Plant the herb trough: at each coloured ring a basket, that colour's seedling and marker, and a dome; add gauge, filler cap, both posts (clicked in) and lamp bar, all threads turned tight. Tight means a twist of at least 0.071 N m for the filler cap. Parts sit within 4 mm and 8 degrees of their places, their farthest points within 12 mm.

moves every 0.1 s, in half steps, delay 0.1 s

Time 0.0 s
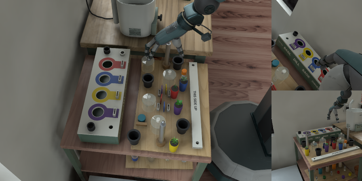C555 R524686418500600500400500493096t515488623i523605624m506606625e606563429

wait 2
Ri501500500
Ri502500500m501500500
Rm502500500
Rm502500500
hold
Ri501500500
hold
Rt500501500i500499500m500499500
R500500512500502500500t500511501i500485501m500488500
R499500531500508500500t500513501i500485501
R503500554500512500500t500513501i500489500m500488500
R510500575500516500500t500506500m500495500
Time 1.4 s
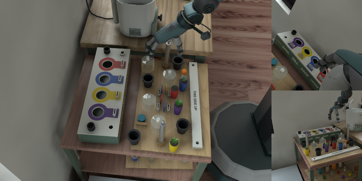C555 R524686421500600499400500495082t515497624i524593626m506597625e606563430

R522500588500520500500t500503500m500495500
R534500596500522500500t500507500i500496500
R544500596500522500500t500501500i500499500
R553502593502522500500i500501500
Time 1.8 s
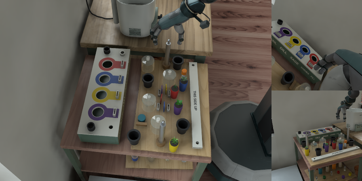C555 R529686438500600499400500509069t515505624i524589625m506590625e609562435

R561500591502524500500
R565500589500524500500
R567500587500524500500
R568502584502524500500
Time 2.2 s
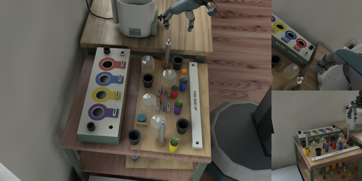C555 R541686457499600499404500527069t515505624i524589625m506589625e616559441

R569502586502526498500
R565502589500528498500
R562502593500528500500
R556500596502528500500
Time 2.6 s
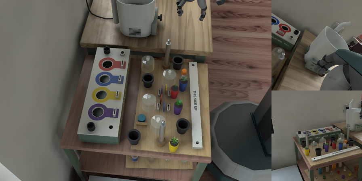C555 R555686474500600499411500545070t515505624i524589625m506589625e622557445

R556500596502528500500
R562500593502530500500
R562500585500528498500
R561500575500524498500
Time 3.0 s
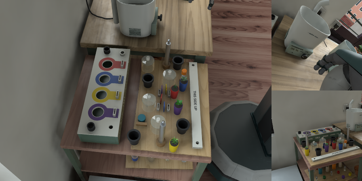C555 R567687493499600500422500563070t515505624i524589625m506589625e626557451

R553502562502520500500
R542502546502516500500
R529500530502510500500
hold
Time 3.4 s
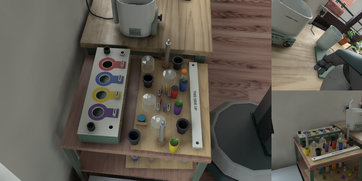C555 R577687505500600500433500574070t515505624i524589625m506589625e629557455

hold
hold
B500500501
B500500505
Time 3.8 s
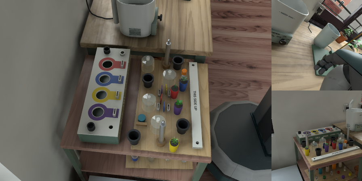C555 R579687507500600500434500575070t515505624i524589625m506589625e629557455

B500500514
B500500524
B500500534
B500500543
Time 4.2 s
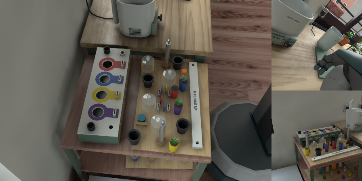C555 R575687502500600500430500572070t515505624i524589625m506589625e628557454

B500500550
R500500498 B500500557
B500500564
B500500570
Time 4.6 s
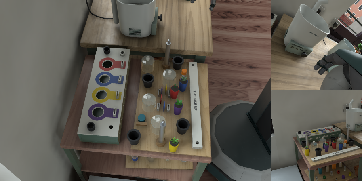C555 R566687487500600500420500560070t515505624i524589625m506589625e626557448

B500500574
B500500577
B500500581
B500500582
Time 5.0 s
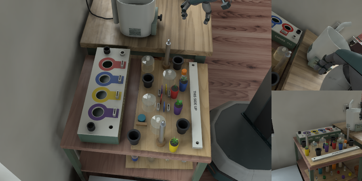C555 R556687464500600500409500541070t515505624i524589625m506589625e623557439

R500500498 B500500582
B500500581
B500500579
B500500576
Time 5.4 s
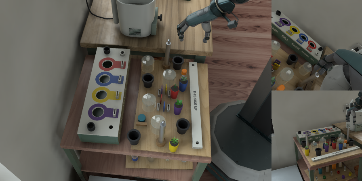C555 R552687436500600500401500517070t515505624i524589625m506589625e623557429

B500500572
B500500566
B500500560
R498500500 B500500553
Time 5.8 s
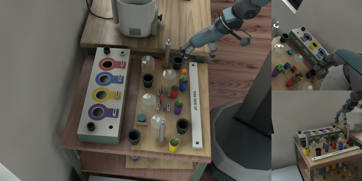C555 R554687413500600500400500496070t515505624i524589625m506589625e625557420

B500500545
B500500537
R500500500 B500500528
B500500518
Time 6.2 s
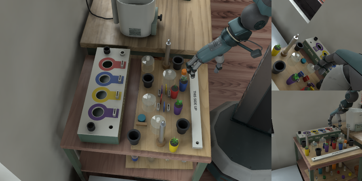C555 R557687399500600500401500483070t515505624i524589625m506589625e627557415

B500500509
R500500502 B506500502
B520500500
B534500500
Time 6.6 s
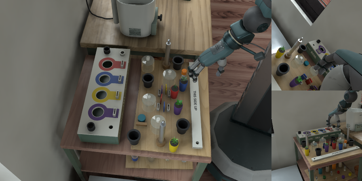C555 R557687395499600500402499481070t515505624i524589625m506589625e627557413

B540500500
B535500500
R501498504 B521500500
hold
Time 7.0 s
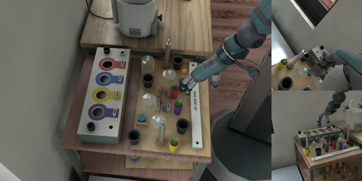C555 R550687380500600500402500481070t515505624i524589625m506589625e620557398

hold
hold
hold
hold
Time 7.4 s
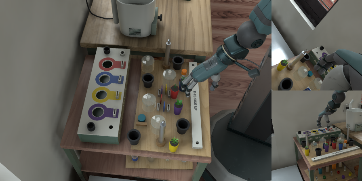C555 R550687381500600500402500481070t515505624i524589625m506589625e620557398

hold
R500496502
R500480500
R500460498
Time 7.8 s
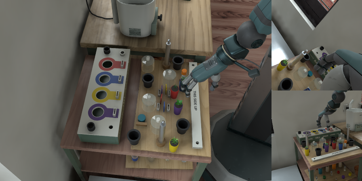C555 R550686381500600500402500481070t515505624i524589625m506589625e620557398

R502436500
R500418500t500501500i500499500
R495408493500498500500t500507500i500496500m500497499
R487414482500496500500t500505500i500495500m500495500
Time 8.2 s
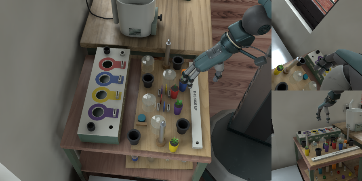C555 R550671381499600500402499481069t515505624i524589625m506589625e633553401

R472462462500492498500t500504500i500495500m500495500
R461522446500488498500t500507500i500496500m500496500
R464570451500490498500t501518498i500491500m500492499
R479592469t500499500i501500500m500499500
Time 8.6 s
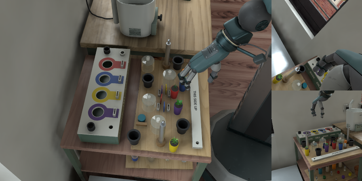C555 R544668372500600500403500474054t515513624i524583625m506583625e634553400

R494602487i500502500
R499604496
R500606500
R502606500500498502500
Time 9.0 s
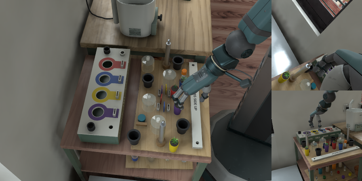C555 R542689370501600500404501473056t515511624i524583625m506583625e615560394

R502596500
R502584500
R500566500
R500546500
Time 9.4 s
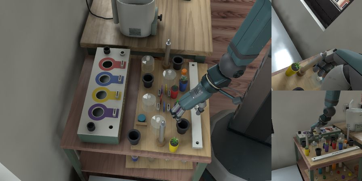C555 R542709370500600500404500473057t515510624i524583625m506583625e597572389

R500524502
hold
R500500500
hold
R500504502500502500500
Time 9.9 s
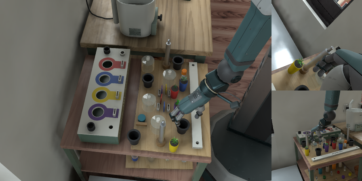C555 R542714370500600500404500473057t515510624i524583625m506583625e592576388

R498522512500504500500
R496540523500506500500
R493550521500506500500
R496550513
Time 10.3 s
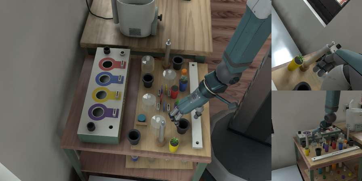C555 R542718372500600500403500475057t515510624i524583625m506583625e589580388

R499544506500502500500
R499538504
R500528502
R500516500t500506500i500495500m500495500
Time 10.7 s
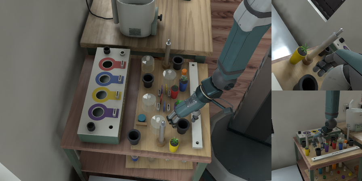C555 R541728374500600500403500477057t515510624i524583625m506583625e582588388

R500510500
R500506500i500495500m500495500
Rt500504500i500495500m500495500
Rt500499500i500495500m500495500
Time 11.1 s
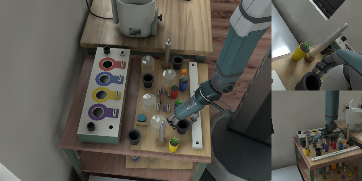C555 R541731374500600500403500477048t515515624i524578625m506578625e580591387

Rt500502500i500499500m501500500
Rt500509499i500498500m500498500
R500496500t501516498i499496500m500496499
R498480500t501517497i499494499m500494498
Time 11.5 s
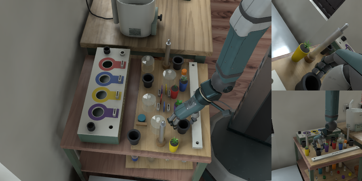C555 R541731374500600500403500477046t515515625i524576625m506576625e580591387

R494460503t501517497i499490498m500491497
R481438507500502500500t501516497
R466426514500506500500m500491498
R445428523500508500500
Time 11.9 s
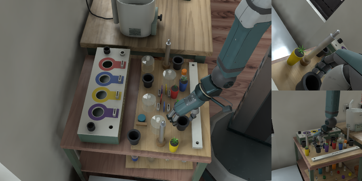C555 R539723375500600500403500478043t515517624i524576625m506576625e585584389

R426436530500510500500
R410450535500512500500
R405466540500512500500
R403478542500510500500
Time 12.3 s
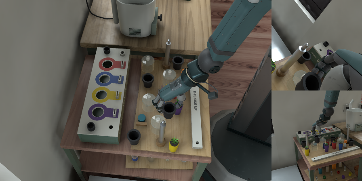C555 R524709380500600500401500485043t515517624i524576625m506576625e590577395

R401484542500510500500
R399490543500510502500
R399492543500510502500
R399494543500508502500
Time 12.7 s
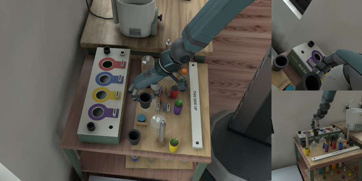C555 R503706389500600500400500493043t515517624i524576625m506575625e585583399

R399496543500508502500
R401500540500508500500
R403504540500506502500
R411514537500506502500
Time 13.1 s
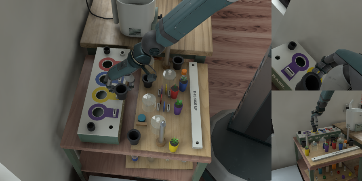C555 R479705399501600500400501500043t515517624i524576625m506575625e574598404

R424522532
R447528523500504502500
R470530513
R487520506
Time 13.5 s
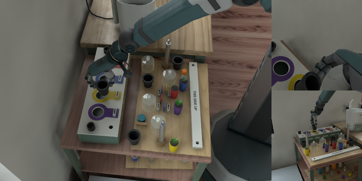C555 R466709404501600500400501502043t515517624i524576625m506575625e569610406

hold
hold
hold
R500510498
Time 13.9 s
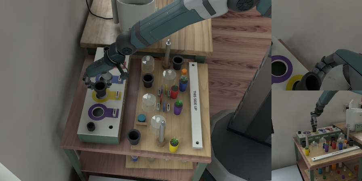C555 R464711405500600500400500503043t515517624i524576625m506575625e568613406

R498522498498502502500
R498538500
R500546500
R502542500
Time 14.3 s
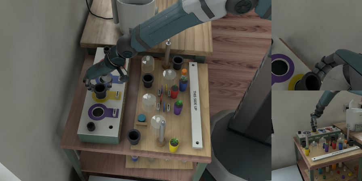C555 R463716405499600499400499504043t515517624i524576625m506575625e567616406

R500526500t502513498i499493499m500494499
R500514500t501504500i500498500m500498500
R500508500t500499500i500501500m500501500
R500504500t499497500i500503500m500503500
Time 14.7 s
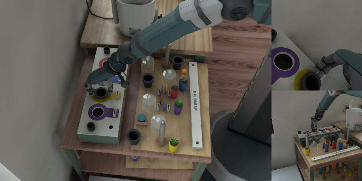C555 R464723405499600499400499504045t516516625i524577625m506576625e566622406

Rt499496500i500505500m500505500
hold
Rt500498500i500502500
R500496500
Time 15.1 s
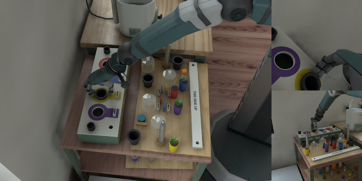C555 R464723405499600499400499504053t515513625i524581625m506580625e566622406

R502482502m500501500
R509466505t500499500i500501500
R531464515500502500500m500501500
R555472528500504498500t500498500i500502500m500502500
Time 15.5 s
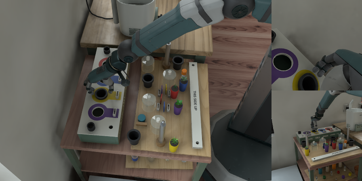C555 R464719406499600499400499504054t515512625i524581625m506582625e567618406

R575484539500506498500t500499500
R584494543500508500500m500501500
R588502545500508500500
R589506547500508498500
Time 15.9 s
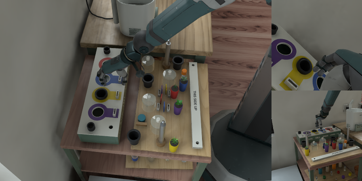C555 R479716413499600499400499508057t515511625i524583625m507583625e572603410

R589510547500508498500
R585512547500510498500
R578514542500508498500
R569516538502508498500
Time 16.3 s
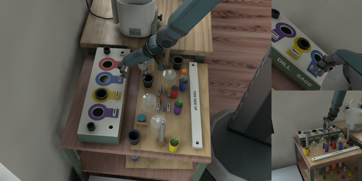C555 R498717422499600500401499515057t515511625i524583625m507583625e578593415

R551520528500506498500
R533522519500504498500
R516514510
hold
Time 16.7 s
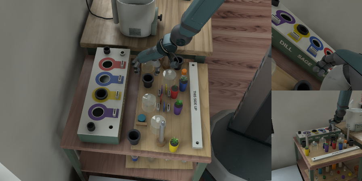C555 R509721428500600500402500520057t515511625i524583625m507583625e580591418

R502500502
hold
R500502500
R500512502500500500500
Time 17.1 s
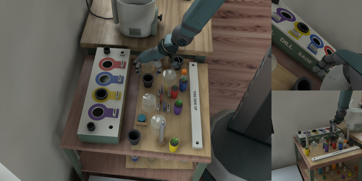C555 R510722429500600500402500520057t515511625i524583625m507583625e580591418

R500524502
R498532502
R500534500
R500526500
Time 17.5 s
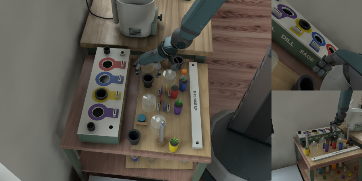C555 R510726429500600500402500520057t515511625i524583625m507583625e577595419

R500518500t500505500i500495500m500495500
R500510500
R500506500t500505500i500495500m500495500
Rt500504500i500495500m500495500
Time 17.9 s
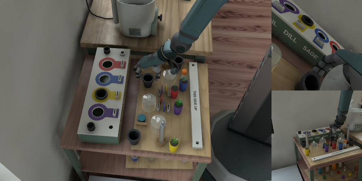C555 R510731429500600500402500520049t515515625i524579625m506579625e576599419

Rt500504500i500495500m500495500
Rt500499500i499500500m500495500
Rt500504499i499499499m500499499
R500496500t501511498i499496499m500497498
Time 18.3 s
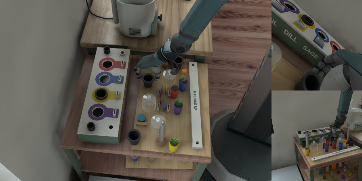C555 R510731429500600500402500520046t515514625i524577626m506575626e576599419

R500480500t501517497i500493499m500495498
R496460499i500492499m500493498
R488438498t501516498i499491499m500492499
R475422498500498500500
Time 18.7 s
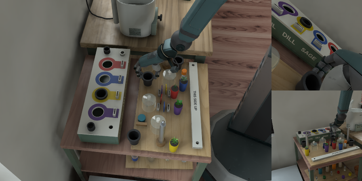C555 R509725429500600500402500520043t515517624i524576625m507575625e579593419

R453420495i499491499
R432428493500496500500
R414446492500496500500
R401462492500496500500
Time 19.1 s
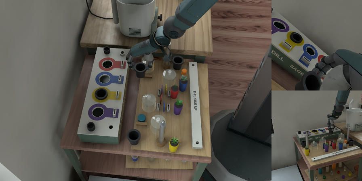C555 R500711428500600500402500518043t515517624i524576625m507575625e582588417

R397480490500496500500
R397492490500496500500
R405506491500496502500
R418520491500496502500
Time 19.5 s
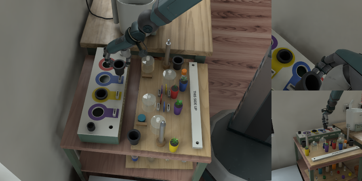C555 R479705426501600500401501515043t515517624i524576625m507575625e575598415

R444530493
R471534497
R490522500
hold
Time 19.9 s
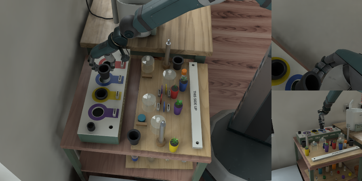C555 R466711425501600500401501513043t515517624i524576625m507575625e569612415

R500500500
hold
R500502500
R500510500500500502500
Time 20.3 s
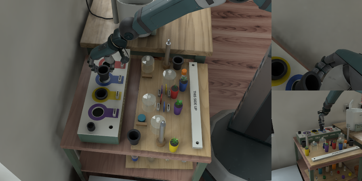C555 R466712425500600500401500513043t515517624i524576625m507575625e569613415

R500520500
R500538500
R498548500
R500540500
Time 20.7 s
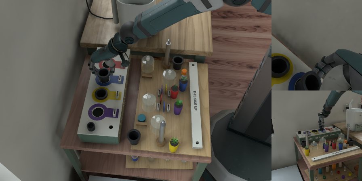C555 R465718425499600500401499513043t515517624i524576625m507575625e568616415

R500524500t501512498i499494499m500494498
R502512500t500504500i500498500m500498500
R500508500t500499500i500501500m500501500
R500504500t500497500i500503500m500503500
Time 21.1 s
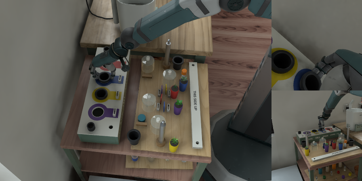C555 R465723425499600500401499513045t515516625i524576625m507575626e567621415

Rt500496500i500505500m500505500
Rt500496500i500505500m500506500
Ri500503500m500504500
R500498500500498500500t500499500i500501500
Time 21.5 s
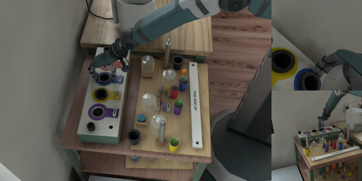C555 R465723425499600500401499513054t515512625i524582625m507581626e567621415

R502480498
R505462491502498500500
R515454467504492499500
R529458441506484499500t500499500i500501500m500501500
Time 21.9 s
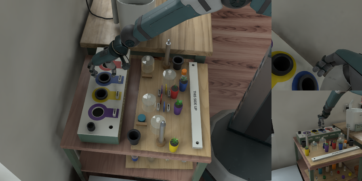C555 R466718424499600501401499511056t515511625i524582625m507582626e568617415

R540474419508476501500
R546490406510474500500
R549500399510472500500
R549506399510470500500
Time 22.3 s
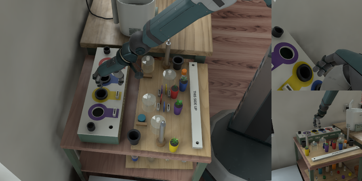C555 R475713406498600507400498494057t515511625i524583625m507583625e571605407

R548510397510470500500
R548512397508470501500
R549516399508470501500
R547516401508470501500
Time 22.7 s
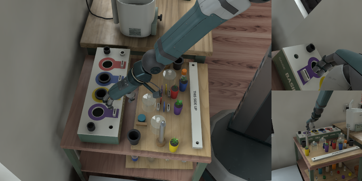C555 R485715385494599514404499471057t515510625i524583625m507583625e574599397

R544518408508472501500
R539520417506476501500
R530524436504482501500
R522522458502488502500
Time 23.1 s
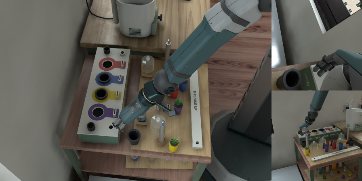C555 R493719367490598518412500453057t515510625i524583625m507583625e576598388

R511514478502494500500
hold
R500500498500500500500
hold
R502502498
R502510498
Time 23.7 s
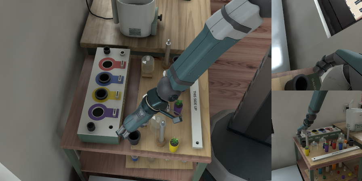C555 R495722363489598518414500450057t515510625i524583625m507583625e576600385

R500522500
R500530500
R500534500
R500526500
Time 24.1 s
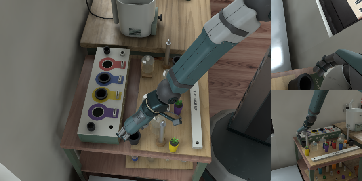C555 R495726363489598518414500450057t515510625i524583625m507583625e575603384

R500518500t500505500i500495500m500495500
R500510500
R500506500i500495500m500495500
Rt500504500i500495500m500495500
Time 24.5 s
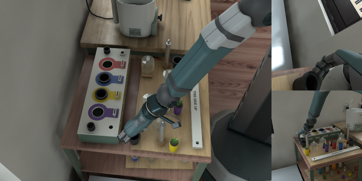C555 R495731363489598518414500450050t515514625i524579625m507579626e573606384

Rt500504500i500495500m500494500
Rt500499500i499500500m500494500
Rt501505499i499498500m500498499
R500498500t501513498i499496499m499497498
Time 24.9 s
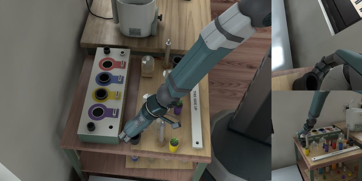C555 R495731363489598518414500450046t515514625i524576626m507575626e573607384

R500482500t501518497i500493499m499495498
R496460503i500492499m500493498
R491440506t501516498i499491499m500491498
R482426511500502500500
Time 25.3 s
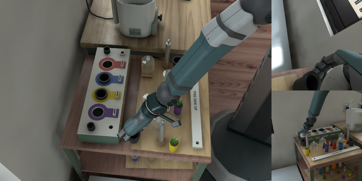C555 R495727363489598518414500450044t515517624i524576625m506575625e574604385

R467422522500506500500
R451426534500508500500
R436442543500510500500
R425460549500510500500
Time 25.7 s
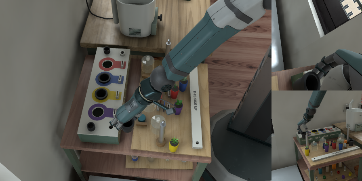C555 R488711368490598519412500453043t515516625i523575626m506574625e577596388

R419478553500510500500
R418490556500510500500
R425506551500510500500
R436520543500508502500
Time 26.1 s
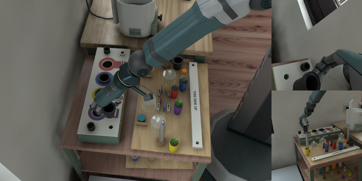C555 R472705379492598520408500460043t515516625i523575626m506574625e573603393

R458530529
R478532516500502502500t500517497m500493498
R493520505
hold
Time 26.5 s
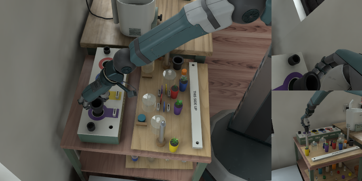C555 R462711385492598520407500463043t515516625i523575626m506574625e568615396

R500500500
hold
R500502500500502500500
R500508500496506499500
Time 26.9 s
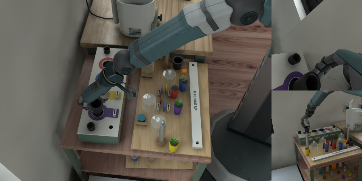C555 R461711385492598520407500464043t514516624i523575626m506574625e568616396

R498520500491512497500
R498536500494510499500
R498548500
R500540500
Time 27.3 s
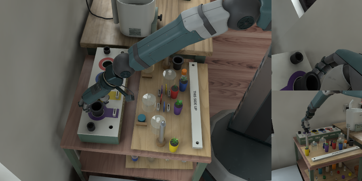C555 R461717385494599516405500469043t514516624i523575626m506574625e567620396

R500524500500500500500t501513498i500493499m500494499
R500512500t500504500i500498500m500498500
R500508500t500499500i500501500m500501500
Rt500497500i499503500m500503500
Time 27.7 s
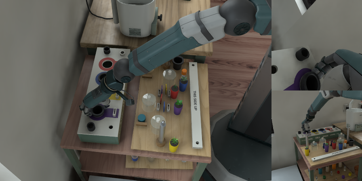C555 R461722385494599516405500469045t514515625i524576626m506575626e566625396

Rt500495500i500505500m500505500
Ri500506500m500506500
Rt501498500i500504500
R500496500t501500500i500501500
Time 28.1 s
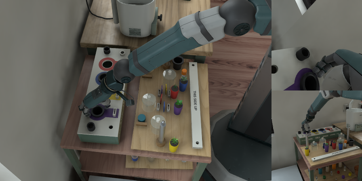C555 R461723385494599516405499469055t514511625i524581626m506581626e566625396

R502480502
R507462505498502500500t500501500
R526450520496508501500
R547448539494514501500
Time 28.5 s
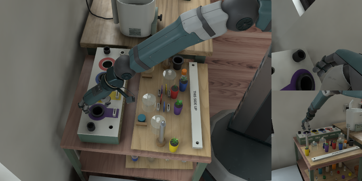C555 R462717386494599515404499471055t515512625i524582626m506582626e567621397

R566454556492520501500
R577462565490522502500
R580468568488524502500
R580472568488526500500
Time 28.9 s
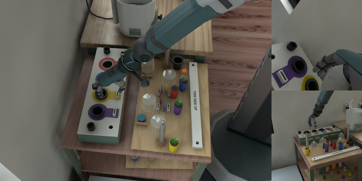C555 R479707400494599508401495488055t515512625i524582626m506582626e575596403

R580472570488526500500
R580472572488526502500
R580472572488528502500
R580472570488528502500
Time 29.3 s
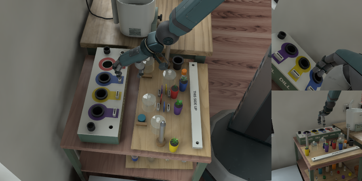C555 R494702412493600502400493506055t515512625i524582626m506582626e582586408

R580472570488528502500
R582472572490530502500
R583472574488530504500
R582472572488532504500
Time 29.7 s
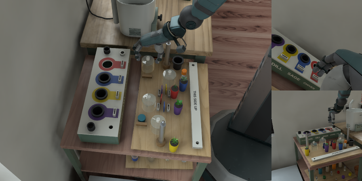C555 R512696426490599495404492528055t515512625i524582626m506582626e593575414

R582474572488532504500
R582474572490532504500
R580478572491534506500
R578490570491534506500
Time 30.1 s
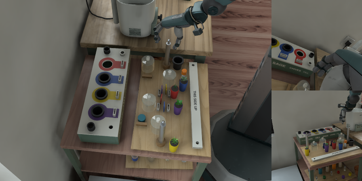C555 R529690440484598490414491550055t515512625i524582626m506582626e605566419

R569524562493530505500
R557560552494524503500
R534588533496516501500
R515602518498508500500
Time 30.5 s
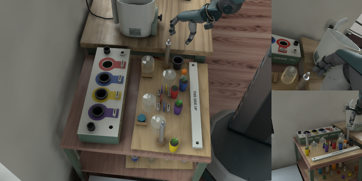C555 R542697451478597488426491567055t515512625i524582626m506582626e608566425

R505600507
R503588504
R502568502
R500548502
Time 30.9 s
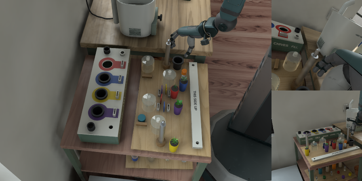C555 R543717452478597488428492569055t515512625i524582626m506582626e593581434

R500526500
R500508500
hold
hold
R502512502
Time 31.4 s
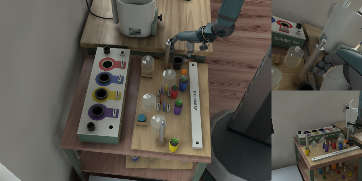C555 R543722452478597488428492569055t515512625i524582626m506582626e589587436

R502524502
R502532500
R500534500
R500526500
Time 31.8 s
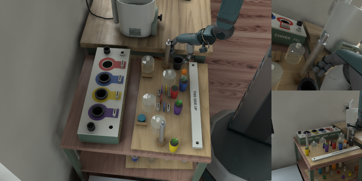C555 R544726453478597488428492569055t515512625i524582626m506582626e587591437

R500516500t500505500i500495500m500495500
R500510500
R500506500i500495500m500495500
Rt500504500i500494500m500494500
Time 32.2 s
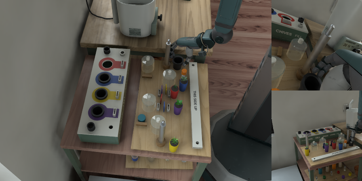C555 R544731453478597488428492569048t515515625i524578626m506579626e584595439

Rt500499500i500499500
Rt500505499i500498499m500498499
Rt501512498i500495499m500497498
R500498500t501518497i499493499m500495498
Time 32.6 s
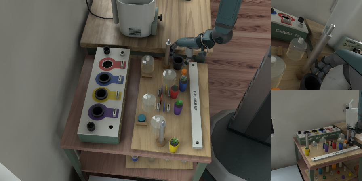C555 R544731453478597488428492569046t515515624i524576625m506576625e584595439

R500480500m500493498
R500458500t501516497i499491498m500492498
R500434500
R500416500
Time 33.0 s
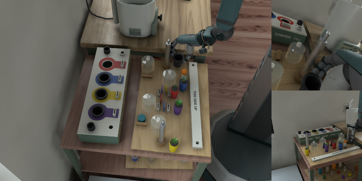C555 R544725453478597488428492569044t515517624i524576625m506576625e586591438

R500404500
R500396500
R498394500
R494394499
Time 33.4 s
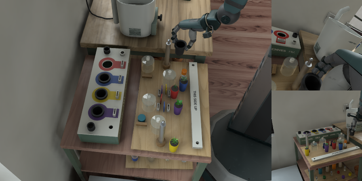C555 R544704453478597489428491569044t515517624i524576625m506576625e599574431

R481398497500498500500
R465406496500494500500
R438426492500492500500
R415452489500490500500
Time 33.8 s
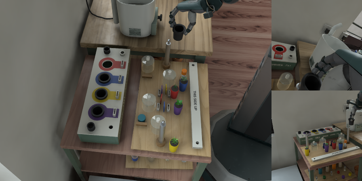C555 R538683452478597488426491567044t515517624i524576625m506576625e615561422

R401486490500490500500
R397514488500490500500
R399534488500490500500
R403544487500490502500
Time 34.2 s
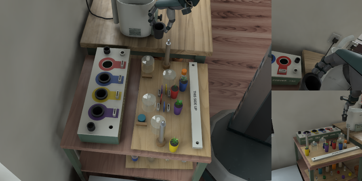C555 R518681450479597486421492561044t515517624i524576625m506576625e608565421

R405550487500492502500
R405552489500492502500
R407552489500494502500
R407552489500494502500
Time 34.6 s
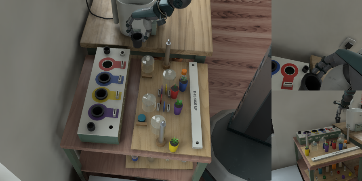C555 R497691448481597485417492556044t515517624i524576625m506576625e592577424

R407554489500494502500
R409556490500494502500
R418556491500496502500
R430552491500496502500
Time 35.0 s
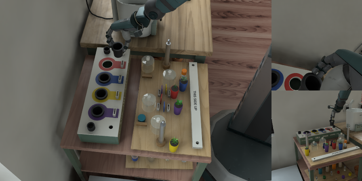C555 R478703446481597484415492552044t515517624i524576625m506576625e579594424

R450544494
R467536497500498502500
R484520501
R496508501
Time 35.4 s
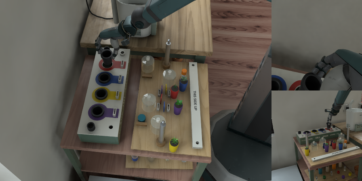C555 R468711444482597484414492550044t515517624i524576625m506576625e572609424

hold
hold
R500510500
R500524500
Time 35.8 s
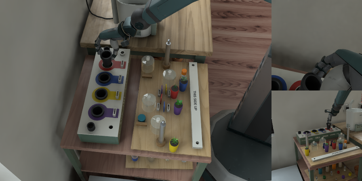C555 R468712445481597484414491550044t515517624i524576625m506576625e572610424

R502540500
R500548500
R500538500
R500520500t501512499i499494500m500494499
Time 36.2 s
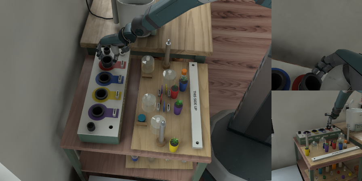C555 R468720444481597484414492550044t515517624i524576625m506576625e570615425

R500508500t500504500i500498500m500498500
R500506500t500499500i500501500m500501500
Rt500497500i500503500m500503500
R502502500t500496500i500505500m500505500
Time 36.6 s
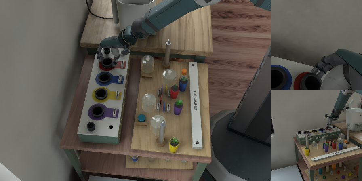C555 R468722444481597484414491550047t515515624i524577625m506577625e570618425

hold
hold
R502482498
R507464495t500503500i500499500m500499500
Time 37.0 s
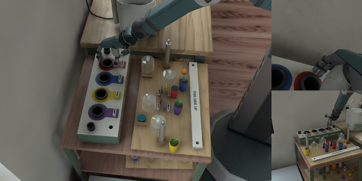C555 R468722444481597484414492550054t515512624i524581625m506581625e570618425

R531458479502494498500t500502500
R556468461505490495500
R570478446507486495500t500505500i499497500m500498500
R580486441507484493500i500495500m500495500
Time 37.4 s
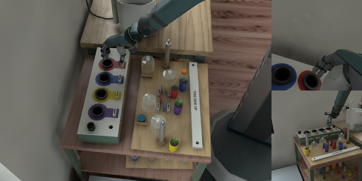C555 R476715439483597485411492546051t515514624i524580625m506580625e573607423

R583492438507484493500i500498500m500498500
R583496436507484493500i500497500m500497500
R583498436507482493500t500504500
R585498436507482493500t500499500i500499500m500499500
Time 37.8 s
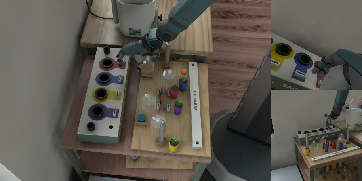C555 R494713426489599489406493534043t515518624i524576625m506576625e578593417

R585498436507482495500t500499500i500499500m500499500
R583500436507480495500t500499500
R583502436507480493500
R583502434507478493500
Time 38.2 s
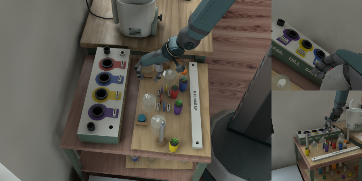C555 R512713413494600493402495520041t515518625i524575625m506575625e583584412

R583506436507478495500
R581512438507478495500
R574520442505478495500
R563526449506482497500
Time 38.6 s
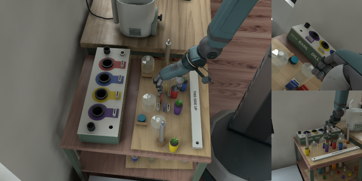C555 R530715400498600498400498503041t515518625i524575625m506575625e587579405

R543530465504486497500
R525530478502492498500
R510520488
R503508495
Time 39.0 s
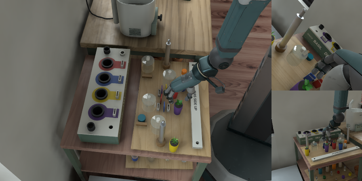C555 R538721394500600500400500494041t515518625i524575625m506575625e586581401

hold
hold
R500510500
R500522500
R498528500
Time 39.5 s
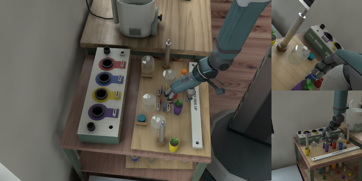C555 R539722394500600500400500495041t515518625i524575625m506575625e584583400

R498526500
R500522500
R500516500t500505500i500495500m500495500
R500510500
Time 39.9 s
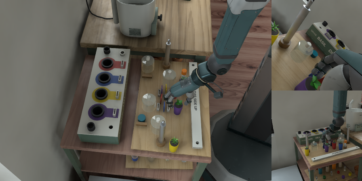C555 R538727394500600500400500495041t515518625i524575625m506575625e581588400

Rt500505500i500495500m500495500
R502502500t500505500i500495500m500495500
Rt500505500i500495500m500495500
Rt500500499i500499500m500495500
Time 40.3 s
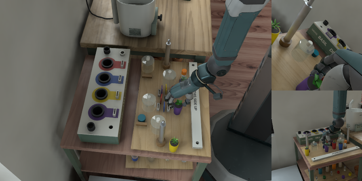C555 R538729394500600500400500495030t515524625i524569625m506569625e580589400

Rt500504499i500498499m500499499
R500498500t501510498i499497499m500498499
R498480500
R492458499m500497499
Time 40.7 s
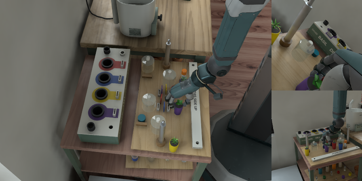C555 R538728394500600500400500495027t515525624i524568625m506567625e581588400

R477436498t500508498i500495499m500496498
R459424496
R436428492500498500500
R415438489
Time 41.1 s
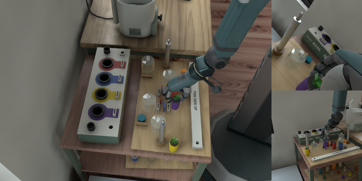C555 R534717393500600500400500495027t515525624i524568625m506567625e587580400

R401454490
R395468489
R391482487
R389488488500498500500t501510498i499495499
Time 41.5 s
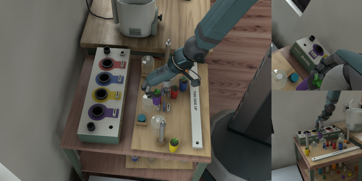C555 R514706391500600500400500494027t515525624i524567625m506567625e588579400

R389492488t501511498m500495499
R391496487t501512498i499494499
R391498487
R391500487
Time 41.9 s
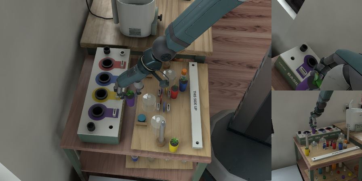C555 R490704389501600500400501493027t515526624i524567626m507567625e580589399

R399502488
R409506488
R432512491
R455518495
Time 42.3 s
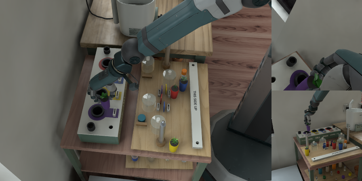C555 R468704386501600500400501493027t515526625i524567626m507567625e571606398

R477512498
hold
hold
R500500500500500502500
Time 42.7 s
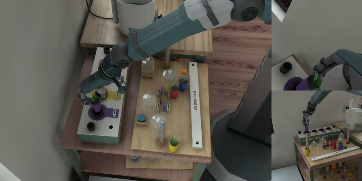C555 R462707386501600500400501493027t515526625i524567626m507567625e568614398

hold
hold
R500512500498502502500
R500526500
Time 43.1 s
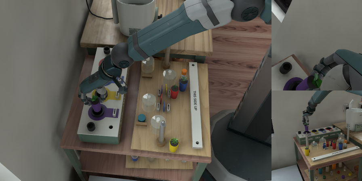C555 R461707386500600500400500493027t515526625i524567626m507567625e568614398

R500544502498502502500
R500554502
R500548500
R500532500t501509498i499495499m500496499
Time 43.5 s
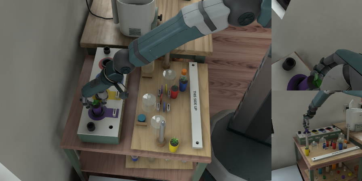C555 R461715386498600499400498494027t515526625i524567626m507567625e567619398

R500518500t500503500i500498500m500499500
R500510500t500499500i500501500m500501500
Rt500497500i500503500m500503500
Rt500495500i500505500m500505500
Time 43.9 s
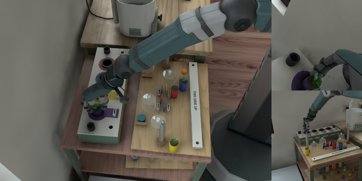C555 R461720386498600499400498494029t515524625i525568626m507568626e566623398

Rt500495500i500506500m500505500
Rt500497500i499503500
hold
R500496500t500501500
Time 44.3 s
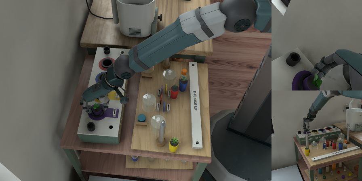C555 R461721386498600499400498494039t515520625i524574626m507574626e566623398

R502480500
R504460497m500499500
R510438488500498500500
R525428478500496498500t500499500m500500499
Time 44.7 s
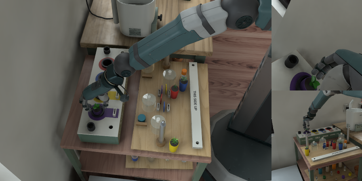C555 R462716386498600499400498494038t515520625i524574626m507574626e567619398

R543430463500494498500
R558442448500490500500m500501500
R569456438502488500500i500501499
R575466435502488498500m500501500
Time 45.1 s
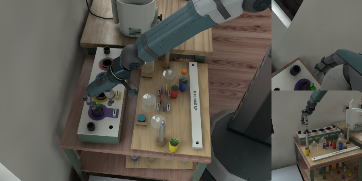C555 R470702378498600499401498489039t515520625i524574626m507574625e573602395

R579470437500488498500t500499500
R584472442500488498500
R589474449502488498500
R592474457502488498500
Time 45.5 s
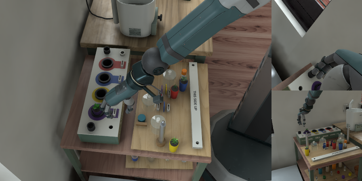C555 R487695365498600499402498480040t515519625i524575625m507575625e582588390

R596474464502488498500
R597474472502490498500
R600482480500490498500
R599498486500492498500
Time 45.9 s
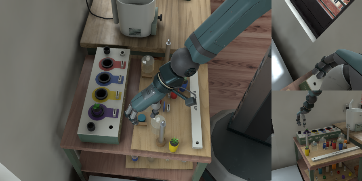C555 R507690358499600500404499472041t515519625i524575625m507575625e594575387

R589530488502492498500
R573560490502492498500
R551584492
R532596495500498498500
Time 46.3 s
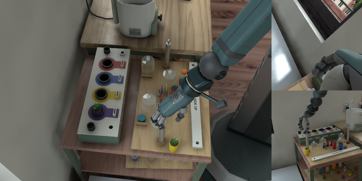C555 R526695356499600500406500466041t515519625i524575625m507575625e600571386

R518594497500498500500
R510584496
R504566497
R502546500
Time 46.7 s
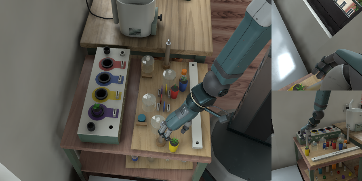C555 R531715355500600500407500465041t515519625i524575625m507575625e590581381

R500524500
R500508500
hold
hold
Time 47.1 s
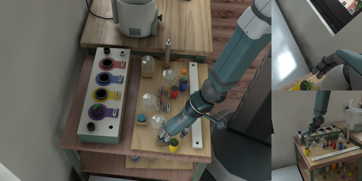C555 R531721355500600500407500465041t515519625i524575625m507575625e586586380

R500510502
R500522502
R500528500
R500526500
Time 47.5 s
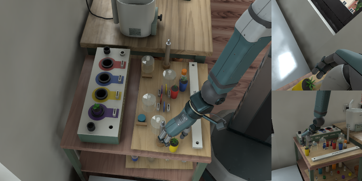C555 R531724355500600500406500465041t515519625i524575625m507575625e585588379

R502522500
R500516500t500506499i500496500m500495500
R500510500
R500506500i500496500
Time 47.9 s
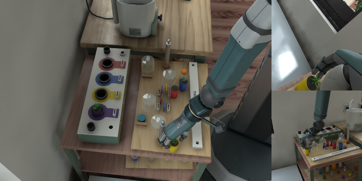C555 R531728355500600500406500465036t515522624i524573625m507572625e582592378

Rt500503500i500496500m500495500
Rt500503500i500496500
Rt500498500i500496500m500495500
Rt500502500i500501500m500499500
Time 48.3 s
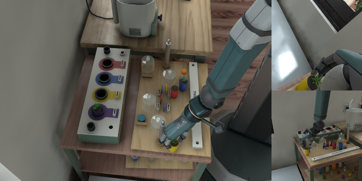C555 R531729355500600500406500465029t515524624i524569625m507568625e582593378

R500496500t501507499i500499500m500499499
R500480500t501513497i499497499m499497498
R500458500
R500432500t501511498i499494499m500494499
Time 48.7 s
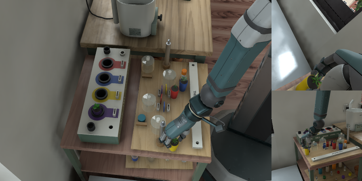C555 R531726355500600500406500465027t515526624i523569625m506568625e583591379

R500414500m500494498
R500402500
R500394500t500510498
R500390500
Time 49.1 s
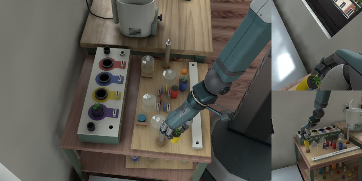C555 R531707355499600500406499465027t515526624i523569625m506567625e593578382

R496392503
R482398511500504498500
R465412524500508498500
R442448544500512500500
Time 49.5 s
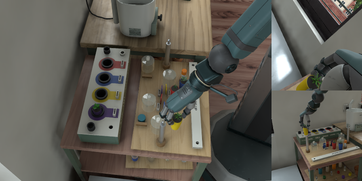C555 R529684357500600500406500467027t515526624i523568625m506567625e607565388

R422486557500516500500
R413518563500516500500
R413532565500516500500
R415534566500516500500
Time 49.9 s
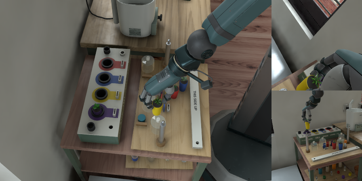C555 R513683368500600500403500477027t515526624i523568625m506567625e603567392

R415534566500514502500
R415536566500514502500
R415536566500514502500
R417536566500512502500
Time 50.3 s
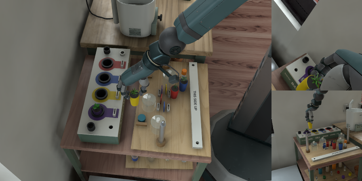C555 R495690382501600500401501488027t515526624i523568625m506567625e590577396

R417536566500512502500
R415538564500512502500
R417538562500510502500
R424538559500508502500
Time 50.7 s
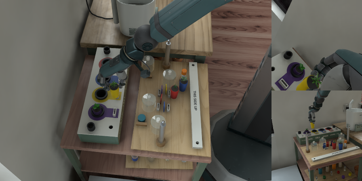C555 R477697395501600500400501497027t515526624i523568625m506567625e578591401

R435538551500508502500
R453538536500506502500
R471534523
R487520510
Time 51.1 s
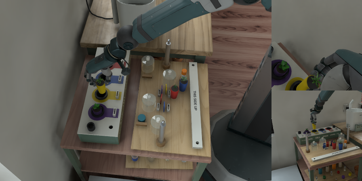C555 R465705404501600500400501502027t515526624i523568625m506567625e570607406

hold
hold
R500512502496506501500
R498528502492510501500
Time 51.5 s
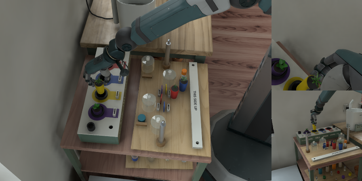C555 R464707405500600500400500503027t515526624i523568625m506567625e569611406

R500544500494508503500
R500552500
R502548500
R500534500t500508498i500496499m500496499
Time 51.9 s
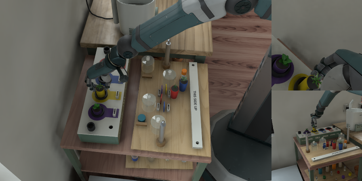C555 R463717405499600497400499507027t515526624i523568625m506567625e568616406

R500516500500500500500t500503500i500499500m500499500
R502510500t500499500i500501500m500501500
R500504500t500497500i500503500m500503500
Rt500496500i500505500m500504500
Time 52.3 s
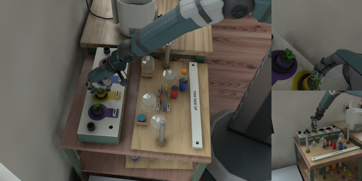C555 R464721405499600497400499507030t515524625i524569625m506568625e567620407

hold
Ri500502500m500503500
R500496500
R502478500
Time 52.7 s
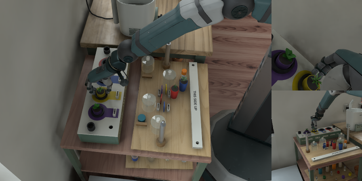C555 R463721405499600497400499507037t514521625i524574625m506572625e567620407

R504458501
R519438503
R538430508502500500500
R567440514504498499500
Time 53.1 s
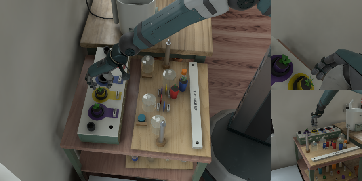C555 R466711406498600497400499507037t514521625i524574625m506573625e569612407

R590460518504498499500
R603482522506498497500
R607498521506496497500
R607508521506496497500
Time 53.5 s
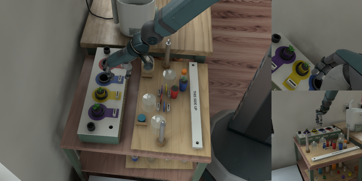C555 R485703410499600500400499506037t514521625i524574625m506573625e578592408

R607514521506498497500
R607516523506498499500
R607518523506500499500
R605520522506500497500
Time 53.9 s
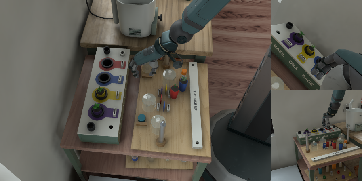C555 R509706414498600504400498504037t514521625i524573625m506573625e586581410

R605522522
R605526522506500497500
R601528522506500497500
R590534520504502497500
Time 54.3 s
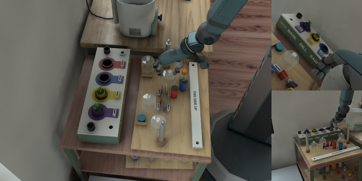C555 R531711419499600508400499504037t514521625i524574625m506573625e591576412

R576540516504502499500
R551542514
R530536509502502498500
R513522504
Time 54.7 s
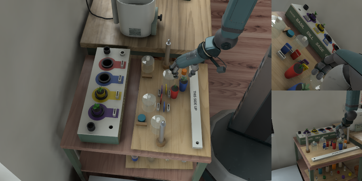C555 R545719422500599511400499505037t514521625i524573625m506573625e589579416

R504508501
hold
hold
R498512500
R498524502
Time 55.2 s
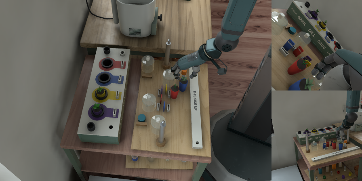C555 R546721422501599510400500506037t514521625i524573625m506573625e587581416

R500528502
R500526500
R500522500
R500516500t501506500i500495500m500495500
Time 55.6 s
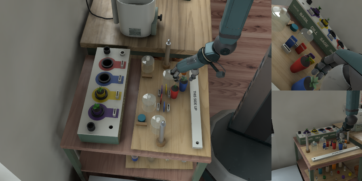C555 R546727422501599510400500506037t514521625i524573625m506573625e583586417

R500510500
R500504500t500506500i500495500m500495500
R500502500t500501500i500499500m500495500
Rm500495500
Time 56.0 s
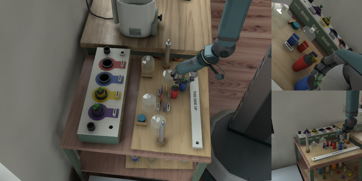C555 R546729422501599510400500506029t515525625i524570626m506568625e582588418

Rt501504499i500497499m500499499
Rt501510498i500496499m500499499
R500498500t501511497i500496499m500498498
R500480500t501510498m500497499
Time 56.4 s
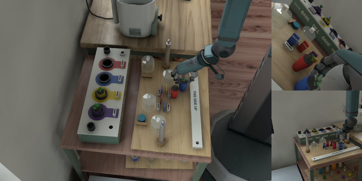C555 R546729422501599511400500506028t515525625i524569625m506567625e581588418

R498456498i499495499
R492432499i499494499m500496499
R484416501
R464410502500498500500
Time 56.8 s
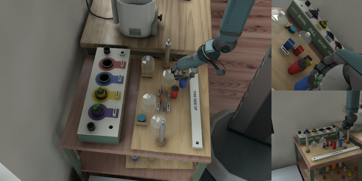C555 R545721422501599510400500506027t515527624i524569625m506567625e587581416

R441414501t501510498
R419432501500496500500
R405452501
R393472503500496500500
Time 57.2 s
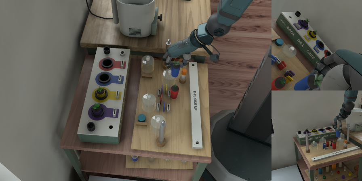C555 R534703423500599511400500504026t515526624i524569625m506567625e598570414

R391488503i499494499
R391500501500498502500t501511497m500495498
R389506502500498502500t501512497i499493498
R389508502500498502500
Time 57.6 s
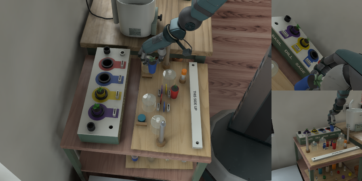C555 R511699424501599510400500502026t515527624i524569626m506567625e591576413

R389510502500498502500
R391512501500498502500
R391514503500498502500
R399516502500498502500
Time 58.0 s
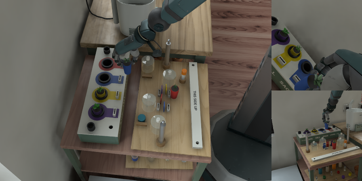C555 R484702424500599510400501500026t515527624i524569625m507567625e577594414

R411520502
R434522503500498502500
R458522501
R480514499
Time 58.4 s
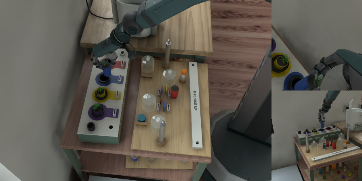C555 R468705425501599510400501499026t515527624i524569625m507567625e571606414

R494506499
hold
hold
R500512502498504502500
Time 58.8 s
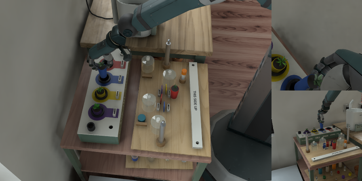C555 R465707425500599511400500498026t515527624i524569625m507567625e570610414

R502528502496506503500
R502546502
R500554500
R500546500
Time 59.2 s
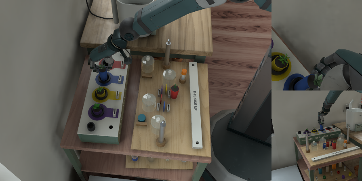C555 R465713425499600509400499501026t515527624i524569625m507567625e569613414

R500530500500500500500t501509498i499495499m500497499
R500516500t500503500i500498500m500499500
R500508500t500499500i500501500m500501500
R500504500t500497500i500503500m500503500
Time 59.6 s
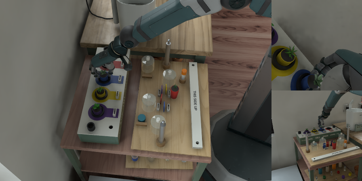C555 R465720425499600509400499501027t515526624i524569625m507567625e568619415

Rt500496500i500505500m500505500
hold
Rt500497500i500501500
R502496500m500501500
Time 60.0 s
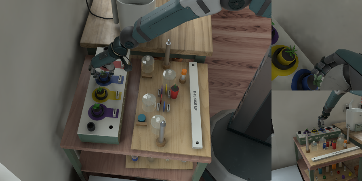C555 R465721425499600509400499501035t515522625i524574625m507572625e567619415

R502478500m500501500
R504458499t500499500
R520440497502498500500
R539430492504494501500t500499500i500501500m500501500
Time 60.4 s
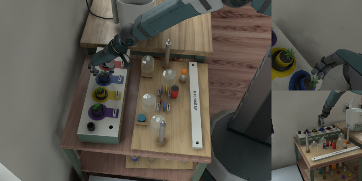C555 R466716425499600509400499501038t515521625i524574625m507573625e568615415

R567442487507490503500
R592464483509488503500t500498500m500501500
R606486481511486504500
R608500481511486504500
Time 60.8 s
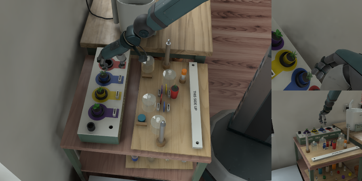C555 R479704423496599514400497495039t515520625i524574625m507574625e576596413

R608510481511486502500
R606518481511486502500
R606522481511486504500
R606524481513486504500
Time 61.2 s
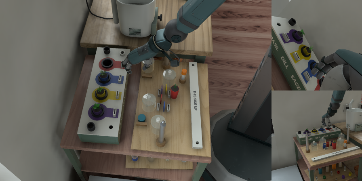C555 R502706419490597521402494484041t515519625i524574625m507574625e585583411

R604528481513486504500
R600534482511486502500
R591538483511488502500
R577542488509490503500
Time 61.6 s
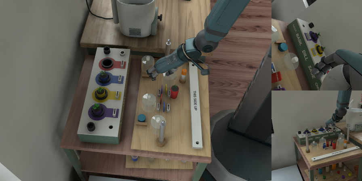C555 R527713415483594529404492472041t515519625i524575625m507574625e587580409

R551542492506492501500
R528538496
R512524498
R504508499500500500500
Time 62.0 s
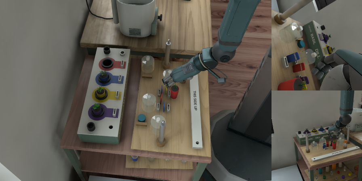C555 R536720413481593531406492467041t515519625i524575625m507574625e583585409

hold
hold
R498510500
R500522500
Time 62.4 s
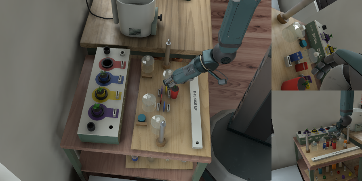C555 R537721413481593531406492467041t515519625i524575625m507574625e582585409

R500528500
R500528500
R500522500
R500516500t500506500i500494500m500495500
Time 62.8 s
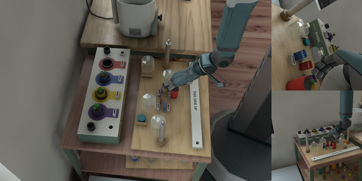C555 R536726413481593531406492467041t515519625i524575625m507574625e579590409

R500510500
R500506500t500506500i500494500m500495500
Rt500505500i500494500m500495500
Rt501500500i499499500m500495500
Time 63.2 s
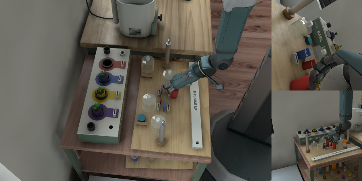C555 R536729413481593531406492467031t515524625i524569626m507570625e577593409

Rm500495500
Rt501504499i499497499m500499499
R500498500t501510498i500494499m500499499
R500482500t500512498i500494499m500498499
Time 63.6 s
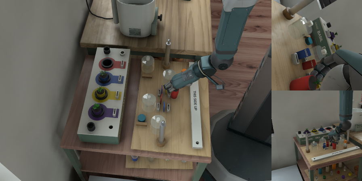C555 R536729413481593531406492467029t515523625i524568626m507566626e577593409

R498460500
R492438503i499493499m500496499
R481424509500502500500
R462424516500504500500t502510498i499493498
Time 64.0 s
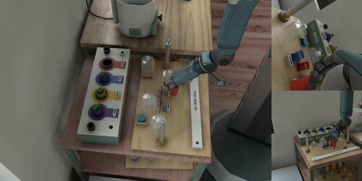C555 R536721413481593532406492467027t514525625i524568626m507567625e582586409

R443430525500504500500
R426444532500506500500
R415460538500506500500
R411476541500506500500t502511497
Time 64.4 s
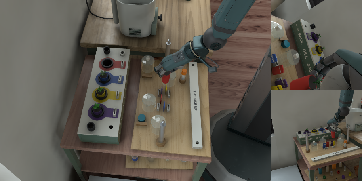C555 R524707418482593532405492470027t514525625i525567626m507566625e591576410

R409486541500506500500t502512497i499493498m499496498
R407492541500506500500t502513497i498492498m499495498
R407496541500506502500
R407500541500504502500
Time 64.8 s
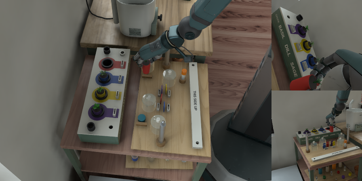C555 R505703427484593533404493474026t515525624i524567626m506566625e587580414

R407502541500504502500i499492498
R407504541500504502500
R409506541500504502500
R417508538
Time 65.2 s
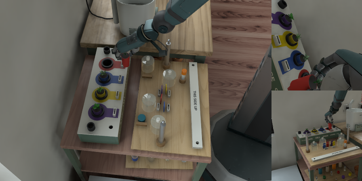C555 R485703436485593533403492478026t515525624i524567626m506566625e580591417

R426510532500502502500
R445514523500502502500
R464516516
R481512507
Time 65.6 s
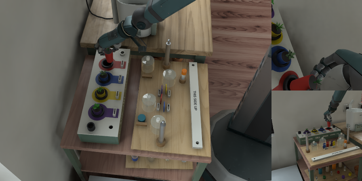C555 R469706443486593534402492480026t515525624i524567626m506566625e573604420

hold
hold
hold
hold
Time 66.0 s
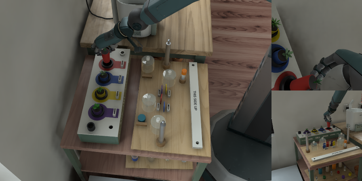C555 R467707444485593534402492480026t515525624i524567626m506566625e572607421

R502512500498502500500
R502526500496506503500t501513497
R502544500496504503500
R500552500
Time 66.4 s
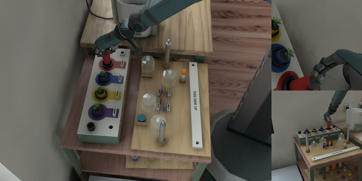C555 R467710444485593533402491482026t514525624i524567626m506566625e571609421

R500544500
R500528500500500500500t501509498i499494499m500497499
R502516500t500503500i500498500m500499500
R500508500t500499500i500501500m500501500
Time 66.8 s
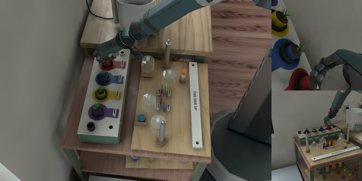C555 R467719444485593532402490483026t514525624i524568626m506566625e570615422

R500504500t500497500i500503500m500503500
Rt500495500i500505500m500505500
Rt501495500i500505500m500506500
Rt501498500
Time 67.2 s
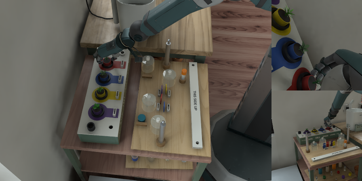C555 R467720444485593532402490483035t514521625i524572626m506570625e569616422

Ri499501500
R500496500
R500480500
R505462495t501502500i500498499
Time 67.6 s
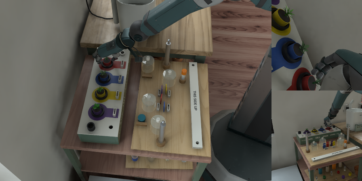C555 R467720444485593532402490483039t515520625i524574626m506573625e569616422

R523450482498500500500t501506499i500496499m500498500
R541448467496500503500t500505500i500494500m500496500
R561462452496498503500t500505500m500495500
R575484439494498503500i500496500m500495500
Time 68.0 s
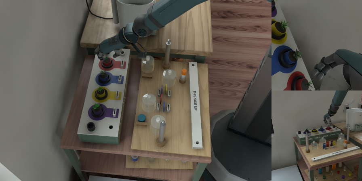C555 R472710440484594531402489483031t515524624i524570625m506571625e573605420

R583502434494498503500t500504500i500494500m500495500
R583510434494498501500t500504500m500495500
R583516434494496501500t500504500m500496500
R581520434494496503500t500503499i500498499m500499499
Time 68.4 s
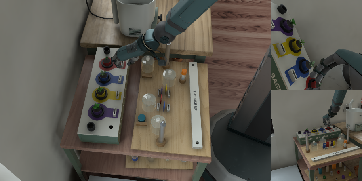C555 R488709427481594527403486481021t515528624i524563626m506565625e578592414

R581522434494496503500t500506498i500496499m500497499
R581522434492496501500t500501500i500499500m500499500
R581524434494494501500t500504500i500498500m500498500
R579526435494492501500t501507498i499497499m500496499
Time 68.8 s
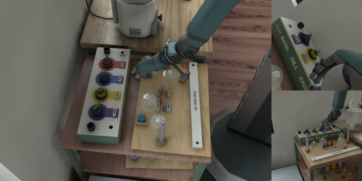C555 R506713413478595522404483479012t515533623i524560625m506562624e581587409

R571528440494492501500t500498501i500502501m500500501
R562528447494494501500i500503501
R546528460494496501500
R530524473496496501500
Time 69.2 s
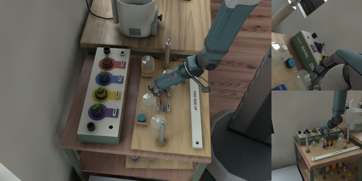C555 R523720399475595517406480474014t515533624i523561626m506561625e580589402

R516516485
hold
hold
hold
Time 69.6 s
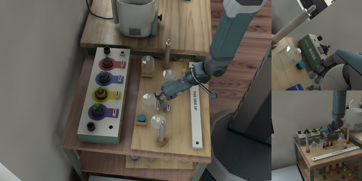C555 R526723396475596515406479473015t515532625i523562626m506562626e579590400

R500512500502498500500
R500526500
R498538500502498500500
R498542498t500506500i500494500m500495500
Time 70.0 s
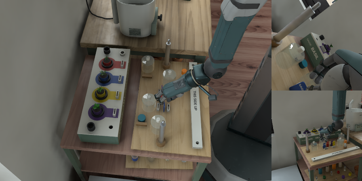C555 R525726396475595516406480472015t515532625i523562626m506562626e577593400

R500534500
R500522500t500506500i500493500m500494500
R502512500t500506500i500493500m500494500
Rt500505500m500494500
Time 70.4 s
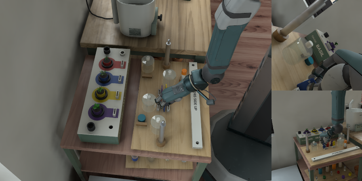C555 R525733396475595516406480472003t515538625i524555626m506556626e574599400

R500502500t500502499i500497499m500499499
Rt501507497i499495498m500498498
Rt501513495i499494497m500496497
Rt502517494i499496498m500493497
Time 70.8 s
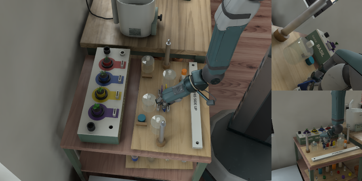C555 R525733396475595516406480472000t515538625i523550626m506554625e573600400

R500496500i499497498
R500480500t503516494i499497498m499494497
R498460500t503515494i499497498
R494438503500502500500i499497498
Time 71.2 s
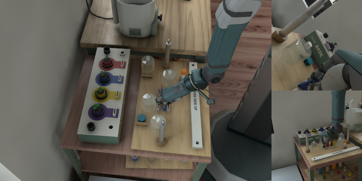C555 R525730396475595516406480472000t514538625i523550625m506553625e574598400

R487422508
R469418521497508496500
R449424533495512495500
R430442544495514493500
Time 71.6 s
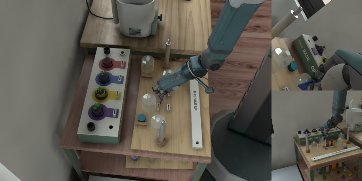C555 R521714399477596516405481476000t514538624i523550625m506553625e582585402

R419460552495516493500
R414472554493518493500
R412480557493518493500
R412484557493516493500
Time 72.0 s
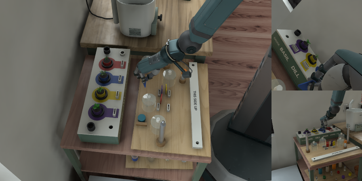C555 R503706410484598513402486488000t514538624i523550625m506553625e585582407

R414488554493516495500
R421502551493514495500
R432516545495512497500
R456528529498508498500
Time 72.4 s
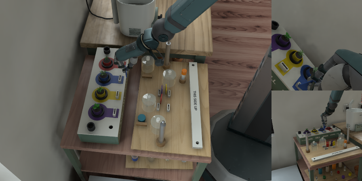C555 R486705421491599510400490500000t514538624i523550625m506553625e580589412

R478532516
R493522507500502500500
hold
hold
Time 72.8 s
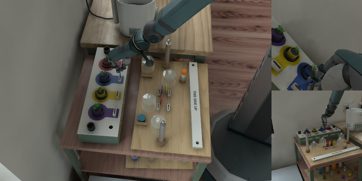C555 R481711424492599509400491503000t514538624i523550625m506553625e575597414

Rt504516494i499498498
hold
R499500504494508501500
R497502509490514500500
R497504509488516498500
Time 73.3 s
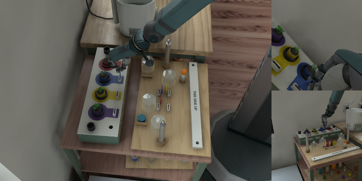C555 R481711424491599507401491505000t515538624i523550625m506553625e575597414

R499506504485516496500
R501506504485518496500
R501504504488516498500
R498504502
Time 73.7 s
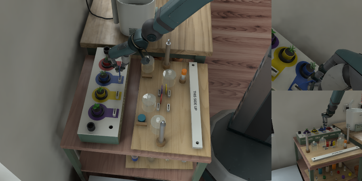C555 R481712425494600498402495519000t515538624i523550625m506553625e575599415

R498504500498502500500
R500502500
R504500501
R500500502
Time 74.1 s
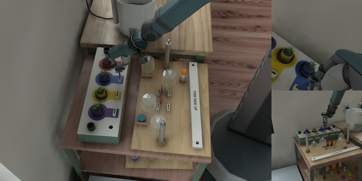C555 R481712426494600495403495523000t515538624i523550625m506553625e575599416

R496502501
R500502500
R506502499
R504506497
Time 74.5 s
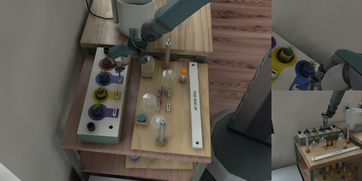C555 R481713426494600495403495522000t515538624i523550625m506553625e575599416

R497510496
hold
hold
hold
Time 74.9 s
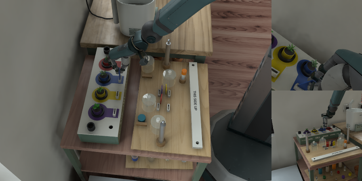C555 R481714425494600495403495522000t515538624i523550626m506553625e574600416

R501506494
R500512488500498500500t503512496i500498499m500496498
R498512488t501504499i500499500m500499500
R499506492t500499500i500501500m500501500
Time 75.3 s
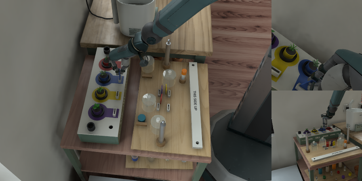C555 R481716424494600495402495522000t515538624i523550626m506553625e573602415

Rt500497500i500505501m500504500
Rt500495500i500508502m500505500
Rt501494499i500509499m500507500
Rt501496500
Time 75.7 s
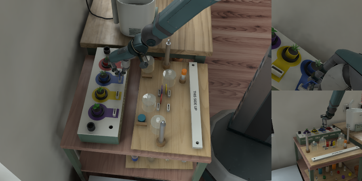C555 R481716423494600495402495521004t514535625i523552626m506556625e573602415

Rt501500500i501507499m500502500
R500498500i501504500
R502482500
R505466495t500498500i500502500m500503500
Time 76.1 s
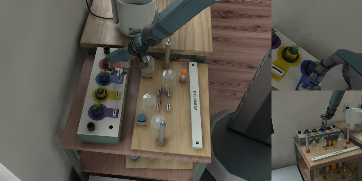C555 R481716423494600495402495521014t515532624i523561625m506561625e573602415

R522456484502496498500
R540460469502492498500t500495500i500505500m500505500
R558482456504490497500
R568506446503486495500
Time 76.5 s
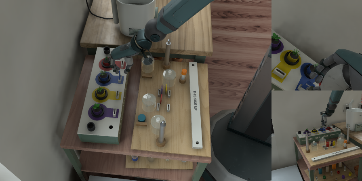C555 R485708420495600496402496519019t515530624i523563625m506564625e577593413

R574522442503484495500
R572528444503486495500
R565532449503486495500
R555532455503488495500
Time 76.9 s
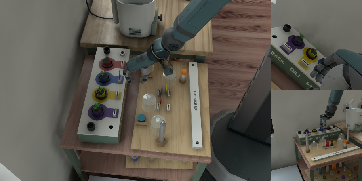C555 R501712408498600498400498508023t515528624i523566625m506566625e581587408

R539534467502490498500
R525530478502494498500
R512518488
hold
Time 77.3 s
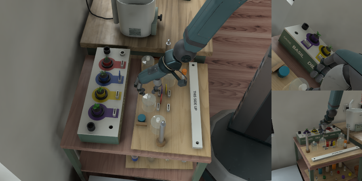C555 R510718402500600500400500501023t515528624i523566625m506566625e580588405

hold
hold
R500512500
R500522500
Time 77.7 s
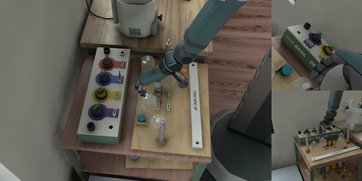C555 R510720401500600500400500501023t515528624i523566625m506566625e580589404

R500526500
R500522500t500505500i500495500m500496500
R500516500
R500508500t500505500i500495500m500496500
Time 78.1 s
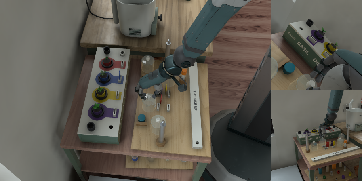C555 R510724401500600500400500501019t515530624i523564625m506564625e578592404

Rt500504500i500495500m500496500
Rt500504500i500495500m500496500
Rt500504500i500495500m500496500
Rt500499500i500500499m500496501
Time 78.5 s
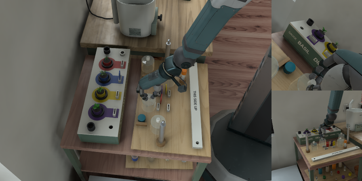C555 R510725401500600500400500501010t515534625i524559626m506559625e577593404

R500498500t500501499i500498499m501500500
R500480500t500508498i499495499m500499499
R498458502t501514496i499493498m500497497
R493434505m500495497
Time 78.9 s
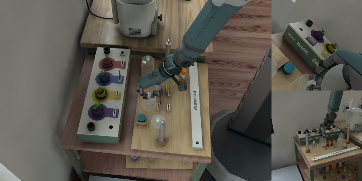C555 R510722401500600500400500501009t515534624i524558626m506559625e578592404

R485416508i499493498
R468410515500504500500
R451414524500506500500
R433426535500506500500m499495498
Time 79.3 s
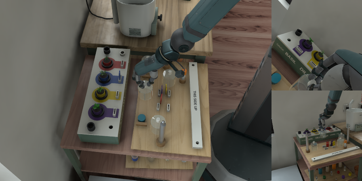C555 R505705404500600500400500502007t515535624i524557626m507558625e585582405

R420440541500506500500
R412456547500508500500
R408470547500508500500t503512496
R407482549500508500500t503513496i498493497m500494498
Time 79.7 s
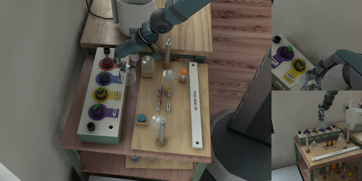C555 R488693413500600500400500508007t515535624i524557626m506558625e585582409

R407494549500506502500t503514496
R418516544500504502500t503515495i498492497m500493497
R435536537500504502500
R459544523i498491497
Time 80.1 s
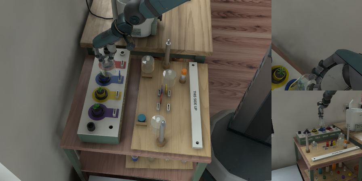C555 R469694422501600500401501512007t515536624i524557626m506558625e576596413

R482540511
R494524503500500502500
hold
hold
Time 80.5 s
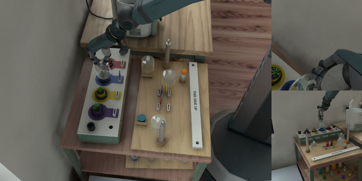C555 R465700424500600500401500513007t516536624i524557626m506558625e571606414

hold
R502514502495508507500
R505528503492514511500
R504528501493510507500
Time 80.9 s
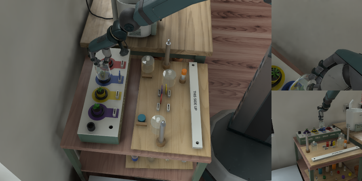C555 R465702425497600498401497517007t516536624i524557626m506558625e571606414

R502520500
R500514500
R500510500t502511497i498493498m499495498
R500508500t501504499i499498499m500498499
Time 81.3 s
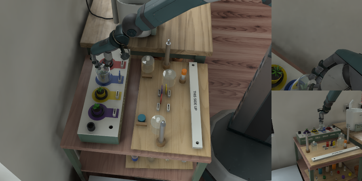C555 R465707425495600496402496520007t516536624i524557626m506558625e571608415

R500506500t500499500i500501500m500501500
R500504500t500497500i500503500m500503500
Rt500495500i500505500m500505500
Rt500494500i500507500m500507500
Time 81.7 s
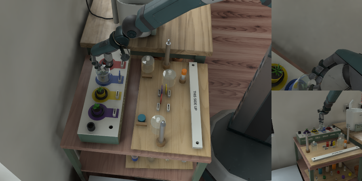C555 R465708425495600496402496520012t515533625i524560626m506560625e570609415

Rt500497500m500504500
Ri500502500
R502496500
R502480500
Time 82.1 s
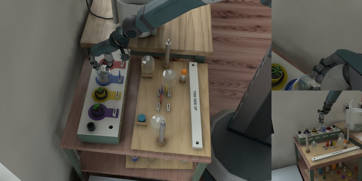C555 R465708425495600496402496520021t515529625i524565626m506565625e570609415

R508466497
R533464489502496502500
R560474480506492501500m500499500
R581494473506488501500
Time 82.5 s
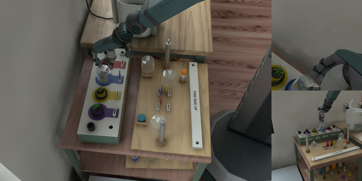C555 R470702423494600497402494518021t515529625i524565626m506565625e573602414

R590514469508488501500
R592528469508486501500
R592534469508486501500
R590536469506488499500
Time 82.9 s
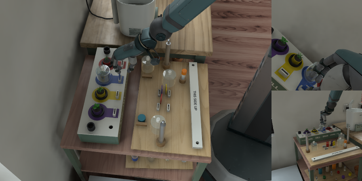C555 R489705417492600503401492508020t515529625i524565626m506564625e580590412

R590538469506488499500
R588542468508486501500
R586542468508486501500
R581540473506488501500
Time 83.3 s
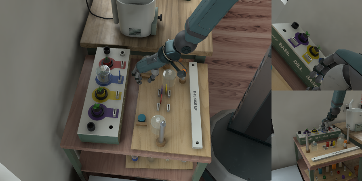C555 R508713411491599507400491497020t515529625i524565626m506564625e582585409

R569540477506490499500
R550538482504492499500
R532530487502494500500
R517518493
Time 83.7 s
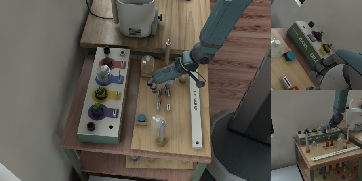C555 R522721406490599511401491490020t515529625i524565626m506564625e581587407

hold
R500500500500500500500
hold
R498502500
R498512500
R500524500
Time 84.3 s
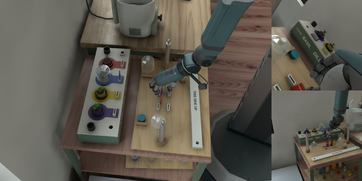C555 R523723406490599511401491489020t515529625i524565626m506564625e580588406

R500536500
R500542500t500505500i499493499m500495500
R500536500
R500522500t500505500i500494500m500495500
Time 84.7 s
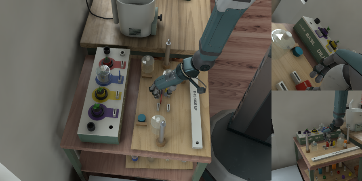C555 R523730406490599511401491489018t515530625i524563626m506563625e576594406

R500510500t500505500i500496500m500495500
R500504500t500505500i500495500m500495500
R500502500t500505500i500495500m500495500
Rt500505500i500495500m500495500
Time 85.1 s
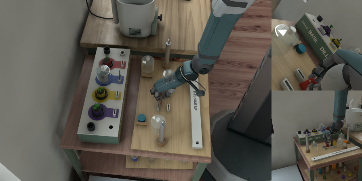C555 R523733406490599511401491489004t516537625i524556625m506556625e575597406

Rt500502500i500497500m500498500
Rt500506498i499498499m500498499
R500498500t501512495i498496497m500496497
R500480500t501515494i498494497m499494496
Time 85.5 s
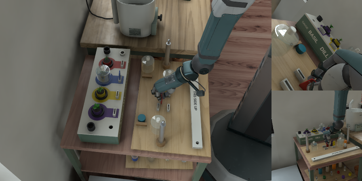C555 R523733406490599511401491489000t515538625i524553626m506554626e575597406

R497460505
R481444517502502500500i499492497
R461438535502504500500m500494497
R443444550504506499500
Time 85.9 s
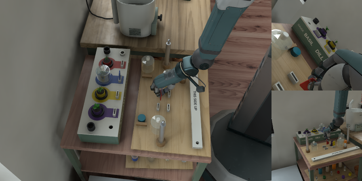C555 R521726407490599511401491490000t515540624i524553625m506553625e578591407

R431454560504508499500
R424462567504508499500
R422466571504506499500
R422472571506506499500
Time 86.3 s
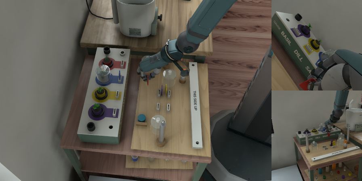C555 R507716419491599514400492495000t515540624i524553625m506553625e581588412

R424476571504506499500
R428480566504504499500
R435486559504504501500
R451498546
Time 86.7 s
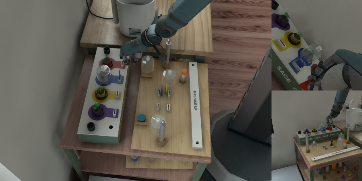C555 R491710434493598517400493498000t515540624i524553625m506553625e579592418

R467508532502502502500
R482506517502500500500
R495502505
hold
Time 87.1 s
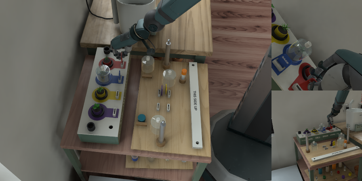C555 R483711442494598519400493500000t515540624i524553625m506553625e576598421

R502500500500500502500
hold
hold
R501504504496506501500
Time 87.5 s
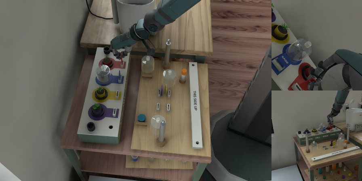C555 R483711442493598519400493500000t515540624i524553625m506553625e576598421

R501506506490512502500
R501508506488514504500
R501508504490514504500
R500508502494508501500
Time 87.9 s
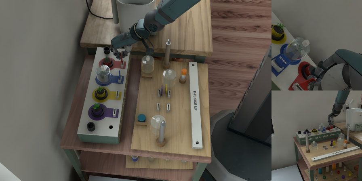C555 R483712443493599515401492507000t515540624i524553625m506553625e576599422

R500504502t502514495
R502502500
R504500499
R500500500
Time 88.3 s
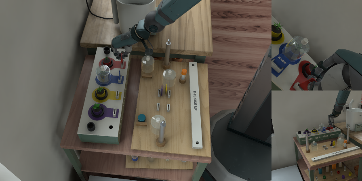C555 R483713443493599512401491511000t516540624i524553625m506553625e576600422

R496502501
R500502500
R506502499
R504504499
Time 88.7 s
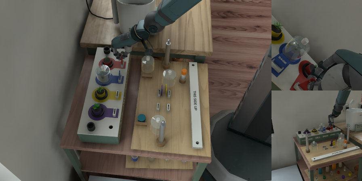C555 R483713443493599512401491511000t516540624i524553625m506553625e576600422

R498506500
hold
hold
hold
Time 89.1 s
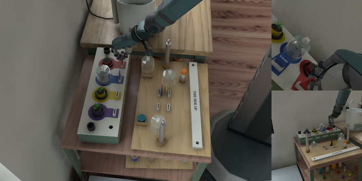C555 R483714443493599512401491511000t516540624i524553625m506553625e575601423

R500506498
R498510498t502510496i498494498m500495498
R500510500t501504499i499498499m500498499
R500506500t500499500i500501500m500501500
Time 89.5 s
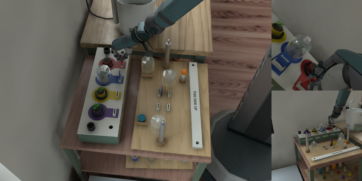C555 R483716443493599512401491511000t516540624i524553625m507553625e575602423

Rt500497500i500503500m500503500
Rt500495500i500505500m500505500
Rt500494500i500507500m500506500
Rt500496500i500505500
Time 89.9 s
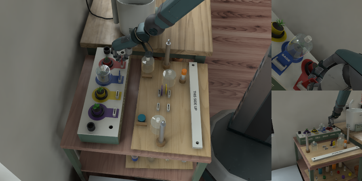C555 R483716443493599512401491511004t516537624i524556625m507556625e575602423

hold
hold
hold
Rt499500500
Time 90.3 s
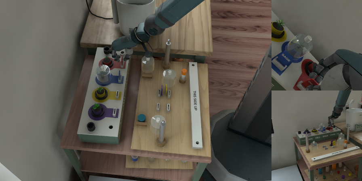C555 R483716443493599512401491511013t516533624i524561625m507561625e575602423

hold
hold
hold
hold
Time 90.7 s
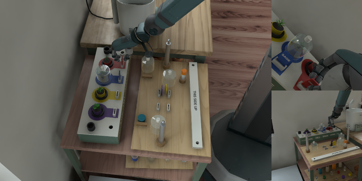C555 R483716443493599512401491511013t515533624i524561625m507561625e575602423

hold
hold
hold
hold
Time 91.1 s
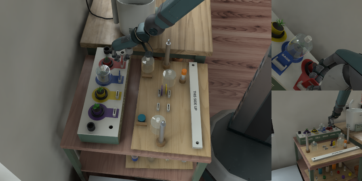C555 R483716443493599512401491511013t515533624i524561625m507561625e575602423

hold
hold
R502480500
R506460497
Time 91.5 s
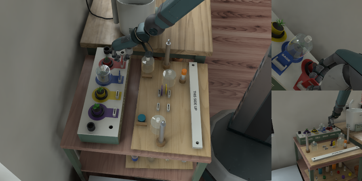C555 R483716443493599512401491511013t515533624i524561625m507561625e575602423

R522448484499498496500
R541452467497496492500
R559476452496496488500
R574504444496494486500
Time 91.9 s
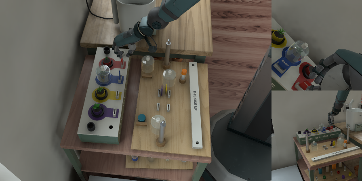C555 R488707439495599511401494509013t515533624i524561625m507561625e579593420

R578524441497492484500
R577534439497492482500
R577538439497492482500
R575542439497492484500
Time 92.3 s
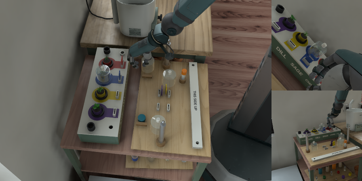C555 R504710427505599509400504504013t515533624i524561625m507561625e583586416

R566542445498492486500
R557542452498492488500
R543536465499494492500
R527530477499496494500
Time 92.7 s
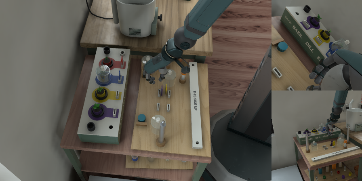C555 R519719415514599508401514498013t515533624i524561625m507561625e582586411

R512518488
hold
hold
R500500500
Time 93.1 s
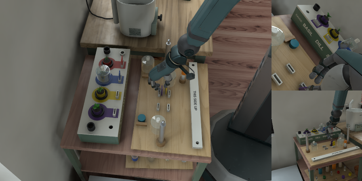C555 R523724412517598508402517496013t515533624i524561625m507561625e581588410

R500504500
R500522500
R500538500
R498542500
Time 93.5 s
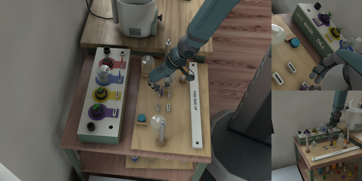C555 R523727412517598508402517496013t515533624i524561625m507561625e580589410

R496532501
R495520505
R489508510500502500500t500505500i500496500m500495500
R490502514500504500500
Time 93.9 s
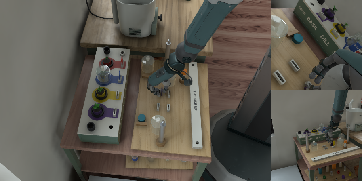C555 R522733413517598508402517496013t515533624i524561625m507561625e576595410

R497502517500504500500t500505500i500495500m500495500
R503500516t500504500i500495500m500495500
R506500511500502500500t500504500i500495500m500495500
Ri499495500m500495500
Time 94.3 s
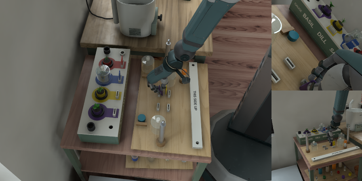C555 R521733416517598507401517499001t515538625i524555626m507554625e576596412

R502500502t501505498i499498499m499499499
Rt501511496i498497498m499497498
Rt502515494i498495497m499495496
R500496500
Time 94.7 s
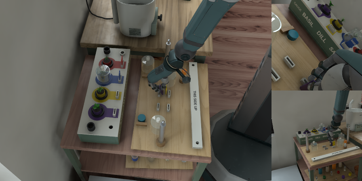C555 R522733416517598507402517499000t515540624i524554625m506553625e576595413

R500478498i499493497m500494497
R495460495i499492497
R479444483499500506500
R459438470498500511500i498493498
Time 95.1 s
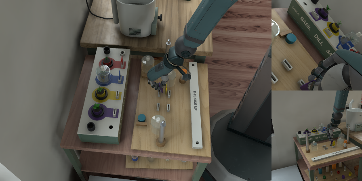C555 R521727415517598507401517499000t515541624i524554625m507553625e578592412

R438444455496500513500
R424452445493500517500
R419460440493502519500
R417466438491502520500
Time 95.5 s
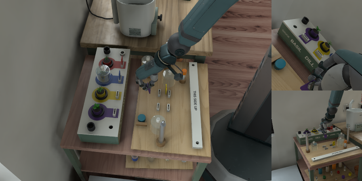C555 R507716406505600503400505499000t515540624i524554626m507553625e581588407

R417472438491502520500
R417476438489502520500
R424482441489502518500
R431488448490502516500
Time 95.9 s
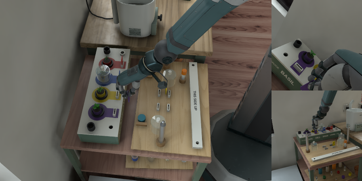C555 R488710393492600496400492500000t515540624i524554626m507553625e578591402

R447498460492500513500
R463506472494500511500
R483508484
hold
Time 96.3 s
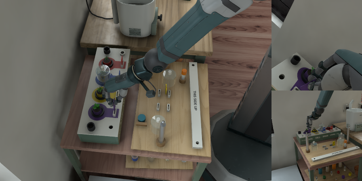C555 R477710385483598491401483502000t515540624i524554626m507553625e575598398

hold
hold
R502506498502498500500
R501510496506494497500
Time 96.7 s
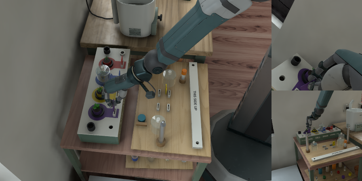C555 R477710385483598491401483501000t515540624i524554626m507553625e574599398

R499510496
R500506498
hold
R504502501
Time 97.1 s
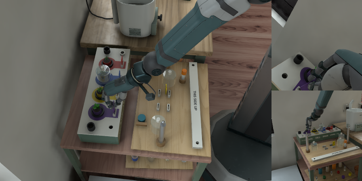C555 R478712384484599493401484499000t515540624i524554626m507553625e574600397

R500502502
R496502501t501512496m499494497
R500502500
R506504499
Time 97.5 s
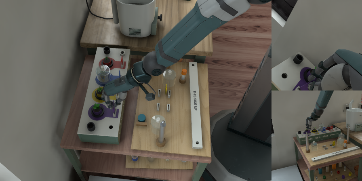C555 R477712384484599493401484499000t515540624i524554626m507553625e574600397

R504508499
R498510498
R498510500
R500510500
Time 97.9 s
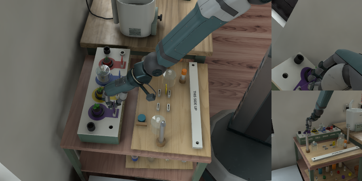C555 R478712384484598493401484499000t515540624i524554626m507553625e574600397

hold
hold
R500500502
R500490502
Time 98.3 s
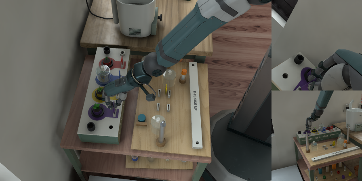C555 R478712384484598493401484498000t515540624i524554626m507553625e573600397

R500490502
hold
hold
hold
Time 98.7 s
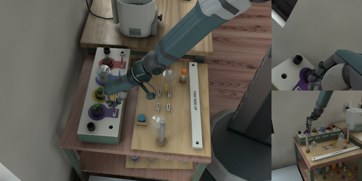C555 R478711384484599493401484499000t515540624i524553626m507553625e574599397

R498502498499500496500
R498504498501500494500
R498506498
R500506500
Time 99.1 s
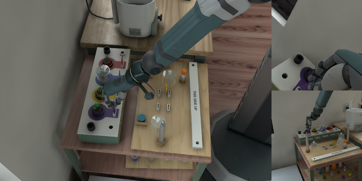C555 R478711384487599493401487498000t515540624i524553626m507553625e574600397

R502502500
R504502499
R500502500
R496502501
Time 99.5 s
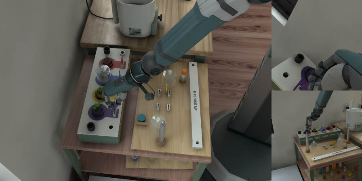C555 R478712384487599493401487498000t515540624i524553626m507553625e574600397

R500500500
R506502499
R504504499
R498508498
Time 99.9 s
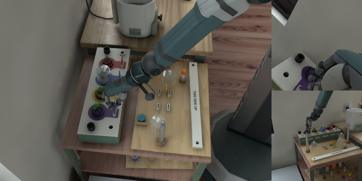C555 R478712384487599493401487498000t515540624i524553626m507553625e574600397

R496508499t500513495m499495498
hold
hold
R500498500500500500500
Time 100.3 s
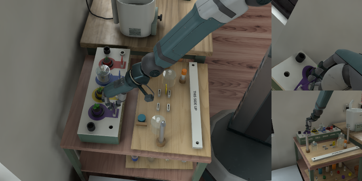C555 R478714384487599493401487498000t514540624i524553626m506553625e573602397

R500500500
R500506498
R501510494t501509497i499495498m500496498
R499508494500498500500t500503499i500498499m500499499
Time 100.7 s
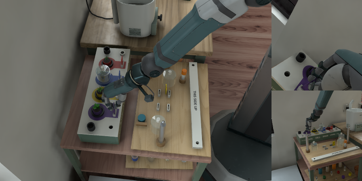C555 R478714383487599493401487498000t514540624i524553626m506553625e573602397

R499506496t500499500i500501500m500501500
Rt500497500i500503500m500503500
Rt500495500i500505500m500505500
Rt501493500i500507500m500507500
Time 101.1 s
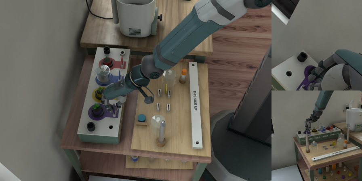C555 R477715383487599493401487498002t514538624i524556625m506555625e572603397

Rt501496500i500505500m500505500
R502498500i500502500
R502482502
R507464505t500499500i500501500m500501500
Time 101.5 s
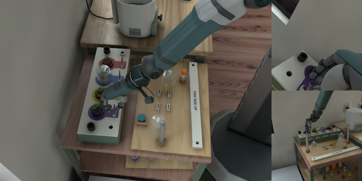C555 R478715383487599493401487498013t515533624i524561625m506561625e572603396

R525458518500502500500
R548466535500506498500t500498500m500501500
R566484548500508498500i500501500
R578502554500508498500t500498500i500501500m500501500
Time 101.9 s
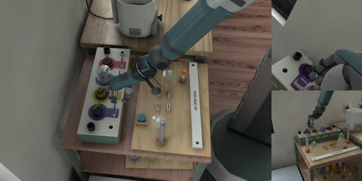C555 R485707388487599493401487501015t515532624i524562625m506562625e577594398

R582514556502508498500
R580520558501510496500
R580524558499512496500
R580526558500512498500
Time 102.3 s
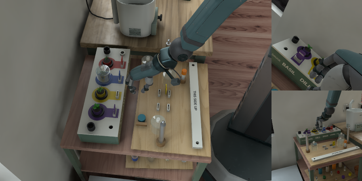C555 R502711400489599495401489507017t515530624i524563625m506563625e582586403

R578528558502512498500
R578530556501512496500
R571530551499512496500
R562530545500510498500
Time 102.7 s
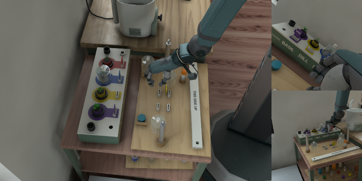C555 R519717411490599495402491516017t515530624i524563625m506563625e583584409

R546530535502508498500
R530526524500506498500
R514516512
hold
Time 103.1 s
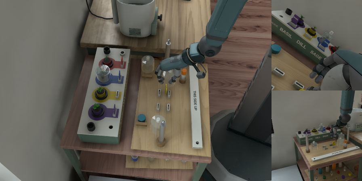C555 R528722418490599496403491522017t515530624i524563625m506563625e582587414

hold
hold
R500512502
R501524504502500502500
R500538502
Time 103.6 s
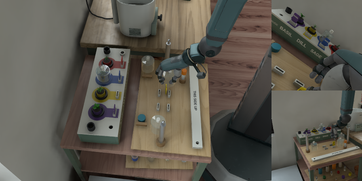C555 R528724418491599496403492522017t515530624i524563625m506563625e581588414

R500544500500500500500t500504500i500495500m500496500
R500534500
R500520500t500504500i500494500m500496500
R500510500t500504500i500494500m500496500
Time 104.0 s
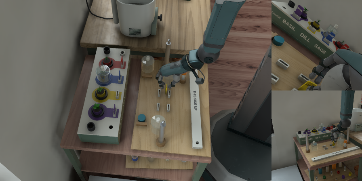C555 R528732418490599496403491522012t515533624i524559626m506560625e577595415

R500506500i500494500m500496500
Rt500504500i500494499m500496500
Rt500504500m500495500
Rt500502500m500495500
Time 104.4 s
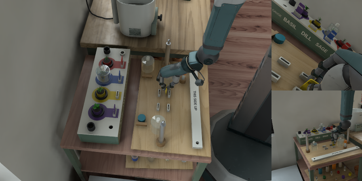C555 R528733418490599496403491522002t515537624i524552626m506555625e576597415

Rt501503499i499498499m500499499
R500498500t501508497i498496499m500499498
R494484499t502514495i498494498m500497497
R485466496500498500500i498493497m500495497
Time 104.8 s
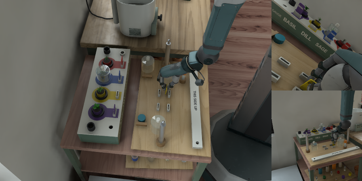C555 R528733418490599496403491522000t515538624i524552625m506554625e576596415

R466454489i498492497m499494497
R447448484498496500500i498493497
R428450479t501513496
R417454477498496500500m500495498
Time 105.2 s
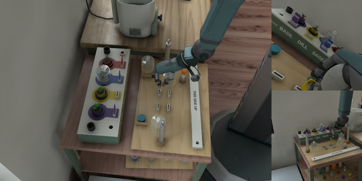C555 R521724416490599496402491520000t515539624i524551625m506553624e580590413

R415460473496496501500
R413464474
R411466474496498501500
R411470474
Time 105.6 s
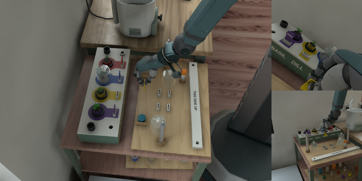C555 R503715411490599493402492518000t515539624i524551625m507554625e580589410

R417476475498498500500
R425482478498498500500
R441492483
R460504488498500500500
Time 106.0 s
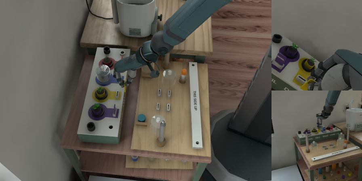C555 R485710406491599491402492516000t515539624i524551625m507554625e577594407

R479504493
hold
hold
hold
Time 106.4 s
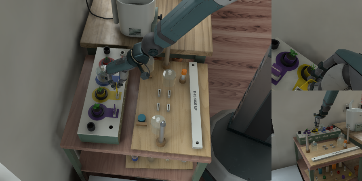C555 R479710404491599490402493516000t515539624i524551625m507554625e575598406

R500508502494506501500
R499514504490512500500
R499512504492510499500
R498506502
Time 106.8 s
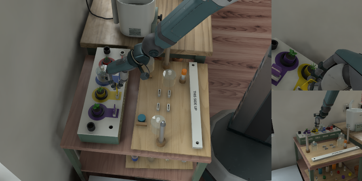C555 R479712405490599487402493521000t515539624i524551625m507554625e574599407

R502502502
R504502499
R500500500
R496500501
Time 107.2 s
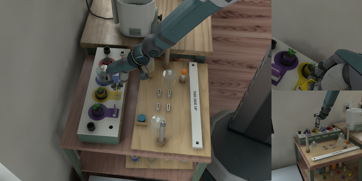C555 R480713405490599486403494523000t515539624i524551625m507554625e574599407

R500500500
R506502499
R504504499
R498508500
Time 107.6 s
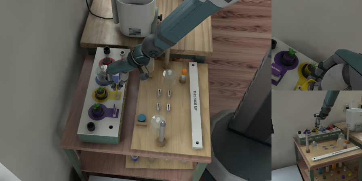C555 R480713405490599486403494523000t515539624i524551625m507554625e574599407

hold
hold
hold
R500506498
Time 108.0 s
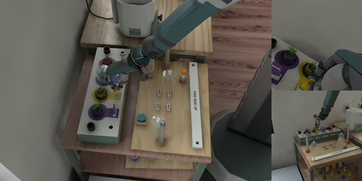C555 R479714405490599486403494523000t515539624i524551625m507554625e573600407

R499510496t502510497i498495499m499495498
R499510496t501503499i499498499m500498499
R502506498t500499500i500501500m500501500
Rt500497500i500503499m500504500
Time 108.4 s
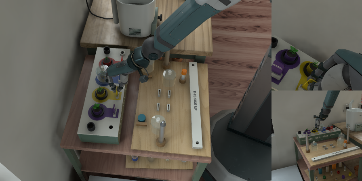C555 R479716404490598486403494523000t515538624i524552626m507554625e573601407

Rt500495500i500505500m500506500
R500500498t500494500i500509500m500506500
Rt500497500i500507500
R500500500i500504500m500501500
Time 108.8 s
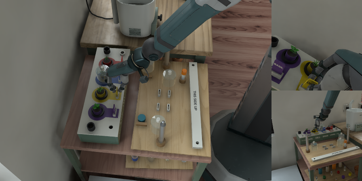C555 R479716404490598486403494523009t515534624i524557625m507559625e573601407

hold
hold
R500482500
R504464497500498498500t500498500i500502500m500502500
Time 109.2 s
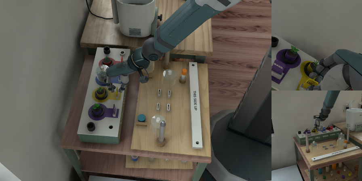C555 R479716404490598486403494523013t515533624i524561625m507561625e573601407

R522454484502494498500
R540456469506490497500t500496500i500504500m500505500
R560476456508484497500
R570500446510480496500t500497500i500503500
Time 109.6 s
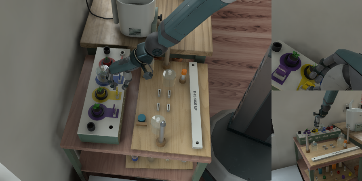C555 R484708401492599487402494519018t515530624i524563625m507563625e577593405

R576516443510478496500
R576522443509478494500
R576524443509476494500
R576526443510476496500
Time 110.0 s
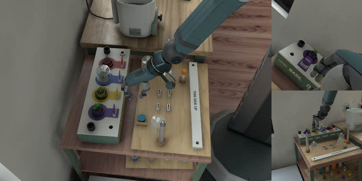C555 R502710389497600494400497501023t515528624i524566625m507566625e582586398

R568526446508478497500
R559528452506482497500
R543530467506486497500
R527528479504490497500
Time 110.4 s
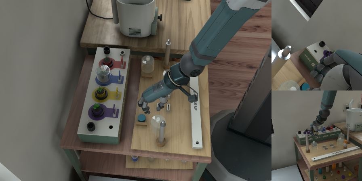C555 R514715379499600499401498486023t515528624i524566625m507566625e583585394

R512518488
hold
hold
hold
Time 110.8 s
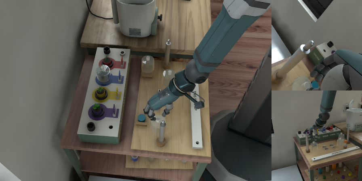C555 R518719377500600500402500482023t515528624i524566625m507566625e582587392

R500510498
R500520498
R500526498
R498522500t501506500i500495500m500496500
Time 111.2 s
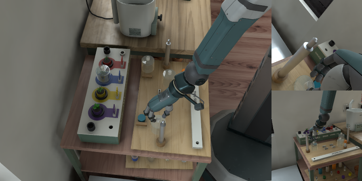C555 R518722376500600500402500482023t515528624i524566625m507566625e581588392

R500514500
R500508500i500495500m500496500
Rt500504500i500495500m500496500
Rt500504500i500495500m500496500
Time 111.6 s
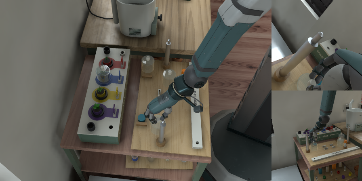C555 R518725376500600500402500482013t515533624i524561625m507562625e579591391

Rt500499500i500495500m500495500
Ri499500500m500495500
R500496500500500498500t500505498i499498499m500499499
R498482500t501513496i499496498m500499498
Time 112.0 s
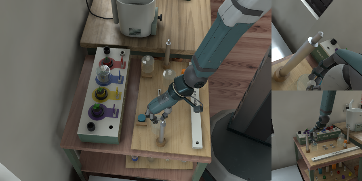C555 R518725376500600500402500482010t515532625i524558626m507557626e579591391

R492462501500502500500t501515496i499494498m499498498
R482440503t501512497m499496498
R468428505500502500500
R451426508500504500500i499493498
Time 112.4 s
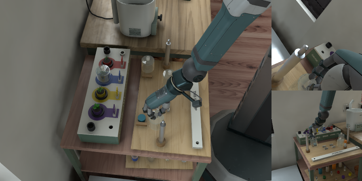C555 R515715377500600500401500483007t515536624i524559626m506559625e583586392

R437428510500504500500t502510497
R425434512500504500500
R417440513500504500500
R413448514500504500500
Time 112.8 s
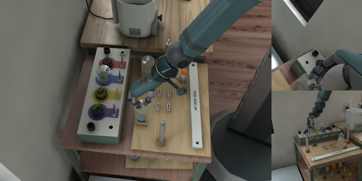C555 R501701379500600500401500486007t515536624i525558626m506558625e586581395

R411454514500504500500
R409460515500504500500
R408466517500504502500
R406482517500504502500i498492497
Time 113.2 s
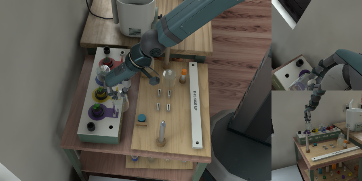C555 R482691382501600500401501489007t515536624i525558626m506558625e582586396

R407500515500504502500t502511496m500495498
R423526512500504502500t502512496
R447548511t502514496i498491497m500494498
R471552507t502515495
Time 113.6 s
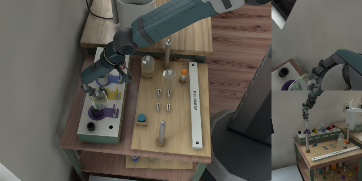C555 R464693385501600500400501492007t515536624i524558626m506558625e573601398

R488542502
R496524501t502514495
Rt502512496i498492497m500495498
Rt502509497i498493497m500496498
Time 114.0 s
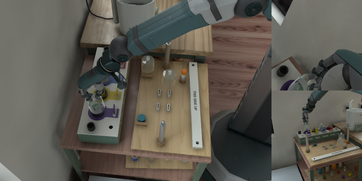C555 R461701386500600500400500492006t515536624i525558626m506558625e569611398

hold
R502502500498502500500
R504514499497504505500i498493498m500497499
R506524501495506509500
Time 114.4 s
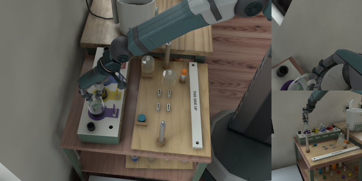C555 R461701386500600499400500493007t515535624i524558625m506557625e569611398

R504524501497504509500
R502518500
R500514498500500500500
R500512498t501508498i499495498m500497499
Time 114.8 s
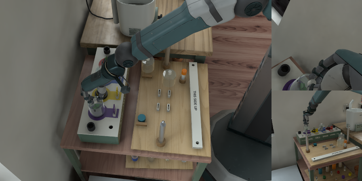C555 R462706386495600498400495495007t515536624i524558626m506558625e569611398

R500508500t500503499i500498499m500499499
R500506502t500499500i500501500m500501500
Rt500497500i500503500m500503500
Rt500495500i500505500m500505500
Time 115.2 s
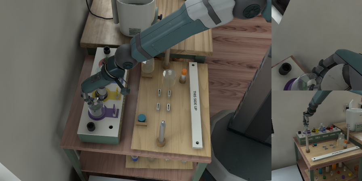C555 R462708386496600498400495495010t515534624i524559626m506559625e569612398

Rt500494500i500506500m500506500
Rt500497500m500504500
R502496500i499501500
R502482502
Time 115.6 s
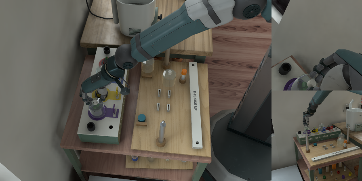C555 R462708386496600498400495495021t515529624i524565626m506565625e569612398

R508466509500502500500t501499500
R526470536500506500500
R546484561500508498500t500499500i500501500m500501500
R557498578502510498500
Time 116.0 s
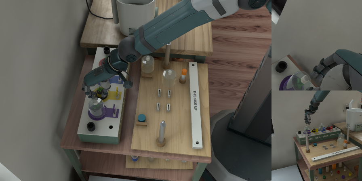C555 R466703391495600498400495498021t515529624i523565626m506565625e571606399

R560508585502512498500t500499500
R563516591502514498500
R565520591502514498500
R565520589500514498500
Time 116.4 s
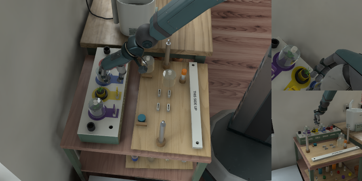C555 R481705411496600499400497508023t515528624i524565626m506566625e577594409

R563520589499516496500
R563522591499516496500
R563522591502516498500
R565524589502516498500
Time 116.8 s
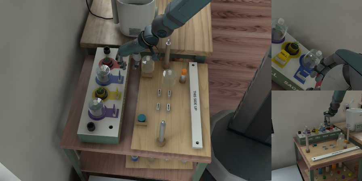C555 R493709428498600499402498519023t515528624i524566626m506566625e579591415

R563524587502516498500
R558526582499516496500
R552528573499514496500
R539528554500510498500
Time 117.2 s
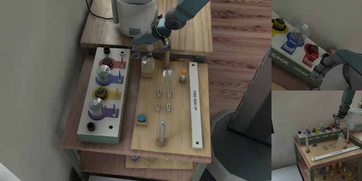C555 R506715445500600499405500531023t515528624i524566626m506566625e582589424

R524524537500508500500
R513514520
hold
hold
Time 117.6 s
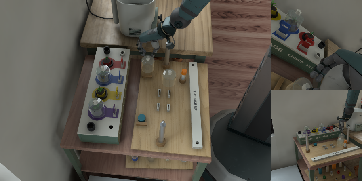C555 R511719451500600500406500535023t515528624i524566626m506566625e583591429

hold
R498514502
R498526502502498500500
R500528502
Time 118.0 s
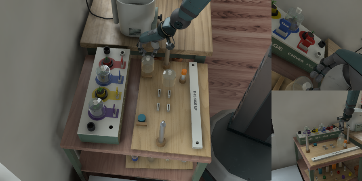C555 R511721452500600500406500535023t515528624i524566626m506566625e582592429

R500522502t500505500i500494500m500495500
R500514500
R500508500t500505500i500494500m500495500
Rt500504500i500494500m500495500
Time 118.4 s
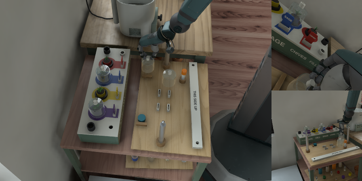C555 R511725452500600500406500534014t515532624i524560626m506561625e580596430

Rt500504500i500494500m500495500
Rt500499500i500499499m500495500
Rm500495500
R500498500m500495500
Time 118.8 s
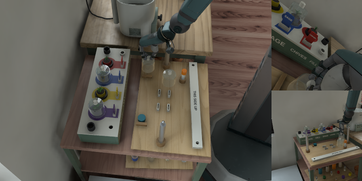C555 R511725452500600500406500534010t515532625i524558626m506556625e580596430

R500482498t501508498i499495499m500499499
R498462498t501514497i499492499m500498498
R492438499i499493499
R486420498t501512497i499492498m499496498
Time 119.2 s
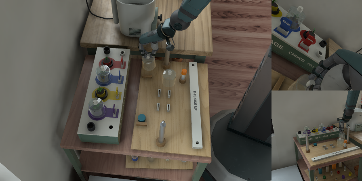C555 R510717452500600500406500534007t515534624i524557626m507555625e583591429

R473412494500498498500i498492497
R460410492500496498500
R442420489500494500500i498492497
R427434485500494500500
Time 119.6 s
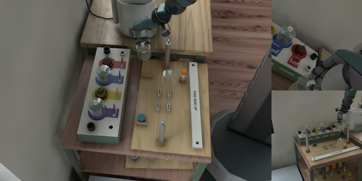C555 R503701451500600500405500532007t514534624i524557626m506555625e587584426

R415450485500494500500t503512496i498491497
R406466485500492500500m500496498
R402482481500492500500
R404498481500494502500t503513496i498490496
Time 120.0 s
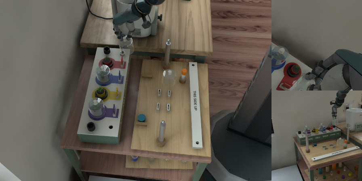C555 R485691448501600500404501527006t514534624i524557626m506555625e584587424

R416522483500494502500t503515495i497489496m500495497
R435540488
R463546494500498502500
R483540497
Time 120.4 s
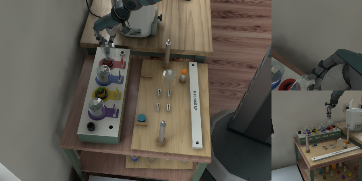C555 R468697445501600500403501524006t514534624i524557626m506554624e574603423

R496522499
hold
hold
hold
R502506500497506507500
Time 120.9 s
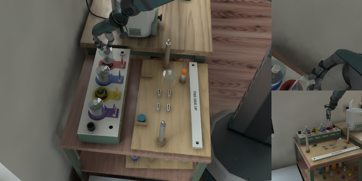C555 R467701445500600500403500523006t514534624i524557626m506554624e572608423

R502514500494512511500
R504516499492514513500i498488495m500496498
R504514499492512513500
R502514502495508509500
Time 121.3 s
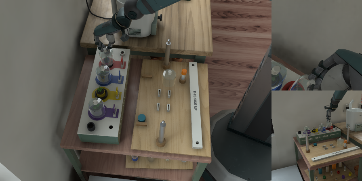C555 R467703445494600497405495530006t514534624i524557626m506554624e573607423

R500516502
R500514500
R500510500t503511497i497491497m500497499
R500508500t501504499i499497499m500499500
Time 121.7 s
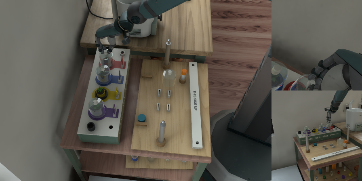C555 R467706445490599495406492534006t514534624i525556626m506554625e572608423

R500508500t500499500i500501500m500501500
Rt500497500i500503500m500503500
Rt500495500i500505500m500505500
Rt501494500i500508499m500509500
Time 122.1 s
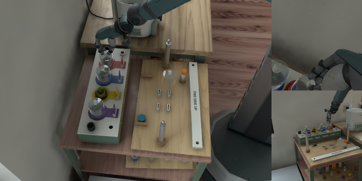C555 R467708445490599495406492534010t514532624i525558626m506556625e572609424

Rt501497500i499506499
Rt501500500i499503500
R500496500i499500500
R504480499
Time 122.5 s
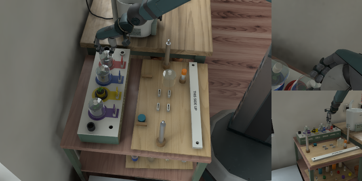C555 R467708445490599495406492534022t515528624i524565625m506564625e572609424

R512468498
R541472491502498498500
R571486487501496496500t500499500i500501500m500501500
R590502481503496495500
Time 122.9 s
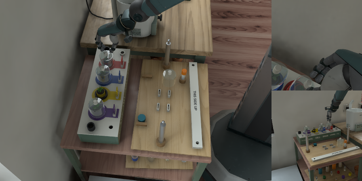C555 R471703444490599495406492533021t515529624i524565625m506565625e575602423

R598514480503496495500
R600520480501496494500
R600522482501498494500
R600526482501496494500
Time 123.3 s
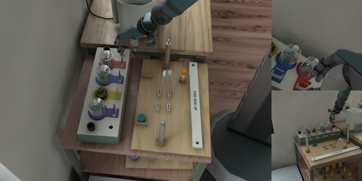C555 R494706439493600497405495530023t515528624i524566625m506566625e583587421

R600526480503496493500
R598528480503496493500
R596530482501496494500
R589532484501498494500
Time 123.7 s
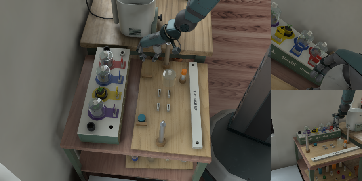C555 R513711436496600499404497528023t515528624i524566625m506566625e587583421

R577530486501498496500
R557528489501498496500
R537526492
R520518497
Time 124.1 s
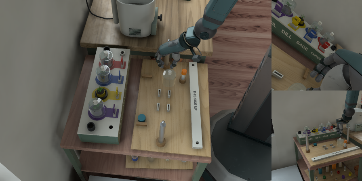C555 R530717432499600500403499526023t515528624i524566625m506566625e588582421

hold
hold
hold
R500512500
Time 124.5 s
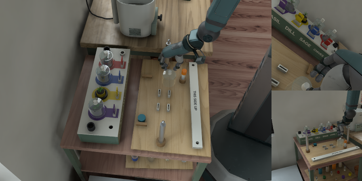C555 R532719432500600500403500526023t515528624i524566625m506566625e587583421

R500522500
R500526500
R500522500t500506500i500496500m500496500
R500514500
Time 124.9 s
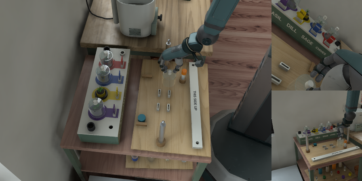C555 R533724432500600500403500526022t515528624i524566625m506566625e585586422

R500508500i500496500m500496500
Rt500505500i500495500m500496500
Rt500504500m500496500
Rt501500500m500496500
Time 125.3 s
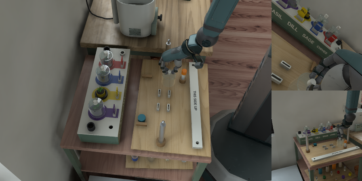C555 R532725432500600500403500526011t515534625i524560626m506560625e583587422

Rt500499500i499500500m500496501
R500498500m500495500
R498482498i500501500m500497500
R493460497t501508498i500496499m500499499
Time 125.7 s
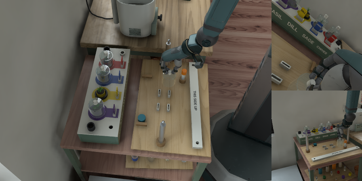C555 R532725432500600500403500526010t515533625i523560626m506556626e583587422

R485440494500498500500t501512496i500494498m500498497
R472426488500496500500t501510497i499495499m500498498
R454424481500492500500t501509497m500497498
R437428476500490500500t501510497i498494498m500496498
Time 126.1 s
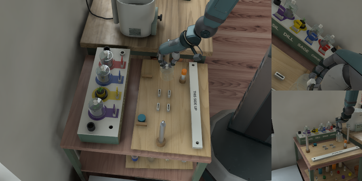C555 R528711430500600500403500524007t515536624i524560626m506556625e590579419

R424440470500490500500i499493497
R418452467500490500500
R411462464500490500500i499493498
R409468462500490500500t502510497
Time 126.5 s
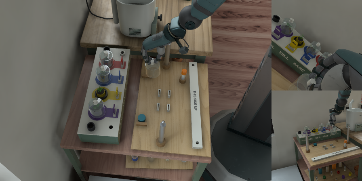C555 R511699424501600500401500516007t515536624i524559625m506556625e592575415

R407474462498492500500
R407478462498492502500t502511497
R407482460500492502500
R407486460500492502500t502513496i498492497m499495498
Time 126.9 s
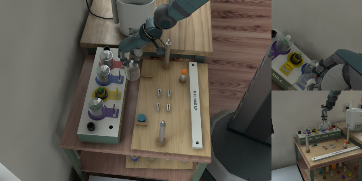C555 R489693415501600500400501509007t515536624i524560626m506556625e584583410

R407492462500492502500t502514495i498491497m499494498
R407502462500492502500t502515495
R418518467500494502500i498490497
R435532472
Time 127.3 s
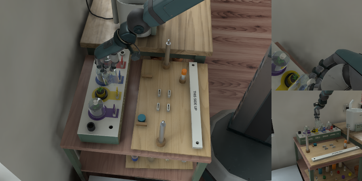C555 R471693409501600500400501504006t515536624i524560626m506555625e577593408

R459538482498498502500
R478536491
R493524497t503512496i498491497m500497498
Rt502510497i498492497m500498499
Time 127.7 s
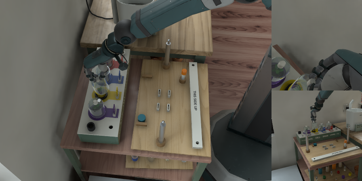C555 R463701405500600500400500503006t515536624i524559626m506555625e571606406

hold
hold
R502506500497504505500t502510497
R504512501493510509500
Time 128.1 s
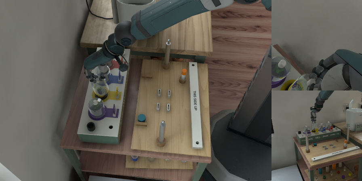C555 R463701405499600500400499503006t515536624i524560626m506555625e570607406

R505514503489514510500
R503512504489512510500
R502514502495508507500
R502516500
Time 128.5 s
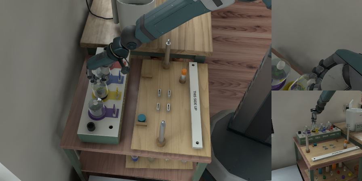C555 R464704406492599493401492512006t515536624i524560626m506555625e571606407

R502514500
R500510500500500500500t502508498i499494498m500498499
R500508500t501503499i500498499m500499499
R500508500t500499500i500501500m500501500
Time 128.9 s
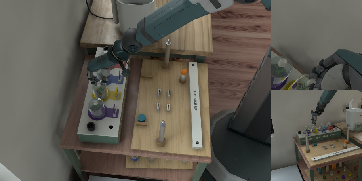C555 R464707405492599493401492513007t515536624i524560626m506555625e570607407

Rt500497500i500503500m500503500
Rt500495500i500505500m500505500
Rt500494500i499506500m500509501
Rt500496500i500502500m500507501
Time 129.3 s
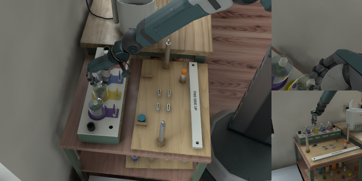C555 R464708405491599493401492513015t515532624i524564626m506559625e570608407

hold
R500496500m501501500
R502482502
R511468504t501499500i500501500m500501500
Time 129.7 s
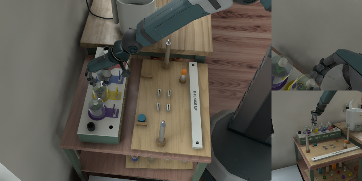C555 R464707405492599493401492513021t515529624i524565626m506565625e570608407

R538468512m500501500
R566480522502502498500t500497500i500502500m500502500
R586496529501502496500t500498500m500502500
R594506531503502495500t500497500i500503500m500503500
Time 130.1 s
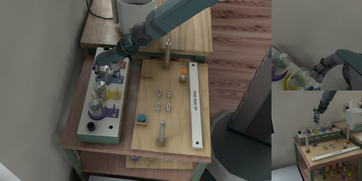C555 R474702409492599494401493514024t515527624i524567626m506566625e574598408

R598514533503504495500
R598516533
R596518533501504496500
R596518533503504495500
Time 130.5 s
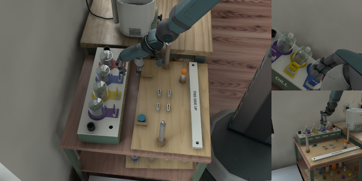C555 R495705416494600496401494516029t515525624i524569626m506569625e582587411

R597518535503506495500
R597518535501506496500
R597520535501506496500
R595520533501506496500
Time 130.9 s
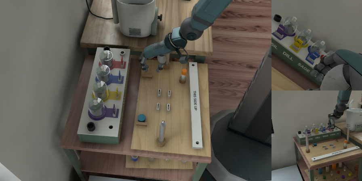C555 R516709423496600498402496520029t515525624i524569626m506569625e587580414

R595522533501508496500
R595524533501508496500
R586524533501508496500
R575524528501508496500
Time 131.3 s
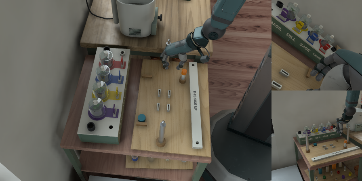C555 R536713429498600500403498526029t515525624i524569626m506569625e591577419

R558526521501506496500
R537524514502504498500
R520516509
hold
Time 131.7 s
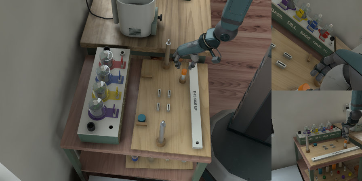C555 R547719433500600500405500530029t515525624i524569626m506569625e590579423

hold
hold
R498512500
R498526500498502500500
R498532500
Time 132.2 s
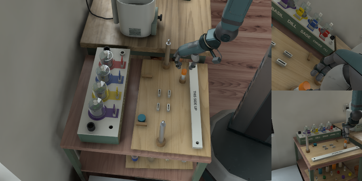C555 R548720433500600501405500530029t515525624i524569626m506569625e590580424

R500528500t500506500i500494500m500495500
R502518500
R500510500t500506500i500493500m500495500
R500504500t500505500i499493500m500495500
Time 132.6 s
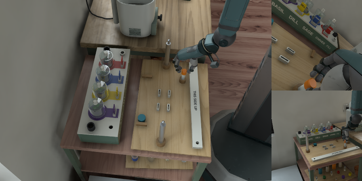C555 R547725433500600500405500531021t515529624i524565626m506565626e586585425

Rt500499500i499495500m500495500
Rt500499500i499499499m500494500
Rt500503499i500496499m500499499
R500496500t501513497i499494498m500498498
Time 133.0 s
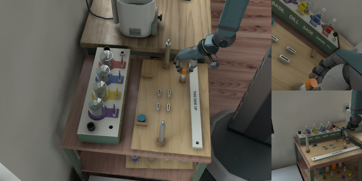C555 R547726433500600500405500531017t515528625i524561626m506559626e585586425

R500476500t502519494i499491497m500496497
R497456496t502518495i498491497m500494497
R483452484500494500500t502516495
R462458468500488500500i498490497
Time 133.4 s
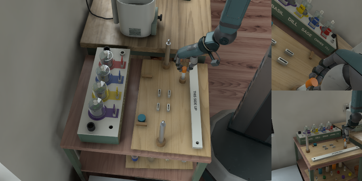C555 R547721433500600500405500531013t514532624i524560626m507560625e589581424

R441466451500484500500
R429474436500482498500
R422478432500480500500
R422482430500480500500t503516495m499493497
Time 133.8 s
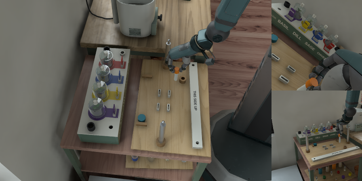C555 R536713424500600500402500520013t514532624i524560626m507560625e591577416

R422484430500482500500t503519494i498489496m499492497
R422486430498484500500t503521493i498488496m499491496
R421486428498486502500i497487495
R423488427500486502500
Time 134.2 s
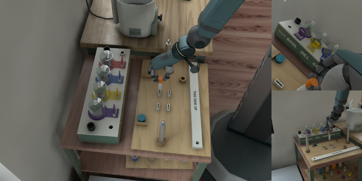C555 R517710408501600500400501505013t514532624i525560626m506560625e587580407

R422486430500486500500t503518494i497489496m500493497
R422486430500486500500t504521493i498488496m500492497
R422486430500488502500
R424488429500488502500t504520494
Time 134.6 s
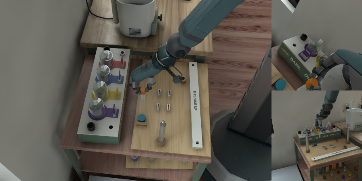C555 R502707395501600500400501496013t514532624i524560626m506560625e583584402

R424490429500490502500t503521493m499491496
R424492429498490502500
R429496436500492500500i497487495
R438498445500492500500m500491496
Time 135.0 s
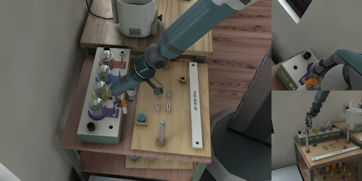C555 R485705380500600500401501488013t515532624i525560626m506560625e578593395

R453506457
R467512471498496502500t503518494i497489496m500493497
R483508484t503516495i498490497
Rm500494498
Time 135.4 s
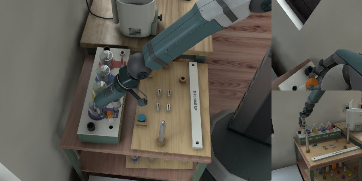C555 R474706371501600500401501483013t515532624i524560626m506560625e573603391

Rt503515495
hold
R502502500
R504506497498502502500
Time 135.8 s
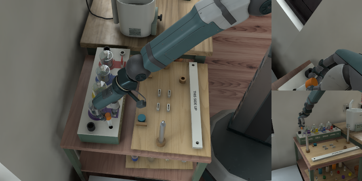C555 R474706370500600500401500483013t515532624i525560626m506560625e573603391

R508510497497502505500
R506512497
R502510498
R500510500
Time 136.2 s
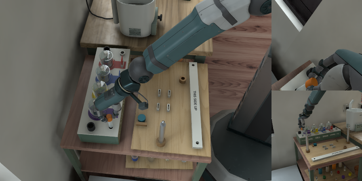C555 R475708370498600499401498484013t515532624i525560626m506560625e573603391

R500508500
hold
R500502500
hold
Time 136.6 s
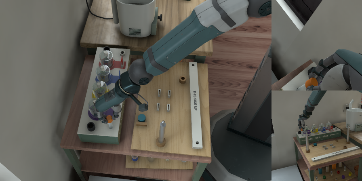C555 R475710369498600499401498484013t515532624i525560626m506560625e573604390

hold
R500518500
R500538500
R500550500
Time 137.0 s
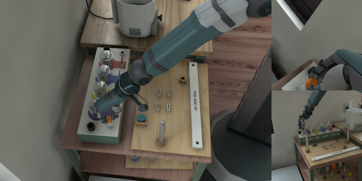C555 R475711369498600499401498484013t515532624i525560626m506560625e572606390

R500550500t502512497i498492498m500495498
R502536500t501504499i499497499m500498499
R500520500t500499500i500501500m500501500
Rt500497500i500503500m500503500
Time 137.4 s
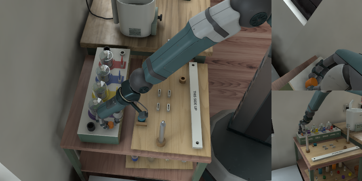C555 R475721369498600499401498484014t515531625i525560626m507560625e570612390

Rt500496500i500505500m500505500
Rt500494500i500509499m500508500
Rt500497500i499506499m500505500
Rt500499500i499502500
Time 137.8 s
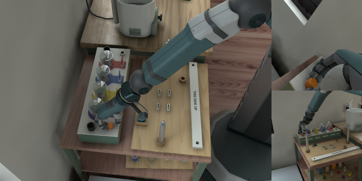C555 R474722369498600499401498484024t515526625i525566626m507565625e570613390

R500496500t500501500i499499500
R502480500
R506462499t500497500i500503500m500503500
R528456498498502498500i500503500
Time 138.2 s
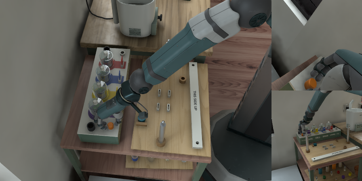C555 R475720369498600499401498484027t515526625i524568626m507568625e570612390

R554466497496504499500t500495500i500505500m500505500
R577496500494506499500t500496500m500504500
R588526508493508497500
R580544532493512497500
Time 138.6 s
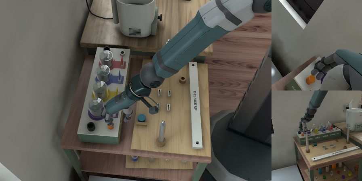C555 R485714369498600496401498487037t515521625i524573626m507573625e575600390

R566548556493516497500
R550548569495518497500
R533544568495518497500
R520540549496514499500
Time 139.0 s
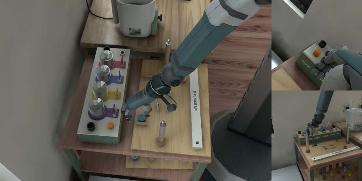C555 R500724379499600491400499498039t515520625i524573626m507574626e575598394

R511536531498508498500
R505522515500504500500
hold
R500500502500500500500
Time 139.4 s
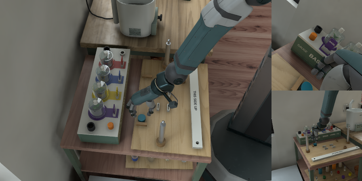C555 R503731386499599489400500505039t515520625i524573626m507574626e573602397

hold
hold
R498510500
R498524500
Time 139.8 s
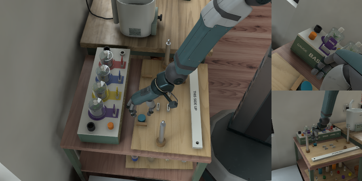C555 R503732386499599489400500505039t515520625i524573626m507574626e573601397

R500532500
R500532500
R500524500
R500516502t500507500i500494500m500495500
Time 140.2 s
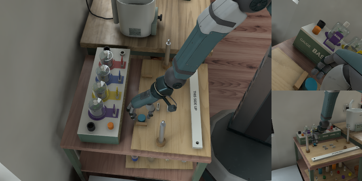C555 R503738386500599490400500505039t515520625i524573626m507574626e571606397

R500508500
R500506500t500507500i500494500m500494500
Rt500506500i500494500m500494500
Rt501500500i500499500m500494500
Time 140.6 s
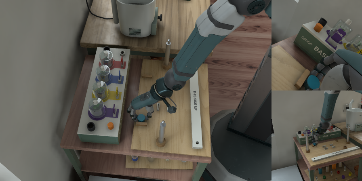C555 R502740386499599489400500505027t515526625i524568626m507568626e570609397

Rt501504499i499497499m500498499
Rt501513497i499494498m500496498
R502498500t501517495i499492498m499495497
R500482502
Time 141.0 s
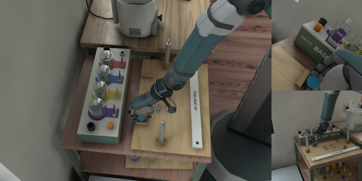C555 R503740386499599490400500505025t515527625i524566626m507566625e570609397

R499462506500502500500t501516496i499491498m500493498
R494444523500504500500
R489436542500508500500
R482438564500512500500
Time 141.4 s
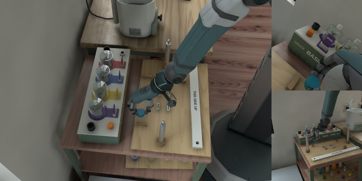C555 R502731390499599490400500508024t514527624i525566626m507566626e572603399

R478444578500516498500t502517495m499493497
R476450587500516500500i498490497m499492497
R474452591500516500500t502518495
R475456593500516500500
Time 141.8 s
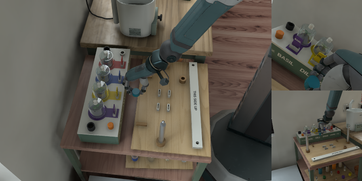C555 R497719406498599490402500519024t514527624i524566626m506566625e576595407

R473458594500516500500
R475462595500516500500t502519495
R475462597500516500500m500492497
R475466597500516500500t503519494i498489497
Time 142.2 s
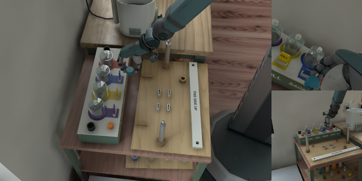C555 R491710426497599490405500531024t514527624i524566626m506566625e579592415

R473474598500514500500t503520494m500491497
R473486599502514500500
R475502597500514500500
R480528580500512502500
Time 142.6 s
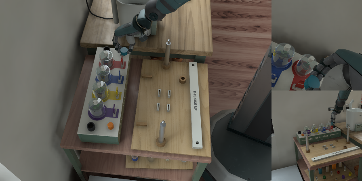C555 R486706447496599490409501541023t515528624i524566626m506566625e579594424

R485550559500508502500
R491552534
R497542517
R501524506
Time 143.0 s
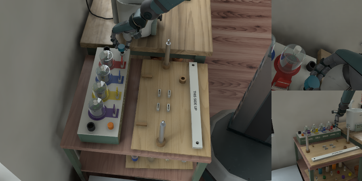C555 R483715457496599490411500546023t515528624i524566626m506566625e576605430

R502508502500500500500
hold
hold
R502506498498504502500
R504514497497506505500
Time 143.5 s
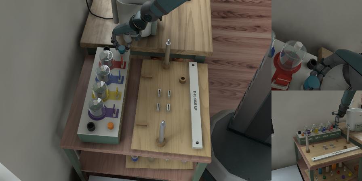C555 R483717458495599491411500546023t515528624i524566626m506566625e575607431

R504518497
R502516500
R500516500
R500514500
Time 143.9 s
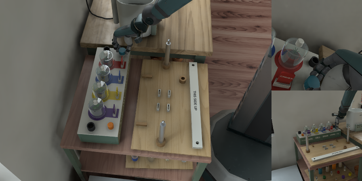C555 R483720458493599489412499548023t515528624i524566626m506566625e574608431

R500508500
hold
hold
R500506502496506501500
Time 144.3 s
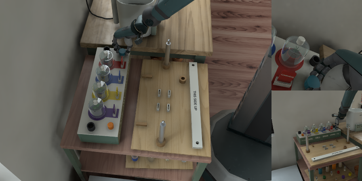C555 R483721458493599489412499548023t515527624i524566626m506566625e574609431

R502504502490514504500
R502504502483524509500
R505506503478532514500
R507506503475538520500
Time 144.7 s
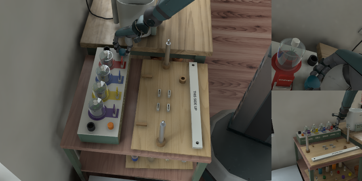C555 R483721458486597482420500559023t515527624i524566626m506566625e574609431

R507506503475538522500t501515496i499491498m500494498
R505506503484524515500t500505499i500497499m500498499
Rt500499500i500501500m500501500
Rt500497500i499503500m500504501
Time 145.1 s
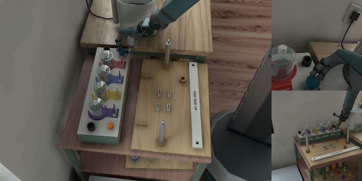C555 R484722458470592474434500575025t515526625i525567626m506566625e575608432

Rt500496500i499505500m500505501
Rt500495499i499506499m500506500
Rt500497500i500503500m500503500
Rt500499500i500501500
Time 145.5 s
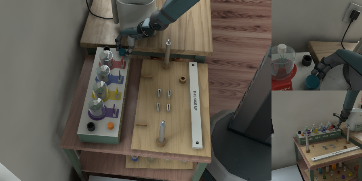C555 R484722458470592474434500575035t515521624i524572625m506572625e575609432

R500498498504496497500
R493500497519472483500
R488500498538444470500
R489500496548430468500
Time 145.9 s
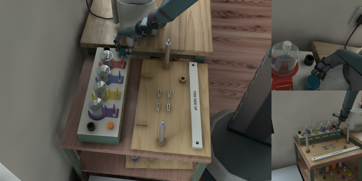C555 R483722458486597483419499559036t515521624i524573626m506572625e574610432

R492498491548426474500
R498500488552426482500
R498500490551430490500
R499500494532456495500
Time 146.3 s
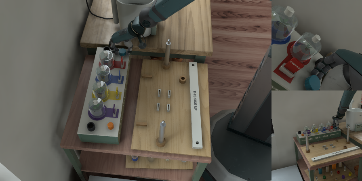C555 R483723458501599513401499515036t515521624i524573626m506572625e573611430

R500500498512484498500
hold
hold
R500498498498504500500t500506500i500494500m500495500
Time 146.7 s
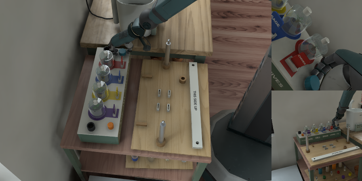C555 R483722458500597523400500502036t515521624i524573626m506572625e573611429

R500498500492510501500
R501498504472538504500t500505500i500494500m500495500
R502498510453566510500t501504499i500498499m500499499
R504500512444580519500t502515496i499494498m500495498
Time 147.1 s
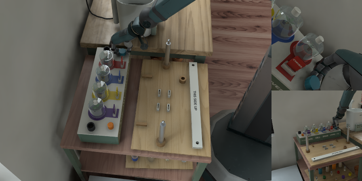C555 R483722457501600508402499521028t514524625i524567626m506567625e573611430

R506500509444584529500t502516496i499493498m500495498
R509502507444584541500t500504499i500498500m500499500
R509502507452570544500t501497501i500502501m500502501
R500500502491514509500t501495501i500504501m500505501
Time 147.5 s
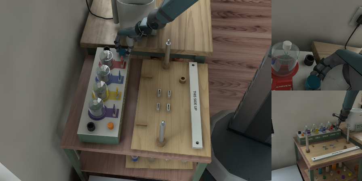C555 R483722458471592474432499573026t513525624i524567626m506566624e575609432

R491498497532454471500t501495501i500505500m500505501
R489496494552424459500t501496500
R492496491557416464500t501499500i500503500m500502500
R496498488559414474500t501501500i500501500
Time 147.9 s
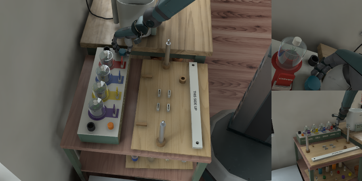C555 R483722458496600495409499540036t514520625i524572626m506571626e574610431

R498500488558420485500t501509500i500493500m500494500
R499500492536450494500m500495500
R500500498506490499500m500495499
R499500504474534504500t500507498i500498499m500499499
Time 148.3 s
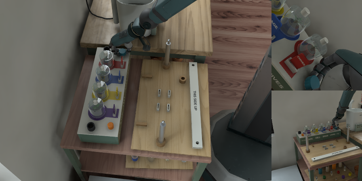C555 R483722457500598521400500504027t515525625i524567626m506567625e573610429

R502500510453566510500t501513496i499495498m500497498
R504500512444580519500t502516495i499494497m500496498
R506500511442586530500t502511497i499496499m500497499
R508502509444584541500t500503500i500499500m500499500
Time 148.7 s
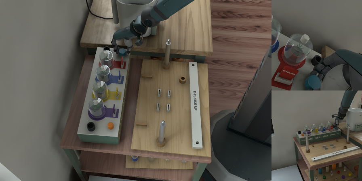C555 R483722458492599489413499550025t514526624i524566625m507566624e574610431

R509502507452570544500t500498501i500501501m500502501
R502500502489514510500t501496500i500504500m500504500
R491498497532454471500t501496500i500505500m500506500
R489496494552424459500m500503500
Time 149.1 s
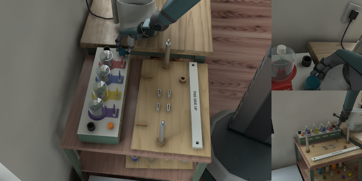C555 R483722458473593475431499572031t514522625i524569626m507568624e575609432

R492496491557416464500t500498500i500503500
R496498488559414474500
R498502488558420485500t501508500i500494500m500497501
R501502492535450492500i500494500
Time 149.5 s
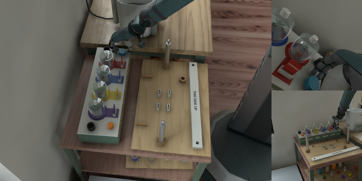C555 R483722458501599511402499518036t514520625i524572626m507571624e573611430

R502500498508490499500i500494500m500496501
R499498504475534506500t501505499i500498500m500499500
R500498510453566510500t501513496i499494498m500496498
R502500512444580519500t502521494i498491497m499493497
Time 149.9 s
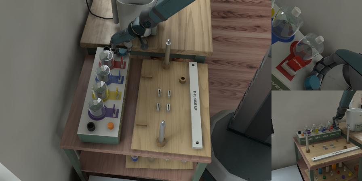C555 R483722458501600509402499521027t514525625i524567626m507567625e573610430

R506500509442586530500t502516496i499493498m500495498
R509500509442584542500t501504499i500498500m500500501
R509502507452570544500t501497500i500502500m500503501
R500500502490516512500t501496500i500504500m500505501
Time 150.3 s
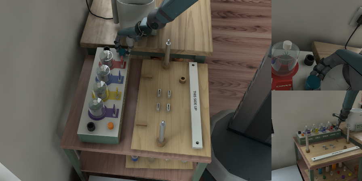C555 R483722458471592475432499573026t513525625i524567626m506566625e575609432

R491498497530456471500t501495500i500506500m500506500
R489496494552424457500m500504500
R492496491557416464500i500503500
R496498488561414476500t501500500
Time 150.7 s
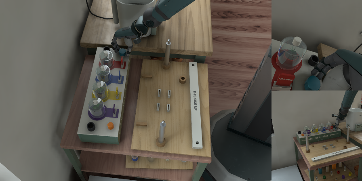C555 R483722458493599490412499548037t514520625i524572626m506572625e574610431

R500500488558418485500t501501500i500499500
R501502492537448492500
Rt500501500
R500500500
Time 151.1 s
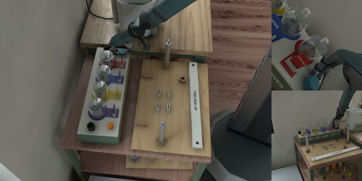C555 R483722457500597522400500502036t515521625i524572626m506572625e573610429

R500500500500500500500t500501500
hold
Rt500506500i500494500m500495500
R500500500498502500500
R500500500492510501500t500505500i500494500m500495500
R499500504472538504500t501504499i499498499m500499500
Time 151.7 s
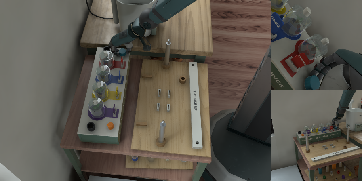C555 R483722457501598522400500502028t515525625i524567626m506568625e573610429

R499500508453566510500t502515496i499493498m500495498
R504500510444580519500t504525492i498488496m500491496
R506500509444584529500t503521494i499490497m500492497
R508502509444584541500t501506499i499497499m500498500
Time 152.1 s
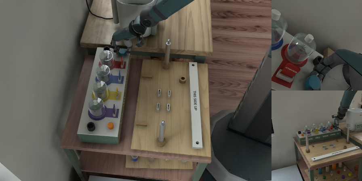C555 R483723458496600493410499543024t514527624i524566625m506565624e574611431

R509502507452570544500t500497500i500502500m500503501
R500500502490514512500t501495500i500504500m500505501
R491498497532454471500t501495500i500504500m500505501
R489498494552424457500t501497500
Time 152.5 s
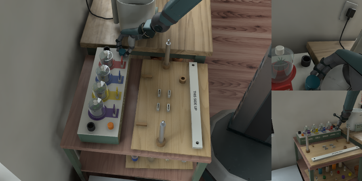C555 R483722458468591474434499576029t513524624i524568625m506568625e575609432

R492496491557416464500t501499500i500503500
R496498488559414476500t501501500m500501500
R498500488558420485500t501506500i500495500m500495500
R501502492535452492500i500495500
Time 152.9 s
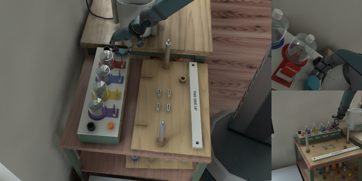C555 R483722458500600506403499525035t514521624i524572625m506571625e573611430

R500500498506490499500i500495500m500495500
R499498504477534506500t500504499i499499499m500499499
R502498510453566510500t502518495i499493498m500494497
R504500510444580519500t504531489i498487496m499488494
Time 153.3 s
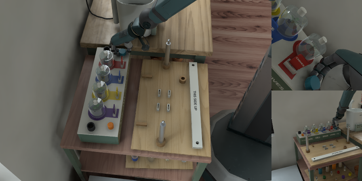C555 R483722457501600509402499521027t514525624i524567625m506566625e573611430

R506500509444584529500t503527491i498488497m499489496
R508502509444582541500t501508498i499497499m500497499
R509502507452570544500t500497501i500502500m501502501
R500500502489514510500t501496500i500504500m501505501
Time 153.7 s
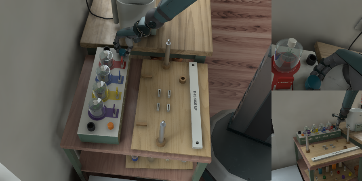C555 R483723458477595477427499568024t514526624i523566625m506565624e574609432

R491498497530456471500t501497500
R489498494552424459500i500502500
R492498491557416464500
R496498488561414474500
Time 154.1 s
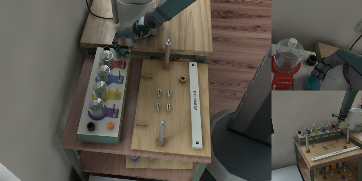C555 R483723458489598486416498554032t515522624i523570625m507570625e574610431

R498500488558420485500t501505500i500496500m500496500
R501500492535452492500
R502500498506490499500t500502500i500496500
R499498504476534504500t500506499
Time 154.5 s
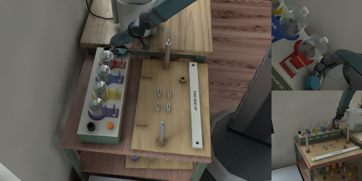C555 R483722457501598521400500504028t515524624i524567625m507567625e573611429

R499500508453566510500t502522494i499491498m499492497
R504500512444582519500t504535487i498485495m499486494
R506500511444584529500t504529490i498488496m499489495
R508502509444582541500t501508498i499496499m500497499
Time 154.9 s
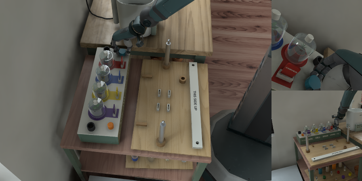C555 R483723458496600493410499543023t515527624i524566625m506565624e574611431

R509502507453570546500t500497500i500502500m501503501
R502500502490516512500t500495500i500504500m501505501
R491498497530456471500
R489496492552424457500i500502500
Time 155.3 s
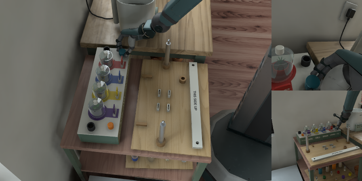C555 R483723458468591474434498576029t514523624i523568625m507567624e575609432

R492498491557416464500i500502500m500502500
R496498488559414476500t500501500m500502501
R498500488558418485500
R501500492537448492500t501500500
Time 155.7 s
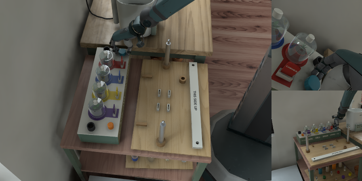C555 R483723458500600506403499525034t514522624i523571625m507570625e573611430

hold
hold
R500500500500500500500
hold
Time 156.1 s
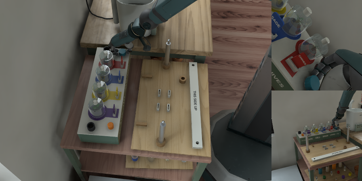C555 R483722457500597523400500502034t515522624i523571625m507571625e573610429

Rt500505500i500496500m500495500
R500500500498502500500
R498502500492510501500i500496500m500495500
R499500504472538504500i500499500m500499500
R500500510453566510500t502517495i499493498m499493497
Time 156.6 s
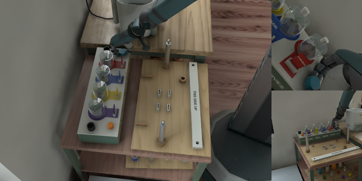C555 R483723457501598518400499508027t514524624i523567625m507566625e573611429

R504500512444580519500t504531489i498486496m499487494
R506502509444584529500t503528490i499488496m499488495
R508504509444584541500t501508498i500497499m500497499
R509504507452570544500t500497500i500502500m501503501
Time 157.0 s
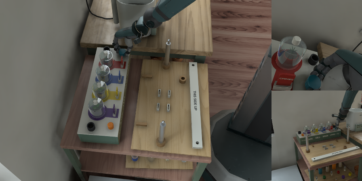C555 R483723458483597480422499563023t514527624i523565625m506564624e574610432

R502500502491514509500t501495500i500505500m501505501
R491498495532454471500
R489498492552424459500m500503501
R492498491557416464500t500500501m500503501
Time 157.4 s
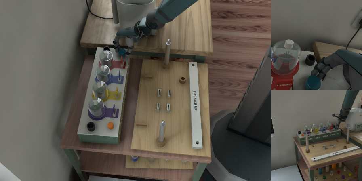C555 R483723458484597482421499561033t515522624i524570625m507569625e574610432

R496498488559414476500i500501500
R498500488556420485500t500505500i500497500m500495500
R499500492535450492500t500506500
R500500498508490499500t500506500
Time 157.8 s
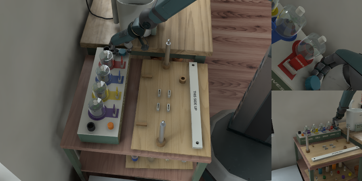C555 R483723457501598521400500504028t515524625i524568625m507567625e573611429

R499498504475534506500t501500500i500497501
R502498510453566510500t501508498i500499500m500496499
R504500512444580519500t502522494i499492498m499490496
R508502509444584529500t502521494
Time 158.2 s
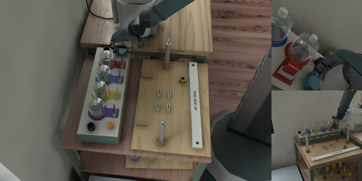C555 R483723458499600498406499535026t515525625i524567625m507565625e573611430

R509502507444584541500t500506499i500498500m500498499
R509504507450570544500t500496501i500502501m501502501
R500500502489514510500t500494500i500504500m501505501
R491498497531454469500t501495500i500505500m500506501
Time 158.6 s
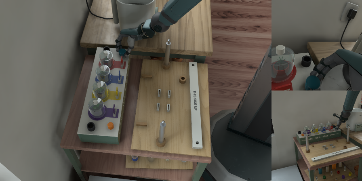C555 R483723458464589473437499578028t514523625i524567626m507566625e575609432

R489498492552424457500
R492498491557416464500t500499500m500503500
R496498488561414476500t500501500
R498500488556420485500t501508500i500494500m500494500
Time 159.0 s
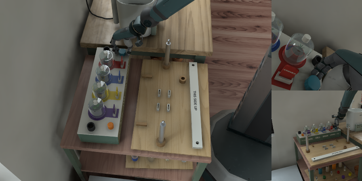C555 R483723458499600500405499532037t514520625i524571626m507571625e574611431

R501500492535452492500m500495500
R500500498506490499500t500507500i500494500m500495500
R499500504476534504500t500504499i500499499m500499499
R501500508453566510500t501513496i499495498m499496498
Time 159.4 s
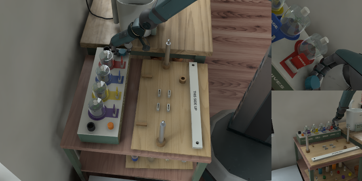C555 R483723457501598518400500508027t515525625i524567626m507567626e573611429

R504500510444580519500t503520493i499492497m499493496
R506500511444584529500t502514496i499494498m500495498
R508502509444584541500t501504500i500498500m500499500
R509502507452570544500t500497501i500502500m501502501
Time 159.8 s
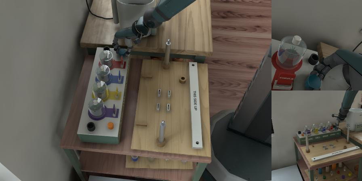C555 R483723458483597480422499563024t514526624i524566625m506565624e574610432

R502500502491514509500t500496500i500504500m500505501
R491498497530456471500t501496500i500505500m500505501
R489498492552424459500
R492498491557416464500
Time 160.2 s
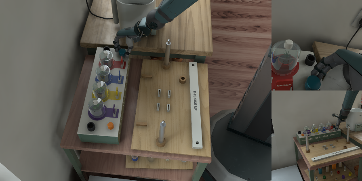C555 R483723458484597481421499561033t514522625i524570625m506570625e574610432

R496498488561414474500t501500500m500501500
R498500488558420485500t500501500
R499500492538448494500t500501500
R501500496514482498500
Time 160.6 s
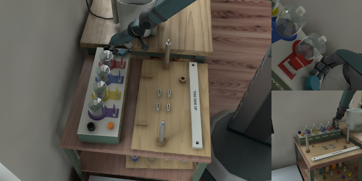C555 R483723457501598520400500505035t515521625i524571625m506571625e573611429

hold
hold
R498500500498502500500t500506500i500496500m500496500
R498498502492510501500
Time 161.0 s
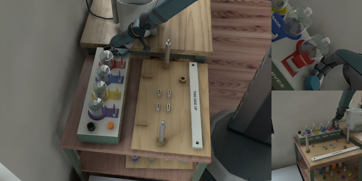C555 R483723457500597522400500502034t515522625i524571625m506571625e573611429

R499498506472538504500t500506500i500495500m500495500
R499498508453566510500t500503499i499500500m500501500
R504500510444580519500t502511497i499497499m500498499
R506502509444584529500t502515496i499496499m500496498
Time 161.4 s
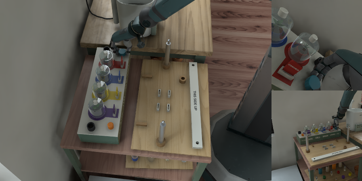C555 R483723458499600498406499535028t514525625i524567625m506568625e573611430

R509502509444584541500t502510497i500498499m500497499
R509502509452570544500t502502499i500502500m500502500
R501500504489514510500t502496500i500504500m500505501
R491498497530456471500t502496500i500504500
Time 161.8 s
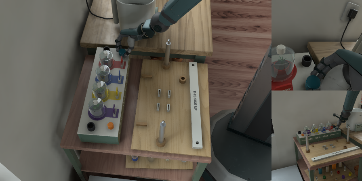C555 R483723458465590473437499578027t514525624i524568625m507567624e575609432

R489498494552424457500m500504501
R492498491557416464500t500498500
R496498488561414476500
R498500486558418485500t500505500i500497500m500495500
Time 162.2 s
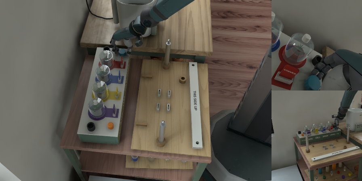C555 R483723458499600500406499533035t515522624i524571625m507572625e574611431

R499500492535450492500t500505500
R500500498506492499500i500497500m500495500
R501498506474534504500t500499500i500497500m500496500
R502498510453566510500i500497501
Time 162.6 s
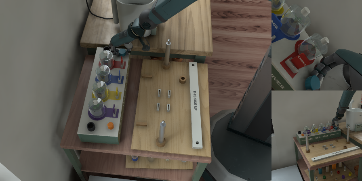C555 R483723457501599514401499514028t515524624i524568625m507567625e573611430

R504500510444580519500i500497501m500500499
R508502509442584530500t500507499i500499500m500497499
R511504508444584541500t500505499i500501499m500499499
R511504506452570544500t500501500i500504499m500503500
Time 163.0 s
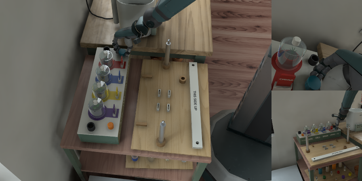C555 R483723458483596480422499563027t515524624i524566626m507566625e574610431

R502502502491514509500t500498500i500505500m500505500
R491498497531454469500t501497500m500505500
R489498494552424457500m500504501
R492498491557416464500
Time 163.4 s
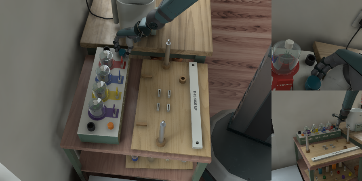C555 R483723458485597482420499561034t515522624i524571625m507571625e574610432

R496498488559414476500
R498498488556420485500t500505500i500495500m500495500
R499500492535450492500
R500500498508490499500i500495500m500494500
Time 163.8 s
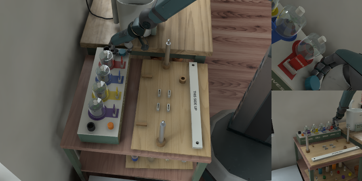C555 R483723457501598520400500506030t515524624i524569625m507570626e573611429

R499498504475534506500i500499500m500499500
R502498510453566510500t501517496i499493498m499493497
R504500512444580519500t503531489i498486495m499487494
R506502511442584530500t503527491i498487496m499488495
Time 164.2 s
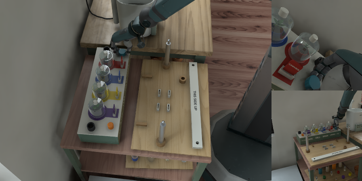C555 R483723458499600498406499535024t515526624i524566625m506566625e573611430

R509502509444584541500t501508498i499496499m500497499
R509502507452570544500t500496500i500502500m501503501
R500500502489514510500t500495500i500504500m501505501
R491498497530454471500t500496500i500504500m501505501
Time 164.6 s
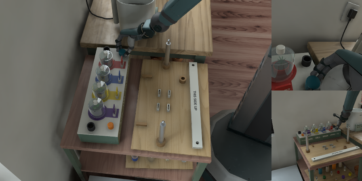C555 R483723458465590473437499578027t515524624i524567625m507566624e575609432

R489498492552424457500
R492498491557416464500t501500500i500503500m500503500
R496498488561414476500i500502500
R498500488558418485500t500501500m499501500
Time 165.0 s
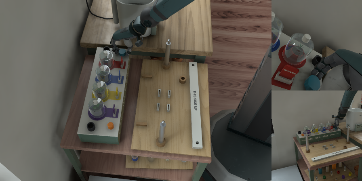C555 R483723458499600500405499533034t515522624i524571625m507571625e574611431

R501500492537448492500
hold
R500500498
hold
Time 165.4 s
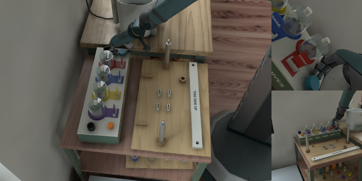C555 R483723457500597523400500502034t515522624i524572625m506572625e573611429

R500500498500500500500
hold
R500500500498502500500t500504500i500496500m500496500
R498500502498504500500
R499498504484522503500t500504500i500496500m500496500
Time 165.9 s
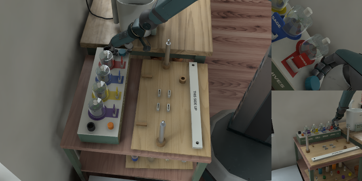C555 R483723457500598522400500502033t515523624i524571625m506571625e573611429

R499498508462552506500t500499500i500496500m500496500
R502500510448574515500t501508498i500497499m500497499
R506500511443584523500t503522494i499492498m500492497
R509502509443584536500t502520495i499494498m500494497
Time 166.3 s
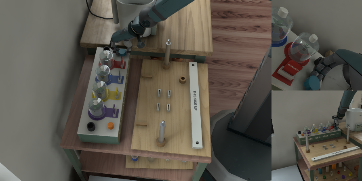C555 R483723458498600498406499535027t514524624i524566625m506566625e573611431

R509502509445582547500t502509498i499499499m500499499
R505500505470544529500t501499500i500504500m500505501
R496498499512482488500t501496501i500505501m500506502
R489496496544436460500t501496501i500505501m500506502
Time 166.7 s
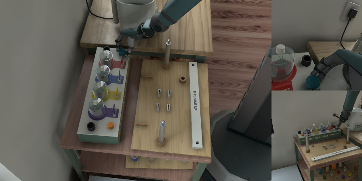C555 R483723458466590473436499577027t514525624i523568625m506566624e575609432

R489498492556418461500t501497500i500503500
R492498489558414470500i500501500m500501500
R498500488562414480500t500500499
R500500490549434488500t500506500i500495500m500494500
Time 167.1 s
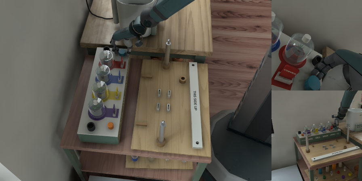C555 R482723458499600500405499533035t515521624i524572625m506572626e573611430

Rt500505500m500495500
R498498500490512502500i500495500m500495500
R499498506463552508500t500503499i500499499m500498499
R502500510448576515500t502517495i499493498m500493497
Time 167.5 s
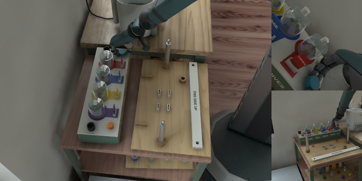C555 R483723457501598518400500508028t515524624i524568625m506567626e573611429

R506500511443584523500t504531489i498486496m499487494
R508502509443584536500t502515497i499494499m500494498
R509504509445582547500t500498501i500501500m500501501
R507502505470544529500t500496500i500504500m501504501
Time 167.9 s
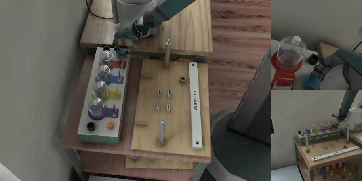C555 R483723458483596480422499563024t514526624i523566625m506565624e574610432

R496500499512482488500t500496500i500504500m500505501
R489498494544436460500i500503500
R491498491554418459500
R494498489558414470500t501500500i500501500m500503500
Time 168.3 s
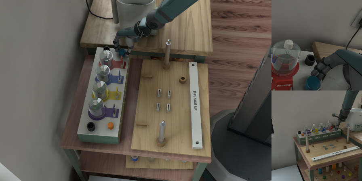C555 R483723458484597482421498561033t514522624i523570625m506569625e574610432

R498500488560414482500i500501500
R498500490549434490500t501506500i500496500m500495500
R499500496521470495500m500496500
R500498502490512502500m500495500
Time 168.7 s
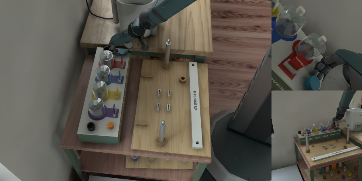C555 R483723457501598520400499506032t515523624i523570625m506570625e573611429

R499498506463552508500i501500500m500499500
R502498510446576515500t502518495i499493498m500493497
R506500511443584523500t504531489i498486496m500487495
R508502509443584536500t503527490i498489496m500489495
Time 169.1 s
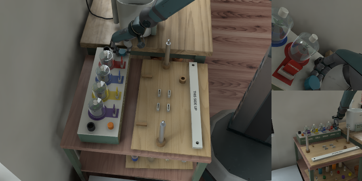C555 R483723458498600498406499535025t514526624i524567625m506566625e573611431

R509504507445582547500t502514496i499496499m500497499
R505502503470544529500t501500499i500503500m500504500
R496498499512482488500t501496501i500505501m500507502
R487496496544436460500t501495501i500505501m500507502
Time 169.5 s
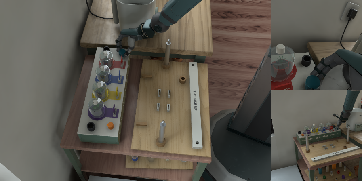C555 R483723458466590473436499577026t514526624i523567625m506566624e575610432

R489496492554418459500
R494498489558414470500t501498500i500501500m500501500
R498500486562414482500t501500500
R498500490549432490500t500501500
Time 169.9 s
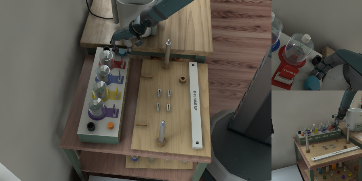C555 R483723458499600500405499533036t515521625i523572626m506572625e573611431

R499500496523466494500
R500500498
R500500498500500500500
hold
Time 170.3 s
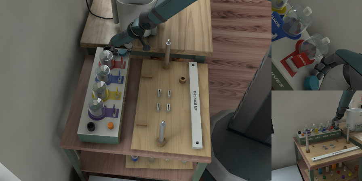C555 R482723457501597523400500502035t515522625i523571626m506572625e573611429

Rt500507500i500494500m500495500
R500500500498504500500
R501500504482522503500t500501500i500494500m500495500
R501500508461554508500t500505499i500498500m500499500
R502500510448574515500t502513496i500495498m500497498
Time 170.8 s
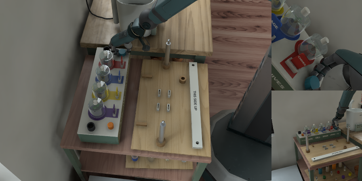C555 R483723457501598518400500509027t515525625i524567626m506567625e573611429

R506500511443582523500t503521494i499492497m500494497
R508500509443584536500t501509498i499496499m500497499
R509502509445582547500t500498501i500500501m500501501
Rt500495500i500502500m500503501
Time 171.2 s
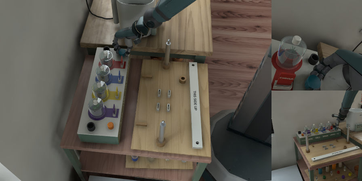C555 R483723458483597480422499563024t514527624i524566625m506566624e574610432

R496500499512482488500t501495500i500505500m500505501
R489498494544436460500t501495500i500505500m500505501
R491498491556418459500t501498500i500505500
R494498491560414470500
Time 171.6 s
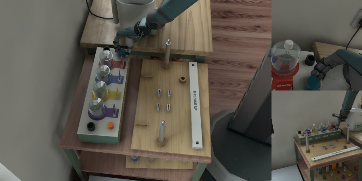C555 R483723458484597482421498561034t514521625i524570626m506570625e574610432

R498500488562414480500t500501500i500501500
R498500488547434488500t501507500i500494500m500494500
hold
R500500502490512502500t500507500i500493500m500494500
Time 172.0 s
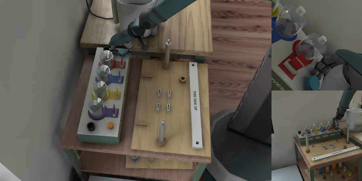C555 R483723457501598519400500506034t515522625i524572626m506570626e573611429

R501500508463550508500t500505499i500498499m500499499
R502500510448574515500t501514496i499494498m500495497
R506500511443584523500t503523493i498491497m499491496
R508502509443584536500t501511498i499495499m500495499
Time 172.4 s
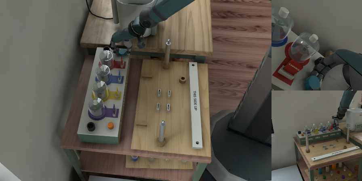C555 R483723458498600498406499535025t514526625i524567625m506566625e573611431

R509504509443582548500t500498500i500500501m500501501
R507502505468546529500t500496500i501503500m500503501
R496500499512482486500t501495500i500505500m500505501
R489500494544436460500t501496500i500505500m500505501
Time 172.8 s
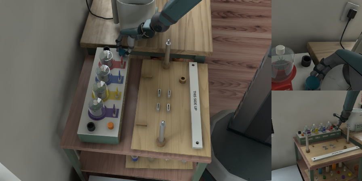C555 R483723458465590473437499577028t514524625i524567626m506566625e575609432

R491498491556418461500m500505501
R494498491558414470500t500499500i500502500m500504500
R496498488562414480500t500501500m500502500
R498500488547434488500t501507500i500494500m500495500
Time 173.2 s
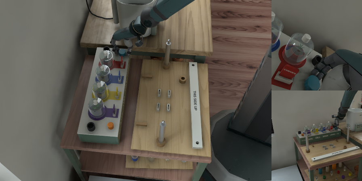C555 R483723458499600500405499533037t515520625i524572626m506572626e573611431

R501500494521470495500m500495500
R500500502490512502500t500506500i500494500m500494500
R499500508463552508500t500504499i500498499m500499499
R502500510448576515500t501516495i499493497m500494497
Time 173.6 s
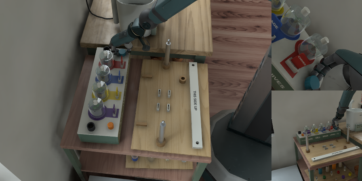C555 R483723457501598518400500508027t515525625i524567626m506567626e573611429

R506500511443584523500t503527491i498488496m499490495
R508500509443584536500t502513497i499494499m500495499
R509502509445582547500t500498501i500501501m500501502
R505502505470544529500t500496501i500503501m501504502
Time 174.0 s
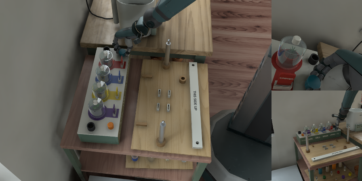C555 R483723458483597480422499563024t514527624i524566625m506566624e574610432

R496500499512482488500t501495500i500505500m500506501
R489500494544436460500
R489498492556418459500
R494498489558414470500i500502500
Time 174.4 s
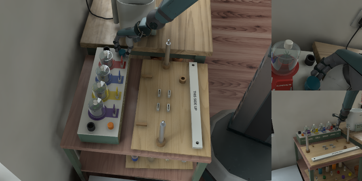C555 R483723458484597482421499561034t515521625i524571626m506570625e574610432

R498500486562414480500t500501500i500501500
R500500490549432490500
R499500496526466496500
R500500498
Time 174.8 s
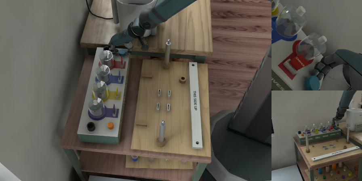C555 R483723457500598522400500503035t515521625i524572626m506571625e573611429

hold
hold
hold
R500500500498504498500t500506500i500494500m500495500
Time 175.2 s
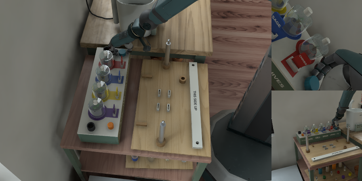C555 R483723457500597523400500502035t515522625i524572626m506571625e573611429

R500500502492510499500
R499498506472538504500t500506500i500494500m500495500
R500498510453566512500t501504499i500498499m500499499
R504500512444580519500t502515496i499494498m500495498
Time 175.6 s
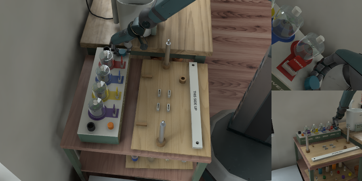C555 R483723457501600508402499521027t514525625i524567626m506567625e573611430

R508502509444584529500t502516496m500495498
R509502509444584541500t500504499i500498500m500499500
R509502507452570544500t500497501i500501501m500502501
R500500502491514509500t501495501i500504501m500504501
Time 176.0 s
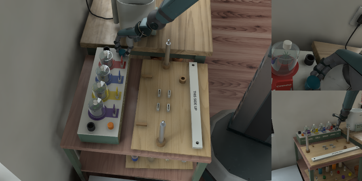C555 R483723458471592474432499573026t513525624i524567626m506566624e574610432

R491500497532454471500t501495500i500505500m500506501
R489498492552424457500
R492498491557416464500
R496498488559414476500t501500500i500501500
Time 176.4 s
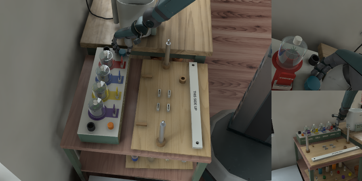C555 R483723458493599490412499547036t514520625i524571626m506571625e574610431

R498500488556420485500t501507500i500493500m500495500
R499500492535452492500i500493500
R500500498508490499500t500506500m500495500
R501500504476534504500t501507499i499496499m500498499
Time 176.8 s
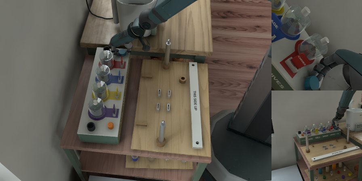C555 R483723457501598521400500504028t515524625i524567626m506567625e573611429

R502500510453566510500t502518495i499491497m500494497
R504500512444582519500m500494497
R506500509444584529500t501511497i499494498m500497499
R507502507444582541500t500503500i499498500m500500501
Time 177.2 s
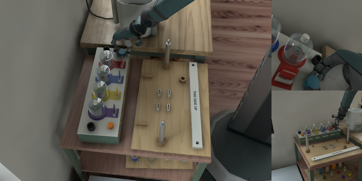C555 R483723458492599488413499550024t515526624i524566626m506565624e574611431

R509502507452570544500t500498500i500502500m500502501
R502500502489514510500t501496500i500504500m500504500
R491500497530456471500t501496500i500505500m500505500
R489498494552424457500
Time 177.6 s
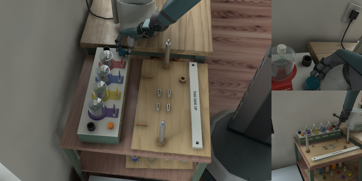C555 R483723458473593475430499572031t514523625i524568626m506568624e575609432

R492498491557414464500t501499500i500503500
R496498488559414476500
R498500488558420485500t501507500i500494500m500496501
R499500492535450492500i500494500
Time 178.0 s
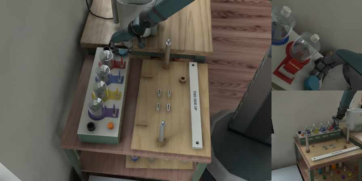C555 R482723458501599511402499518035t515521625i524572626m506571625e573611430

R500500498506490499500t500506500i500494500m500496501
R501500504474534504500t500504499i500498499m500499499
R502500510453566510500t501514496i499494498m500496498
R504500512444580519500t502517495i498492497m500494497
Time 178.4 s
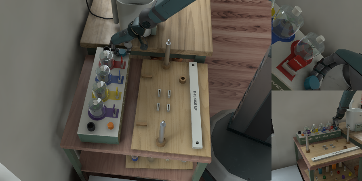C555 R483723457501600508402499521027t514525625i524567626m506567625e573611430

R506500509444584529500t502513497i499494499m500496499
R508502509444582541500t500503500i500498500m500499500
R509502507452570544500t500498501i501501500m500502501
R502500502489514510500t501496500i500504500m500505501
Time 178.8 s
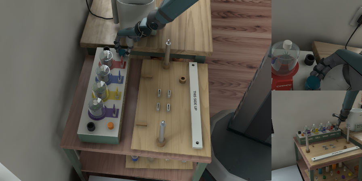C555 R483723458471592475432499573026t513525625i524566626m506566624e574610432

R491500497530456471500t501496500i500505500m500505501
R489498494552424457500
R492498491557416464500m500502500
R496498488561412476500t501500500i500501500
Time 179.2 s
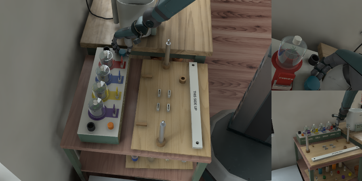C555 R483723458494599490412499548035t514521625i524571626m506571625e574611432

R498500486558418485500
R499500492537448492500t501501500
hold
hold
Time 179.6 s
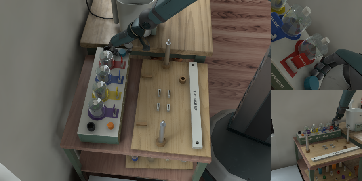C555 R482723457501597522400500502035t515521625i524572626m506571625e573611429

Ri499500500
R500500498t500507500i499494500m500496501
R500500498498502500500
R500498500492510501500i500494500m500495500
R499498504473536506500t500505498i500499499m500499499
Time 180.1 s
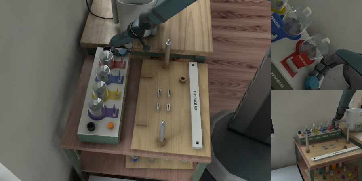C555 R483723457501598522400500503028t515524625i523568626m506568626e573611429

R500498510453566512500t502512497i500496499m500497498
R504500512444580519500t503519494i499493498m500494497
R506500511442584530500t502516496i499494498m500495498
R508502509444584541500t500504499i500498499m500499500
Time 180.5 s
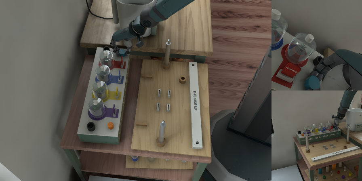C555 R483723458496600493410499543025t514526624i524566625m507566624e574611431

R509502507452570544500t500497501i500502500m500502501
R502500502489514510500t500495500i500504500m500504501
R491498497530456471500t501496500i500504500m500505501
R489498494552424457500
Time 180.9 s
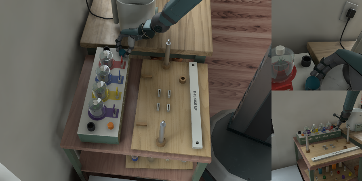C555 R483723458468591474434499575029t513523625i524568625m507568625e575609432

R492498491557416464500t501499500i500502500
R496498488561414476500t501500500
R498498488558418485500t501507500i500496500m500495500
R499500492535452492500t501506500i500496500
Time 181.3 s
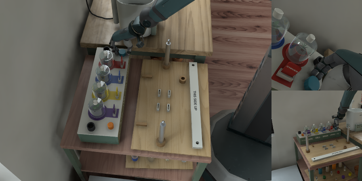C555 R482723457500600506403499525035t514521625i524571625m507571625e573611430

R500500498506492499500t500506500i500496500m500495500
R501500504474534504500t500502499i500501500m500500499
R499500508453564510500t501511497i499497499m500496498
R504500512444580519500t503523493i499491498m499490496
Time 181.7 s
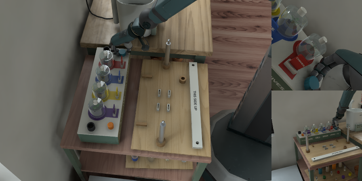C555 R483723457501599513401499514027t514525625i524567625m507567625e573611429

R506500511444584529500t503521494i499491498m499491497
R509502509444584541500t500506499i500498500m500498500
R509504507452570544500t500497500i500503500m501503500
R502502502489514510500t500495500i500505500m501505501
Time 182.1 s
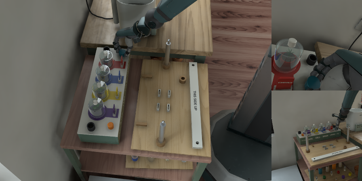C555 R483723458471592475432499573025t514526624i524566625m506566624e575609432

R491498497530456471500
R489498494552424457500t500498500i500502500
R492498491557416464500m500502500
R496498488561414476500
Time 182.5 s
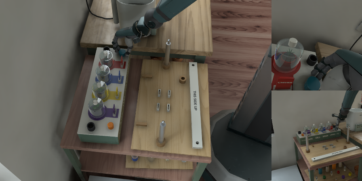C555 R483723458489598486416499555034t514522624i524571625m507570625e574611431

R498498486558420485500t501506500i500496500m499495500
R499500492535452492500t501505500m499496500
R500500498506492499500t501505500i500496500m500496500
R499498504476534504500i499500500m500499500
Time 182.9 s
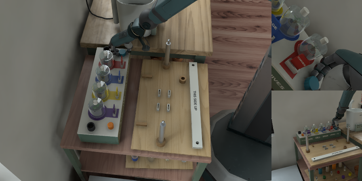C555 R483723457501598521400500504028t515524624i524568625m506568625e573611429

R499500508453564510500t501518495i499493498m500493497
R504500512444580519500t503531488i498486495m499487494
R508500511442586530500t503528490i499488496m499488495
R509502509444584541500t501508498i499497499m500497499
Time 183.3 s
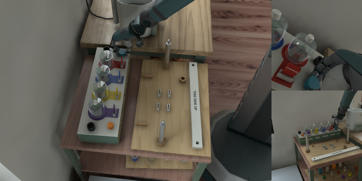C555 R483723458496600493409499542024t514527624i523566625m506565624e574611431

R509504507452570544500t500496501i500502500m501502501
R500500502489514510500t500495500i500505500m501505501
R491498497531454469500t501496500
R489498492552424457500
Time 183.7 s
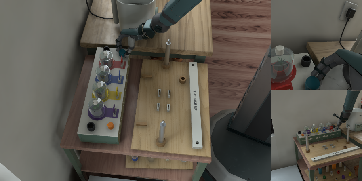C555 R483723458468591474435499576029t514523624i523568625m506567624e575609432

R492498491557416464500m500502500
R496498488561414476500
R498500486558420485500t500501500
R500500490537448492500i500501501m500501501
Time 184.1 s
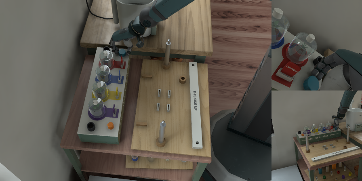C555 R482723458500600506403499525034t515521624i524571625m507571625e573611430

hold
hold
R500500500
Rt500505500i500494500m500494500
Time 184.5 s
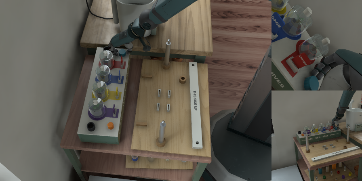C555 R483723457500597522400500502035t515522624i524572626m507572626e573611429

R500500500498502500500
R498500502492510501500i500494500m500494500
R499500506472538504500t501504499i500498499m500499499
R502500510453566510500t502517496i499493498m499494497
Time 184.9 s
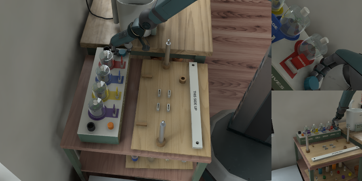C555 R482723457501598517400500509027t515524625i524566626m507566626e573611429

R504500512444580519500t503528491i498488496m499489495
R506500511444584529500t502523493i499490497m499491496
R508502509444582541500t501507498i500497499m500498499
R509502507452568544500t500497500i500502500m501503501
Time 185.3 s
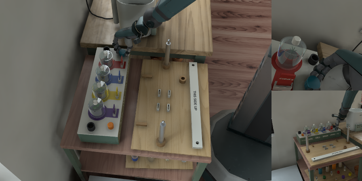C555 R483723458483597480422499563024t514526624i524565625m506565624e574610432

R502500502489514510500t500496500i500504500m501505501
R491498497532456471500t501496500i500504500
R489498494552424459500m500503501
R492498491557416464500t500499500
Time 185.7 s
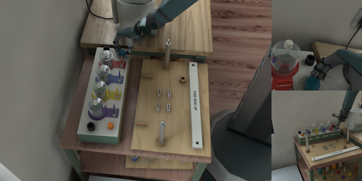C555 R482723458484597482421498561033t515522624i524569625m507569625e574610432

R496498488559414474500i500502500m500502500
R498500486558418485500t500505500i500495500m500495500
R499500492535450492500i500495500m500495500
R500500498506492499500t500505500
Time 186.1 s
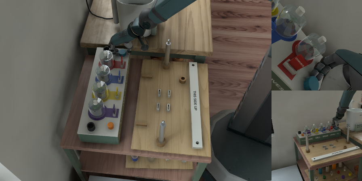C555 R482723457501598520400500505030t515523624i524568625m507568625e573611429

R501498504475534506500t500503500i500499500m500499500
R502498510453566510500t502518496i499493498m499493497
R504500512444580519500t504531489i498486495m499487494
R506502511442584530500t503527491i498487496m499488495
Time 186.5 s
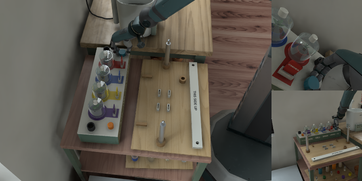C555 R483723458499600498406499535024t515526624i524566625m506565625e573611430

R509502509444584541500t500508498i499497499m500497499
R509504507452570544500t500497500i500502500m501503501
R502502502489514510500t500495500i500505500m501505501
R491498495529456469500t500496500m501505501
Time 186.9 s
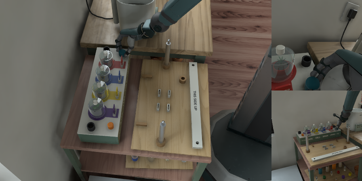C555 R483723458464589473437499578027t514524624i524567625m506566624e575610432

R487498492552424457500m500504501
R492498491557414464500t501500500i500502500m500503500
R498498488561414476500m500502500
R498498488556420485500t501506500i500496500m500495500
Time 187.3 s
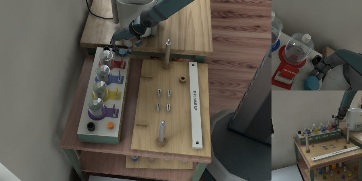C555 R483723458499600500405499533034t515521624i524571625m507571625e573611431

R499500492535452492500i500496500m500496500
R500500498508490499500t500505500i500496500m500495500
R499500504477534506500i499500500m500499500
R499500508453566510500t501517495i499493498m499493497
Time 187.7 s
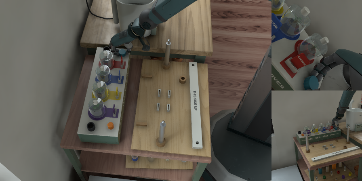C555 R483723457501598518400499508027t515525625i524567625m507567625e573611429

R504500510442580519500t504531488i498486495m499487494
R506500511442586530500t503528490i499488496m499488495
R508502509444584541500t501508499i499497500m500497500
R509502507452570544500t500496501i500502501m501503502
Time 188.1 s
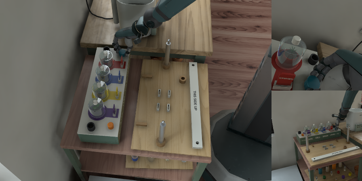C555 R483723458483597480422499563023t514527624i524566625m506565624e574610432

R500500502489516510500t501495500i500505500m501505501
R491500497530456471500t501496500i500504500
R489498492552424459500i500502500
R492498491557416464500
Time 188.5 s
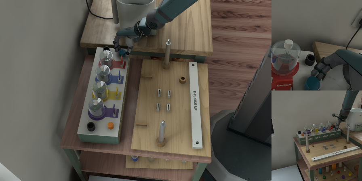C555 R483723458484597482421498561033t514522624i524570625m507569625e574610432

R496498488559414474500i500501500m500502500
R498500488558420485500t501500500
R499500492538448494500t501501500
R501500496514482498500
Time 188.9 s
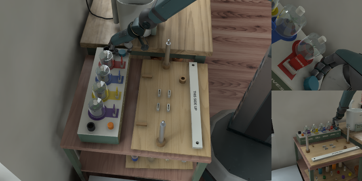C555 R482723457501598520400500505035t514521624i524571625m507571625e573611429

hold
hold
R498498500498502500500t500505500i500495500m500496500
R498498502492510501500
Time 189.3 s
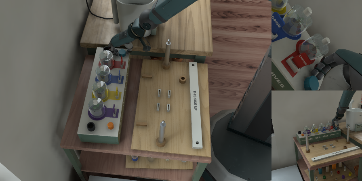C555 R482723457500597522400500502034t515522624i524571625m507571625e573611429

R499498506472538504500t500505500i500495500m500496500
R500498510453566510500t500501499i499500500m500501500
R502500510444580519500t502516496i499494498m499495498
R506502509444584529500t503517496i499493498m499494498
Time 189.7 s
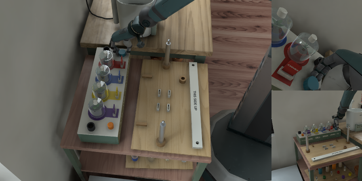C555 R482723458499600498407499536028t513524624i523567625m507568625e573611430

R509502507444584541500t502505500i500498500m500498500
R509502507452570544500t502497501i500502501m501503501
R500500502491514509500t503495501i500504501m501505501
R491498497532454471500t503495500i500504500m500505500
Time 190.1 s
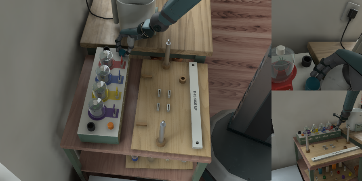C555 R483723458465590472437499578028t512524625i524567626m507567625e575609432

R489498494552424459500t501497500m500503500
R493498493557416464500t501499500i500502500
R496498490559414476500t501501500i500502500
R498500488556420485500t502508500i500494500m500496501
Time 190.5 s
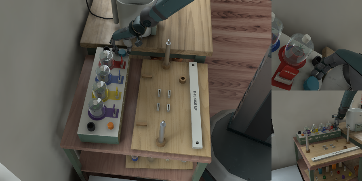C555 R482723458499600500405499532035t514520625i524571626m507571625e573611431

R501500492535452492500i500494500
R502500498506492499500t501502500m500495501
R499500504475534506500t501507498i500497499m499498499
R500500510453564510500t501518495i499492497m499494497
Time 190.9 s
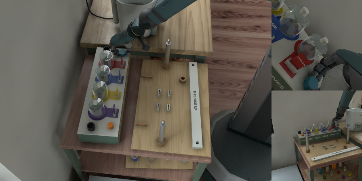C555 R482723457501598518400499509028t515524625i524566626m507567626e573611429

R504500512444580519500t503527491i498489496m499491495
R506500511442584530500t504519495i499492498m500494498
R508500509444584541500t503505499i499498500m500499500
R509502509452570544500t504497501i500502500m500502501
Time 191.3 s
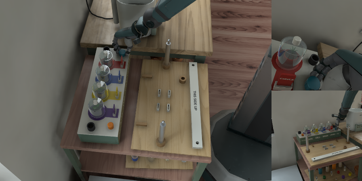C555 R483723458483597480422499563023t509527624i524565625m506566624e574610431

R503500504489516510500t506494501i500504500m500503500
R491498497530456471500t505495501i500504500m500504500
R489498494552424459500
R493498493557416464500t501499500i500503500m500503500
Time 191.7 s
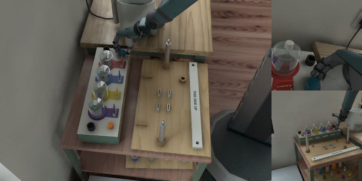C555 R482723458484597482421499561033t513521625i524569625m506569625e574610432

R496498490559414476500t501501500
R498500488558420485500t501501500
R499500492537448492500t501501500
R501500496514482498500m500500501
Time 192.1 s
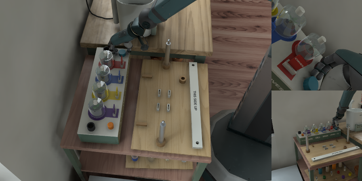C555 R482723457501598520400500505035t514522625i524571625m506572625e573611429

hold
R500500500
Rt501506500i500495500m500495500
R500502500498502500500m500494500
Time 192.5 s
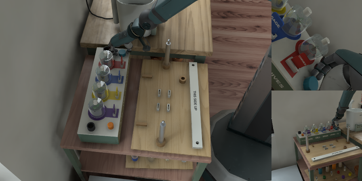C555 R482723457500597523400500502034t515522625i524571625m506572626e573611429

R500502500494508501500t500501500i500495500m500494500
R499502504480526503500t501505499i499499500m500499499
R499502506468544505500t502515496i499495498m500496497
R501500508461554508500t503524493i498491497m500492496
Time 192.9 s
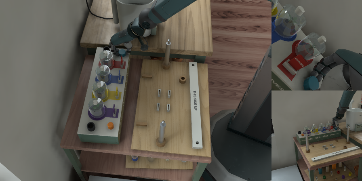C555 R482723458501599513401499515027t514524625i524566625m506566625e573611429

R501500508459558513500t505528490i498488496m499489495
R501500508460560519500t507530489i498487496m499488495
R503500508463556522500t510529489
R503498508478536516500t513528490
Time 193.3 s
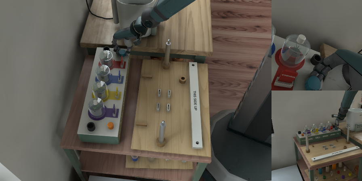C555 R483723457490598485416500554021t506528623i524564625m506565624e574611431

R501498506491514506500t516525492i498490497
Rt516522493i498491497m499489496
Rt517519495i498492498m499492498
Rt513514497i498495498m500494498
R499500504t504505499i499498499m500498499
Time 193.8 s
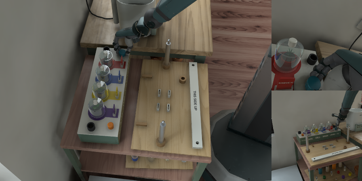C555 R483723457484597480422501563022t506529623i524565625m506566624e574610432

Rt499499500i500501500m500501500
Rt499498500i500503500m500503500
Rt500496500i500505500m500505500
Rt506494501i500506500m500505501
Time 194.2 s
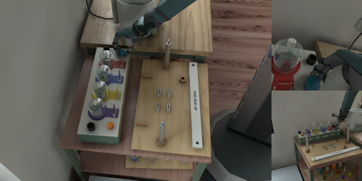C555 R483723458484597480422500563027t504526623i524567625m506568624e574611432

Rt510494501
Rt508497501
Rm500502501
Rt502501500m500503501
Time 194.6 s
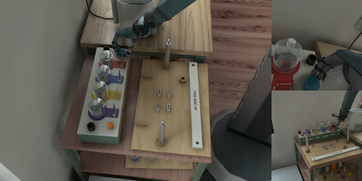C555 R483723458484597480422500563036t514520624i524572625m506571625e574611432

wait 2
R502482500
R508460499502498500500t501500500i500501500
R528442498504496499500t501506499i499498500m500497499
R552436494508492497500t501515497i499493499m500492498
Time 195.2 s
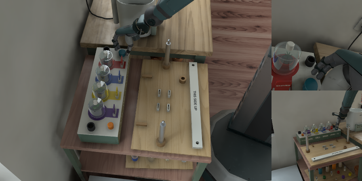C555 R483719458484597480422500563037t515521624i524573625m506574625e575607432

R571438491509488494500t500502500i500499500m500498500
R584442491511486492500t501510498i500495499m500495499
R591446489513486490500t500496502i500500501m500500501
R593446489513484490500t500505500i500497500m500497500
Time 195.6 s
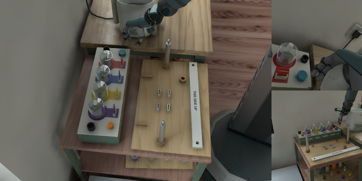C555 R497706457488598486418498557024t515529623i524569625m506569624e584590430

R595448489513484490500t499495502i500502501m500501501
R593452489513486490500t500496501i500501500
R589466490511486490500
R580484491509488492500
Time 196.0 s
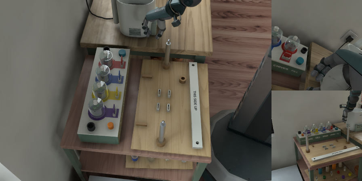C555 R518695455495600494412498547025t515528624i523568625m506568625e597574426

R556508495507492495500t500499500
R530524499503496495500
R512522500
hold
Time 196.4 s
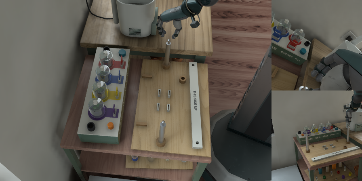C555 R531695454499600500409499542027t515526624i523568625m506568625e603569425

hold
hold
R500510500
R500524500
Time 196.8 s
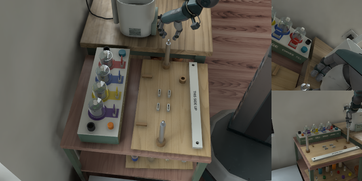C555 R531697454500600500409500542027t515526624i523568625m506568625e602570426

R500540500
R500552500
R500556500
R500552500
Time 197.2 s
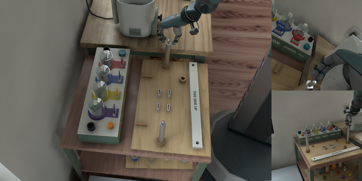C555 R531704454500600499409500542027t515526624i523568625m506568625e597574428

R500536500
R500520500t500505500i500496500m500495500
R500508500
R500504500t500505500i500496500m500495500
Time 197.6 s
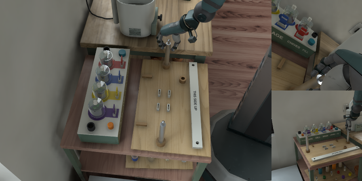C555 R531713454500600500409500542025t515527624i523568625m506567625e592580430

Rt500504500i500496500m500495500
R502502500t500504500i500496500m500495500
Rt500504500i500496500m500495500
Rt500499500i500498500m500500499
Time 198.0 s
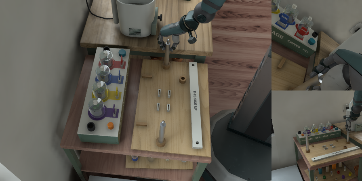C555 R531713454500600500409500542015t516532625i524562625m506561626e592580430

R500498500t500510497i500497499m500496498
R500488500t501520493i499493497m500491496
R500472500t503527489i498489495m499488494
R500452500t503525490m499488494
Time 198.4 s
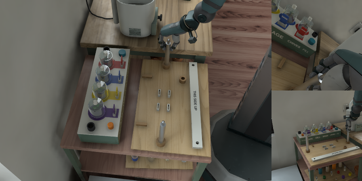C555 R531712454500600500409500542012t515533624i524561625m506560625e593580430

R494440501500498500500i498488496m499487494
R468436503
R436440506500496500500
R412446510500494500500
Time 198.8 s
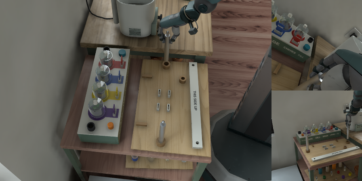C555 R529701454500600500409500541010t516535624i524561625m506559625e598573427

R403454512500494500500
R398458510500494500500
R396462511500494500500
R396464511
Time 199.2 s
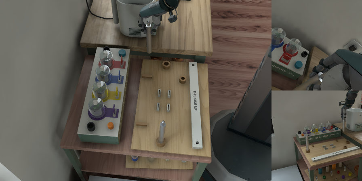C555 R509690456501600500407501537010t516535624i524561625m506559625e595576426

R394466511500496502500
R394470511500496502500
R395474513500496502500
R401484512500496502500
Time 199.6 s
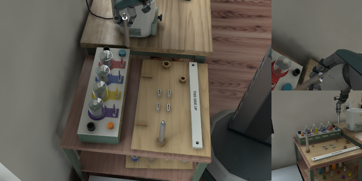C555 R486683459501600500406501534010t516535624i524561625m506559625e586586427

R412496510
R436512506
R460522504501498504500
R482516501
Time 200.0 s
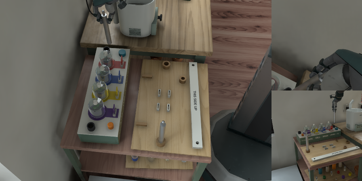C555 R468683461501600499405501532010t516535624i524561625m506559625e576603429

hold
hold
hold
R502522502501500504500
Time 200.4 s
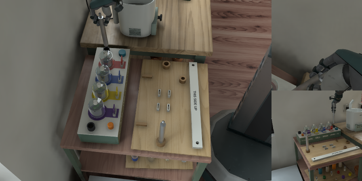C555 R466685461500600500405500532010t516535624i524561625m506559625e575607429

R507542503501502508500i497487496m500488495
R505536503
R502518502501500504500
R500510500
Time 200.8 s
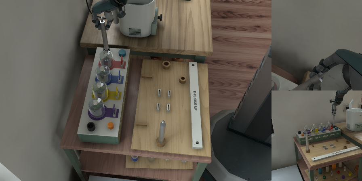C555 R466691462496600501406496533010t516535624i524561625m506559625e575607430

R500508500
hold
hold
hold
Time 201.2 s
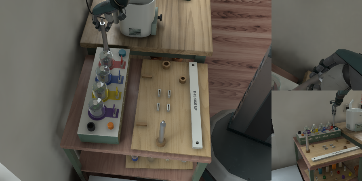C555 R466693462496600501405496532010t516535624i524561625m507559625e574607430

R500512500t503533484i497481492m499484491
R500526500t503535482i497480491m499483490
R500536498
R500534498
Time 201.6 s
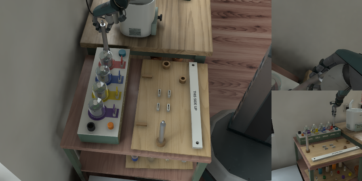C555 R466695462496600501405496532010t516534624i524561625m509559625e574609430

R503536495
R501542496t504536481i495483493m495482491
R501542496
R501538496
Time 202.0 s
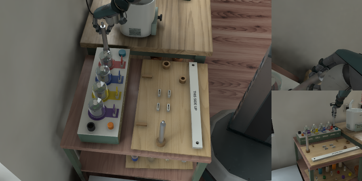C555 R466697463494600502406493532010t516534624i526560625m510559624e573611430

R501528496
R501516496
R501508496
R502502498
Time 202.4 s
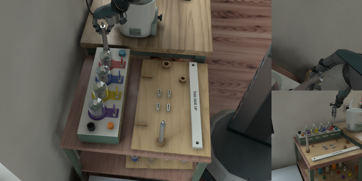C555 R466697462495600501406494532010t515535623i525560625m509560625e574610430

hold
R500502498
hold
hold
R502496498
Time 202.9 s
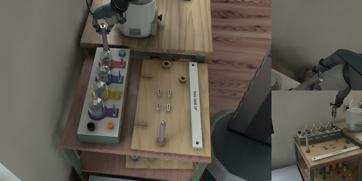C555 R466697462495600501405495532010t515535623i525560625m509560625e574610430

R502490498
R500490498
hold
hold
Rt502519493i497491497m497490496
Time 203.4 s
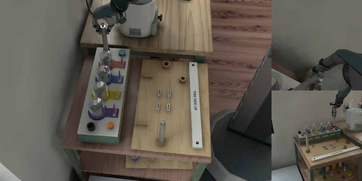C555 R466696462496600501405496532010t515535623i525561625m509560625e574609430

Rt500501500i500499500m500499500
Rt500498500i500502500m501502500
Rt501497500i500504500m501504500
Rt501495500i500506500m500507499
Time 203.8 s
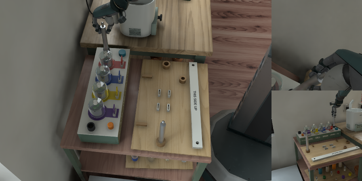C555 R466695462495600501405495532015t515532624i525563625m509562626e574609430

Rt501494500i499506500m498506499
Rt500496500i499502500m498503500
Rm498500500
hold
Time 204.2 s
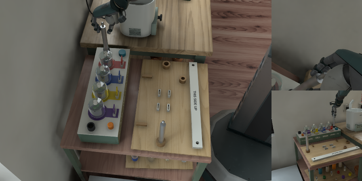C555 R466695462496600501405496532025t515527624i524567625m507567625e574609430

hold
R500480500
R502456498
R505430493
R510418484500498498500
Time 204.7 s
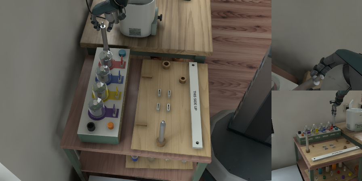C555 R466691462496600501405495532025t515527624i524567625m507567625e575606429

R519414465500496498500
R530422445500492500500
R542444422500490498500
R548470409500488498500i499501500m500501500
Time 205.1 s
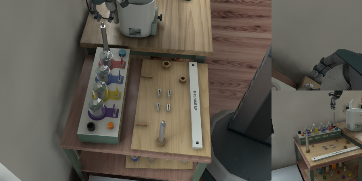C555 R470673455496600501405496529025t515527624i524567625m507567625e581592425

R550496405500488498500
R551512403500486498500t500499500i500501500
R551520403499486496500
R549526403499486496500
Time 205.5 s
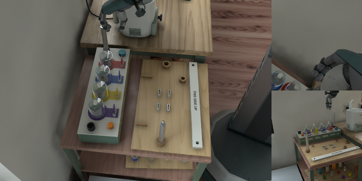C555 R481671435496600501402496520026t515526624i524568625m507568625e589579417

R549528403500484498500
R551528403500484498500
R551528403500484498500
R549528403500484498500
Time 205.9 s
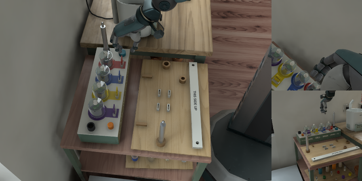C555 R492677415498600500400497509027t515526624i524568625m507568625e594573409

R549528401500482498500
R549528401500482498500
R551528403500482498500
R551528403500482498500
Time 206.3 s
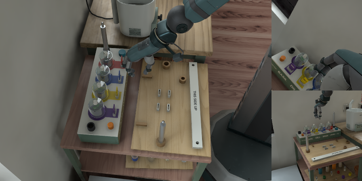C555 R502683395498600500400498496027t515526624i524568625m507568625e597571402

R549530403500480498500
R549532403500480498500
R546532409500482498500
R540532423500484498500
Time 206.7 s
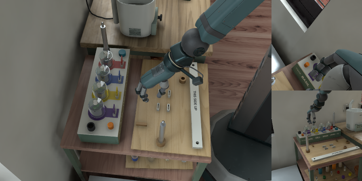C555 R513689375499600500402499481027t515526624i524568625m507568625e598570394

R529532443500488500500
R520528460500492500500
R511516478
R505504491
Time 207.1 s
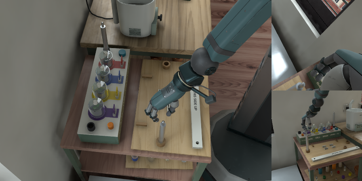C555 R519696362500600500404500472027t515526624i524568625m507568625e597572388

R502500498500500500500
hold
R500502498
R500512498
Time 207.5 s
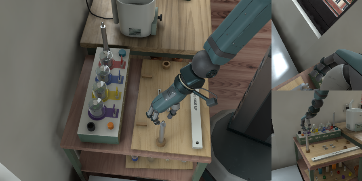C555 R520696361500600500404500471027t515526624i524568625m507568625e596573388

R500524498
R500540498
R500552500
R500556500
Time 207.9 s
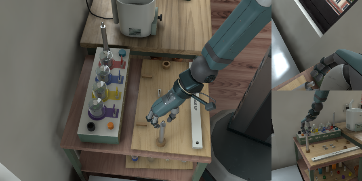C555 R520705361500600500404500471027t515526624i524568625m507568625e592578386

R500550500
R500536500
R500520500t500504500i500495500m500495500
R500510500
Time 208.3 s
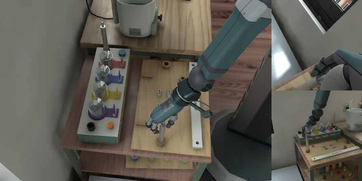C555 R520712361500600500404500471027t515526624i524568625m507568625e588582385

Ri500495500m500495500
R500502500t500503501i500495500m500495500
Ri500495500m500495500
Rt500503500i500495500m500495500
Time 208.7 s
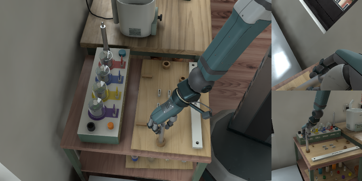C555 R520713361500600500404500471016t515530624i524561626m507561625e587583385

Rt500500499m499500500
R500498500t501511497i499496498m499496498
R500486500t502521494i498492497m499492496
R500472500t502524492i498490496m499490495
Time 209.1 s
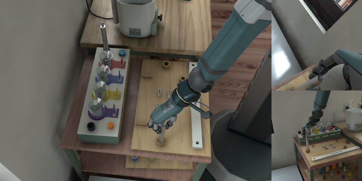C555 R520712361500600500404500471012t515532624i524559625m506559625e587583385

R502454500t501518494i498491497m500492496
R496440501t501516494
R470436503500502500500
R440440508500504500500t502517494
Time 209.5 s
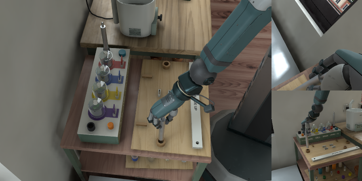C555 R519702361500600500404500471011t515533624i524559626m506559625e592577386

R416448509500506498500
R405454511500508500500
R401460512500506500500t502519494i498490496m499491496
R399462512500506500500i498489496
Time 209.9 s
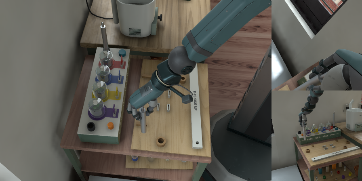C555 R501691363500600500403500476011t515533624i524559626m507559625e591578389

R399464514500506502500t502521493m499490496
R399466514500506502500t502522492i497488496m500489495
R399470514500506502500t502523491i497488495
R397474513500506502500i497487495m499488494
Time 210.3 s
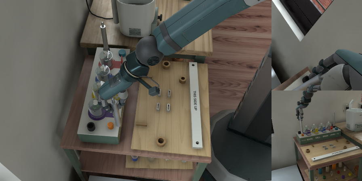C555 R479684366501600500402501480011t515533624i524559626m507559625e583586390

R402486510500504502500
R414496510500504502500t503524491
R438510508
R462520506
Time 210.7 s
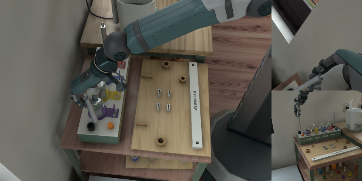C555 R460682368501600500401501483010t515533624i524559625m505558625e572605391

R482514503
hold
R500500500
hold
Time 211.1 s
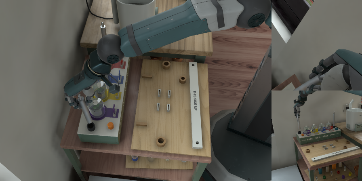C555 R456684368500600500401500483010t515533624i524559625m505558625e569613391

R500504500498502502500
R502520500496504503500
R506538501497504505500
R504534501
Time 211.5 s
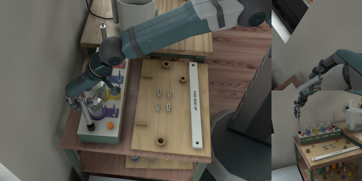C555 R457689368498600499401498485010t515533624i524559625m505558625e570612391

R502518500498502502500
R500508500
R500508500500500500500
hold
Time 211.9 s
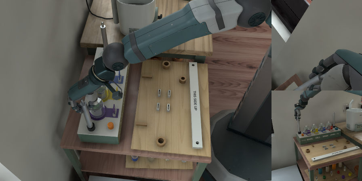C555 R457692368497600498401497486010t515533624i524559625m505558625e570613391

hold
hold
R500512500t503527488i497484493m500487493
R500526500t504534483i496481491m500484491
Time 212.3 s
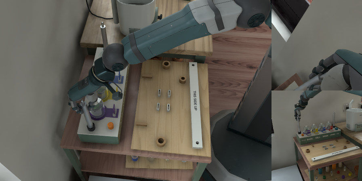C555 R457692369497600498401497486010t515533624i524559625m505558625e569613391

R500534500t504535483i496480491m500483491
R500534500t504536482i497479490m500482490
R502534500i498478490
R502538500
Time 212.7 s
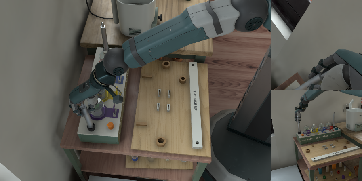C555 R457697369496600498401496486003t515538622i529556624m502558624e568616391

R498528498t504523487i493491496m503488494
Rt504519490i495494498m503493497
R495510497
R497498494i495489496m502490495
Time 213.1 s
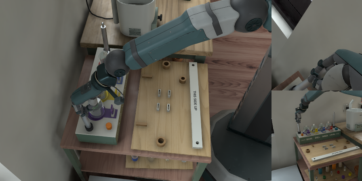C555 R457699370497600499401497486000t516552617i526552623m503552622e568617391

R496490488t504517491m502487494
R498484486i494485494m501485493
hold
R500490486t505517490i496486494m503484492
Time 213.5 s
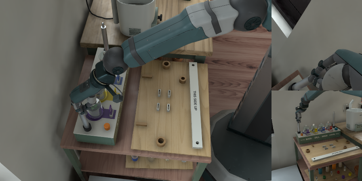C555 R457697371498600499401498486000t515553618i525551623m503554624e568616391

Rt504518489m501482490
hold
hold
hold
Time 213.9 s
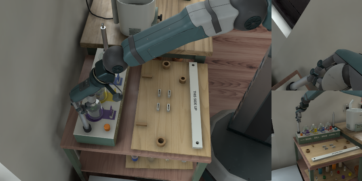C555 R457697371498600499401498486000t516553618i526550623m504554624e568616392

R501494482
R501492482
R501492484
hold
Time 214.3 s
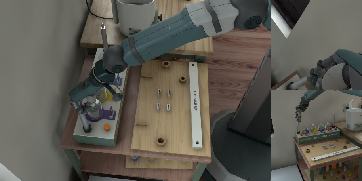C555 R457696371498600499401498486000t516553618i526550623m504554624e569616392

hold
Rm501481489
hold
hold
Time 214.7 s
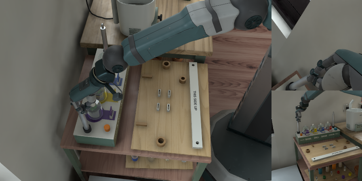C555 R457696371498600499401498486000t516553618i526550623m504554624e569616392

hold
hold
hold
R500486486
R500478488
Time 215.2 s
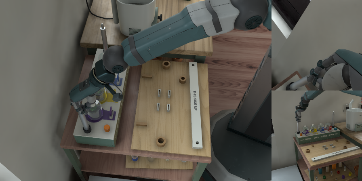C555 R457696370498600499401498486000t516553618i526550623m503554624e569615391

R500490488
R502514488t504518489m501483491
R501534494
R502548498
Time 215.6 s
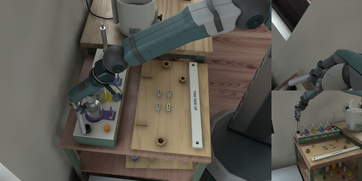C555 R457694369497600498401496486000t516554618i525548623m504554624e569615391

R503558495
R503566495
R503566495
R505562495
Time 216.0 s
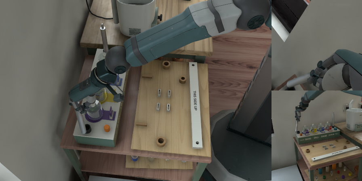C555 R456695370493600497401493487000t515554618i524546622m504555624e569616391

R505548493
R505534493
R505524493
R505516495
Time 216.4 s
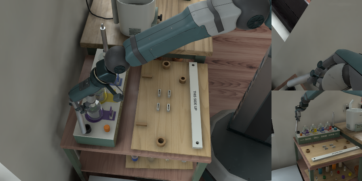C555 R456695369495600498401495486000t515554617i524546622m504555624e569615391

R499496496
hold
hold
hold
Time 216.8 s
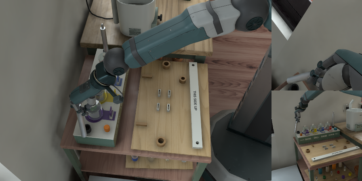C555 R457696368497600498401497486000t516554617i525547622m504555624e569616391

R500500500
hold
R500496500
R500496500
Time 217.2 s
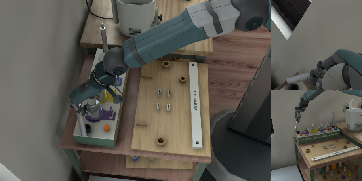C555 R457696369497600498401497486000t516554617i525547622m504555624e569616391

R500496500
R500496500
hold
hold
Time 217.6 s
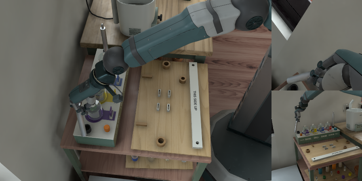C555 R457696369497600498401497486000t516554617i525547622m504555624e569615391

R500490500
R500482500
R500494500
R500516500
R500538500t504517490m500480490
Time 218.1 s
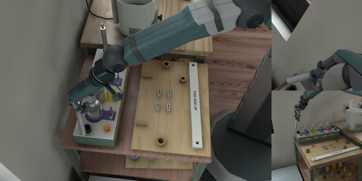C555 R457694369497600498401497486000t516554617i525547622m504555624e569614391

R500548500
R500542500
R502534500
R500518502
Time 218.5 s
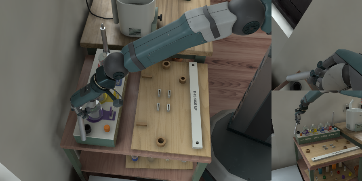C555 R457702368498600498401497486000t516555618i525546622m505556625e568620391

R500502502t504518489i495491496m500478489
R500482502m500478488
R500466502
R500460502
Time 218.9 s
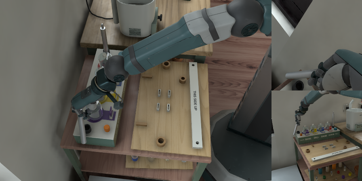C555 R457703368497600498401497486000t513555618i520543621m503559626e568620391

R500466500i500497498
R500482500t508519488m501474486
R500494500
Ri499494496m501475487
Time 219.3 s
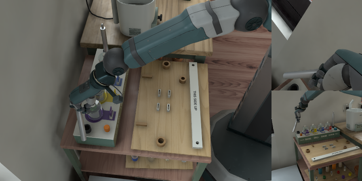C555 R457697369497600498401497486000t511554618i520541620m504560626e569616391

hold
Ri499495497
R500496500m500476488
R500492500m500477488
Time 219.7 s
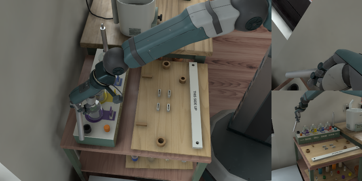C555 R457697369497600498401497486000t514555618i522541620m504558626e569616391

hold
Rm500475487
hold
Rm500475486
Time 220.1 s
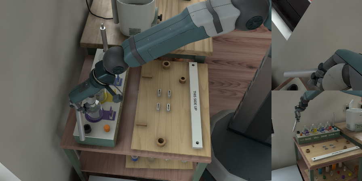C555 R457696369497600498401497486000t513555618i521541620m505559627e569615391

R502496500
R504486501
R509472505
R526462512504496499500
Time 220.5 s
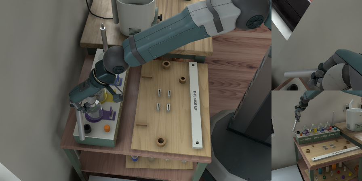C555 R457694369497600498401497486000t513555618i521541620m504559627e569614391

R548460521506494501500
R574466533509492503500
R594478542511492502500
R600492545510492500500
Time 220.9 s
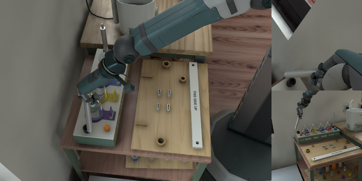C555 R467687373496600502402496482000t513555618i521541620m504559627e576597393

R601504547510492500500
R599510549512492500500
R598512553512492500500
R594512558510494500500
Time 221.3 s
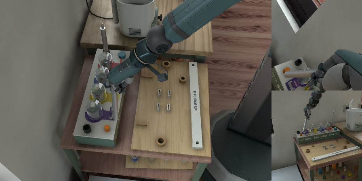C555 R488687383494599509403496476000t513555618i521541620m504559627e587580397

R589514563510498500500
R582514572510500500500
R576514579512502500500
R569514586512504498500
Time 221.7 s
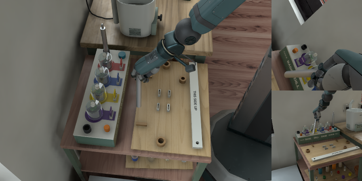C555 R508689396492598517404496473000t513555618i521541620m504559627e596571402

R563514591512506498500
R554512597512508500500
R549512602512508500500
R543514604512510498500
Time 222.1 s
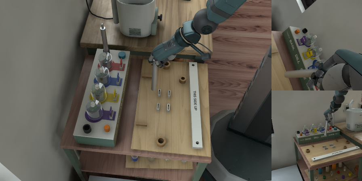C555 R522692415492597525403498477000t513555618i521541620m504559627e601567408

R538516607512510498500
R536520608512510498500
R535524604512510498500
R531530594510510496500
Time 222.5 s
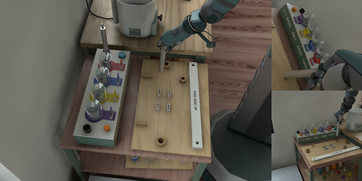C555 R530695437495594533401501484000t513555618i521541620m504559627e602568417

R527536581510508496500
R519538558508506499500
R512534535
R506522515
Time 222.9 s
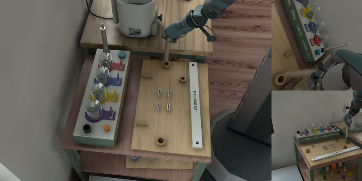C555 R536704454499592540401503490000t513555618i521541620m504559627e598573426

hold
hold
Rm500475486
R500500502
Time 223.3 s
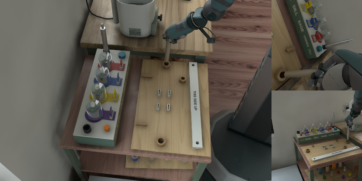C555 R537706456499592540401503490000t513555618i521541620m504559627e597574427

R500510502
R500520500500500498500i499496498
R500520500
R500514500
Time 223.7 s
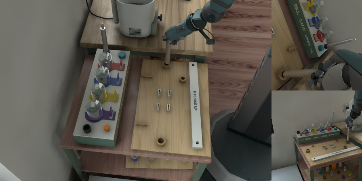C555 R537708456500592540401504490000t513555618i521541620m505559627e596575428

R500510500
R500508500
R500506500
R500506500
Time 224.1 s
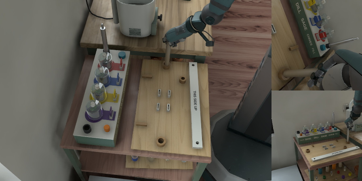C555 R537710456500592540401504490000t514555618i521541621m505559627e594577428

hold
Rm499474486
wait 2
R500500502
R501496504
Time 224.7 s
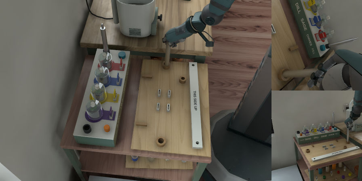C555 R537710456500592540401504490000t513555618i521541620m505559627e594577428

R499498506
R499500504
R498502502
R500502502
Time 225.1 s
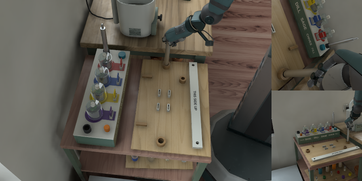C555 R536710456500592540401504490000t514555618i522541621m505559627e594577429

R500504500
R500506500
R500504500
hold
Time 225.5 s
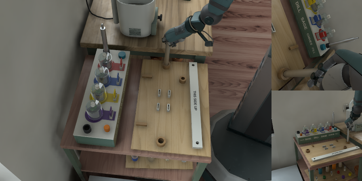C555 R536711457500592540401504490000t514555618i521541621m505559627e594578429

hold
R502510500
R502518498
R500520498
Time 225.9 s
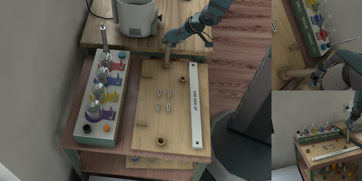C555 R537713456500592540401505490000t514555618i522541621m505559627e593579429

R500514500
R500508500
hold
hold
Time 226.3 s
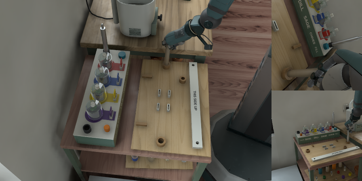C555 R536715456500592540401504490000t514555618i521541621m505559627e591581430

hold
Rt505513493i499499499m500477488
Rt504507497i500502501m500481491
Rt503500500i501505502m501485493
Rt503495502i501506502m501488495
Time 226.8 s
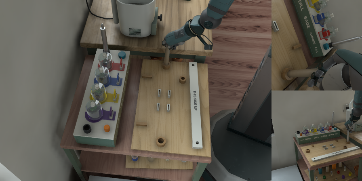C555 R536715456500592540401504490000t513554618i521542621m505559627e591581430

Rt503493504i501507503m500488496
Rt503492504i502508503m501489496
Rt503491504i502509504m501490497
R505500505500502500500t504491504
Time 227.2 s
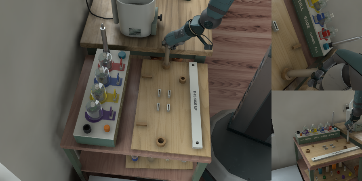C555 R536715456500592540401504490000t512551620i521542621m505561628e591581430

R508498511i502509504
R506490509500502500500t504491503m501489496
R503484504i502509503
Rt503491503
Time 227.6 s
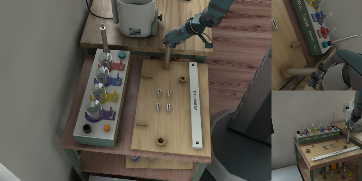C555 R537714458501592540400504492000t512549621i522543622m506562628e592580430

Rt503491503i503509503m500489496
Ri503510504
R500498500t502491503i504510504
hold
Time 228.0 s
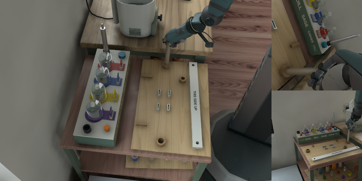C555 R538713458501592540400504492000t511547621i522543622m506562628e593579430

Rt502492502i504510504
Rt502493502m501490497
R500502502
R500508502
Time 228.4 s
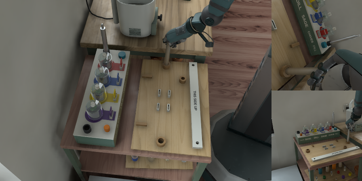C555 R538713458501592540400504492000t511542622i523544623m506562628e593579430

R500516502
R503514506500502500500
R506506509
R505502507500502500500
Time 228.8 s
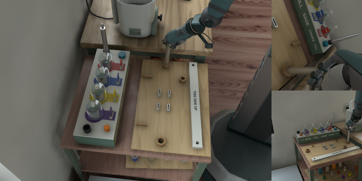C555 R538715459501592540400504493000t512540623i523545623m506563629e592581431

hold
Rt502500500i502507503
hold
hold
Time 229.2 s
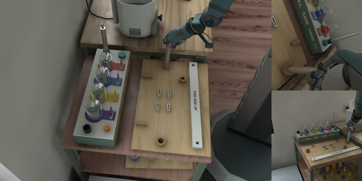C555 R538715459501592540400504493000t512539623i524546624m506563629e592581431

R505500505
R506500509500502500500
R506496509
R505492507500502500500i501505501
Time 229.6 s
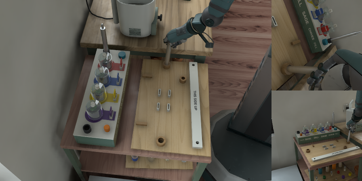C555 R539715460501592540400504494001t513539623i524547624m506563629e592581432

R503488508
R503486504t502501501i501505502
hold
R500498502
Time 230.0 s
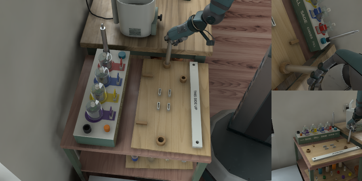C555 R540713461502592540400504495001t513539624i524546624m506564629e594579432

Rt501501500
hold
hold
R497502492
R493504483500496500500i502504501
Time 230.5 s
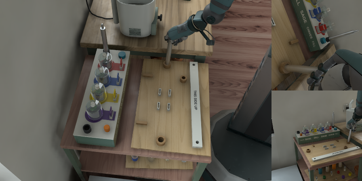C555 R539713461502592540400504495001t513540624i524547624m506563629e594579432

R493508481t501497500i502509502m500493496
R495510483500496500500t501489500i502516502m500502497
R498508488t501484500i501520502m500508497
Rt501486500i502520502m501506497
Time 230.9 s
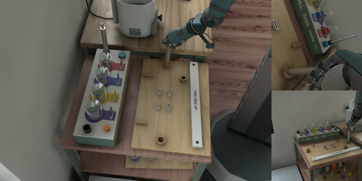C555 R538715458501592540400504492017t514530624i524552624m505573627e592580431

R502500498i501521501
R504498499t501496500i501524501
R504498499i501527501m502493498
R504498499i500529502m502489498
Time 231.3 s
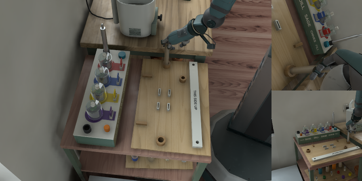C555 R540715457501592540400505492033t515522624i524559622m505582626e592580431

R504500499500502502500i499528502m502485497
R504500501i498529502m502481497
R502498500i497530502m503478497
R502498500i497531501m504476496
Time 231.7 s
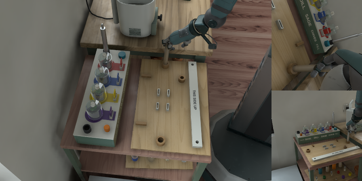C555 R541715457502592540400505492038t515522624i524565623m503585625e593580431

R502498502i496531500m504473495
R502498502500502502500i496532500m504471495
Ri496533499m504468494
Ri495533499m503466493
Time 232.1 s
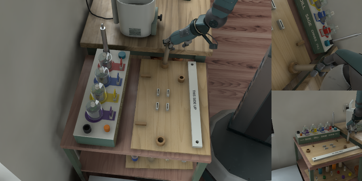C555 R542715457502592540400505493040t515521624i524568625m503586626e593580431

Ri495533498m503464492
Ri494534498m503462491
Ri494535497m503460490
Rt500503500i498516501m505482497
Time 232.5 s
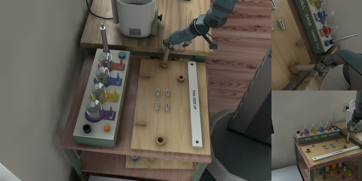C555 R542715457502592540400505493040t515521624i524568625m503585626e593580431

Ri499502501m504494499
Rt500503501i499499501m503498500
R502500500t500503501i499499501m503499500
Rt500503500m502499499
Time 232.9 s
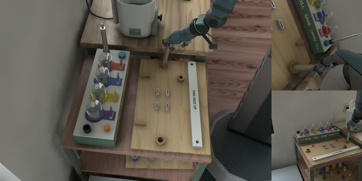C555 R542715457501592540400505493036t515524625i524564625m505587626e593580431

Rt500501499i499500500m502499499
hold
Rm501498500
Ri500501500
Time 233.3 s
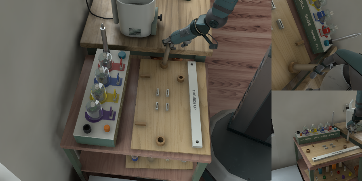C555 R542715457501592540400505493034t516526624i524563625m505588625e593580431

hold
Ri500501500
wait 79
R500496500
R500492500
R502488500
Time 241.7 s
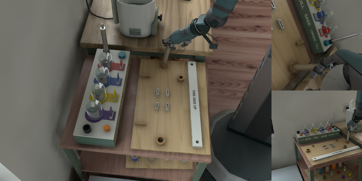C555 R542714458501592540400505493034t515526624i524562625m505588625e593579431

R502486500
R502490500
hold
hold
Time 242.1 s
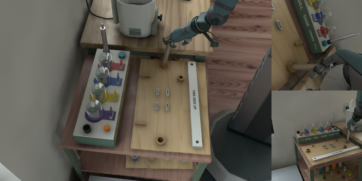C555 R542712458501592540400505493034t515526624i524562625m505588625e595578430

hold
R500500498
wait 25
R498510498
R498518498
R498518498
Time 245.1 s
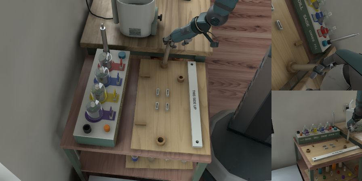C555 R542713457501592540400504493034t515526624i524562625m505588625e594578430

R500510500
R502504502
R503500504500502500500
R503494506
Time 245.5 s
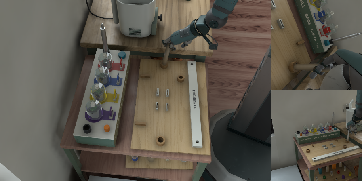C555 R542716458501592540400505493034t515526624i524562625m505588625e593580431

R505490507500502500500
R507486507
R505486507500502500500
R503492504
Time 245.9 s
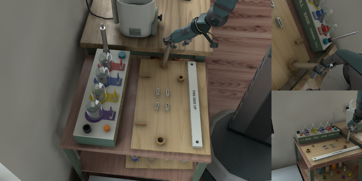C555 R543714459502592540400504494035t515526624i524562625m506589625e594579431

hold
hold
hold
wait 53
R495502493500498500500
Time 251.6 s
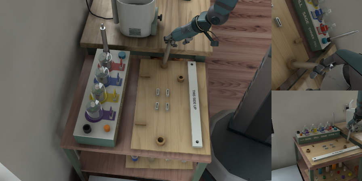C555 R543713459502592540400505495034t515526624i524562625m506589625e595578431

R490508485500496500500
R492512485500496500500
R494512487
R502508489
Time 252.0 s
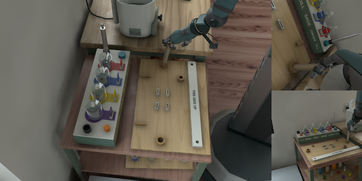C555 R542715457501592540400505492034t515526624i524562625m505589625e593580431

R509504492
R513502494
R515500495
R514498496
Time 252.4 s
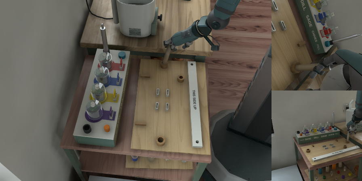C555 R543715456501592540400504492035t515526624i524563625m505590625e593580431

R512496496
R509492494
R509490494
R507488495
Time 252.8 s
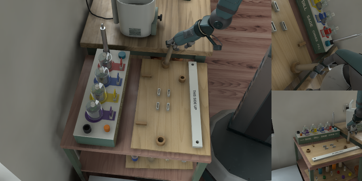C555 R546714456502592540400505493035t515526624i524563625m505590625e594578430

R507490495
R503492495
hold
hold
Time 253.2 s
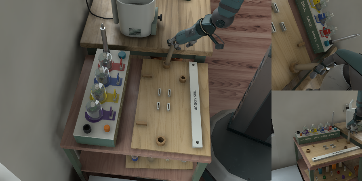C555 R547713455502592540400505493035t515526624i524562625m505590625e595577430

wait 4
R500500498
hold
hold
R500500498
hold
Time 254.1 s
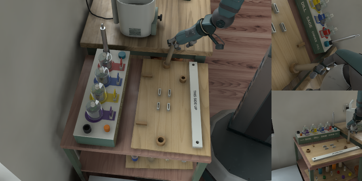C555 R546713455501592540400505493035t515526624i524562625m505589625e595577430

hold
hold
hold
hold
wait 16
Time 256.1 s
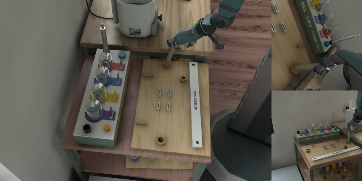C555 R546713455501592540400505493035t515526624i524562625m505589625e595577430

hold
hold
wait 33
R502500498
R504498497
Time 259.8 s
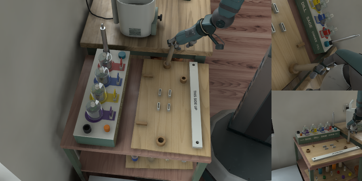C555 R546713455501592540400505493035t515526624i524562625m505589625e595577430

R504494497
R504490497
R506488497
R506486499
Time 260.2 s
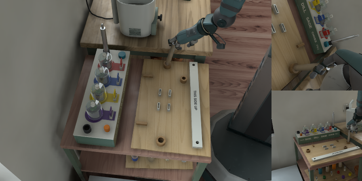C555 R547712455501592540400505493035t515526624i524562625m505589625e596576429

hold
hold
R500500498
hold
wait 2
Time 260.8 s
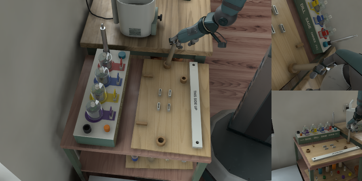C555 R548710454501592540400505493035t515526624i524562625m505589625e598574429

hold
hold
hold
hold
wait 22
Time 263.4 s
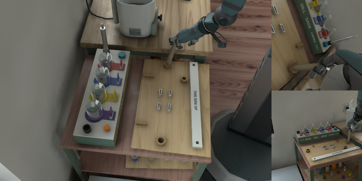C555 R548710454501592540400505493035t515526624i524562625m505589625e598574429

hold
hold
hold
hold
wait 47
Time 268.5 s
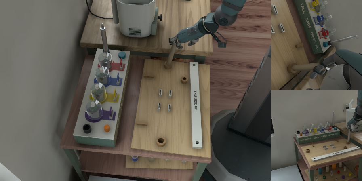C555 R548710454501592540400505493035t515526624i524562625m505589625e598574429

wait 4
R490506504
R483514509
R480516513500502500500
R480512515
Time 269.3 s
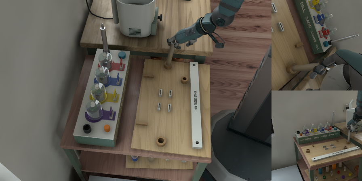C555 R546712456502592540400505493034t515526624i524561625m505589625e596576429

R483508519500504502500
R485504523
R491502522500504500500
R497500517
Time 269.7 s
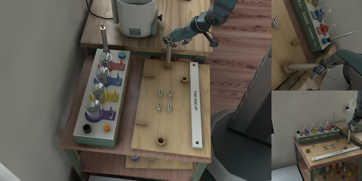C555 R542713460502592540400504495034t515526624i523560624m506589625e594579431

R497498517
R497494517500502500500
R498490514
R500486510500504502500
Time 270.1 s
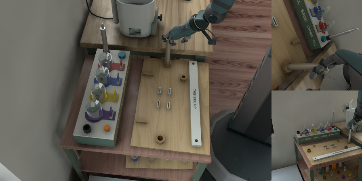C555 R542713462503592540400505496034t515526624i524560624m506589625e595579432

R499486508
R499488506
R499492504
hold
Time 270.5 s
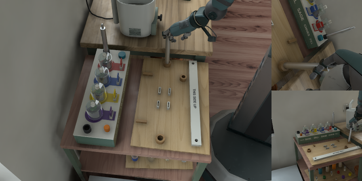C555 R542710464503592540400504498033t515526624i523560624m506589625e597577432

hold
hold
hold
hold
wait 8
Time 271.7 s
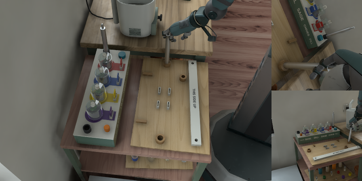C555 R542710464503592540400504498033t515526624i523560624m506589625e597577432

hold
hold
hold
hold
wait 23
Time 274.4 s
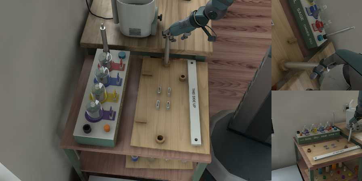C555 R542710464503592540400504498033t515526624i523560624m506589625e597577432

hold
hold
hold
hold
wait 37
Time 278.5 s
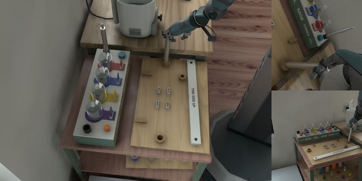C555 R542710464503592540400504498034t515526624i523560624m506589625e597577432

hold
hold
hold
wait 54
R496506490500498500500
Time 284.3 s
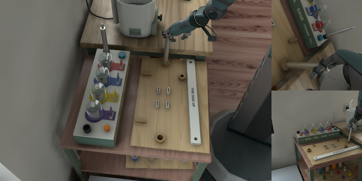C555 R542710464503592540400504498034t515526624i523560624m506589625e597577432

R493510481500496500500
R492510473500494500500
R491508471500492500500
R490506473500494500500
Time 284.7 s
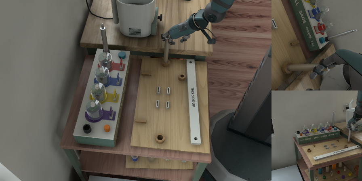C555 R540712461502592540400504495034t515526624i523561624m506589625e595578431

R487508480500496500500
R485510484500496500500
R486512486500496500500
R486514486
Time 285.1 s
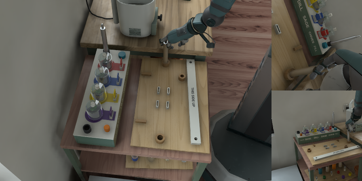C555 R538713457500592540401504491033t515526624i523560624m505588625e593579430

R486518488498498500500
R486520488500496498500
R486520486
R486516486500496498500
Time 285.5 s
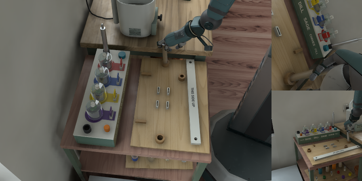C555 R535716455499592540401504489032t515526624i523557624m504588625e590582429

R490508487
R496502490500498500500
hold
Rt500502500i500501500m500489500
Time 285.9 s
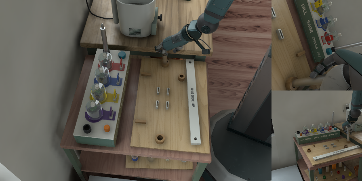C555 R533718452498592540401504487034t515526624i524563625m506586625e588583428

Rm500488500
Rm500488500
Rt500502500m500488500
Rt500499500m500501500
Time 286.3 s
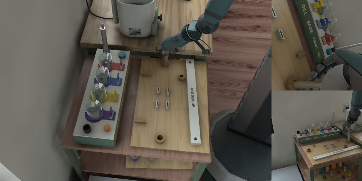C555 R533718452498592540401504486027t516528624i524564625m506575625e588583428

Rt500499500m500503500
Rm500499499
hold
Rm500496500
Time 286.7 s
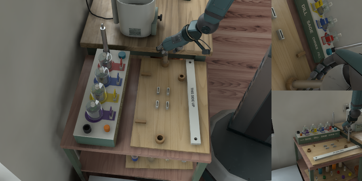C555 R533718452498592540401504486026t516527624i524564625m506573625e588583428

hold
hold
hold
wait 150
R497488505490512502500t500499500i500502500
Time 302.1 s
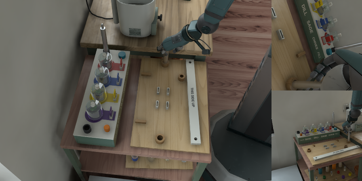C555 R533718452498592540401504486024t516527624i524564625m506569625e588583428

R495478509482524503500t500495500i500506500m500504500
R498482511479530505500t500491500i500511500m500507500
R496490511477532506500t500491500i500511500m500508500
R494494511479532505500m500505500
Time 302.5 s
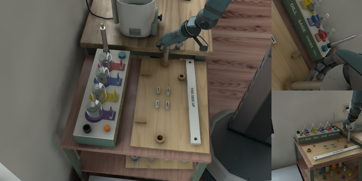C555 R533715453501595530400501501034t515523624i524570625m506573625e590581429

R494496511479530505500
R496496513479532505500
R496494515479532505500
R495494517479532505500
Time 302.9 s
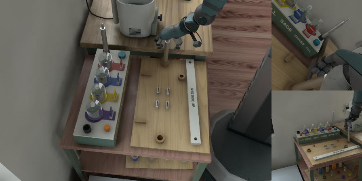C555 R532714455502599513403499524045t515517624i524577625m506577625e591581430

R494496515481528505500
R495498509488518504500
hold
hold
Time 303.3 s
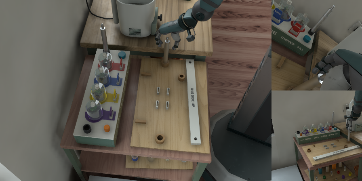C555 R530713457500600500410500543045t515517624i524577625m506577625e592581432

R502500502
hold
hold
hold
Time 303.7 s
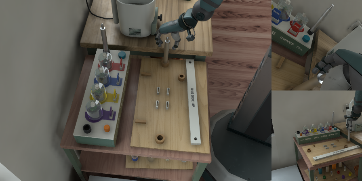C555 R530713457500600500410500543045t515517624i524577625m506577625e592581432

R500500502
hold
hold
hold
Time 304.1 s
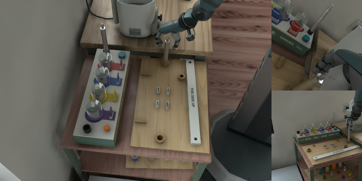C555 R530713457500600500410500543045t515517624i524577625m506577625e592581432

hold
R498500498t500505500i500496500m500495500
R497500496
Ri500496500m500495500
Rt500503500i500496500m500495500
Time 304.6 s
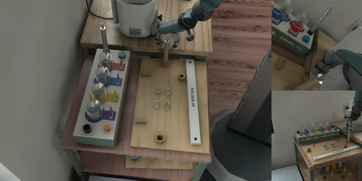C555 R530713457500600500410500543037t515521624i524574625m506573625e592581432

Rt500503500i500496500m500495500
Ri500496500m500495500
Rt500503500i500496500m500495500
Ri500496500m500495500
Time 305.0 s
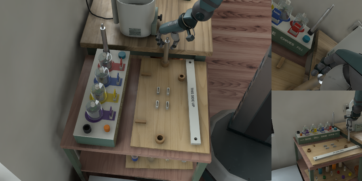C555 R530713457500600500410500543029t516524624i524569625m506567625e592581432

Rt499503500i500496500m500495500
Rt499498500i500496500m500495500
Ri500496500m500495500
Ri500496500m500495500
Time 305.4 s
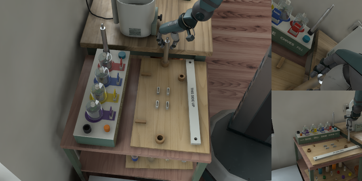C555 R530713457500600500410500543023t515525624i524564625m506561625e592581432

Ri500496500m500495500
Ri500496500m500495500
Ri500496500m500495500
Ri500496500m500495499
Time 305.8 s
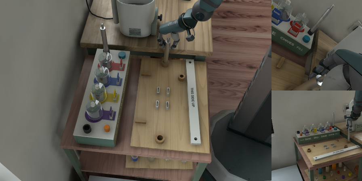C555 R530713457500600500410500543019t515523624i524559625m506555626e592581432

Ri500495500
Ri500495500m500498500
Ri500495500
Rt501506499i500498499m500499499
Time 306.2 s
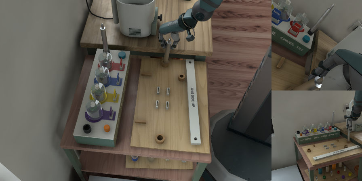C555 R530713457500600500410500543015t515522624i524554626m506551625e592581432

Rt502516497i499495497m500495497
R500496500t503524494i498492496m499492495
R500484500t502523494i497489495m499492496
R500470500t502518495i496487495
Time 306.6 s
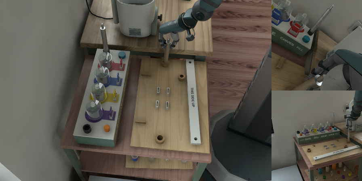C555 R530712457500600500410500543007t515529623i525556626m506547623e593580431

R500452500t502513497m500497499
R495440493500498500500
R477438471500492500500
R457444448500486500500t501514496m500498500
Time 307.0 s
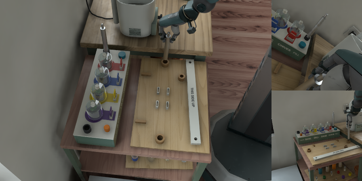C555 R529702456499600500409499542007t515528624i524556626m506546623e597575429

R442452432500482498500
R433458424500480500500
R432464418500480500500t501516496
R432468416500480500500
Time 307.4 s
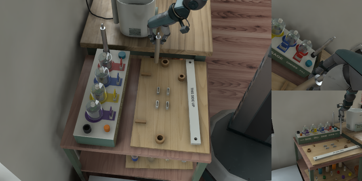C555 R517692442500600500404500529007t515528624i524556626m506545623e599571421

R429470414500482500500t501515496m500499499
R429470414498482500500
R429470414500482500500
R431470414500484500500t501517495i497485494m500498499
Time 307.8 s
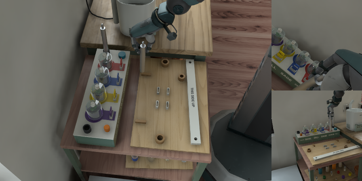C555 R502685424501600500401501515007t515528624i524556626m506546623e595573414

R431470414498484502500t501516495m500499499
R432470416500484502500
R432470416500486500500
R432470416498486500500t500514496i497486494
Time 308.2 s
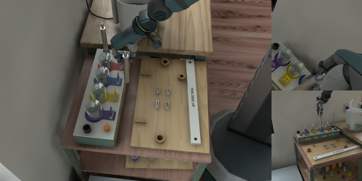C555 R487679407501600500400501503007t515529624i524556626m506546623e590577407

R432470416500486502500
R432472416500486502500t501516495i496485494m500498499
R432476416498488502500t501514496i496486495m500499500
R429484414498490502500t501516495i496485494m500498499
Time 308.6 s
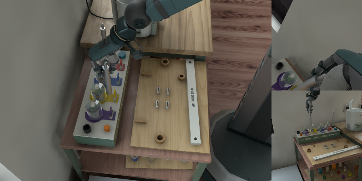C555 R472673389501600500400501493007t515529624i524556626m506546623e583585401

R429498414500488500500t501515496m500499500
R432514418500490500500t501517495i497484493m499498499
R445536434498492502500t501520494i496483493m499497499
R460552454499494504500t502521493i496483492m499496498
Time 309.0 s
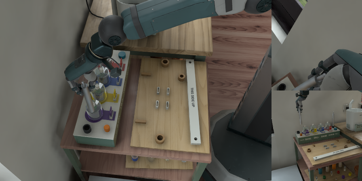C555 R457674372502600500401502486007t514529624i525555626m506546624e572604393

R478552475t503523493i495481492m500493497
R490542487t503519494i495482493m500495498
R497522494t504515496i493485494m500497499
Rt504515496m499498499
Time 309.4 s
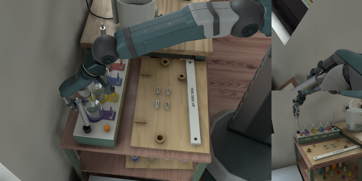C555 R453684367500600500401500484005t514530624i525556627m506545624e568621390

Ri496481493m500500501
hold
R500502500
R497508505496506501500
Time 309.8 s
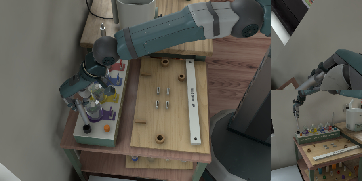C555 R453684367500600500401500484006t515529624i524556627m506544624e568621390

R495516509492514499500
R495520509488516500500
R497520507490514502500
R500516502494508501500
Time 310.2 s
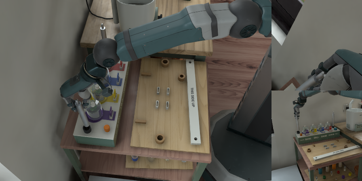C555 R452688368500600494400499493006t515529624i524556627m506543624e567622391

R500514502
R500510500m500502501
R500506500
R500504500
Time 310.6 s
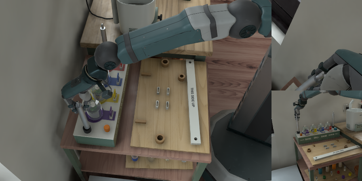C555 R452691368499600492400499495006t515529624i524556627m506544624e567622391

R500506500
hold
hold
hold
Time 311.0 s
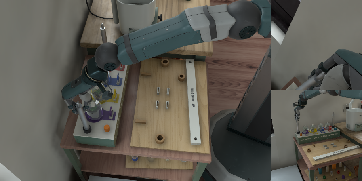C555 R452692368499600492400499495006t515529624i524556627m506544624e567623391

R500508500
R500516500
R500520500
R500514500
R500508502t502516496i496481492
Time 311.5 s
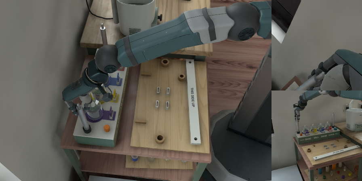C555 R452695368499600492400499495006t515529624i524556627m506544624e567625391

hold
R500500500
hold
hold
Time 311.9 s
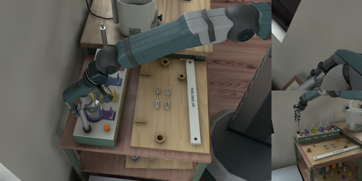C555 R452696368499600492400499495006t513529624i526554627m506545625e567626391

Rt503512497i495487495
Rt501504499i498496498
Rt500499500i500501500m500501500
Rt500497500i500503500m500503500
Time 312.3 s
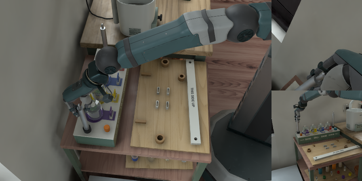C555 R452696368499600492400499495006t513528624i526555627m506545625e567626391

Rt500495500i500504500m500506500
Rt501485500i500517499m501530503
Rt502483500i499520499m500528501
Rt502491500i499517499
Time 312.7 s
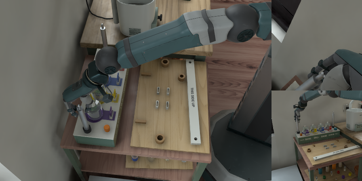C555 R452696368499600492400499495022t513522624i527562627m506556626e567626391

Rt501500500i497509499m500509499
Ri498503500
hold
Rm500501500
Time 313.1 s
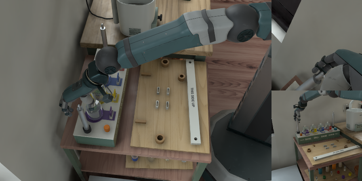C555 R452696368499600492400499495049t515514624i524579626m506577626e567626391

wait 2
R502500500
R505500495503494504500
R507502491508488509500
R503506491506488513500
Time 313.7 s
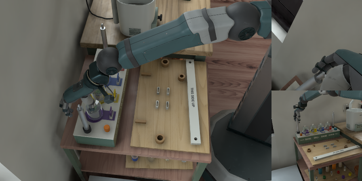C555 R453696368497600494400497492048t515515624i524579626m506578626e567624391

R499512494505490517500
R497516496505490517500
R499514496505490517500
R499514496505492519500
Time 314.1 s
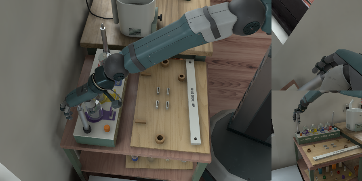C555 R452698367486599497402485484048t515515624i524579626m506578626e568619390

R497514496505492517500
hold
R500504498501498504500
hold
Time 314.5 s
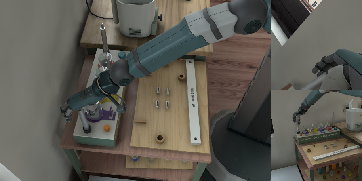C555 R451700366476597499405477479048t515515624i524579626m506578626e568617390

hold
R500506500
R500512500
R500514500
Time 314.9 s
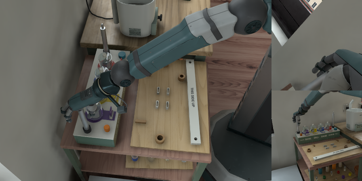C555 R451701366476597499405476479048t515515624i524579626m506578626e568618390

R500512500
R500510502
R500508502
R500504500
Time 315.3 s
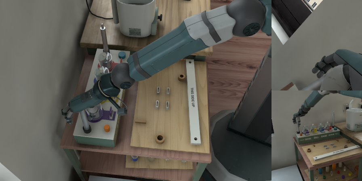C555 R451704366476597499405476479048t515515624i524579626m506578626e568620390

hold
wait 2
R500510500
R500518500
R500518500
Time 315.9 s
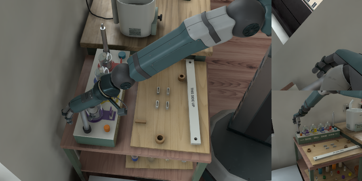C555 R451705366475597499405476479048t515515624i524579626m506578626e568620390

hold
hold
R502524500
R502532500t500501500
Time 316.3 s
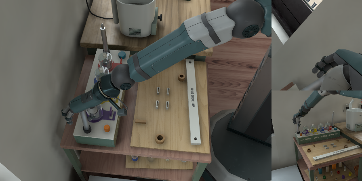C555 R451705366475597499405476479048t515515624i524579626m506578626e568621390

R502534500
R502528500500500498500
hold
hold
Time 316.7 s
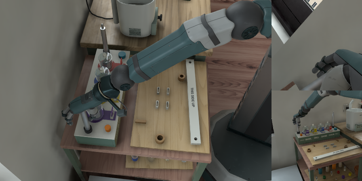C555 R451706366476597499405476479049t515514624i524579626m506578626e567622390

Rt501503500
hold
R502532502
R502542502t501503500
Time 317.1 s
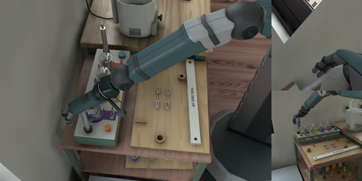C555 R451706366476597499405477479049t515514625i524579626m506578626e567622390

R502546502t501504500
hold
hold
R504546499
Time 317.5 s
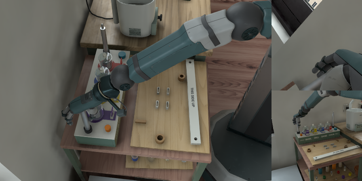C555 R451706366476597499405476479049t515514625i524579626m506578626e567623390

Rt500505500
R502548500t500505499
R502552500
R504554499
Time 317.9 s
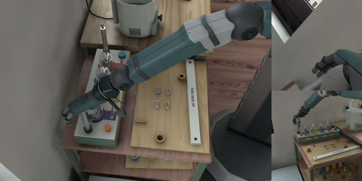C555 R451706366476597500405477479049t515514625i524579626m506578626e567624390

hold
hold
Rt500505500
R504554497
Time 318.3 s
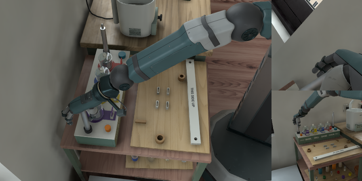C555 R451706366477597500405477478049t516515624i524579626m506578626e567624390

R504554497496502503500t499505500
Rt498506500
hold
hold
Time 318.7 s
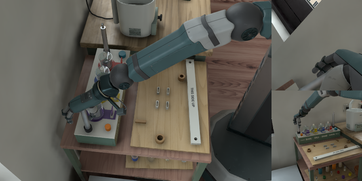C555 R451706368477597501405477478049t516514624i524579626m506578626e567624390

hold
R506554485
hold
Rt498507499
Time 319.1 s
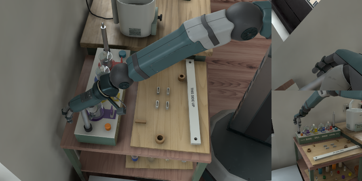C555 R451706368477597501405478478049t516514625i524579626m506578626e567624390

hold
hold
hold
R504552489
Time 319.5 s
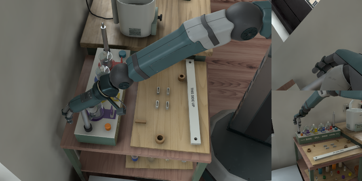C555 R451706367477597500405478479049t514514624i524579626m506578626e567624390

hold
Rt501508500
R503552495t503508500
hold
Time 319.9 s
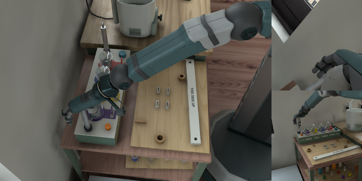C555 R451706366478597498404478480049t511514624i524579626m506578626e567624390

R501552504t506509500
R500552512505498505500
R499552518t506510499
R497554519t507511499
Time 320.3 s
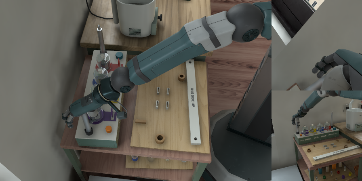C555 R452706363477597498405477480050t512513624i524579626m506578626e567624388

R497554519503500504500
hold
R498554512t505512499
R500554510t503512499
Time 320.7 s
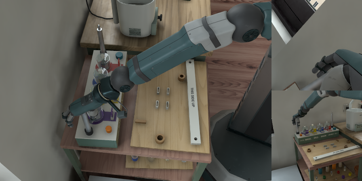C555 R451706365477597500405478478050t516514624i524579626m506578626e567624389

R501554504494504503500
R503554491t501512499
R503554483t501512499
R505554481t500512499
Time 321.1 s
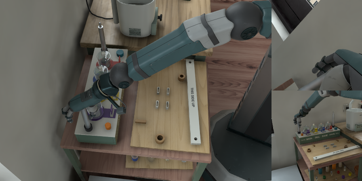C555 R451706369477597501405478478049t517514625i524579626m506578626e567624391

R505554481
R505554479494500503500
Rt500513498
R505548483
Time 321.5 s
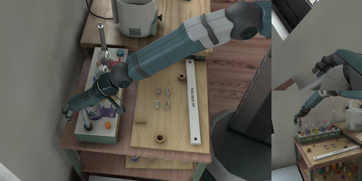C555 R451706369477597501405478479049t516514625i524579626m506578626e567624391

R503534483
R504520485
R502502489
R500486498t505513499
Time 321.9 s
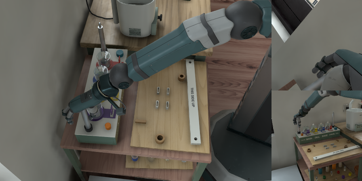C555 R451706366479598499404479480048t513515624i524579626m506578626e567623390

R497470505
R495464509
R494476511
Rt501507499
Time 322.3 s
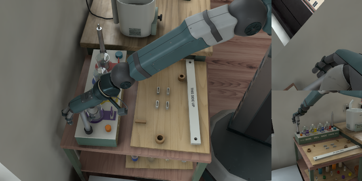C555 R452701365477597499405477479044t517519624i524579626m506578626e568618389

Rt500503499
R497498505t498501499
Rt497500499
Rt497499500
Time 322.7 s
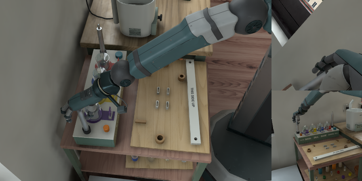C555 R451700366476597499405476479041t519522624i524579626m506578626e568617390

R500500502500500498500t497498500
R506498499500502490500t498497500
R506496499499502484500t499499501i500494500m500494500
R504496499499504482500t500499501
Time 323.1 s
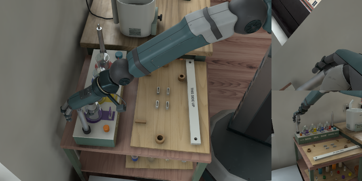C555 R452700366481598499404481480044t515519624i524578626m506578626e568618390

R502498500499504482500t500499501i500494500m500494500
R504498499501504482500t500501500i500498500m500499500
R504496499501502484500t501509499i499495499m500496499
R502498500500502490500t500505500i500497500m500497500
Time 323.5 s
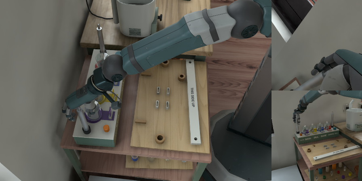C555 R453699366492600499402492482038t515519625i524572626m506572626e567622390

Rt500502500i500497500m500498500
Rt500509498i500494499m500495499
Rt500501500i500500499m501500500
Ri500502500m500501500
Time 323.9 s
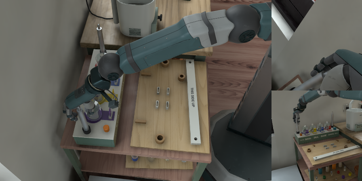C555 R453699366497600499401497483027t516525624i524567625m506568625e567625390

hold
hold
hold
hold
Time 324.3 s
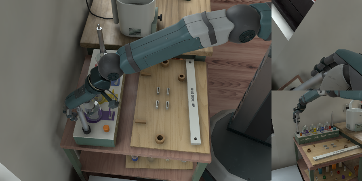C555 R453699366497600499401497483029t515525624i524569625m506569625e567625390

hold
hold
Rt500505500i500495500m500495500
hold
Rt500505500i500495500m500495500
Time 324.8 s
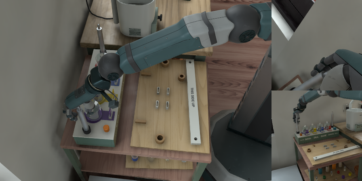C555 R453699366497600499401497483027t515526624i524568625m506568625e567625390

Rt500504500i500495500m500495500
Rt500501500i500498500m500498500
Rt500504499i500498499m500498499
Rt500509497i499496498m500497498
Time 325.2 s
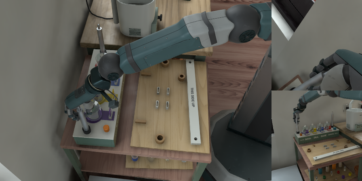C555 R453699366497600499401497483016t516531625i524562626m506562625e567625390

Rt501515495i499493498m500494497
R500496500
R500490500i499493498
hold
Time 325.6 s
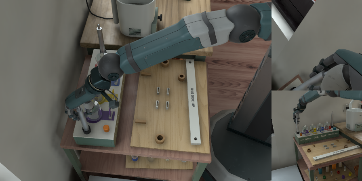C555 R453699366497600499401497483012t515533624i524561625m506559624e567625390

Ri499492498m500496499
hold
hold
R500496500t502514495m500495498
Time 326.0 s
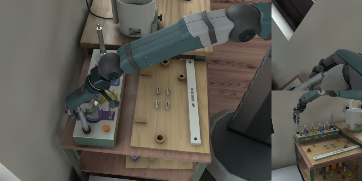C555 R453699366497600499401497483012t515533624i524561625m506559624e567624390

R500500500t501511497i499494498m500496499
Rt500504499i500498499m500499499
Rt500499500i500501500m500502500
Rt500497500i500504500m500504500
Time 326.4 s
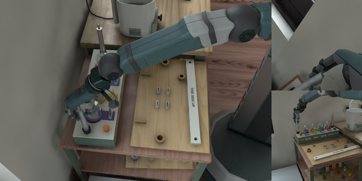C555 R453699366497600499401497483012t515532624i524561625m507559624e567625390

Rt500496500i500505500m500506500
Rt500493500i500507500m500508501
Rt500495500
Ri499503500m500504501
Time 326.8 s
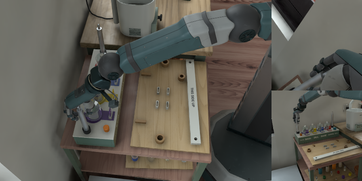C555 R453699366497600499402497483023t515528624i525566625m507565624e567625390

hold
hold
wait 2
R500478500
R500454500
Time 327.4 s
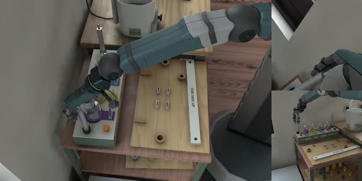C555 R453699366497600499401497483029t515525624i524569625m507569625e567625390

R502430500
R504414501t500499500i500501500m500501500
R517404505
R535410515t500497500i500503500m500503500
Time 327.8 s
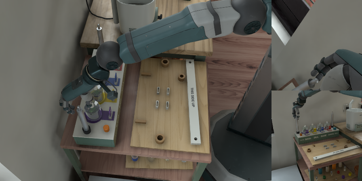C555 R453685366497600499402497483030t515525624i524570625m507569625e569617390

R561450527i500502500
R585498537502502500500t500496500i500503500m500504500
R594534542502504498500
R594552542t500496500i500503500m500503500
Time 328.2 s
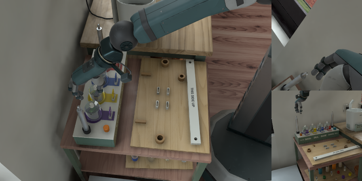C555 R465674371496600500401496484035t515522624i524572625m507572625e578593393

R592558540502504498500
R592558540t500497500i500503500m500503500
R592558540501504496500
R592558540501504496500
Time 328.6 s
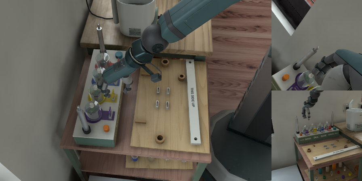C555 R485686380496600501401496486042t515518624i524576625m507576625e586582396

R590556540502504498500
R590554540502504498500
R590556540502506498500
R590556540502506498500
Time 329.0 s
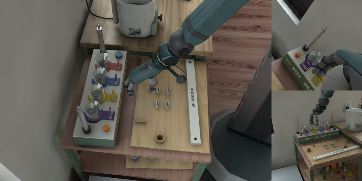C555 R505698388497600501401497489045t515517624i524577625m507577625e590577399

R590556540502506498500
R590556540502506498500
R590556540502508498500
R588554541502508498500
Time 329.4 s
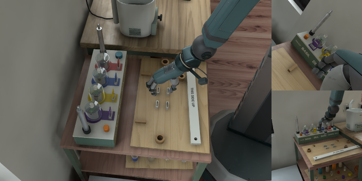C555 R525710397498600502400498494045t515517624i524577625m507577625e590577402

R588554541502508498500
R588556541502510498500
R579556536500510500500
R568554532500508500500
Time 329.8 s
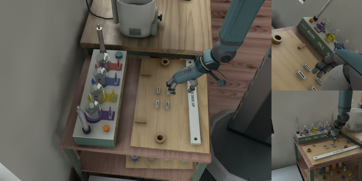C555 R544722405499600503400499500045t515517624i524577625m507577625e585582407

R548546523502506498500
R529538516502504498500
R513522508
hold
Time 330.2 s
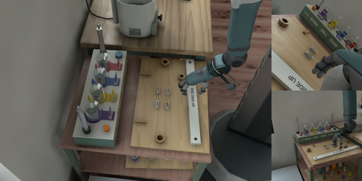C555 R555732410500600503400500505045t515517624i524577625m507577625e579591411

hold
hold
R500510500
R500522500
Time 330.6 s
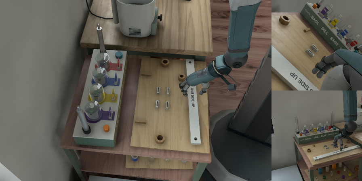C555 R555733410500600503400500505045t515517624i524577625m507577625e578592411

R500530500
R500530500
R500524500
R500516500
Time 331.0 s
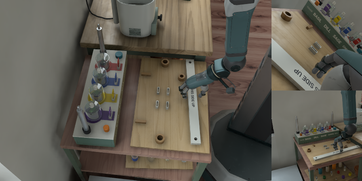C555 R555738410500600503400500505045t515517624i524577625m507577625e575598411

hold
hold
Rt500505500i500495500m500495500
hold
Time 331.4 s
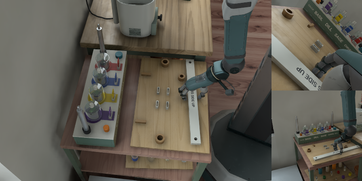C555 R555740410500600504400500505043t515518624i524576625m507576625e574600412

Ri500495500m500495500
Rt500504500i500495500m500495500
Ri500495500m500495500
Rt500498500i500498500m500495500
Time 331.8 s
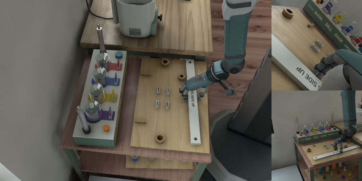C555 R555740410500600504400500505033t515522624i524570626m507570626e574600412

Rt501504499i500498499m500498499
Rt501514497i499494498m499495497
Rt502523494i499491497m499492496
Rt502523494i499490498m499490497
Ri499489498m500490497
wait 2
Rt502522494
hold
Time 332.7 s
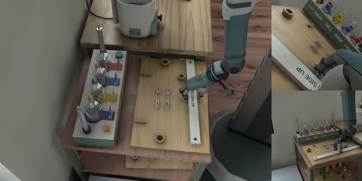C555 R555740410500600503400500505030t515524624i524568625m507569625e574600412

R500496500
R500480500
R500460500
R496436499
R487416496498500500500
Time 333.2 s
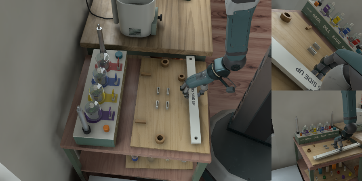C555 R555735410500600504400500505030t515524624i524569626m507569625e576596411

R470408493
R454410489500498500500
R435422486500496500500
R422436482500496500500
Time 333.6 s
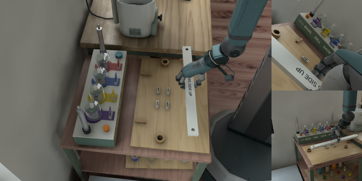C555 R547716408500600503400500504030t515524624i524569626m507569625e589578409

R414446479498496500500
R409450478498496500500
R408452480
R406454485498498502500
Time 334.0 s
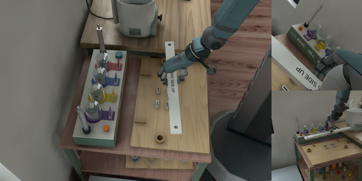C555 R526704404500600502400500501030t515524624i524569626m507569625e595572406

R407454489
R407452491498500500500
R406452497
R407452503498502502500
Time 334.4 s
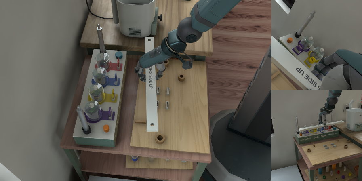C555 R508695402500600501400500500030t515524624i524569626m507569625e593574405

R408452509498504502500
R409452513498504500500
R408452519498504500500
R408454523498506502500
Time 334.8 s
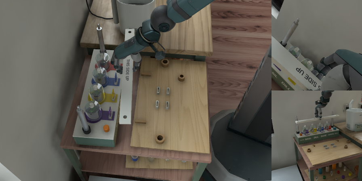C555 R488685404501600500400501503030t515524624i524569626m507569625e588578406

R409454525498506502500
R411454525498506502500
R417458524
R423466523500504502500
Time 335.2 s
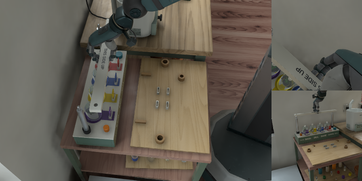C555 R469676410501600498400501507030t515524624i524569626m507569625e580588408

R440484518
R458498513498502502500
R479500507
hold
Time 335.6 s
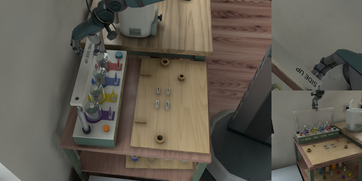C555 R458674413501600498400501509030t515524624i524569626m507569625e573601409

R500496500500500502500
hold
R500500500
R502510500501500504500
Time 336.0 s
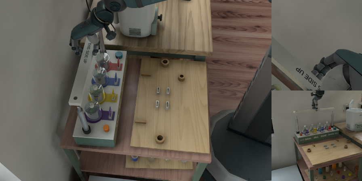C555 R457674413500600498400500509030t515524624i524569626m507569625e573602409

R504522499499500506500
R504522497
R502520498
R500522500500500500500
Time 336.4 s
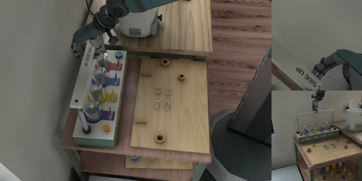C555 R457679413497600498400497510030t515524624i524569626m507569625e573602409

R500528500
R500528500
R502526500
R502516500
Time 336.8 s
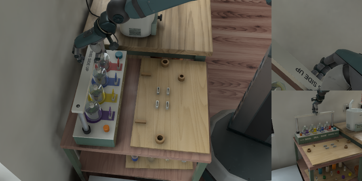C555 R457685413497600498400498510030t515524624i524569626m507569625e572604409

hold
hold
hold
R500512500
R500520500
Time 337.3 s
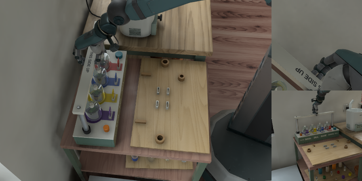C555 R457685413497600498400497509030t515524624i524569626m507569625e571605409

R502520500
R500520500t501516496i499491498m499493498
R500512500t500506499i500497499m500497499
R502504500t500499500i500501500m500501500
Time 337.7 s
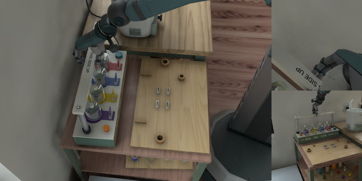C555 R457686413497600498401497509030t515523624i524569626m507569625e571606409

R500504500t500497500i500503500m500503500
Rt500496500i500504500m500504500
hold
Rt500499500i500503500
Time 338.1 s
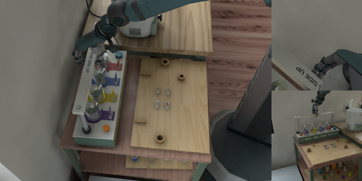C555 R457687413497600498400498510037t515520624i524572626m507573625e571606409

R500496500t500498500i500503500m500503500
R500480500
R504460499
R522448496
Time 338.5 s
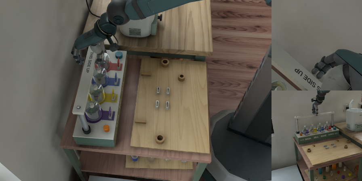C555 R457684413497600498400497510042t515518624i524576626m507576625e571605409

R542446495
R570456495
R592470491
R604484489
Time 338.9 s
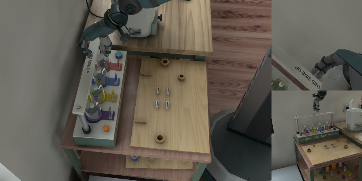C555 R469674412497600498401497510043t515518624i524576626m507576625e579591409

R606496489
R604500491
R600500492500498498500
R586502492
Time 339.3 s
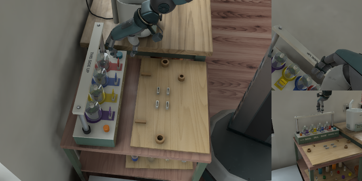C555 R491673410496600498400497509043t515518624i524576626m507576625e593574408

R564502492
R534502495
hold
hold
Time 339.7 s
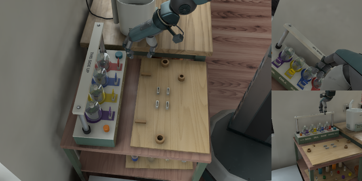C555 R502673409497600498400497509043t515518624i524576626m507576625e602567407

R500500500
R500500500500500500500
hold
R500500500
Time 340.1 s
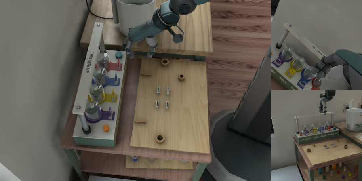C555 R502673409497600498400497509043t515518624i524576626m507576625e602567407

hold
hold
hold
hold
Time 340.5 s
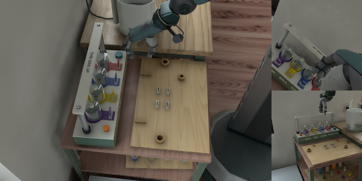C555 R502673409497600498400497509043t515518624i524576626m507576625e602567407

done
